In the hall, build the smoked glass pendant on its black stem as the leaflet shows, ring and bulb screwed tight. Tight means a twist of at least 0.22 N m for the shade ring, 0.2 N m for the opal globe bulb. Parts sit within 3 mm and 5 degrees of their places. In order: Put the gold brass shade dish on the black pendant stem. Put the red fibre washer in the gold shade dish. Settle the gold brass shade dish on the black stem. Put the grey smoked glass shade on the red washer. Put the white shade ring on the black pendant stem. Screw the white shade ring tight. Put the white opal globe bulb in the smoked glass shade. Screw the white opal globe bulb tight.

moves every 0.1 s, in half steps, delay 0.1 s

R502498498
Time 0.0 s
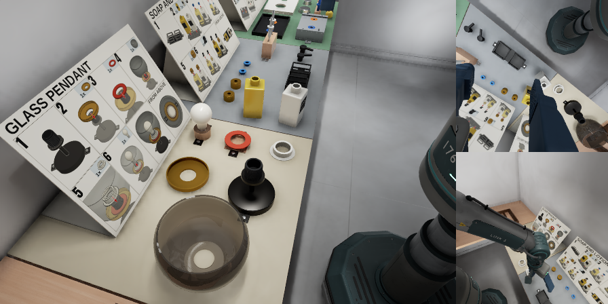C547 R559577447499600500506500400090e620460396

R491502487500496500500
R474510472500490500500
R453524453500482500500
R438540436498472500500
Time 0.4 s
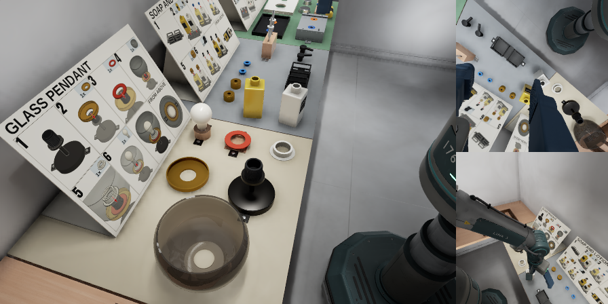C547 R555579444500600500511500401090e618461396

R428552428498462500500
R426558427498456500496
R426558427498452501500
R426560426497450501490
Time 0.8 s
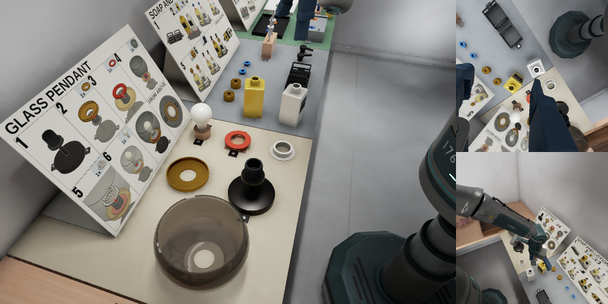C547 R540590429501600499537498407090e606466394

R426560425497446501500
R427560427496442500494
R426560428496440499500
R427560429498440499495
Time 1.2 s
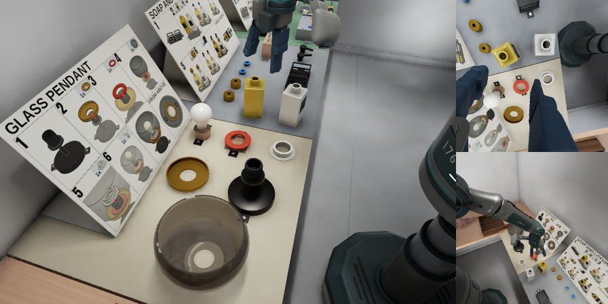C547 R524603414503600497571496429074e592476391

R426562427499442499500
R427562427497442500496
R427562430497444499500
R427560430500444500500
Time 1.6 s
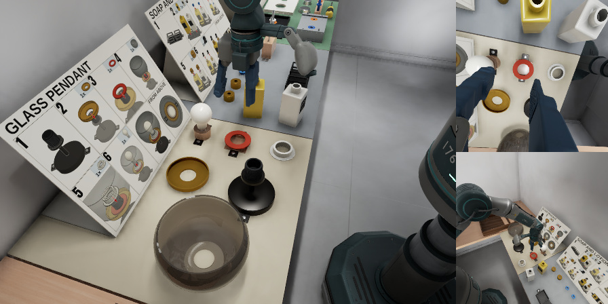C547 R508617400506600498593494465065e577489385

R426562429500448500500
R426562428500452500500
R429562432500458500500
R431558435500464500500
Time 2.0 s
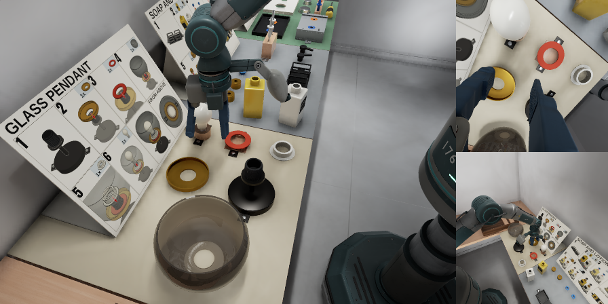C547 R492630385508600500600492501065e565507377

R440550444500472500500
R455536459500482502500
R474520477500490502500
R493504491
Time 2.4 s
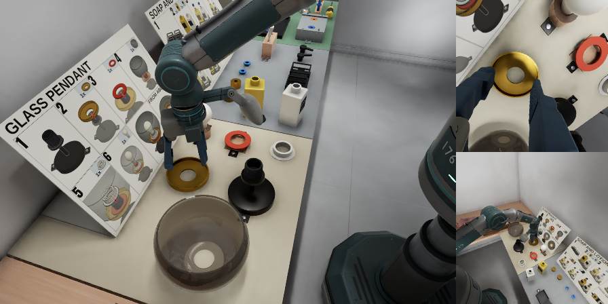C547 R481640375509600502598491519065e558526370

R500498498
hold
hold
R504508501500500502500
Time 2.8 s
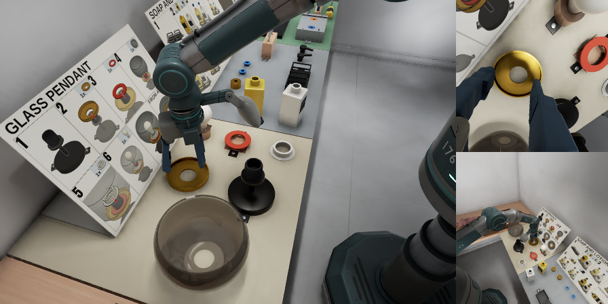C547 R480640374508600502598491520065e557528369

R506522499
R508532499
R504534499
R504528501
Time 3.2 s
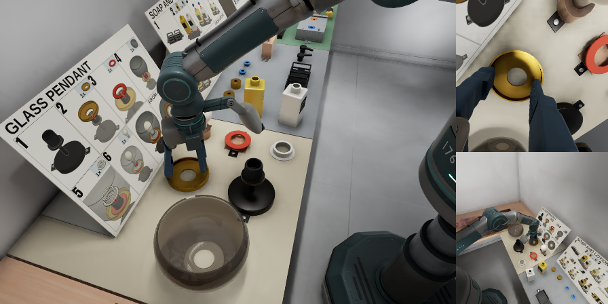C547 R481645374508600502598492520065e557530369

R504518501
R502508500
hold
hold
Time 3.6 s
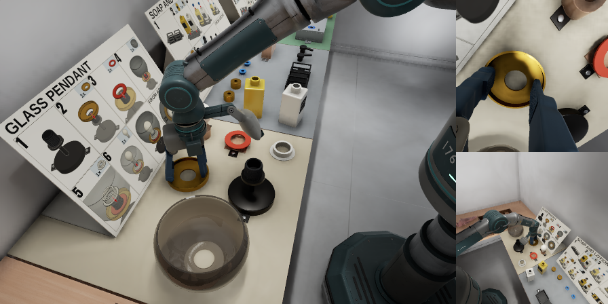C547 R481649374507600502598492520065e556533370

R504500499500500500507
hold
hold
hold
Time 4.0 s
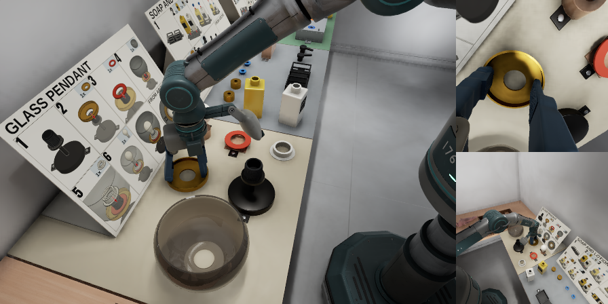C547 R481649374507600502598493520069e556532370

hold
hold
R504474499
R509444497
R524410492
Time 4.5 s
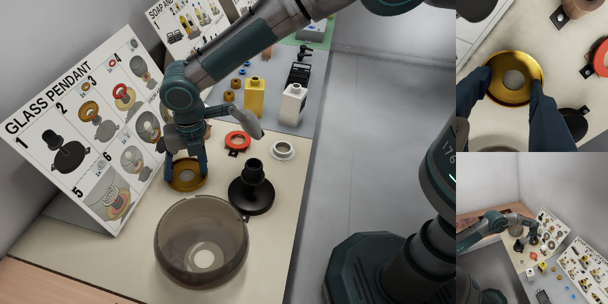C547 R481648374508600502598492520069e556532370

R545396483
R565394474
R581404467
R593420463
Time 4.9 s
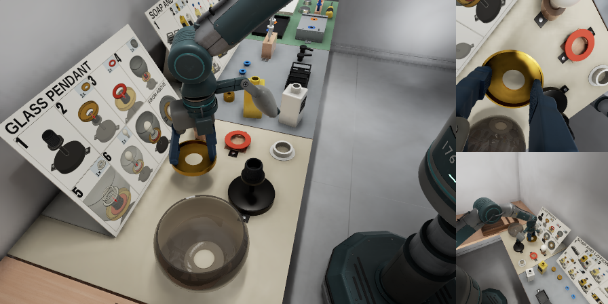C547 R489629371507600502598493520069e563510368

R600432462
R606450459
R604468459
R580498469
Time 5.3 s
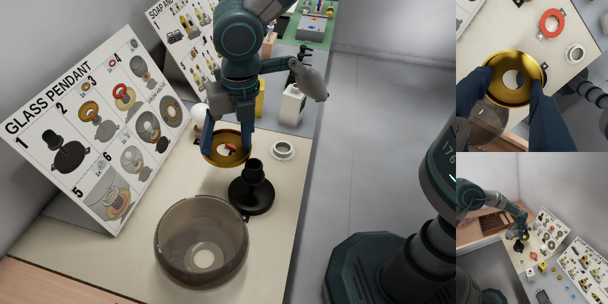C547 R509616364506600502598493520069e576488364

R548518482
R521520494
R509506497
hold
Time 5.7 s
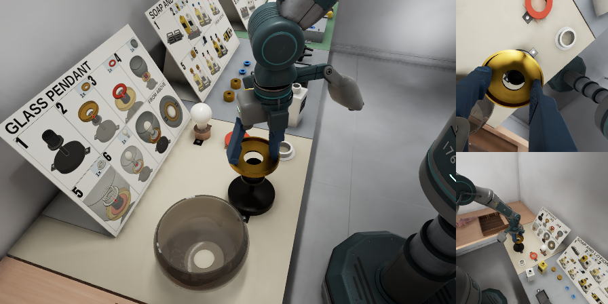C547 R520618359507600502598493520069e580483361

hold
hold
hold
R502496500
R504494501
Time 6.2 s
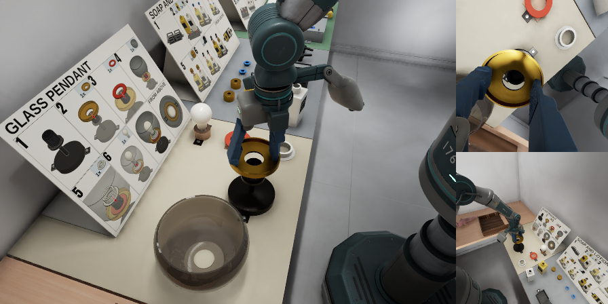C547 R520618359508600502598492520069e580483361

hold
R502496500
hold
hold
hold
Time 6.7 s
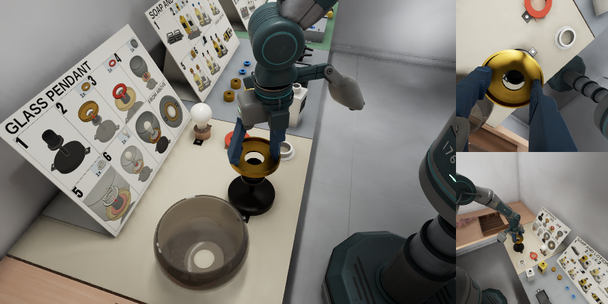C547 R520617359508600502598492520069e580483361

R504506501
R504516503
R504524503
R502524500
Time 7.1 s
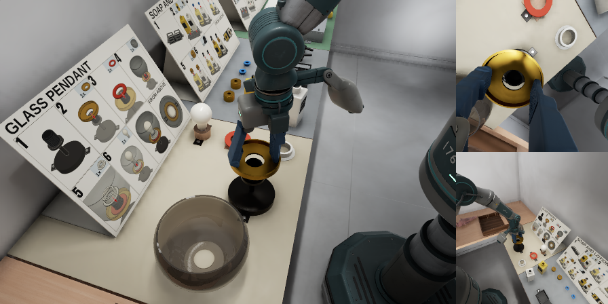C547 R521620359508600502598492520069e579484361

R502528498
R502532500
R502532500
R502524500
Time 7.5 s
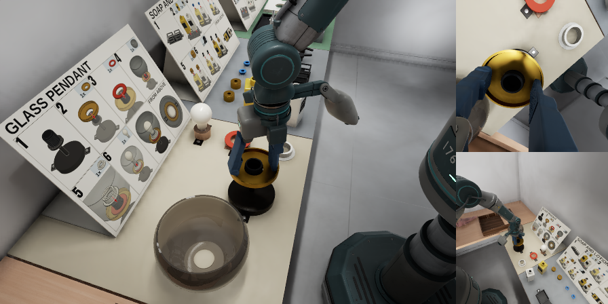C547 R521627359508600502598492520069e576488361

R502512500
R502504500
hold
hold
hold
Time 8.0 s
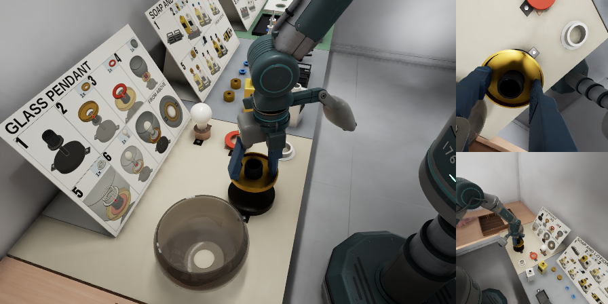C547 R521629359507600502598492520069e574490361

R498494500500500500490
R496494499
R498494498
hold
hold
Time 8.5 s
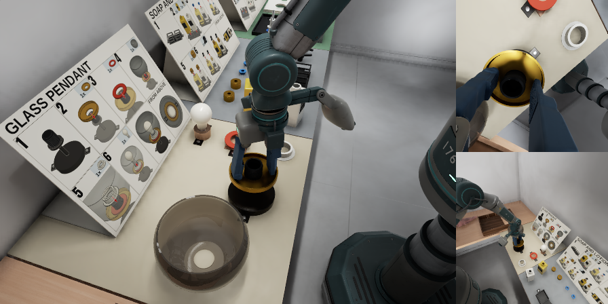C547 R520629359508600502598492520059e574490361

hold
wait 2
R502472500
R501450508
R495450540500498500500
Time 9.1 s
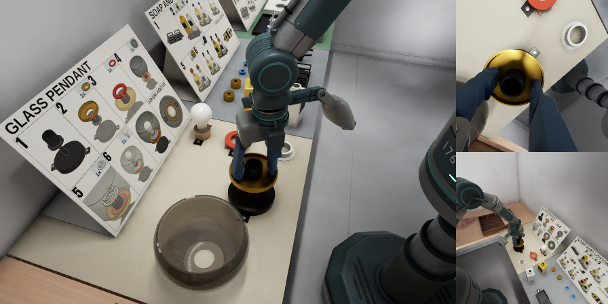C547 R520627359508600502598492520059e575489361

R491474576500496498509
R488500605500492498500
R487518616500490498521
R489530616501490496500
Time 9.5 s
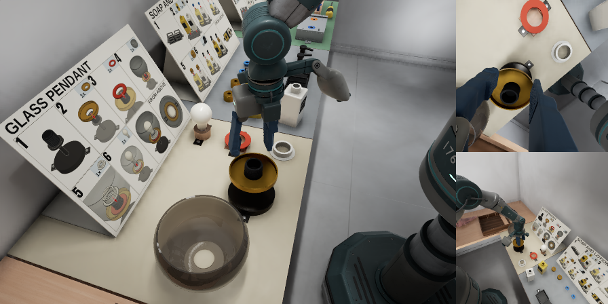C547 R518621372508600502597492523059e577487368

R488538612501490496508
R488548604502490498500
R492554593502492499500
R496552563502494499500
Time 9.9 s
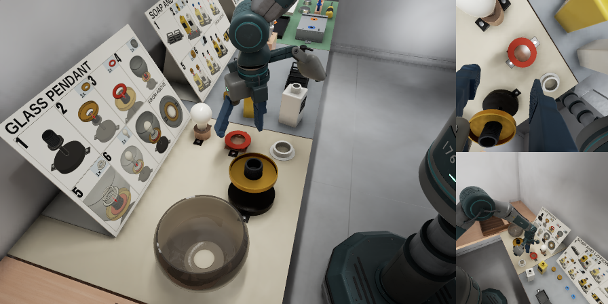C547 R515629396511599502595489530083e572496382

R499544535
R499526510
hold
hold
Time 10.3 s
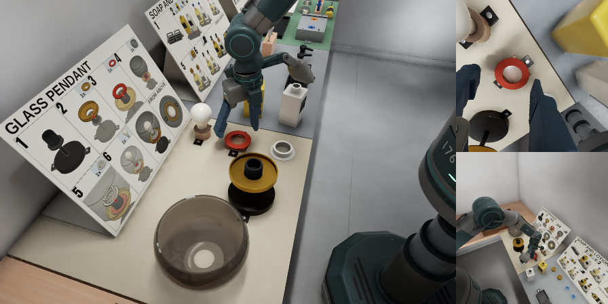C547 R514639405512599503594488532083e568504387

hold
hold
hold
R503496497
hold
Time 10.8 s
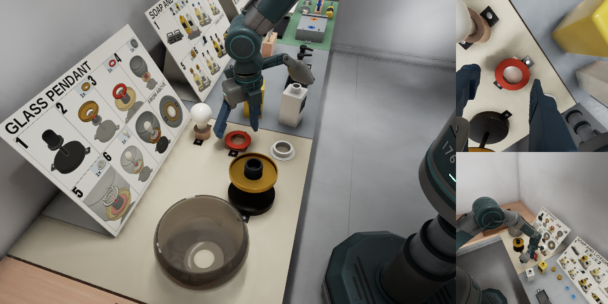C547 R514639405511599504594488532083e568504387

hold
hold
R501514496
R501530496
R501538496
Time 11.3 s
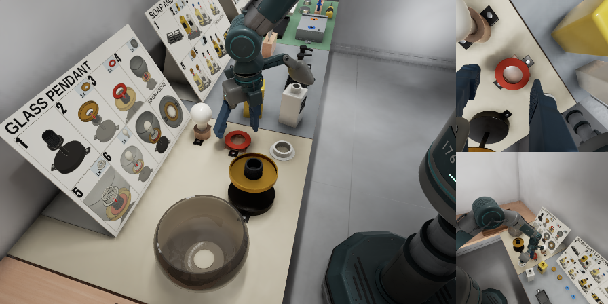C547 R514640405511599504594488532083e568504387

R501532498
R499522498
R499512498
R499504498
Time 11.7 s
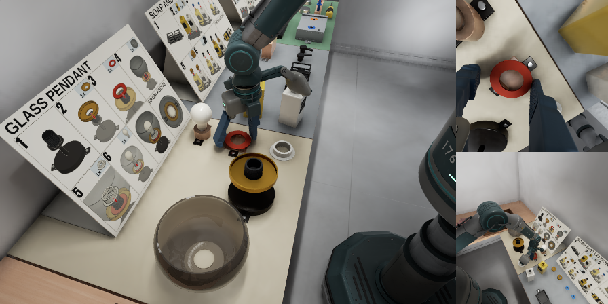C547 R514647405511599504594488532083e566510388

hold
hold
R502498499500498500477
hold
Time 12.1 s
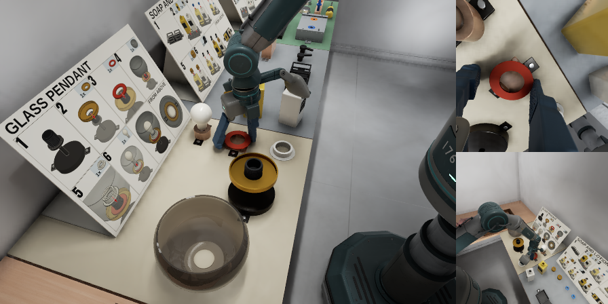C547 R513648405511599504594488532083e565511388

hold
R502496499
hold
hold
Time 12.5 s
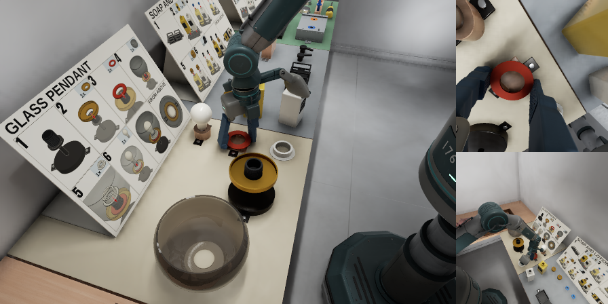C547 R513648405511599504594488533069e565511388

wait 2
R503472497
R502444492
R504416472
R510408451
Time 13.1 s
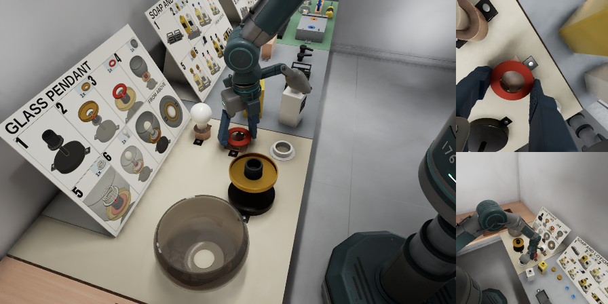C547 R513643404511599504594488533069e567507387

R514412425
R517424409
R516440396
R518450391500500500500
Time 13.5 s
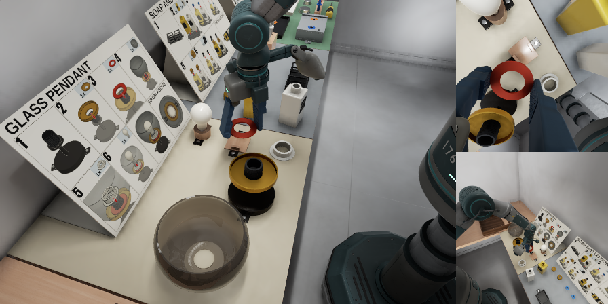C547 R516626390511599504594489533069e573492378

R520464389
R519476393
R517492415
R511502443
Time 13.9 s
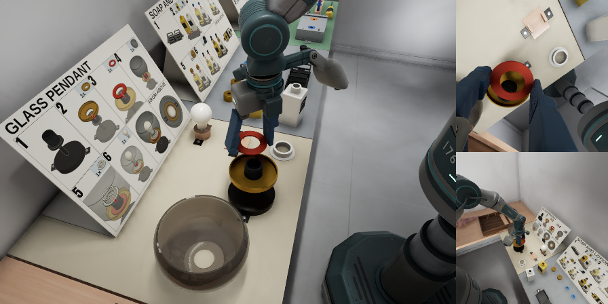C547 R519618368511599505594488533069e578485365

R506506473
hold
hold
hold
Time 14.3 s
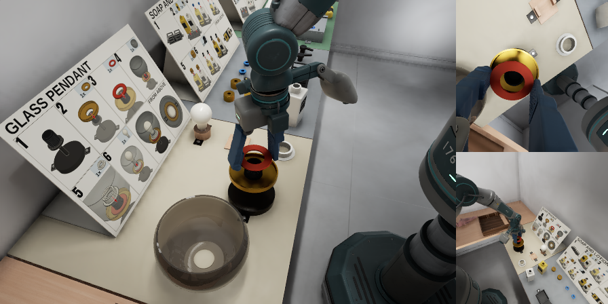C547 R521619360511599504594488533069e578485361

hold
hold
R501498502
hold
hold
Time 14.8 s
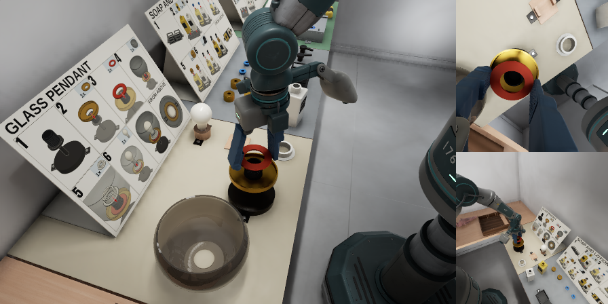C547 R520619361511599504594488533069e578485361

hold
R502508499
R504520499
R504526499
R502526499
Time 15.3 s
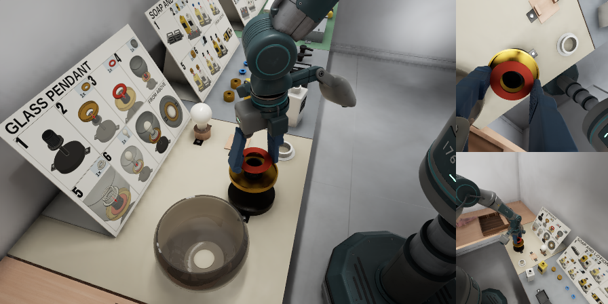C547 R521622361511599504594488533069e577486361

R502526499
R502526501
R502516501
hold
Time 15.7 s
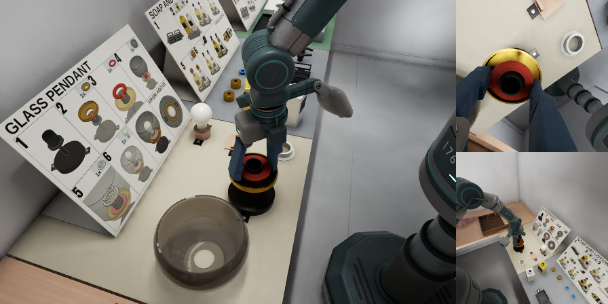C547 R521628361511599504594488533069e574490361

hold
R502496501500500500510
R502498501500500500506
hold
hold
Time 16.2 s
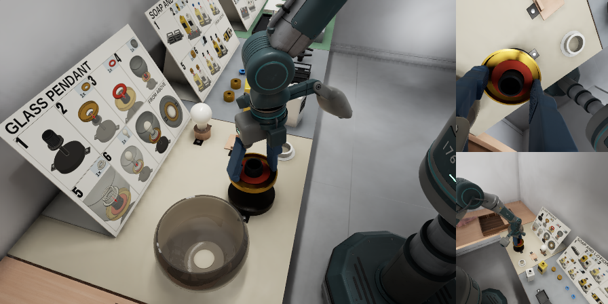C547 R521628361511599504594489533080e574490361

R502500499
hold
hold
hold
R506474502
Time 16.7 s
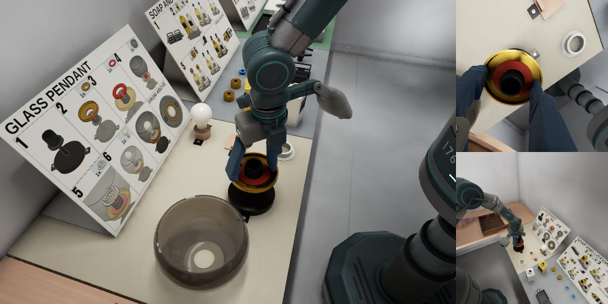C547 R521628361510599504594489533075e574490361

R503450497
R478440475499500502500
R450452445498500508493
R423470423497500511500
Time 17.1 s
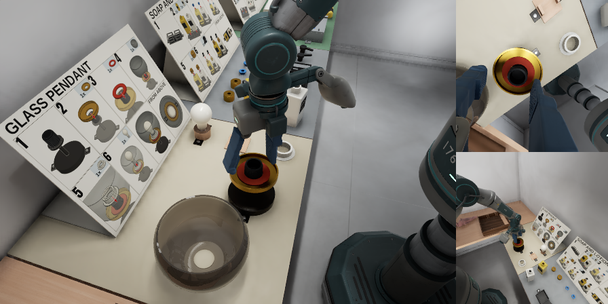C547 R518619357509600503594490533075e577486360

R412482412495500515473
R407490409492500518500
R406492408491500522483
R407496408492500523500
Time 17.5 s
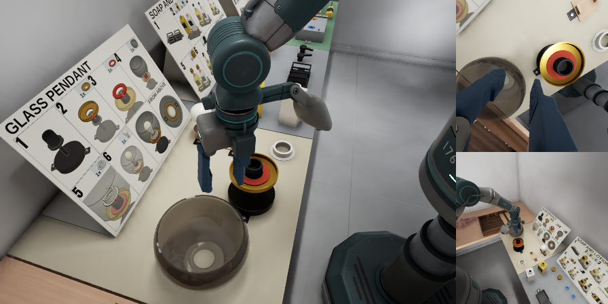C547 R499616339499600500594501533044e575491352

R408498409492500521495
R408502411492500521500
R413506416493500519500
R432510435495500513500
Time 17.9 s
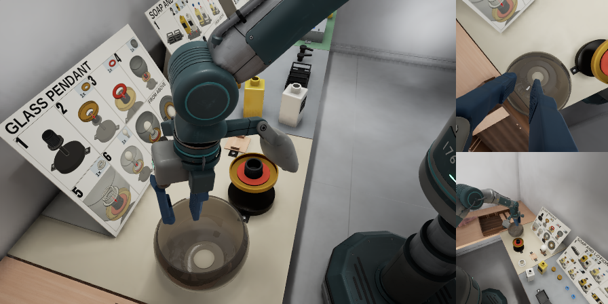C547 R480616320485599495593515533030e570501344

R454514454496500509500
R478508480
R493502495
hold
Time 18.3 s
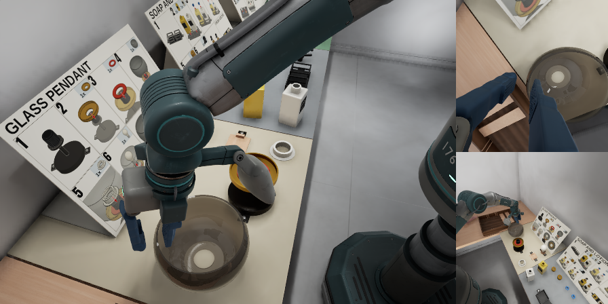C547 R471618312481598494592520532030e566511339

R503498503
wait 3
R503496503
hold
hold
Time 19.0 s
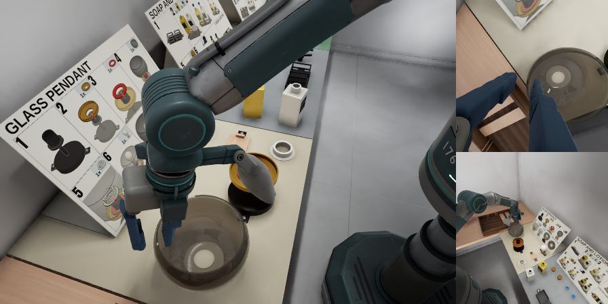C547 R471618312480598493592521532030e566511339

hold
R498516504
R494534504
R490548502
R489544500
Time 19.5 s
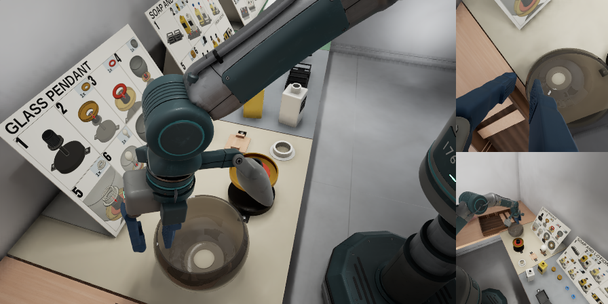C547 R471622312481598493592521532030e565514339

R492540499
R495532498
R495522498
R494514499
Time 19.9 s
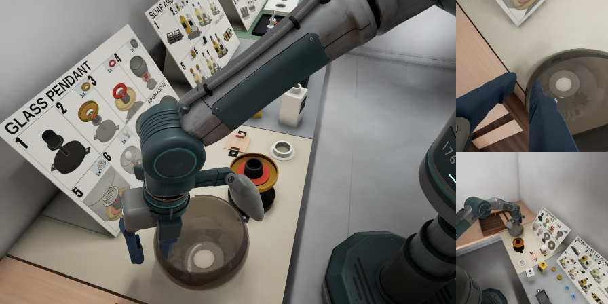C547 R468631312481598493592521532030e562522339

hold
hold
R502496501
R502496501500500500470
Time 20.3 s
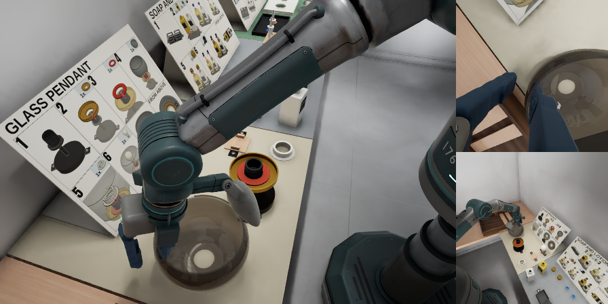C547 R467633312480598493592521532030e561525339

hold
hold
hold
hold
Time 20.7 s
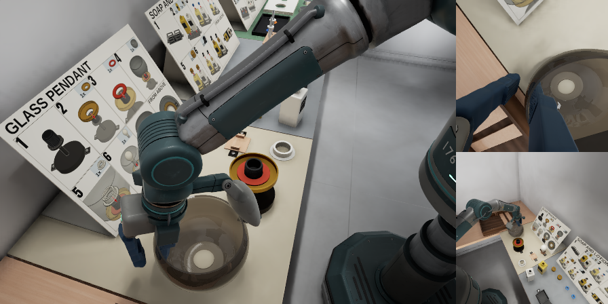C547 R467633312480598493592521532013e561525339

hold
hold
hold
hold
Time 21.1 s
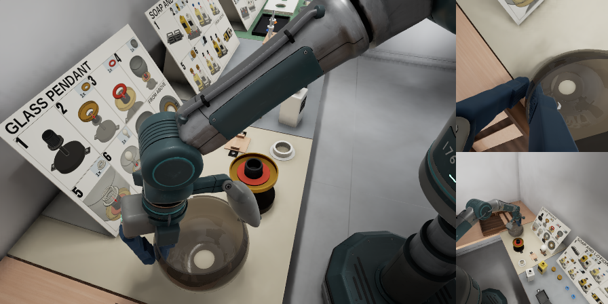C547 R467633311480598493592521532007e561525338

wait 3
R505466504
R506436507
R514398517
R526386534
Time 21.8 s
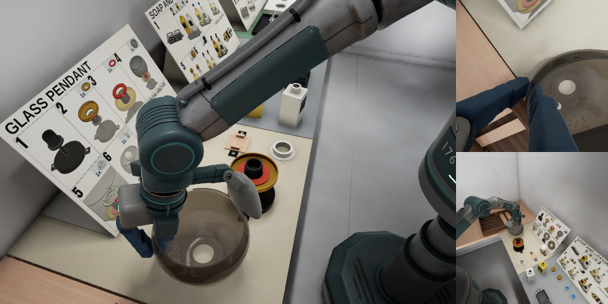C547 R468626312479598493592522532007e563520339

R537388559
R550406580
R562432596
R568450601
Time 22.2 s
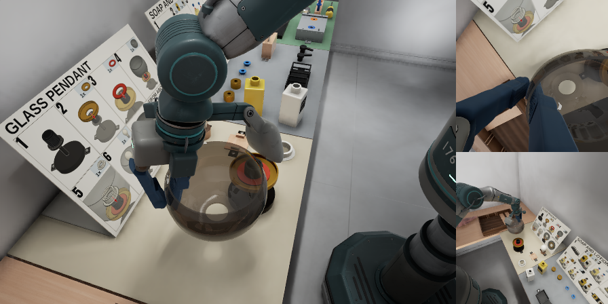C547 R476606325479597493592523532007e570500346

R571470605
R567484603
R556494585
R540498558
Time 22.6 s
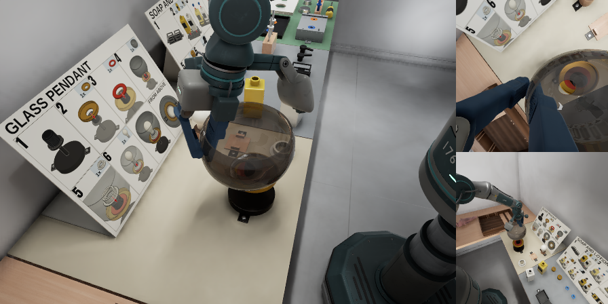C547 R489601346479597493592523532007e579484357

R522498528
hold
hold
hold
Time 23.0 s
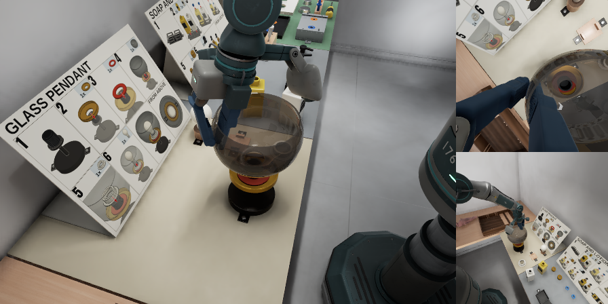C547 R493601351479598493592522532007e582481360

R504494502
R504496502
R504504502502500496500
R504514500
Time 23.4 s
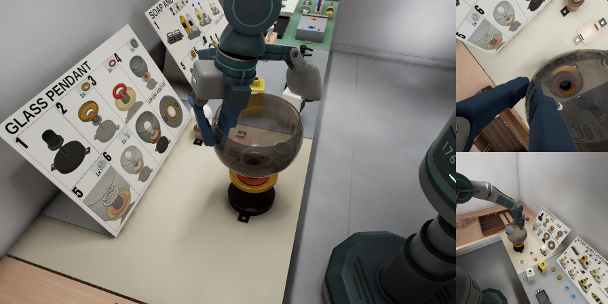C547 R493602351479598493592522532007e582481360

R503518499
R504516500
R504520502
R504526502
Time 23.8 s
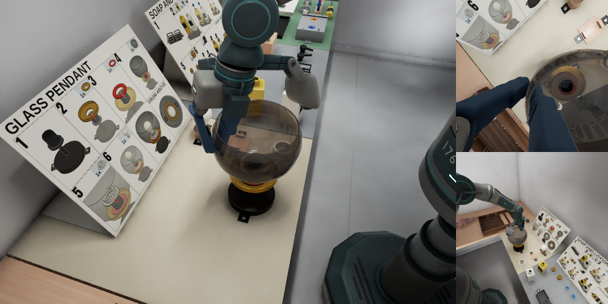C547 R493606351480598493592521532007e580483360

R504526502
R504520500
hold
hold
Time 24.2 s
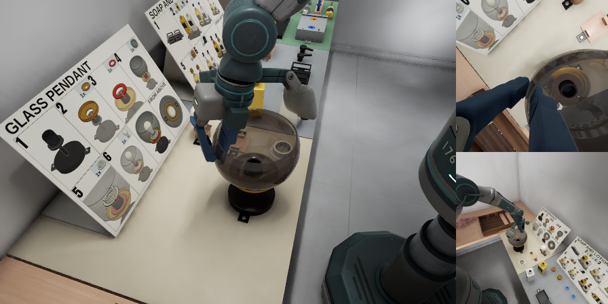C547 R493612351480598493592521532007e578486360

hold
R504496502
hold
R503498499
R503498499
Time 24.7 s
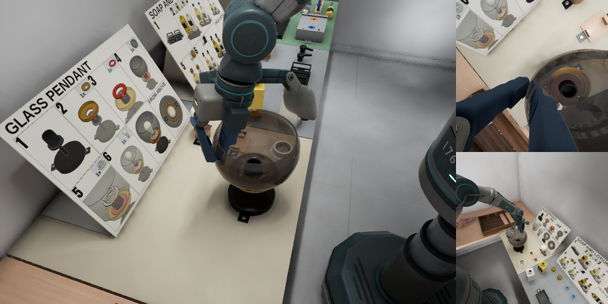C547 R493612351480598493592521532007e577486360

hold
hold
R503502499497500501518
hold
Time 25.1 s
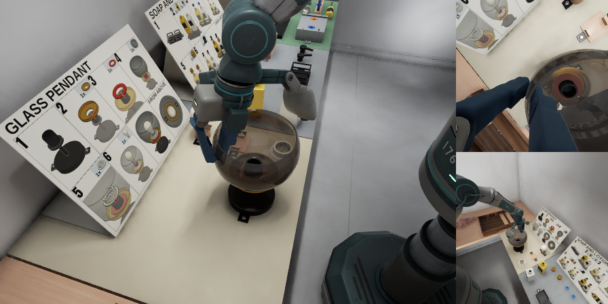C547 R493612351480598494592521533007e577486360

R502502501500500500500
hold
hold
hold
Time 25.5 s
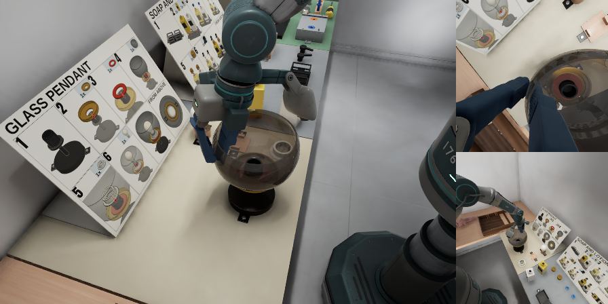C547 R493612351480598493592521533007e577486360

hold
R503498499
hold
hold
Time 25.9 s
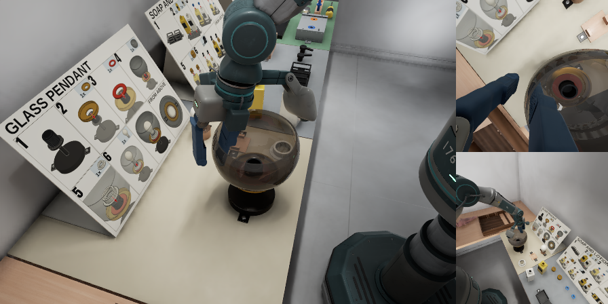C547 R493613351480598493592521533025e577487360

hold
R508476501
R515454505
R519428506
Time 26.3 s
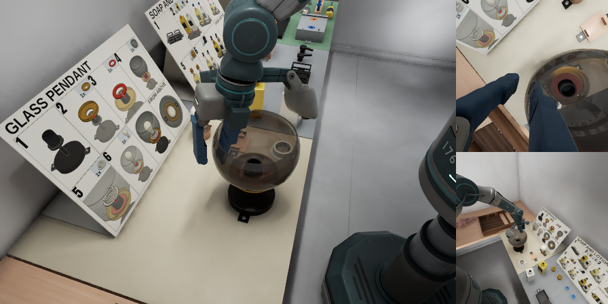C547 R493610351480598493592521533025e578486360

R522418510
R532414526
R547422546
R564448566
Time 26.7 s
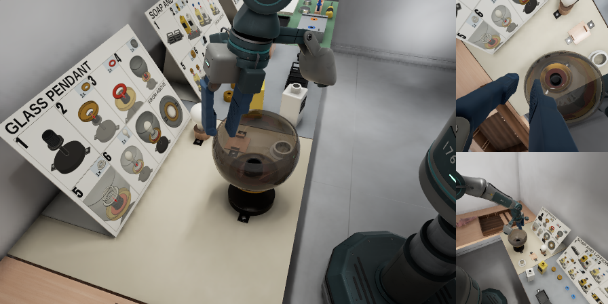C547 R499594355480598493592521533025e587476362

R578478579501500498507
R585504585501500494500
R585516585501500492518
R584528582505500489500
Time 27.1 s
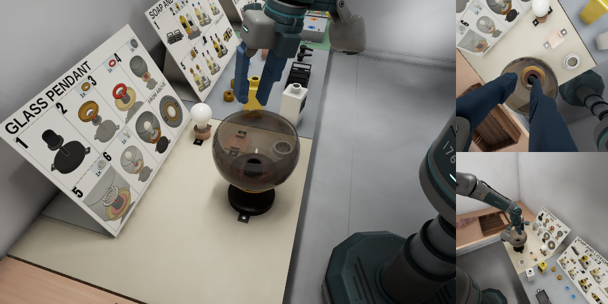C547 R515590371481598493592520533037e598467369

R584536581506500487511
R581544579507500483500
R578552577507500483509
R569568565507500483500
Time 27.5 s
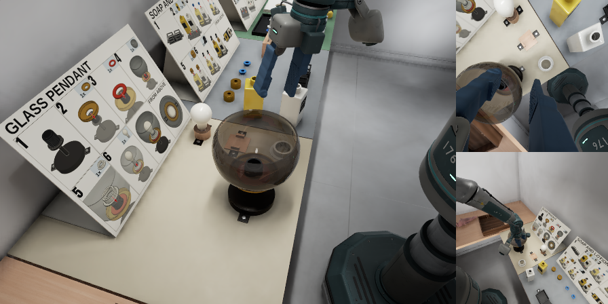C547 R531599388490599496594510533059e601465376

R557584551507500483500
R533602530506500483500
R516612510508500484500
R504612499507500487500
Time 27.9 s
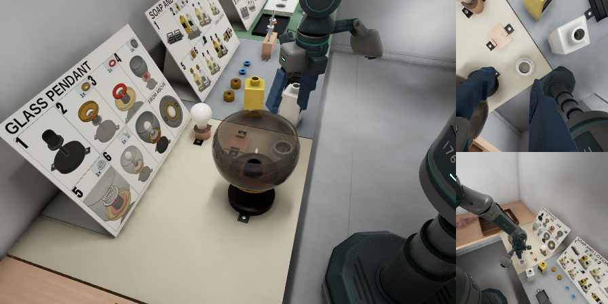C547 R541618397502600500594498534064e593473383

R503602497506500489500
R504580499
R504556499503500497500
R504528499
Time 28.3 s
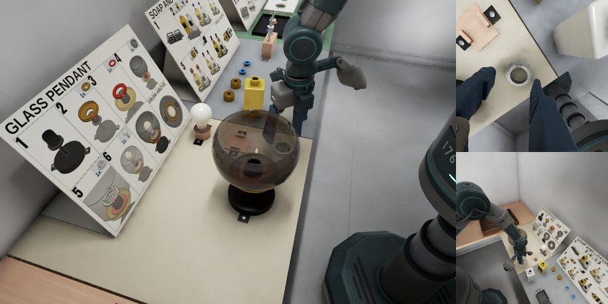C547 R541638397509600503594491533064e578488385

hold
hold
hold
hold
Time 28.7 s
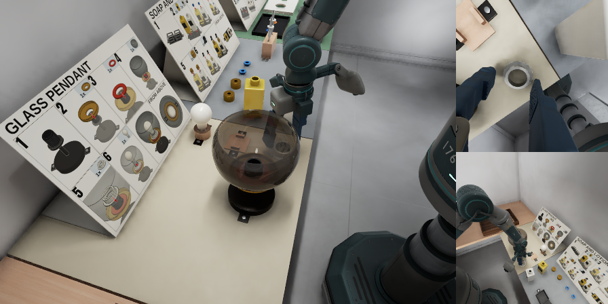C547 R541640397509599504594490533064e576491385

R501498498
R499498496
R499496496
hold
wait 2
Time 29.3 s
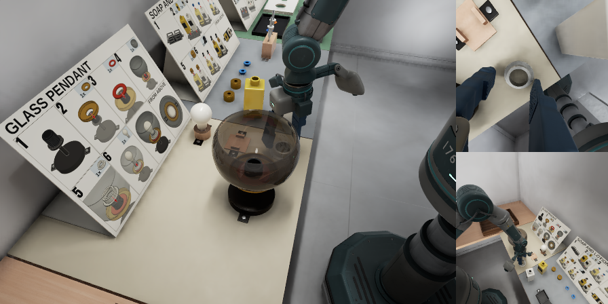C547 R541640397509599504594490533064e576491384

R505514497
R507528498
R505536497
R501530498
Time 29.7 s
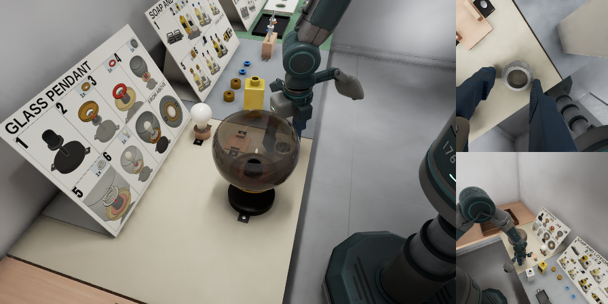C547 R541644397509599504594490533064e574493385

R501522498
R499512498
R499504498
hold
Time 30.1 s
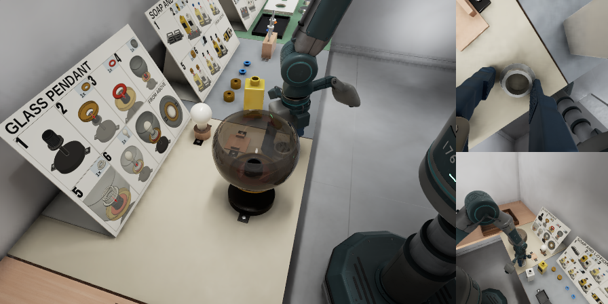C547 R541649397509599504594490533064e572497385

hold
R503498499500500500479
hold
hold
hold
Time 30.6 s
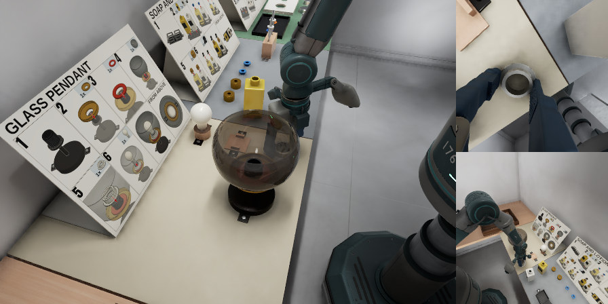C547 R541649397510599504594490533050e572498385

hold
hold
R502498499500500500490
hold
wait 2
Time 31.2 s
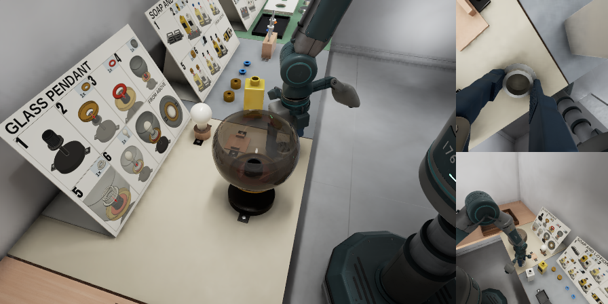C547 R541649397510599504594490533049e572498385

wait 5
R502470499500498500500
R502438499500494500500
R503402499500484500500
R503384499500474500500
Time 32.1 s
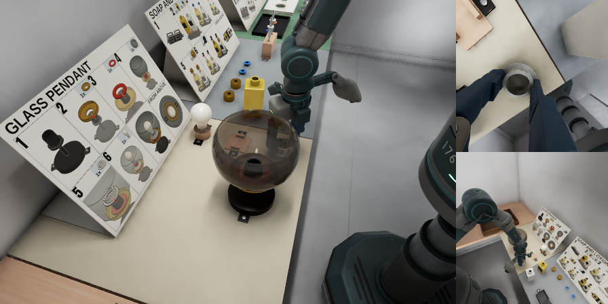C547 R541643397509599504593490535049e574493385

R499372497500466500500
R493370491500460500500
R485372481501456498500
R475378468501454498500
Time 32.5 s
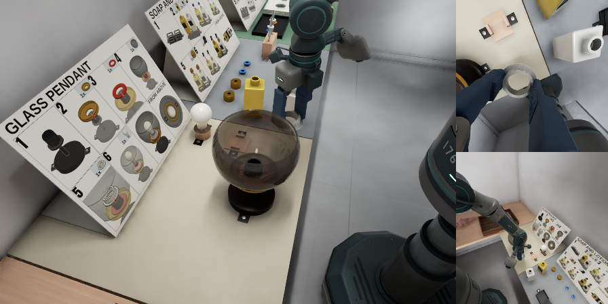C547 R540618396507600506583491555049e588476380

R460392453500452500500
R446408437498450499500
R432440418499450499500
R423474408500450500500
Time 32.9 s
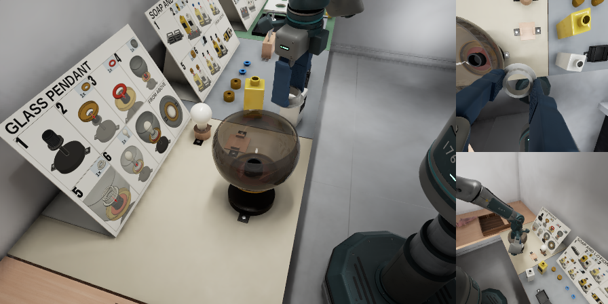C547 R533596387506599508559490580049e598467373

R425518408500452500500
R433552418498456501500
R450586441498462501500
R470602464499468503500
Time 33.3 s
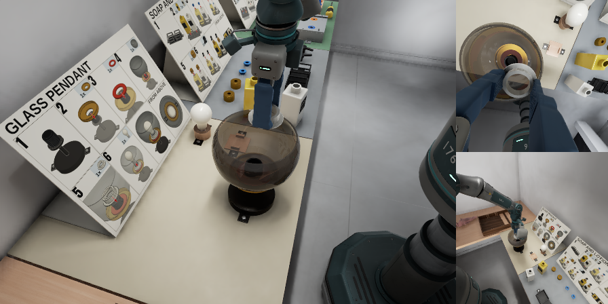C547 R517597369504599510528489595049e589474364

R489592484499478502500
R499566496498486502500
R502534502
hold
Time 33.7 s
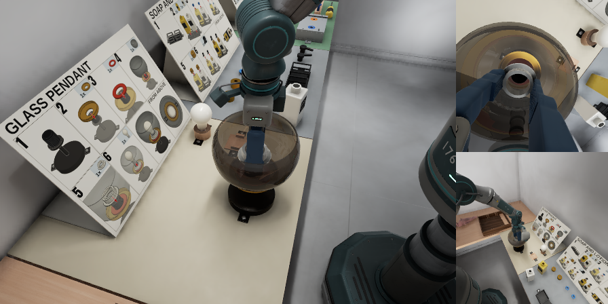C547 R513615364502599510511490599049e579484361

R502500500
hold
R502500500
R504508499
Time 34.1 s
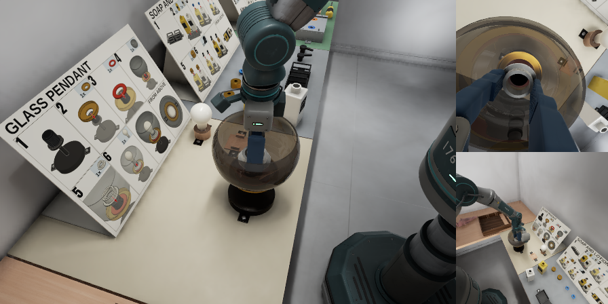C547 R513617364501599510511490599049e578485361

R504516499
R502520498
R502518500
R502514500
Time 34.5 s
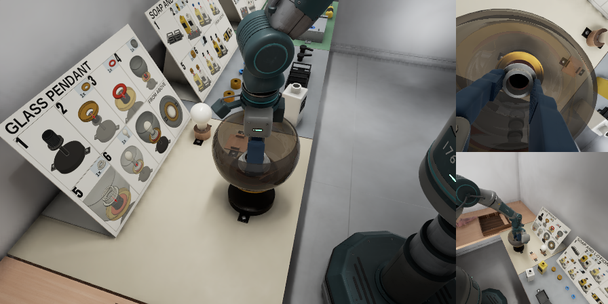C547 R513621364502599510511490599049e577487361

R502512500
R502510500
R502510500
R502506500
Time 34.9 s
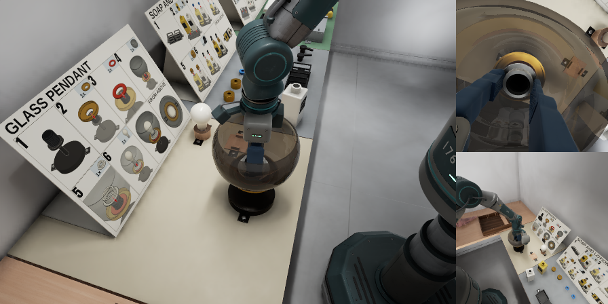C547 R513624364501599510511490599049e575488361

hold
hold
R508502499500524502500
R514502496500552502500
R521502492500586500500
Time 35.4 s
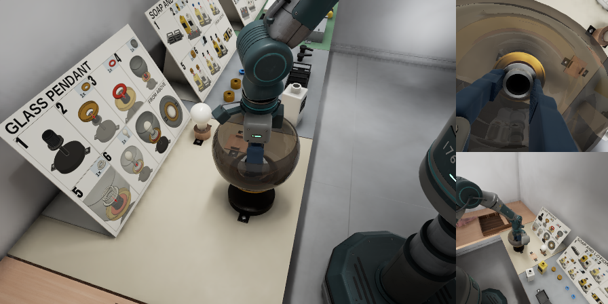C547 R513624364501600510516490598049e575489361

R523502486502608499500
R524502481502622499500
R519504476500624500500
R513502473498624499500
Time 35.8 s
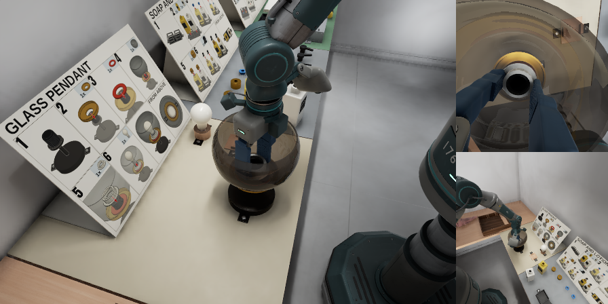C547 R517624362507600507577491564049e575489361

R509502471498624499500
R502502472498624500500
R496502472498622500500
R490504474498622500500
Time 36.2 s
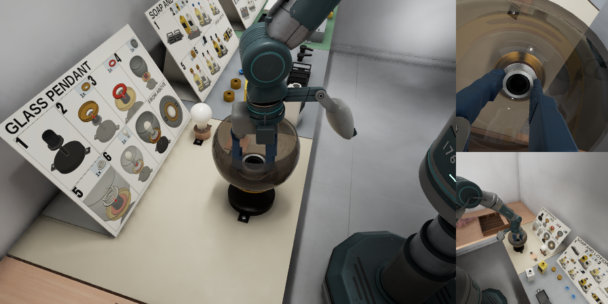C547 R518624356509600499598491481049e575489361

R485504478498624501500
R481504482498624501500
R477504487499624502500
R477504493499624502500
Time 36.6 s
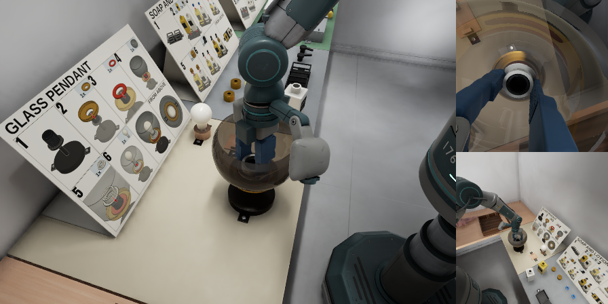C547 R515624352505600492548490413049e575489361

R476504498500624502500
R476504506500624502500
R478504511500624502500
R481504515501624502500
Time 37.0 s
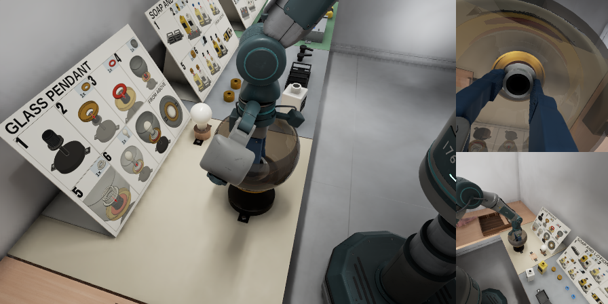C547 R509624352497599490463490408049e575489361

R486502521502624503500
R491502523503626503500
R498504526502626501500
R503504526502624501500
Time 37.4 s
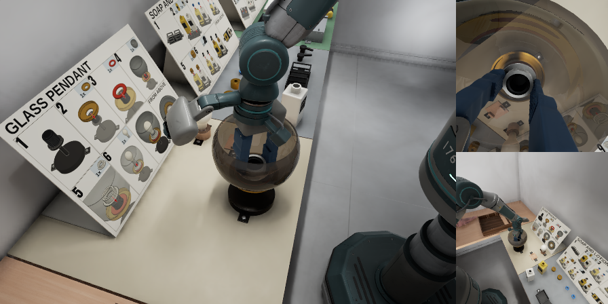C547 R506624356491599496405490471049e575489361

R509504524502624500500
R515502524502624500500
R519502520502620499500
R519502513502600499500
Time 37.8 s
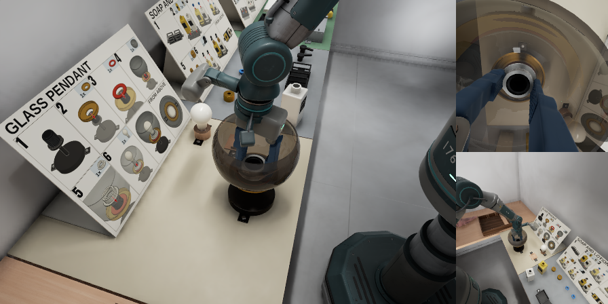C547 R507625362491600505417490555049e575489361

R517502508503574500500
R511502502503542499500
hold
R503502499
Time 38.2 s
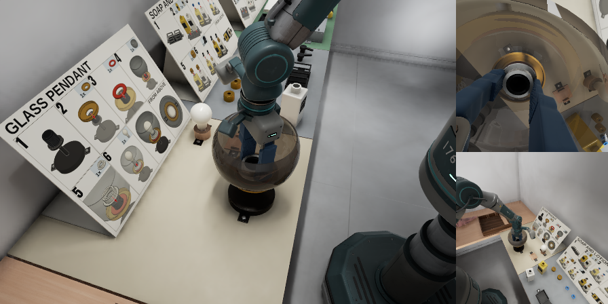C547 R509625364495600509457490590049e575489361

hold
R503502499500500500510
hold
hold
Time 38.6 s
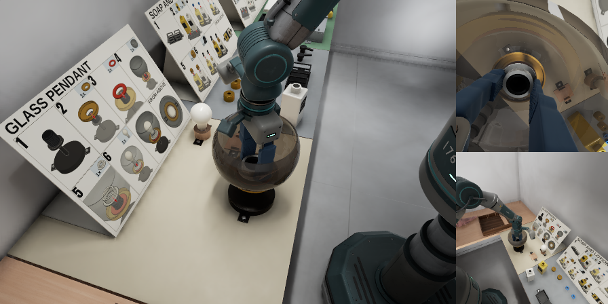C547 R509625364495600508458490590054e575489361

hold
R503498497502496501500
R496494498500476500500
R488488497501448498500
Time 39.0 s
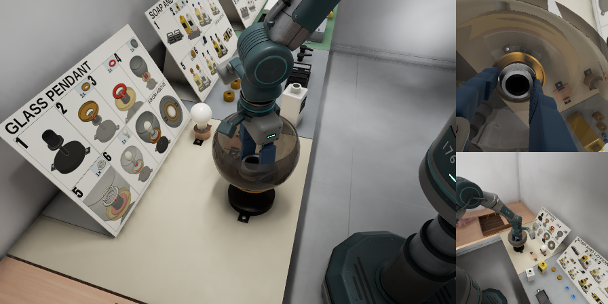C547 R509625364495599509456490589059e575489361

R483488489500416500500
R481494481500392500500
R486498474500378500500
R491498470500376500500
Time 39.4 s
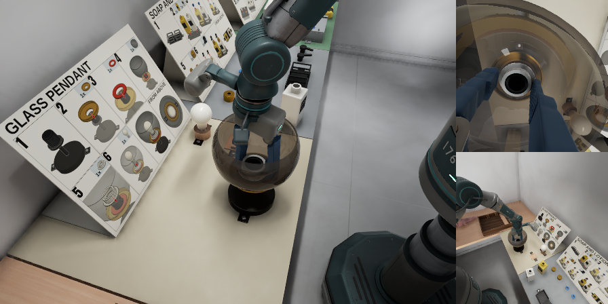C547 R505624361491600505411490545059e575489361

R498496468498376501500
R505496469498376500500
R513498471498376500500
R520498474498376499500
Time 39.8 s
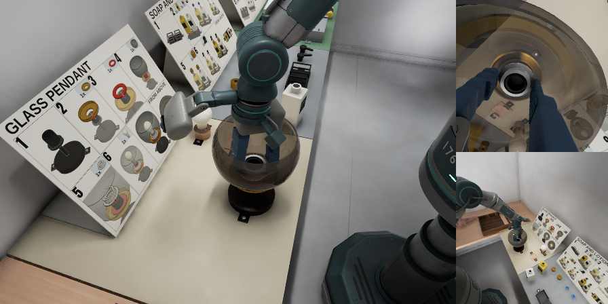C547 R505624355491600497409490459059e575489360

R523498478498376499500
R529498482498376499500
R533498488499376498500
R533496496499376498500
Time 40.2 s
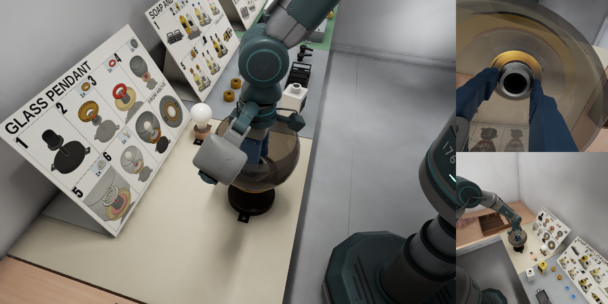C547 R510624350497600491475491404059e575489360

R533496504500376498500
R532498511498376498500
R528498518499376498500
R526498523499376497500
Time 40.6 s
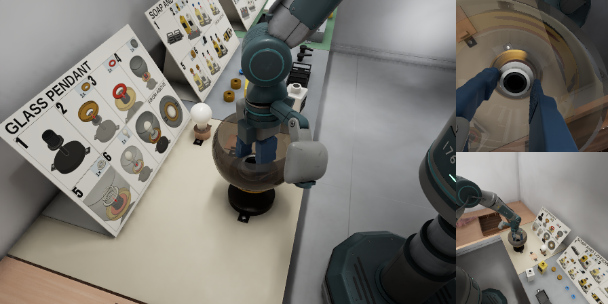C547 R516624351505600492559490420059e576488360

R520498525500376500500
R514498529500376500500
R505496531502378499500
R498496533502378498500
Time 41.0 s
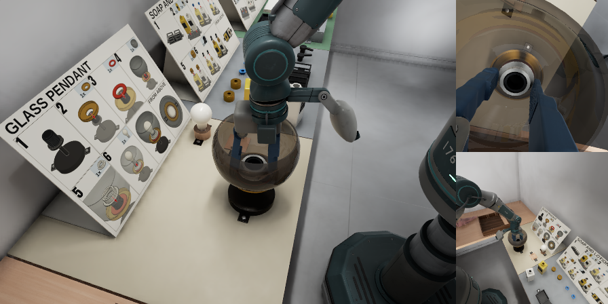C547 R520624357509600499599491496059e576488361

R491498530500376500500
R485498527500376500500
R481498524502376501500
R477498518502382501500
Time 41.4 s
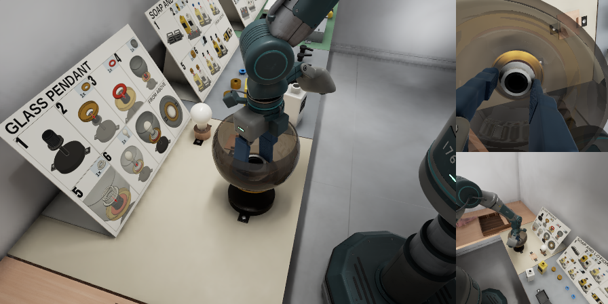C547 R517624363507600507565491575059e576488361

R480498510500402500500
R483498506500428500500
R491500498502462499500
R499502494502486502484
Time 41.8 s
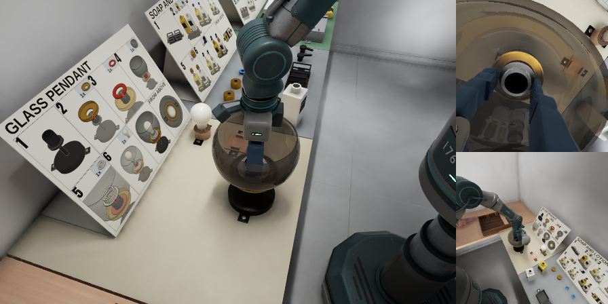C547 R513624365501600510507490599059e575489362

hold
hold
R502498498
R504498498500506500500
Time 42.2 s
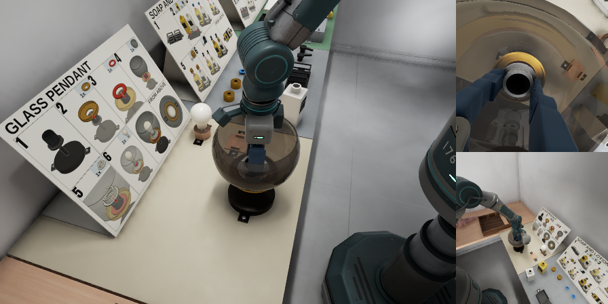C547 R512624364500599510505490599049e575489361

R508498497500526500500
R514498497500552500492
R519498493500584500500
R523498487500610500500
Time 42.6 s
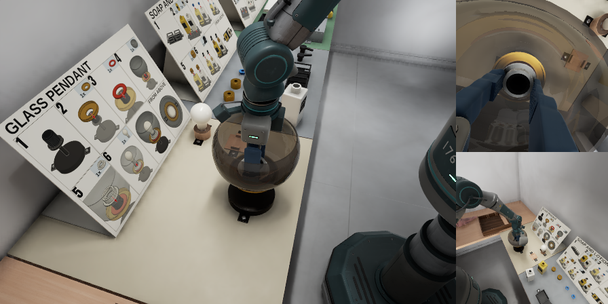C547 R514624364503599510530490595049e575489361

R523498482500622500500
R518498478500622500500
R513498474500622500500
R507498472500624500500
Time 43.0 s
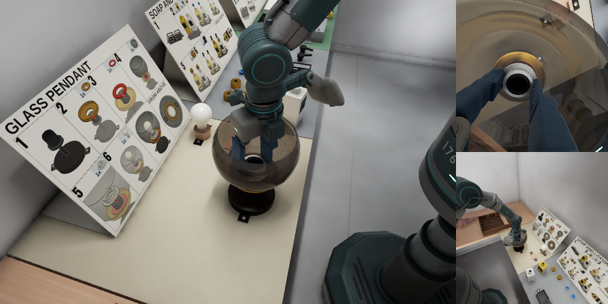C547 R518624360509599504592490538049e575489361

R503498472500624502500
R496498472500622502500
R491498475498622502500
R486498478499624503500
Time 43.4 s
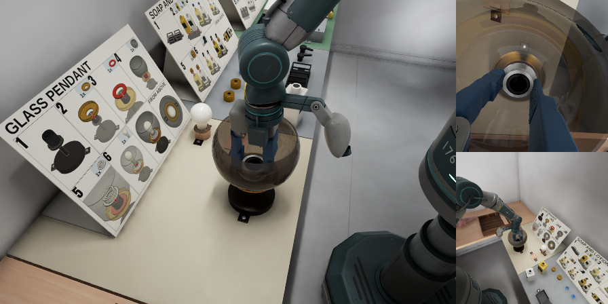C547 R517625355509600496588490453049e575489360

R481498482500624503500
R478498486500624503500
R477498493501624503500
R476498498501624502500
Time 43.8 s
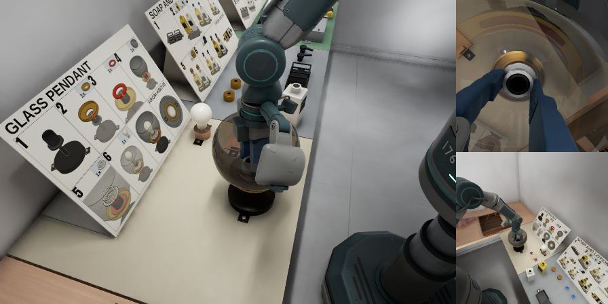C547 R513625351503599490518490402049e575490361

R476498505502624504500
R478498511503624504500
R481498517503624501500
R486498521503624500500
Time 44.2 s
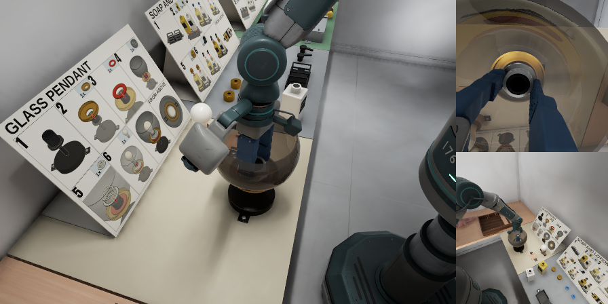C547 R507625353494599492435490425049e575489361

R490498523504624501500
R496498525504624500500
R503498526502624501500
R509498524502624500500
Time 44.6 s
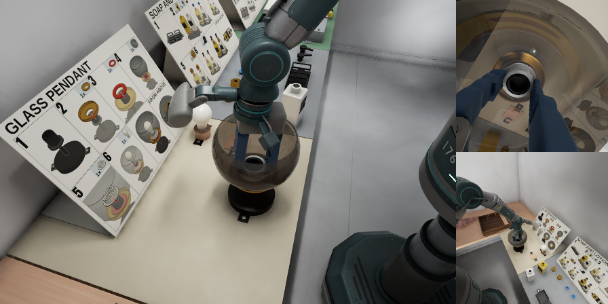C547 R505625358490599500401490503049e575489361

R515498524502624500500
R519498520502620499500
R519498513502598499500
R515498508501572499500
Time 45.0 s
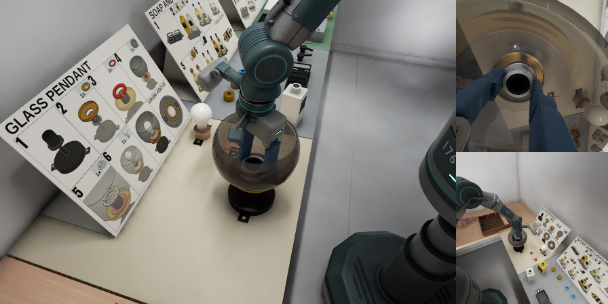C547 R508625363493599507438490578049e575489361

R510498504501540498500
hold
R503498499
hold
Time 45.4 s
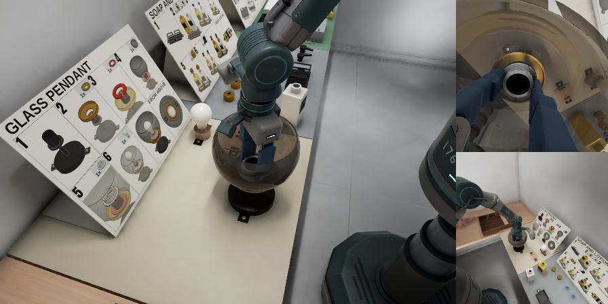C547 R509625364496600509459490591049e575489361

R503498499500500500510
hold
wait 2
R501498498500494500500
R496496499500474500500
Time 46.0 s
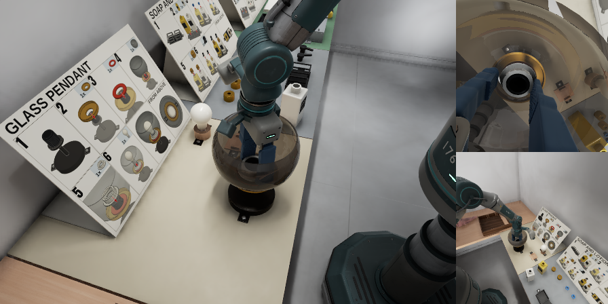C547 R509625364496600509459490591059e575489361

R488492497500448500500
R482492491500414500500
R480496483500390500500
R486498474500378500500
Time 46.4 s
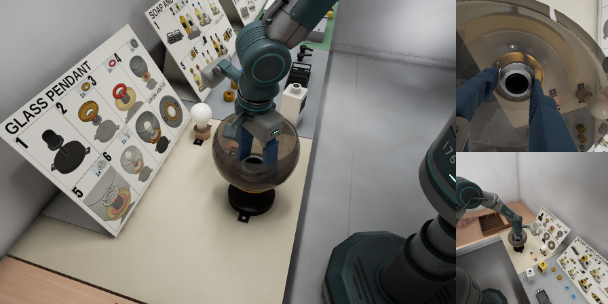C547 R507624363493600507430490571059e575489361

R491498470498376501500
R498496468498376501500
R505496471498376500500
R513498471498376500500
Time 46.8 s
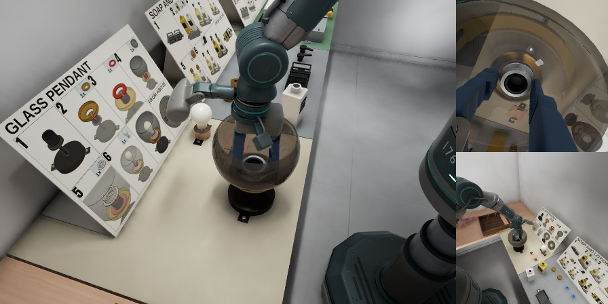C547 R504624357490600500401490491059e575489361

R520498472498376499500
R524498477498376499500
R527496484498376499500
R532498489499376498500
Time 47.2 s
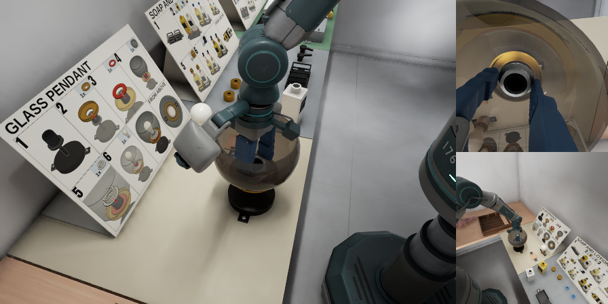C547 R508624352494600492445490417059e575489360

R533498497497376499500
R533498504498376498500
R532496511500376498500
R531498517500376500500
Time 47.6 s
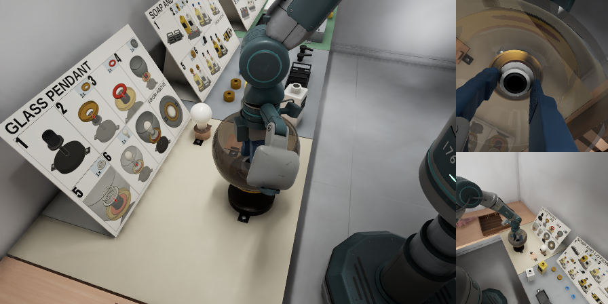C547 R514624351503600490530490405059e575489360

R527498521500376500500
R519498527500378497500
R511496529500378497500
R505498531502376499500
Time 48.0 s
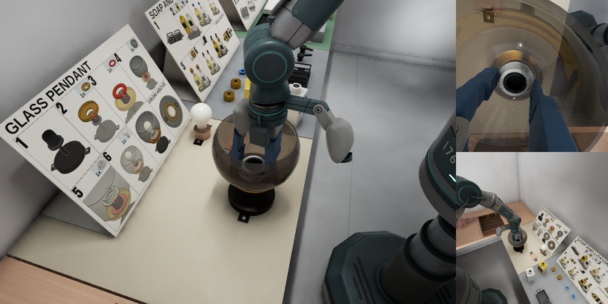C547 R519624355509600496593490463059e576488361

R500498533500376500500
R493496530500376500500
R485496527500378500500
R479498523502378501500
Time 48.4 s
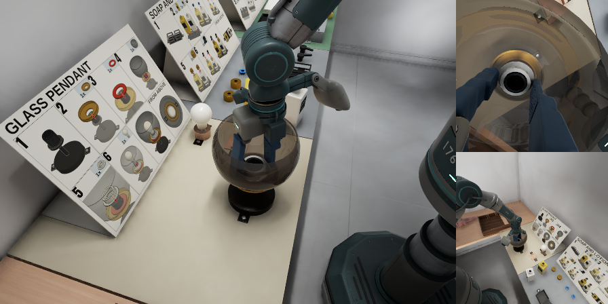C547 R519624361509600504586490549059e576488361

R477498518503380500500
R479498511500400500500
R485498505500428500500
R494500500501462502500
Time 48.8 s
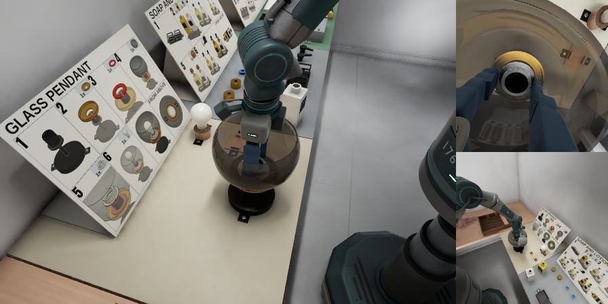C547 R514624365503600509522490597059e575489361

R499502492500488502484
R501502494
hold
R502500498500500500500
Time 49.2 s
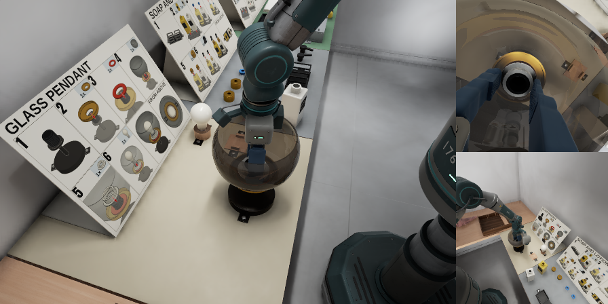C547 R513625364500600510505490599050e575489361

R502500500500504500500
R508500499500526500492
R514500497500552500500
R519500493500586500500
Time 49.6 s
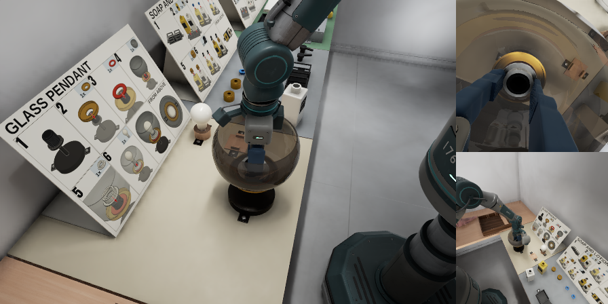C547 R513625364501600510512490599049e575489361

R523500487500610500500
R523500483502622499500
R519500478500624500500
R513500475500626500500
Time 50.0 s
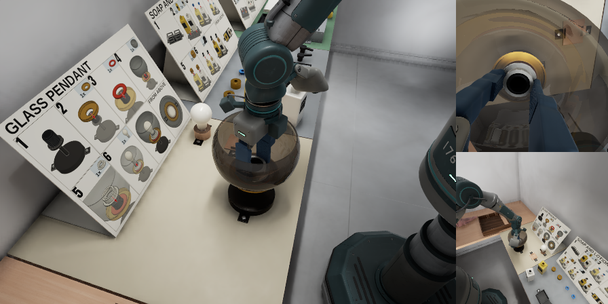C547 R517625362507600507574490567049e575489361

R509500473500626500500
R503500472500624500500
R497500472500624500500
R491500475500624500500
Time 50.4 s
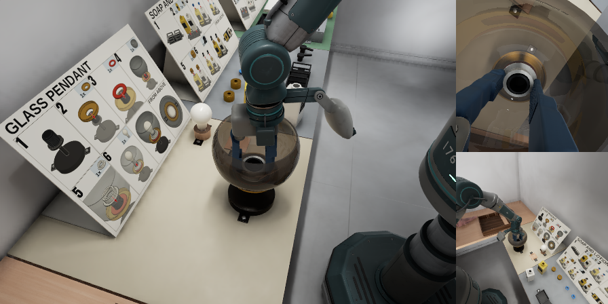C547 R518625356510600499598490484049e575489361

R486500478498622501500
R484500482500622503500
R479500488500624503500
R477500492501624503500
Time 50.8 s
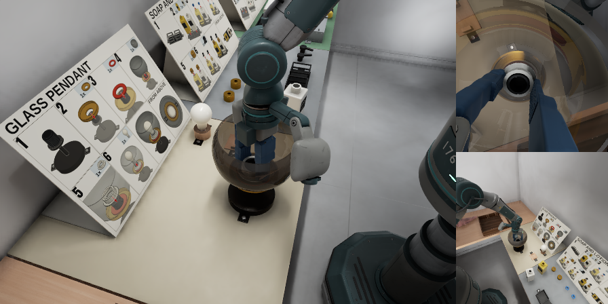C547 R515625352506600492550490414049e574490361

R476500498501624502500
R476500505502624502500
R479500510502624502500
R482500514503624501500
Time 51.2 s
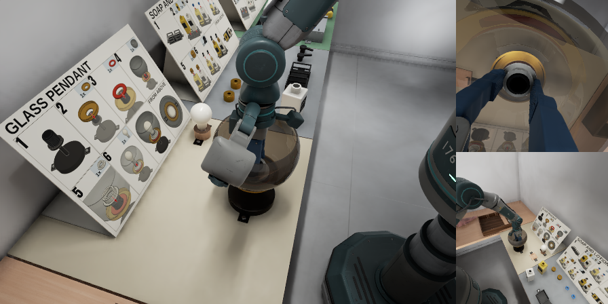C547 R509625352497599490464490407049e574490361

R485500521503626500500
R490500523503626500500
R497500523504624502500
R503500526504624501500
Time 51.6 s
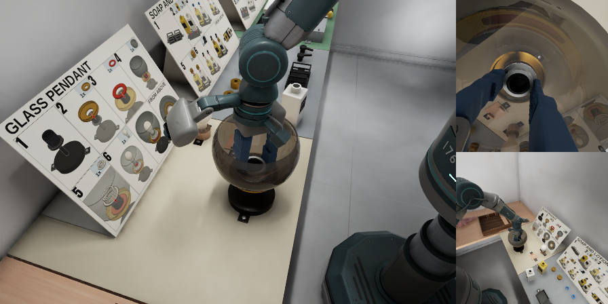C547 R506625356491599496405490470049e575490361

R509500524502624500500
R514500522502624500500
R519500518502620499500
R519500513502600499500
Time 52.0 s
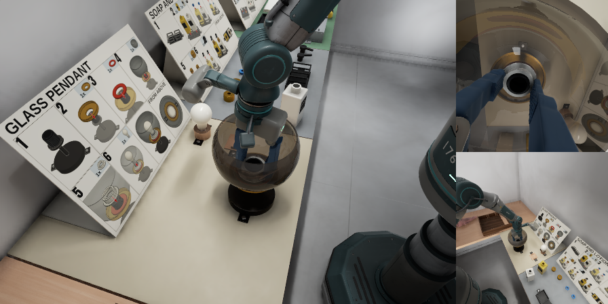C547 R507625362491600505417490555049e575489361

R516500506503574500500
R510500504503540499500
R504500500
hold
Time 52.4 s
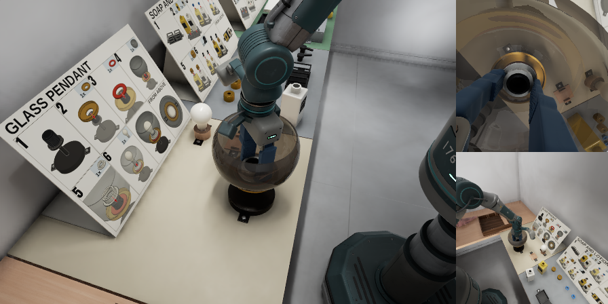C547 R510626364495600508458490590049e575489361

hold
R501500498502500501510
hold
hold
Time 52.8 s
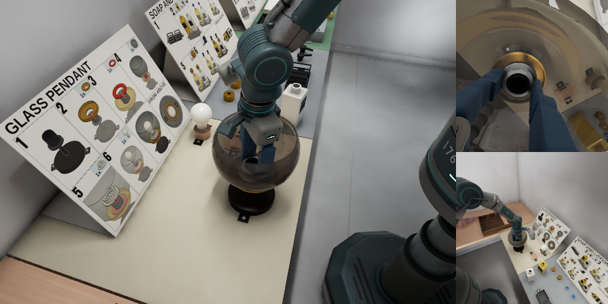C547 R509626364496600509459490591057e575490361

R503498497
R501496498500486500500
R494492500500468500500
R486492496500442500500
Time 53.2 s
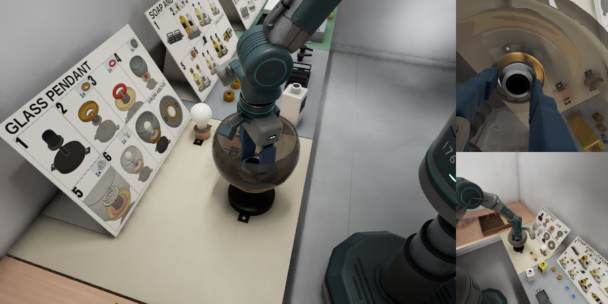C547 R509626364495599509454490588059e575490361

R483494489500416500500
R485498483498400499500
R487498479500396500500
R491496477498396501500
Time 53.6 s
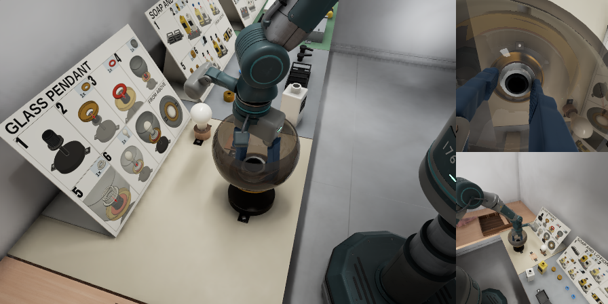C547 R506625361492600505412490546059e574490361

R496496473498396501500
R502496473498396500500
R507498474500396500500
R511498475498396500500
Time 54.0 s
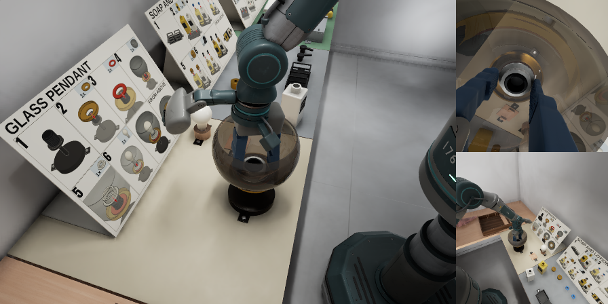C547 R505625356490600498404490474059e574490361

R516498476498396499500
R519498483498406499500
R516498487500426500500
R512498495499454498500
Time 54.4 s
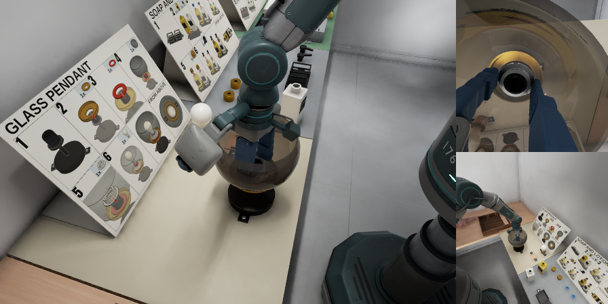C547 R508625352494600492444490418059e575490360

R508502502499480498500
R507502508498494501482
hold
hold
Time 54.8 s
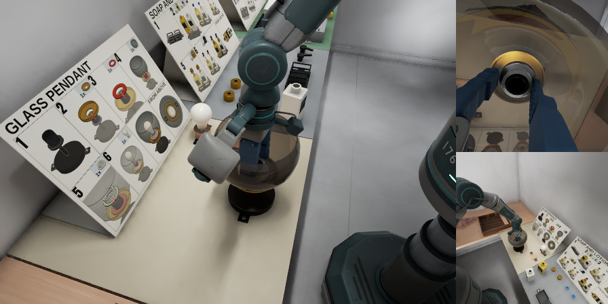C547 R509626352495599491457490410052e574490361

hold
hold
hold
R500496500500514500500
R497496504500534500500
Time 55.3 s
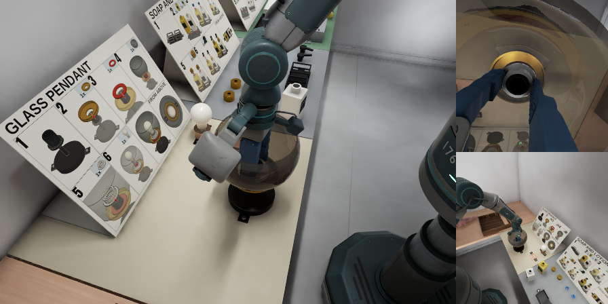C547 R509626352495599491457490411050e574490361

R492498507500562500500
R489498512500588500500
R489498518500606500500
R493498522500612500500
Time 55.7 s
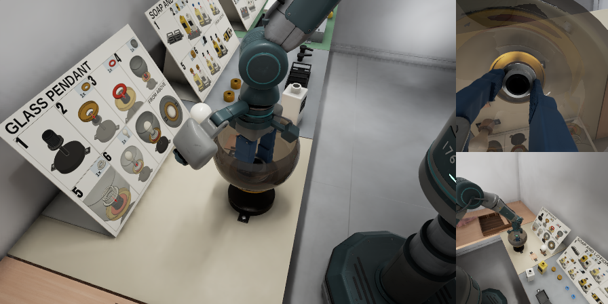C547 R507626354492599493425490435050e574490361

R497498523502614501500
R503498526502614501500
R506498523502602500500
R508498517502580500500
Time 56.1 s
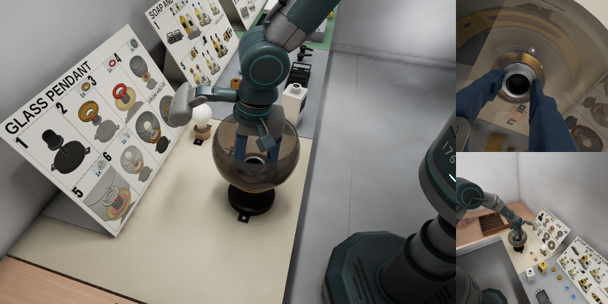C547 R505626359490599500401490509050e574490361

R510498512502566499500
R511498510502560499500
R512498509500560500500
R513498508500560500500
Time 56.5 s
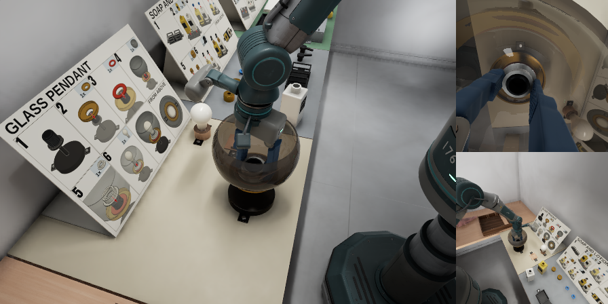C547 R507626362492599506418490557050e574490361

R514498509500562500500
R516498509503562500500
R514498505502552501500
R509498501500532500500
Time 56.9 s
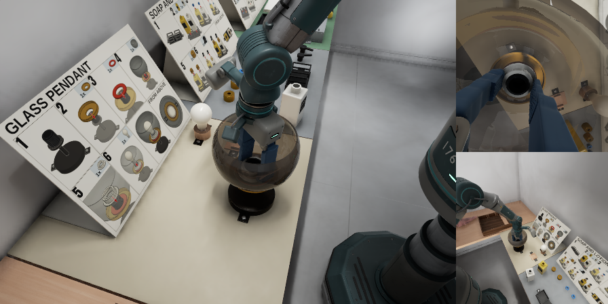C547 R509626364494599508446490584051e575490361

hold
hold
R504500500500506500510
hold
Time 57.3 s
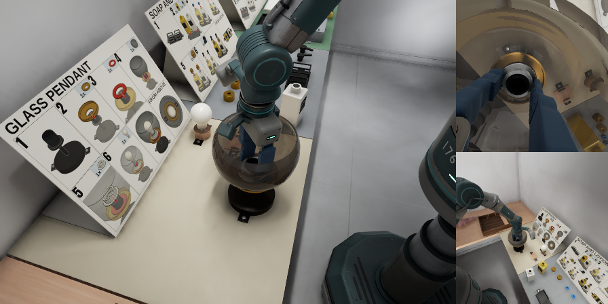C547 R509626364496599509457490590050e575490361

R505500498500504500500
hold
hold
hold
R502474501
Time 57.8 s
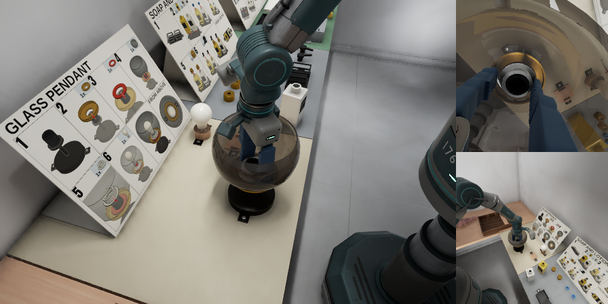C547 R509626364496599509459490590061e575490361

R500446504
R500416504
R500404506
R487392521
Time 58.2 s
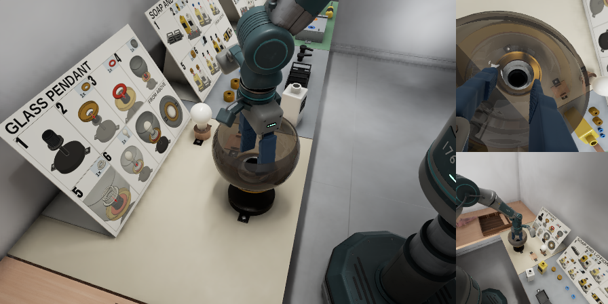C547 R509617364496599509459490590061e579484362

R471394538500494500503
R460420555498468499500
R454454561499436497505
R456484558499416497500
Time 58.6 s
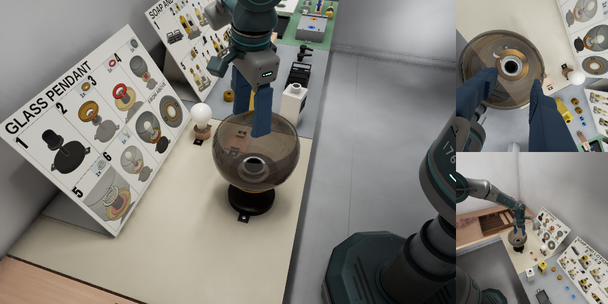C547 R504596371495600508451490586064e585477366

R460498553498408496503
R468506547497406497500
R471512542499406498500
R474518539499406498500
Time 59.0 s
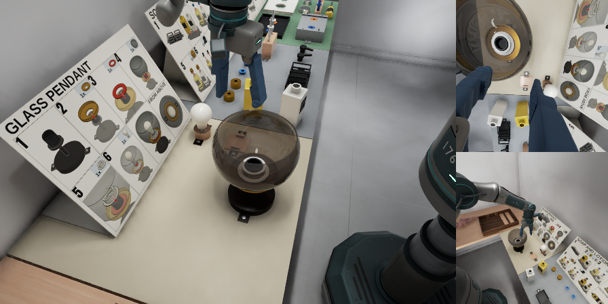C547 R495595383494600503409493540069e581482373

R475520536499404498504
R475522535500404498500
R477524532500406498500
R477528531501406498500
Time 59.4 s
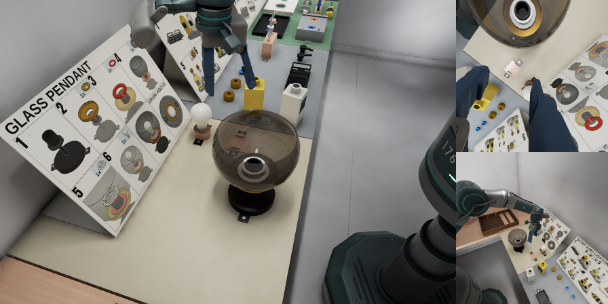C547 R489600391496600499404495473073e575490378

R478532529501406498500
R480538530501406498500
R481542529504406499500
R484550526504408499500
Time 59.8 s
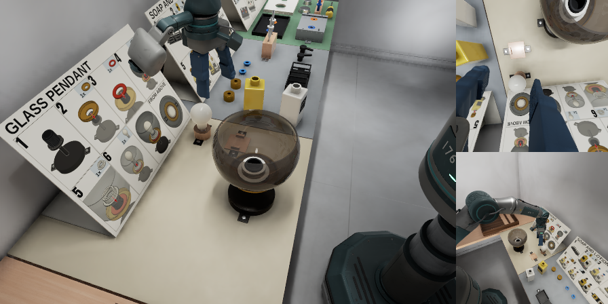C547 R484607397499600498442497419073e569500382

R486554522502414499500
R492552515502432499500
R495542507502452502500
R500522500502476502500
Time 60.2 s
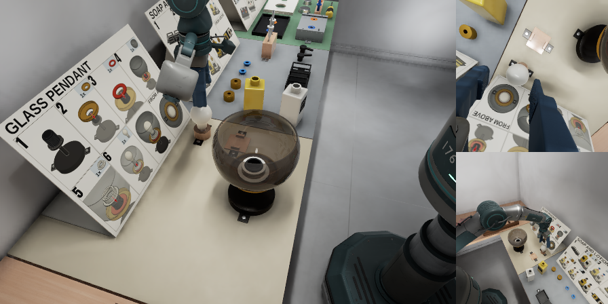C547 R481618402501600499498499400073e564511385

R502504498500492500500
R502496498
hold
R504500498
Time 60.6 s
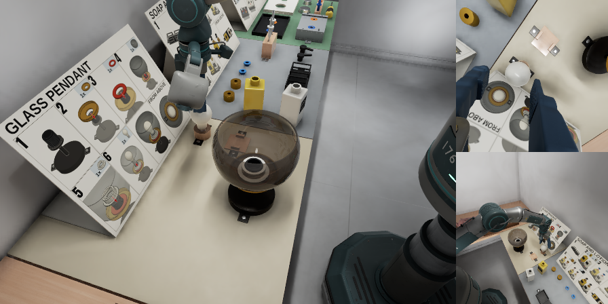C547 R480621403500600500510500400073e564513385

R502514498
R502532500
R502546500
R502548500
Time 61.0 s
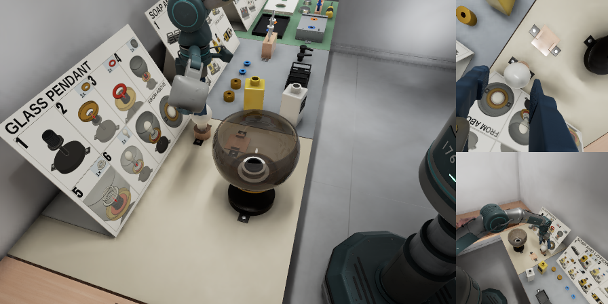C547 R480625403500600500510500400073e563516385

R504542500
R502536500
R502524502
R502514502
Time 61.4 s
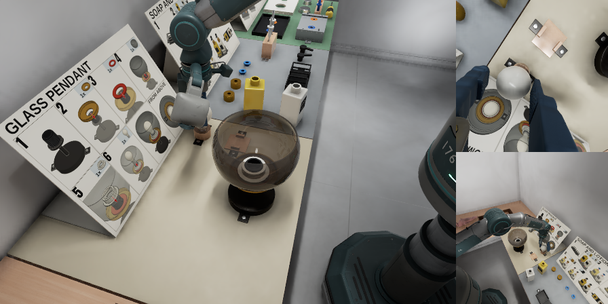C547 R480634403500600500509500400073e561522386

R504504502
R504500500
hold
R502496498500500500481
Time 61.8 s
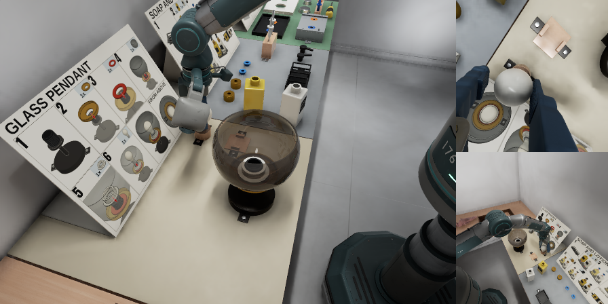C547 R480637404500600500509500400073e560523386

hold
hold
hold
hold
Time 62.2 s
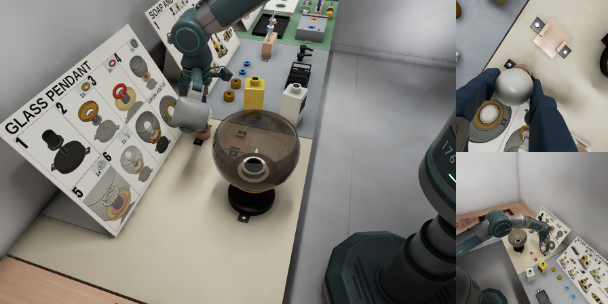C547 R480637404500600500509500400057e560523386

R502498498502500502495
hold
R502498498500500500500
hold
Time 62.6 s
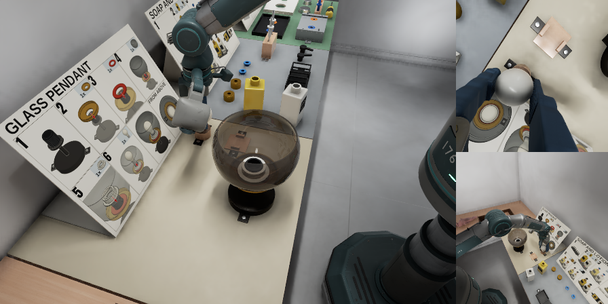C547 R480637404500600501509501400056e561523386

hold
R502474498
R502452498
R502432496500494500500
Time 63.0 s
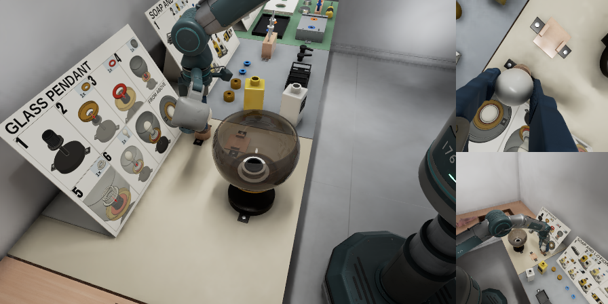C547 R480636404500600500509500400056e561522386

R507426495500486500500
R514412485500464500500
R524404473500444500500
R533404460500426498500
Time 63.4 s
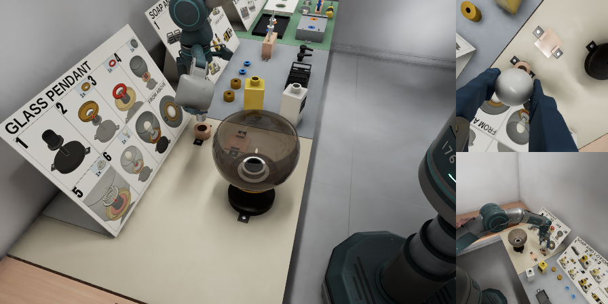C547 R481621403500600500522500402056e564512385

R539412454501418498500
R541422451501414498500
R543428452500414497500
R544436451500414497500
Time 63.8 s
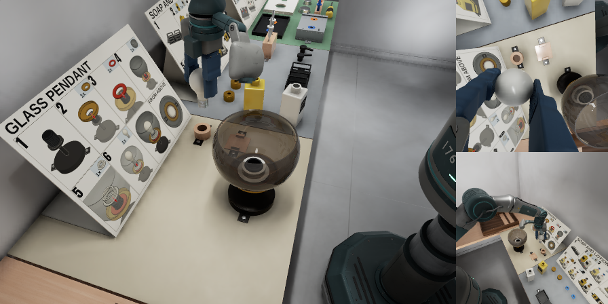C547 R488603394499600500571501430056e573494380

R543440450499414498500
R544446449499414498500
R546448447499414498500
R548454446500414498500
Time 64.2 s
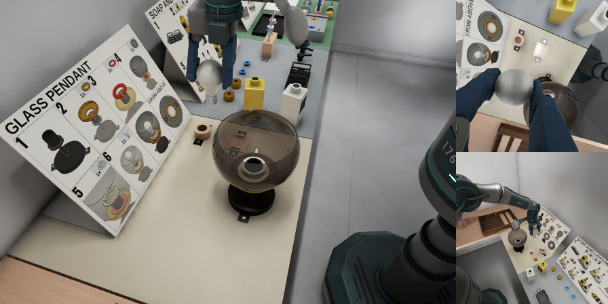C547 R497591384499600500599501484056e581482374

R550458444500414498500
R552470439500414498500
R554486437500412500500
R546524449500412500500
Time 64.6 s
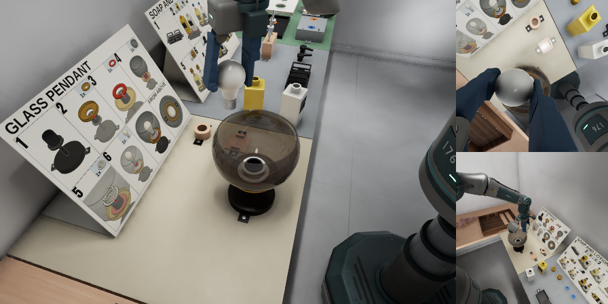C547 R507583373500600500589500545056e590473368

R533560465500416500500
R516588482499424499500
R505592494499434498500
R503576501500452500500
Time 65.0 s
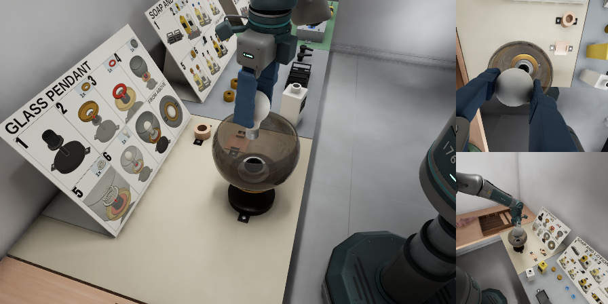C547 R514594364500600500548500588056e590473365

R504552500501468502500
R504522501
hold
R502498500500500500500
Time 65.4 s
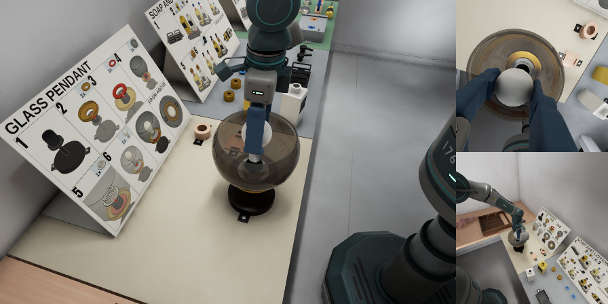C547 R514606364500600500523500597056e585478365

R502498500
R502500500
R502506500
R502516500
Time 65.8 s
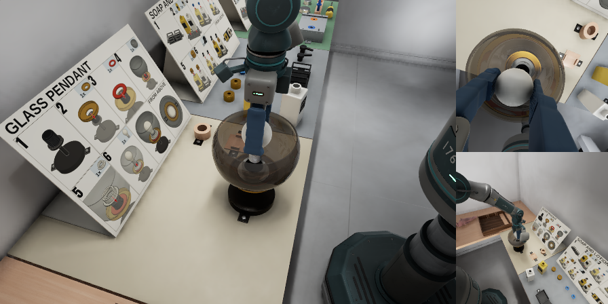C547 R514606364500600500523500597056e584478365

R502520500
R502518500
R504514499
R502512500
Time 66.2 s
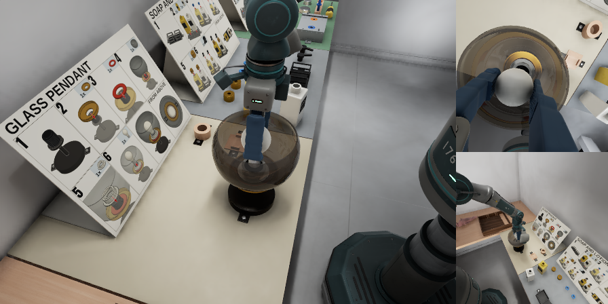C547 R514610364500600500523500597056e583480365

R502512500
R502510500
hold
R502502500
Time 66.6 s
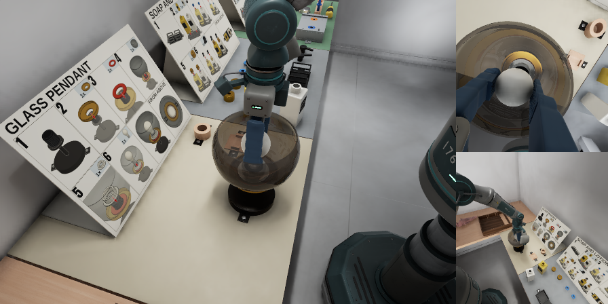C547 R514613365500600500523500597057e581481365

hold
hold
R507502496500522500500
R513502493500550502500
R519502488501580502500
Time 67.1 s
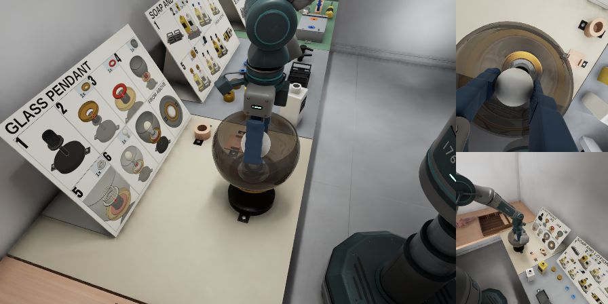C547 R514613365500600500528500596056e581481365

R521502482500602500500
R521502477499614498500
R516502474497616500500
R511502471497616501500
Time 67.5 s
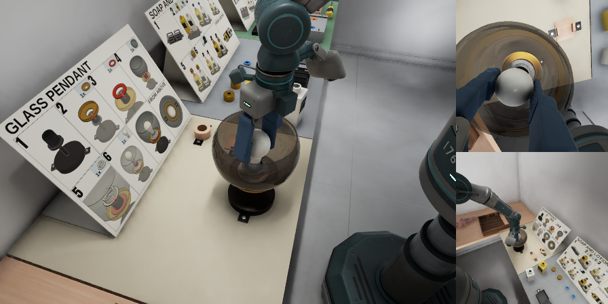C547 R518613362499600501582500557056e583479363

R504502469497616501500
R500502469498616502500
R494502472498616502500
R488502474498614502500
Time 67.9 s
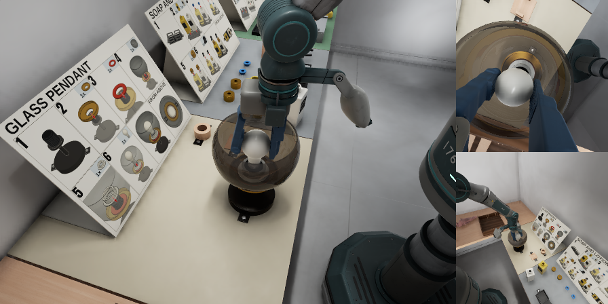C547 R519613356500600501598500478056e583479360

R483502477499614503500
R479502481500616503500
R477502487500616503500
R474502492501616503500
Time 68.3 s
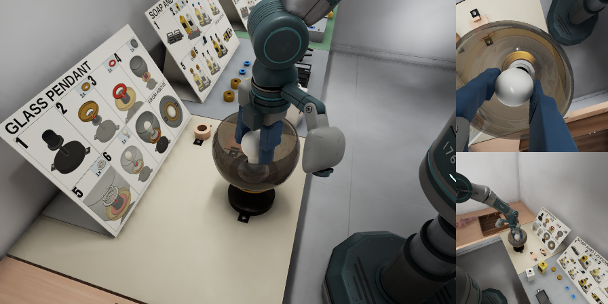C547 R515613352501600500550500413056e581482358

R473502500501616504500
R473502505502616504500
R475502511502616502500
R480502515503616501500
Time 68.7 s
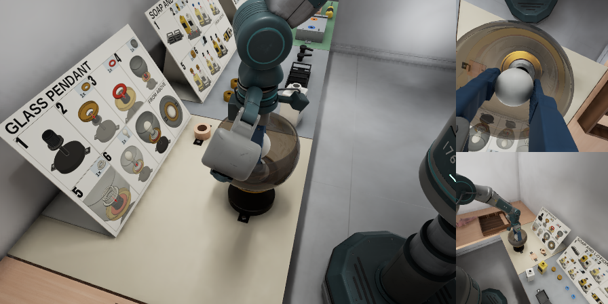C547 R510614351500600499470499405056e579484358

R483502519503616501500
R489502523503616500500
R494502525503616500500
R498502528504616500500
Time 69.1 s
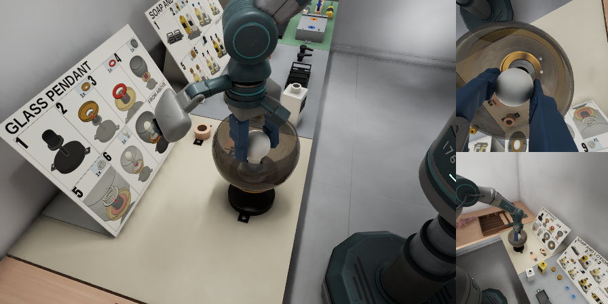C547 R505614355500600499409499458056e577487360

R504502528504616499500
R509502526502616500500
R517502523502616500500
R521502519502616499500
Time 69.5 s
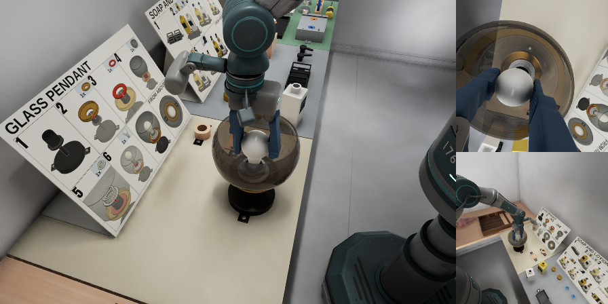C547 R506614361499600499408500538056e577486363

R525502515502614499500
R523502511501594499500
R518502505501568498500
R513502501501538498500
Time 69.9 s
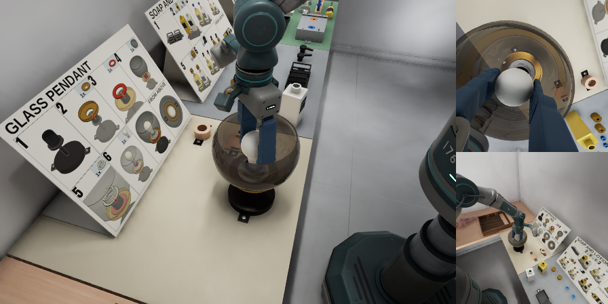C547 R509614364499600499460500592056e579484365

hold
hold
R502502499
R502502499500500498511
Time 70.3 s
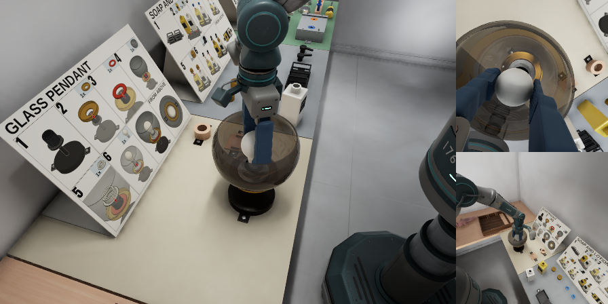C547 R510614365499600500476500597056e579483365

hold
hold
hold
R502498499500498500500
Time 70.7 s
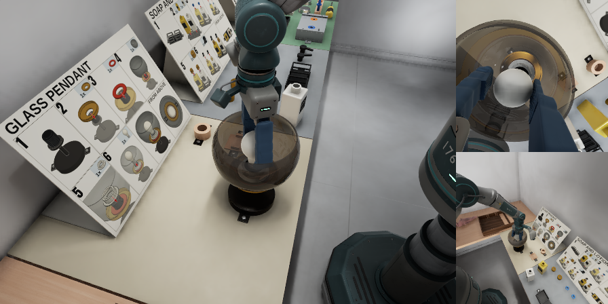C547 R510614365500600500476500597067e579484365

R496496499500478500500
R487496501500452500500
R481496494500422500500
R480496487500400500500
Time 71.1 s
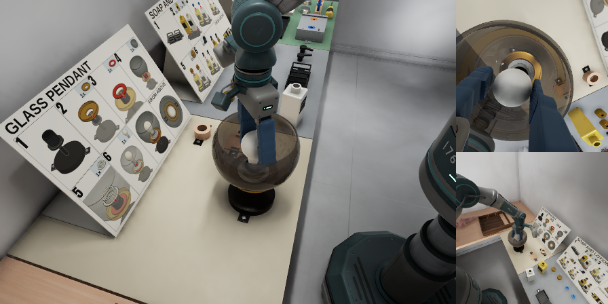C547 R509614365501600500454500589067e578485365

R481496478499388502500
R484496474499384501500
R490498471500384500500
R496498469500386500500
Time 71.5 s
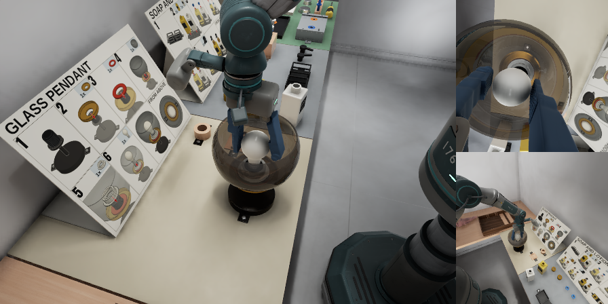C547 R504614360500600500404500528067e577487363

R502498469498386500500
R509496468498386500500
R515496471498386500500
R523498475498386499500
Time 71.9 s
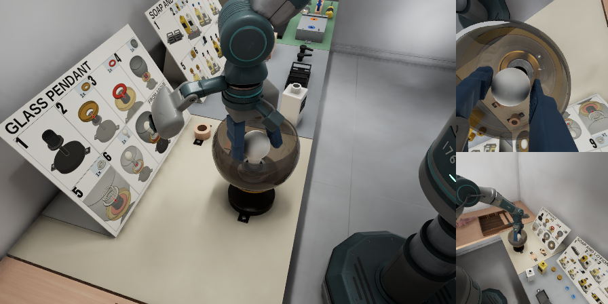C547 R505614354500600501414500449067e576487359

R527498480498386499500
R529498485499386498500
R532496491498384501500
R533498498498384501500
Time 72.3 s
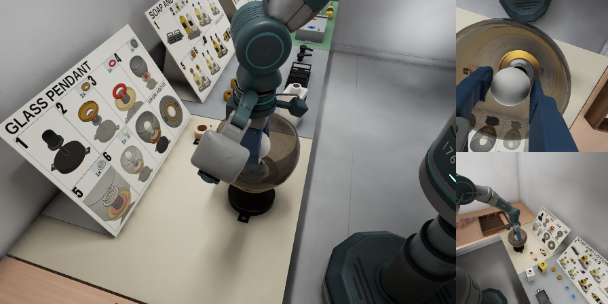C547 R510614350500600501480501402067e579485357

R535498505500386498500
R531498512500386498500
R528496516499386497500
R526496522499386497500
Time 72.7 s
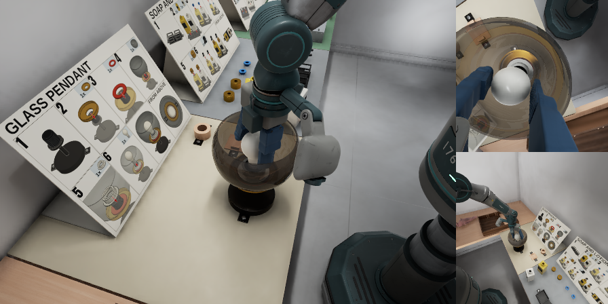C547 R516614351499600500559500419067e582481357

R521498527500386500500
R514498529500386500500
R510498531499386498500
R503496530502386498500
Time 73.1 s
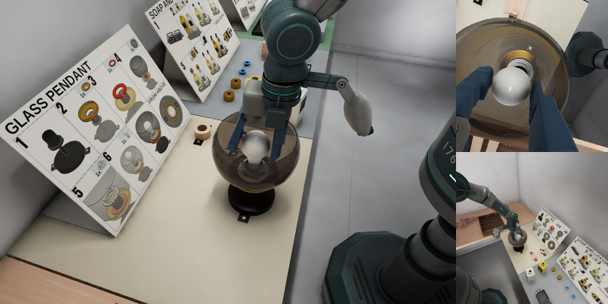C547 R520614356499600500599501488067e584479360

R496498530502384500500
R488498528500384500500
R484498528500386500500
R480498522500390500500
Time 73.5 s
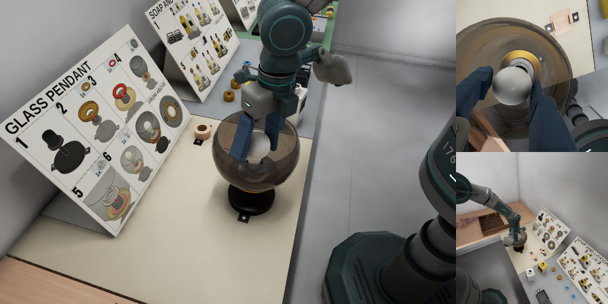C547 R518614363500600499576500565067e583479363

R481498515500408500500
R485498507501434502500
R491498499501464502500
R498498492501488502486
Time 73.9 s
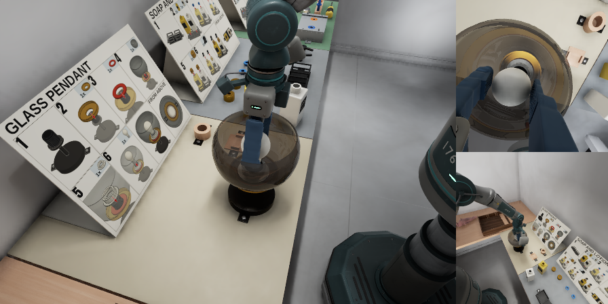C547 R514614365500600500526500597067e581482365

hold
hold
R501498498500500500500
R504498499500504500500
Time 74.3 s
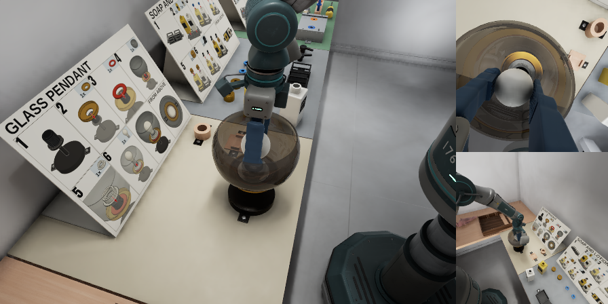C547 R514614365500600500524500597057e581482365

R507498496500524500495
R513498495500548500500
R519498488500578500500
R521498482500600500500
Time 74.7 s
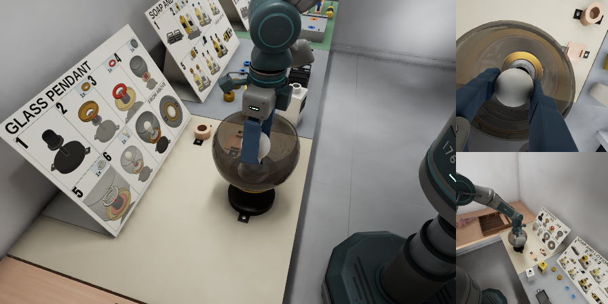C547 R515614364499600500546500589057e581481365

R521498477500612500500
R516498473499614499500
R510498471498614499500
R506498470498614499500
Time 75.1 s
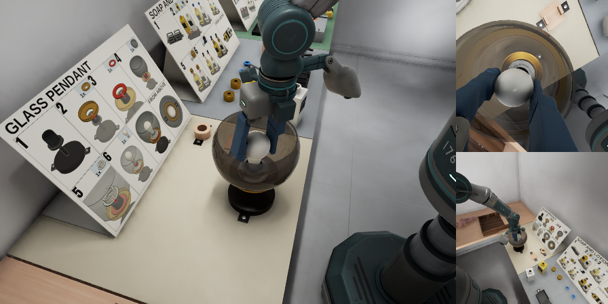C547 R519614360499600501596501528057e583479362

R500498469498614500500
R493498470498614500500
R488498474498614500500
R483498477498614501500
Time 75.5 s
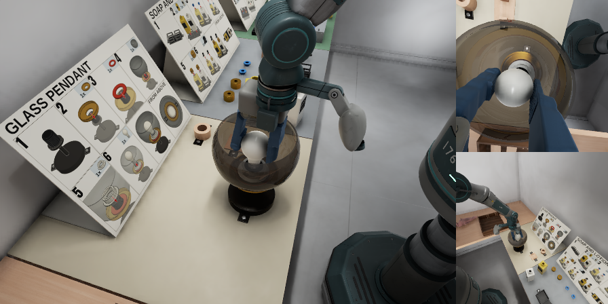C547 R518614354500600501586500449057e583480359

R478498481498614504500
R475498486499614504500
R474498492500614504500
R473498498501614504500
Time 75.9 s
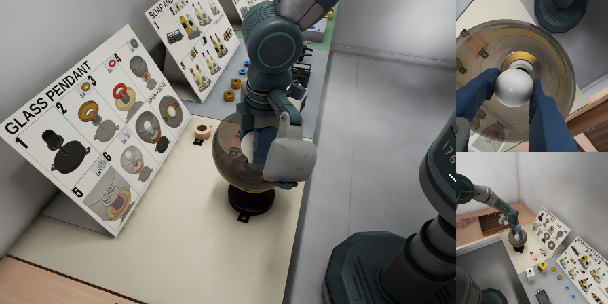C547 R513614351501600500520500402057e580483357

R473498505502614504500
R475498511502614504500
R478498516503616501500
R481498520503616501500
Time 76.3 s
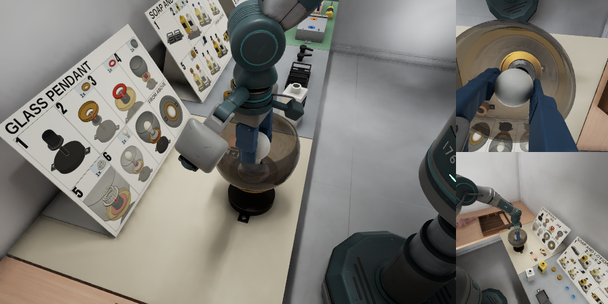C547 R508615352501600499442500419057e578486358

R486498523503614503500
R493498527503614502500
R498498528504614502500
R504498528502614500500
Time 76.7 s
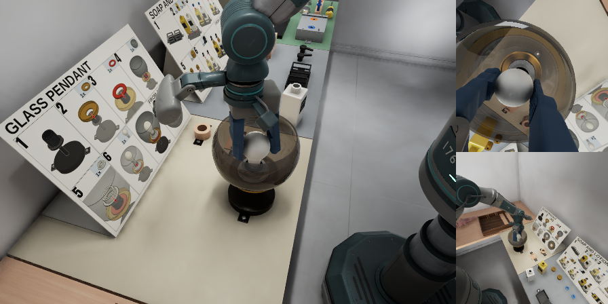C547 R505615357500600499401500489057e577487361

R510498526502614500500
R517498523502616500500
R522498521502616499500
R523498516502610499500
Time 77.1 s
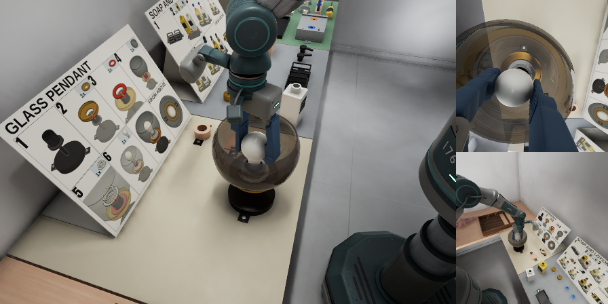C547 R507615363499600499425500566056e577486364

R522498509501590499500
R518498504501566498500
R513498501501536498500
R506498500501514498500
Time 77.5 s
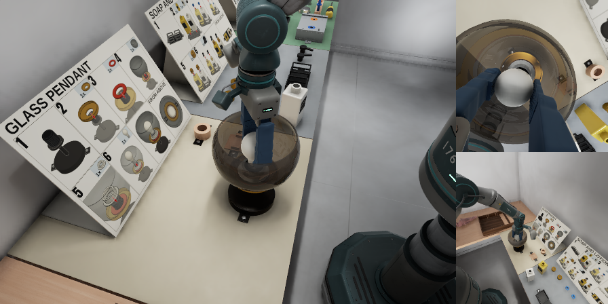C547 R510615365499600499474500597056e579484365

hold
hold
R502496499502500499511
hold
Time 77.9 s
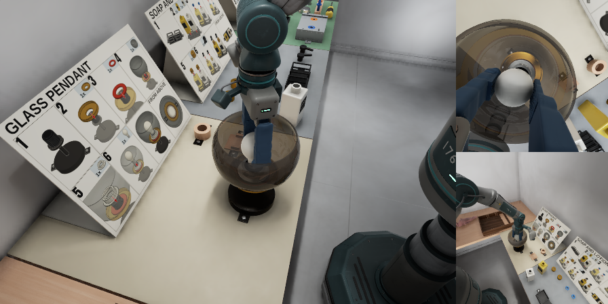C547 R510615365500600500477500597056e579484365

hold
hold
hold
hold
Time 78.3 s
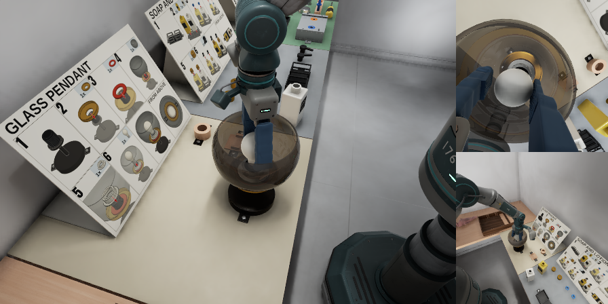C547 R510615365500600500477500597068e579484365

R500498498500494502500
R496498499500476500500
R487498501500452500500
R479498494500422500500
R478498486500398500500
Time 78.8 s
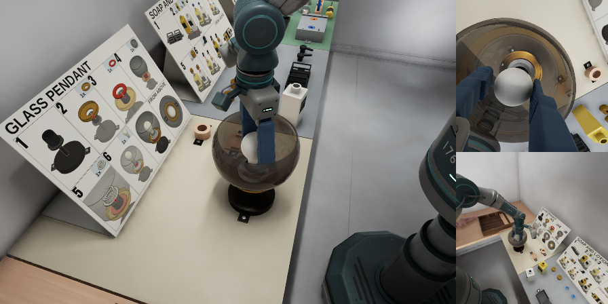C547 R509615365500600500461500592068e578485365

R481496478500386500500
R484496474499384501500
R490498471498386501500
R496498469498386501500
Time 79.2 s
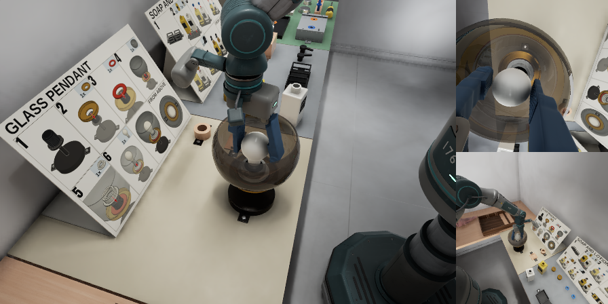C547 R505615361500600500408500538068e576487363

R502496469500386500500
R509496470500386500500
R517496471498386500500
R523498475498386499500
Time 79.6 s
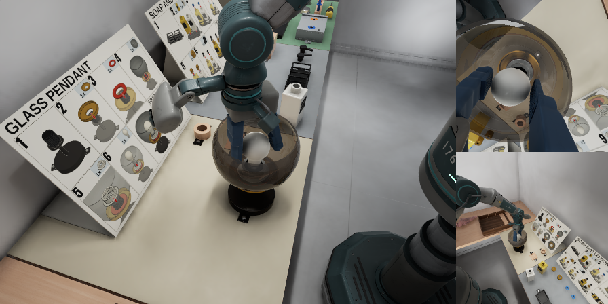C547 R504615355500600501409500458068e576488359

R526498479498384499500
R529498485499384498500
R532496491499386498500
R533496498500386500500
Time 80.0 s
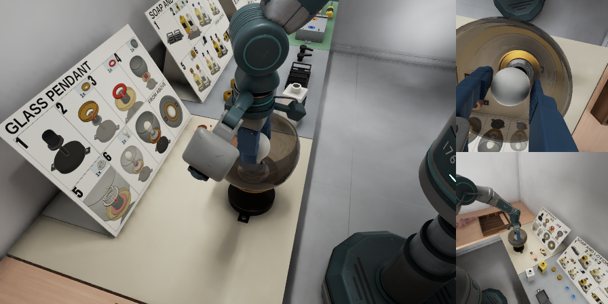C547 R509615350500600500470500405068e578485357

R535498505500386500500
R533498510498386498500
R528498516499386497500
R525498521499386497500
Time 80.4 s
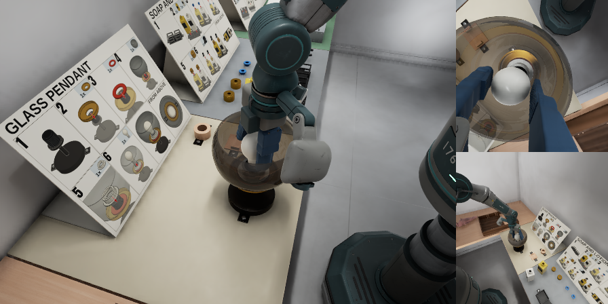C547 R516615350499600500550500413068e582481357

R521498527500386500500
R514496529500386500500
R510498531502386499500
R501498533502384498500
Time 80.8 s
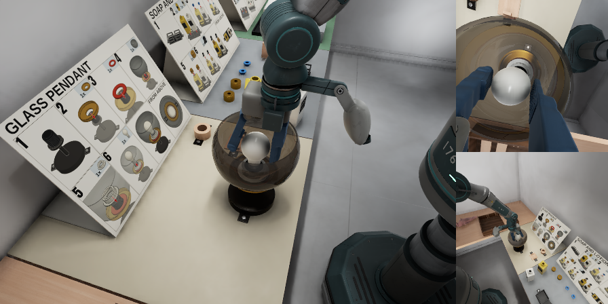C547 R520615355499600500598501478068e583479360

R497498532500384498500
R490498529500386500500
R485498526500386500500
R481498521500390500500
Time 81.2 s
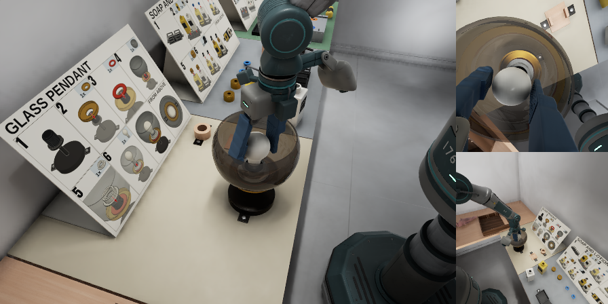C547 R519615362500600499582500557068e583480364

R480498514500408500500
R484496508501432502500
R491496499501464502500
R498498494501488502486
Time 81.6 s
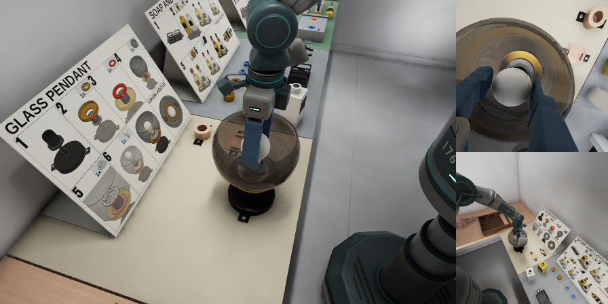C547 R514615365500600500529500596068e581482365

hold
hold
hold
R503498497500504500500
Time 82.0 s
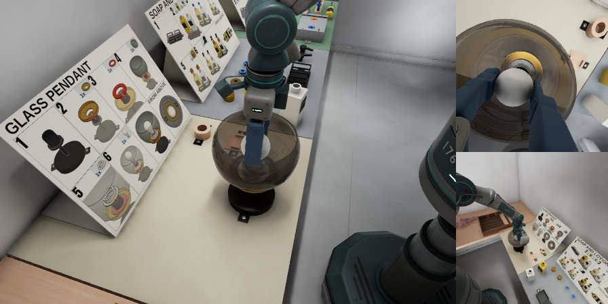C547 R514615365500600500523500597057e581482365

R507498496500524500495
R513498495500548500500
R519498488500578500500
R521498482500602500500
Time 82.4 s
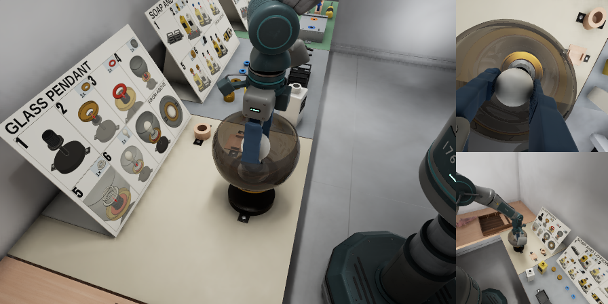C547 R515615364499600500540500592056e581482365

R521498477500612500500
R516498473499614499500
R510498471498614499500
R506498470498614499500
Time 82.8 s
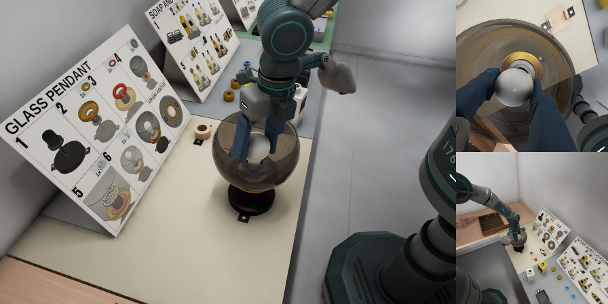C547 R518615360499600501592500538056e583480362

R500498469498614500500
R493498472498614500500
R488498474498614500500
R483498477499614503500
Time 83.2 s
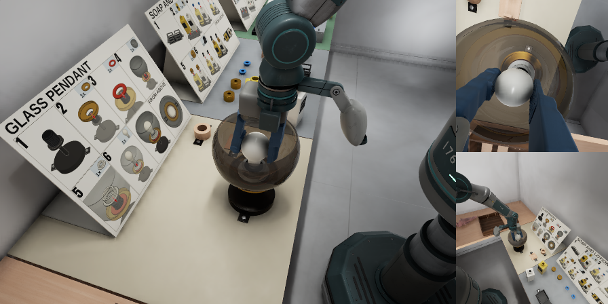C547 R518615355500600501591500457056e582481359

R478498481498614504500
R476498487499614504500
R474498493501614503500
R473498498501614503500
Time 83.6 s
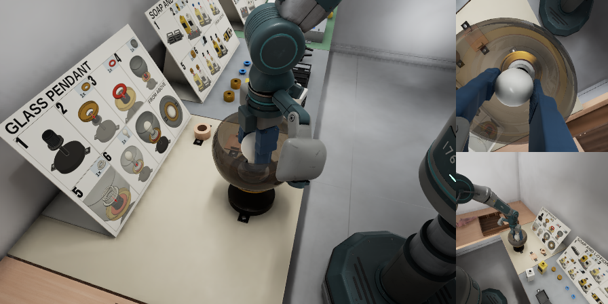C547 R514615351501600500530500405056e580483358

R473498505502614502500
R475498511502614504500
R478498516503616503500
R483498519503616501500
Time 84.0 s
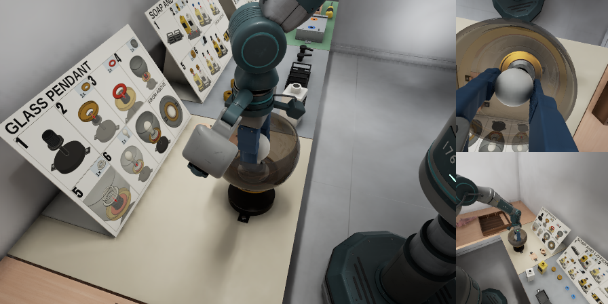C547 R508615352501600499450500413056e578486358

R487498522501614501500
R494498525502614501500
R498498528502616501500
R504498528504616501500
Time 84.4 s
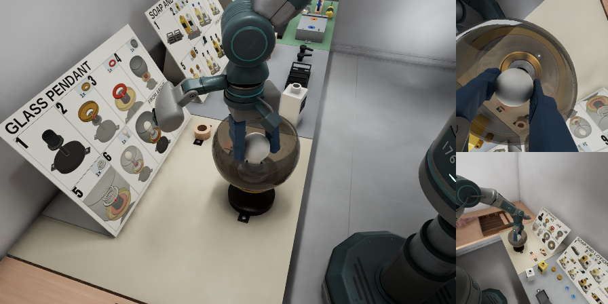C547 R505615356500600499403500478056e576487361

R510498526504614500500
R515498524502614500500
R521498519502616499500
R523498516502612499500
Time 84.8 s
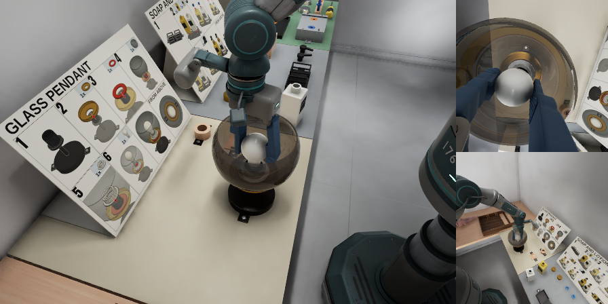C547 R506616362499600499418500557056e577487364

R521498509501592499500
R518498504501566498500
R511498500501536498500
R506498500501514498500
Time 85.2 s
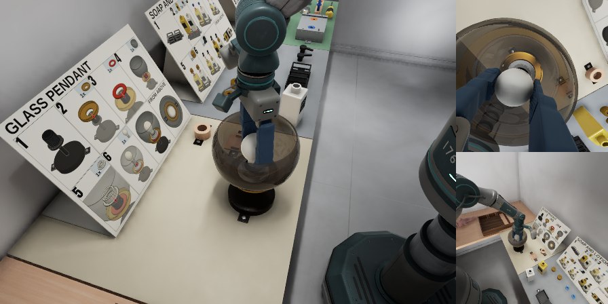C547 R510616365499600499470500595056e579484365

hold
hold
R502498499502500500511
hold
hold
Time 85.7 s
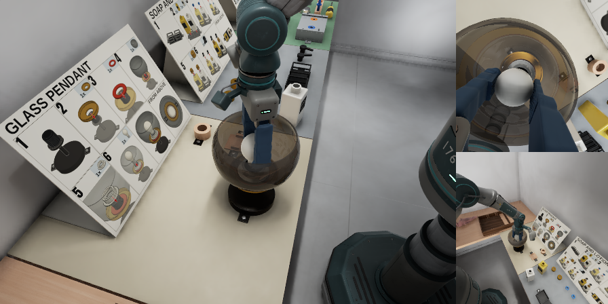C547 R510616365500600500476500597056e579484365

hold
R502498499500496500500
R496498499500478500500
R489498501500456500500
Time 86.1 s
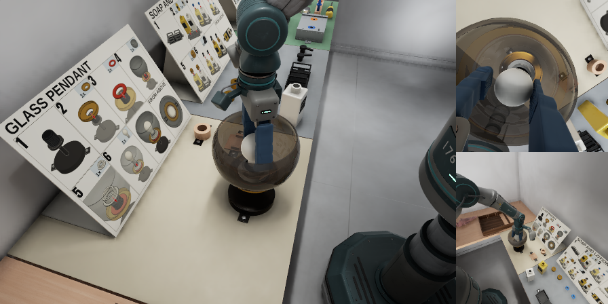C547 R510616365500600500476500597068e579484365

R480498496500426500500
R479498489500406500500
R479496480500396500500
R486498477500394500500
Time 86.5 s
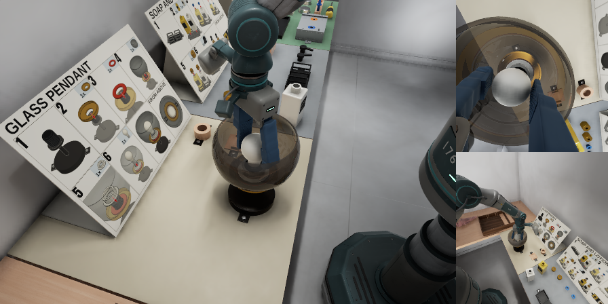C547 R507616364500600500434500575068e577487364

R489498473500392500500
R494498470500392500500
R500496471498394501500
R506496474498398500500
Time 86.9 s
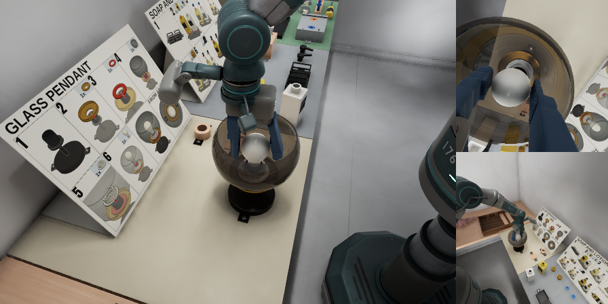C547 R504616358500600501400500507068e575489361

R509496477498416500500
R509498484500438500500
R509498495500466500500
R509496501499488502486
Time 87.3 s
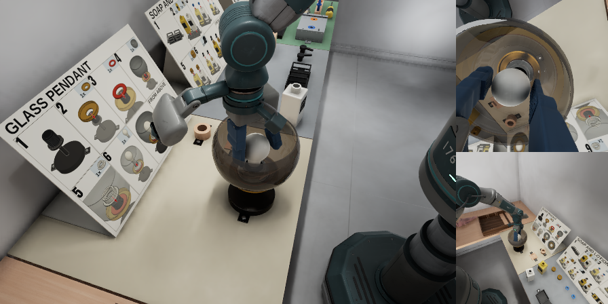C547 R505616354500600501414500448068e576488359

hold
R503498502
hold
R501500503500506500500
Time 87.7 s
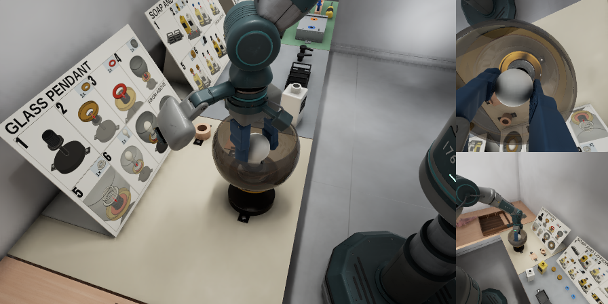C547 R506615354499600500417500444057e577487359

R499500504500522500500
R496500509500544500496
R496500519500574500500
R498500523500596500500
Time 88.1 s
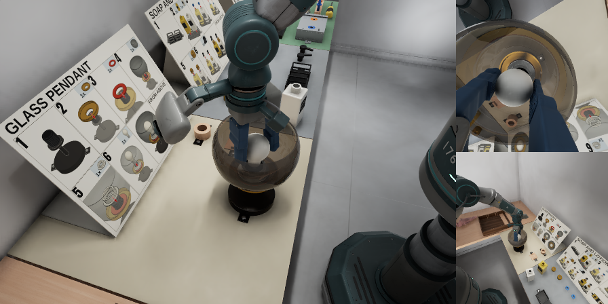C547 R506615355500600500410500457056e576487360

R502500526500606500500
R507500527502606500500
R512500525502606500500
R517500522502602499500
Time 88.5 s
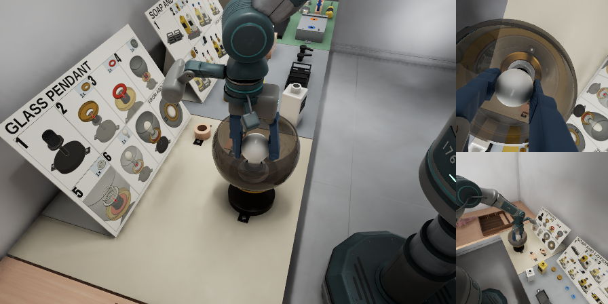C547 R505616360500600499404500527056e576487362

R517500516502586499500
R516500511502566499500
R516500507501556499500
R516500506501558498500
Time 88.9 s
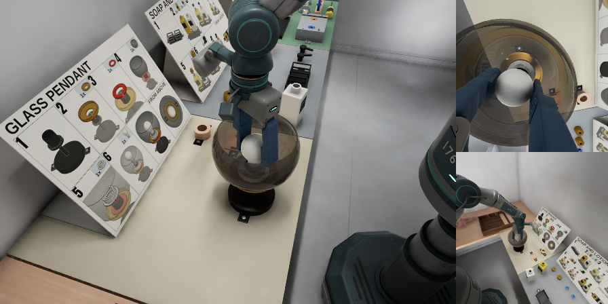C547 R507616363499600500436500577057e577486364

R517500504501560498500
R517500502502554501500
R511500500502538501500
hold
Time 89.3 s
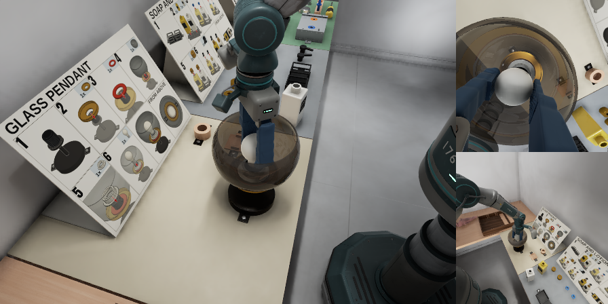C547 R510616365499600500468500595057e578485365

hold
hold
R502500499500504500511
hold
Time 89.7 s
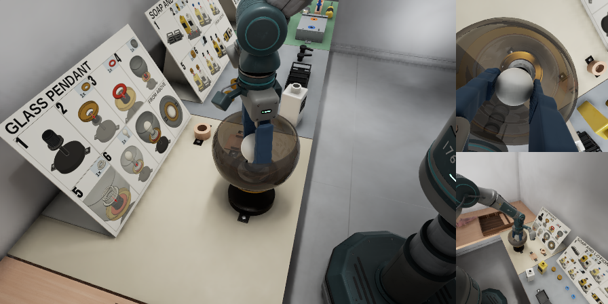C547 R510616365500600500475500597056e579484365

hold
hold
hold
hold
R502480500
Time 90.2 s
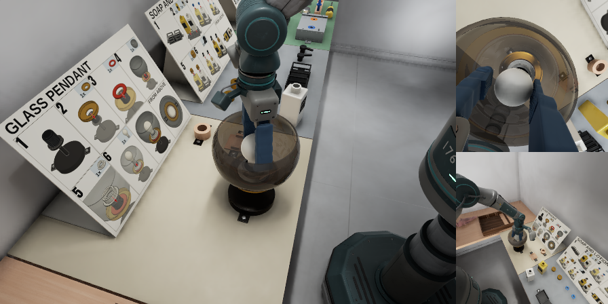C547 R511616365500600500477500597068e579484365

R501460504
R501436504
R500424502500498500504
R500416500
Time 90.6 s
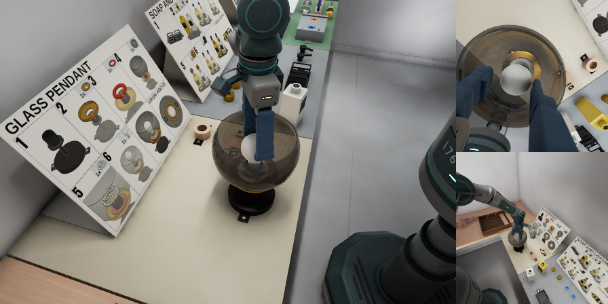C547 R511607366500600500476500597068e582481365

R500416500500500500516
R502416500
R502420500500500500522
R502432499
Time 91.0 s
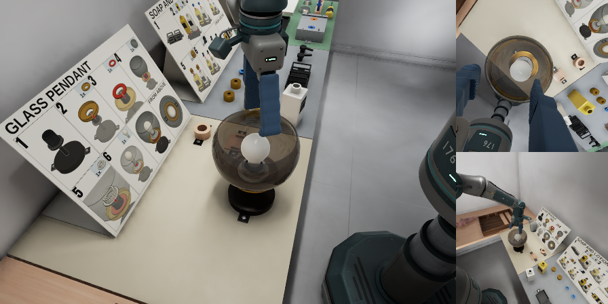C547 R510590366499600500476500597090e589474365

R502448499
R502472499
R502490500
hold
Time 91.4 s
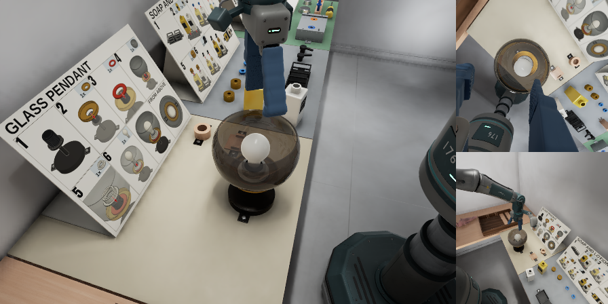C547 R510581365500600500476500597090e594470365

hold
hold
hold
hold
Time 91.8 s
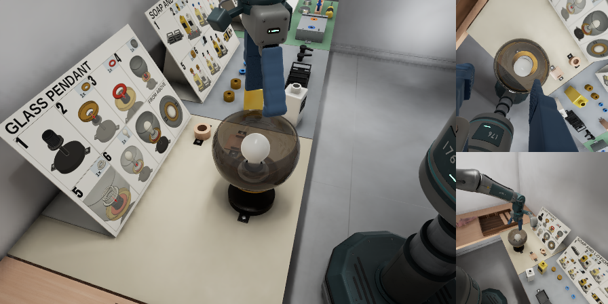C547 R510581366500600500476500597090e593470365

hold
hold
hold
hold
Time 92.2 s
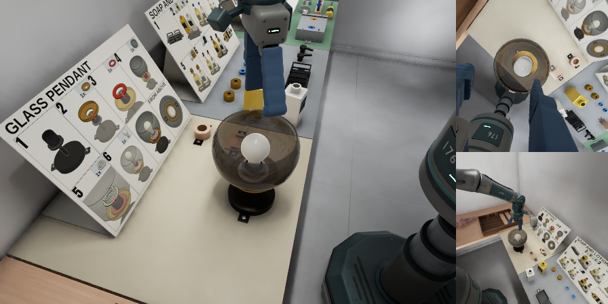C547 R510582366500600500476500597090e593470365

done
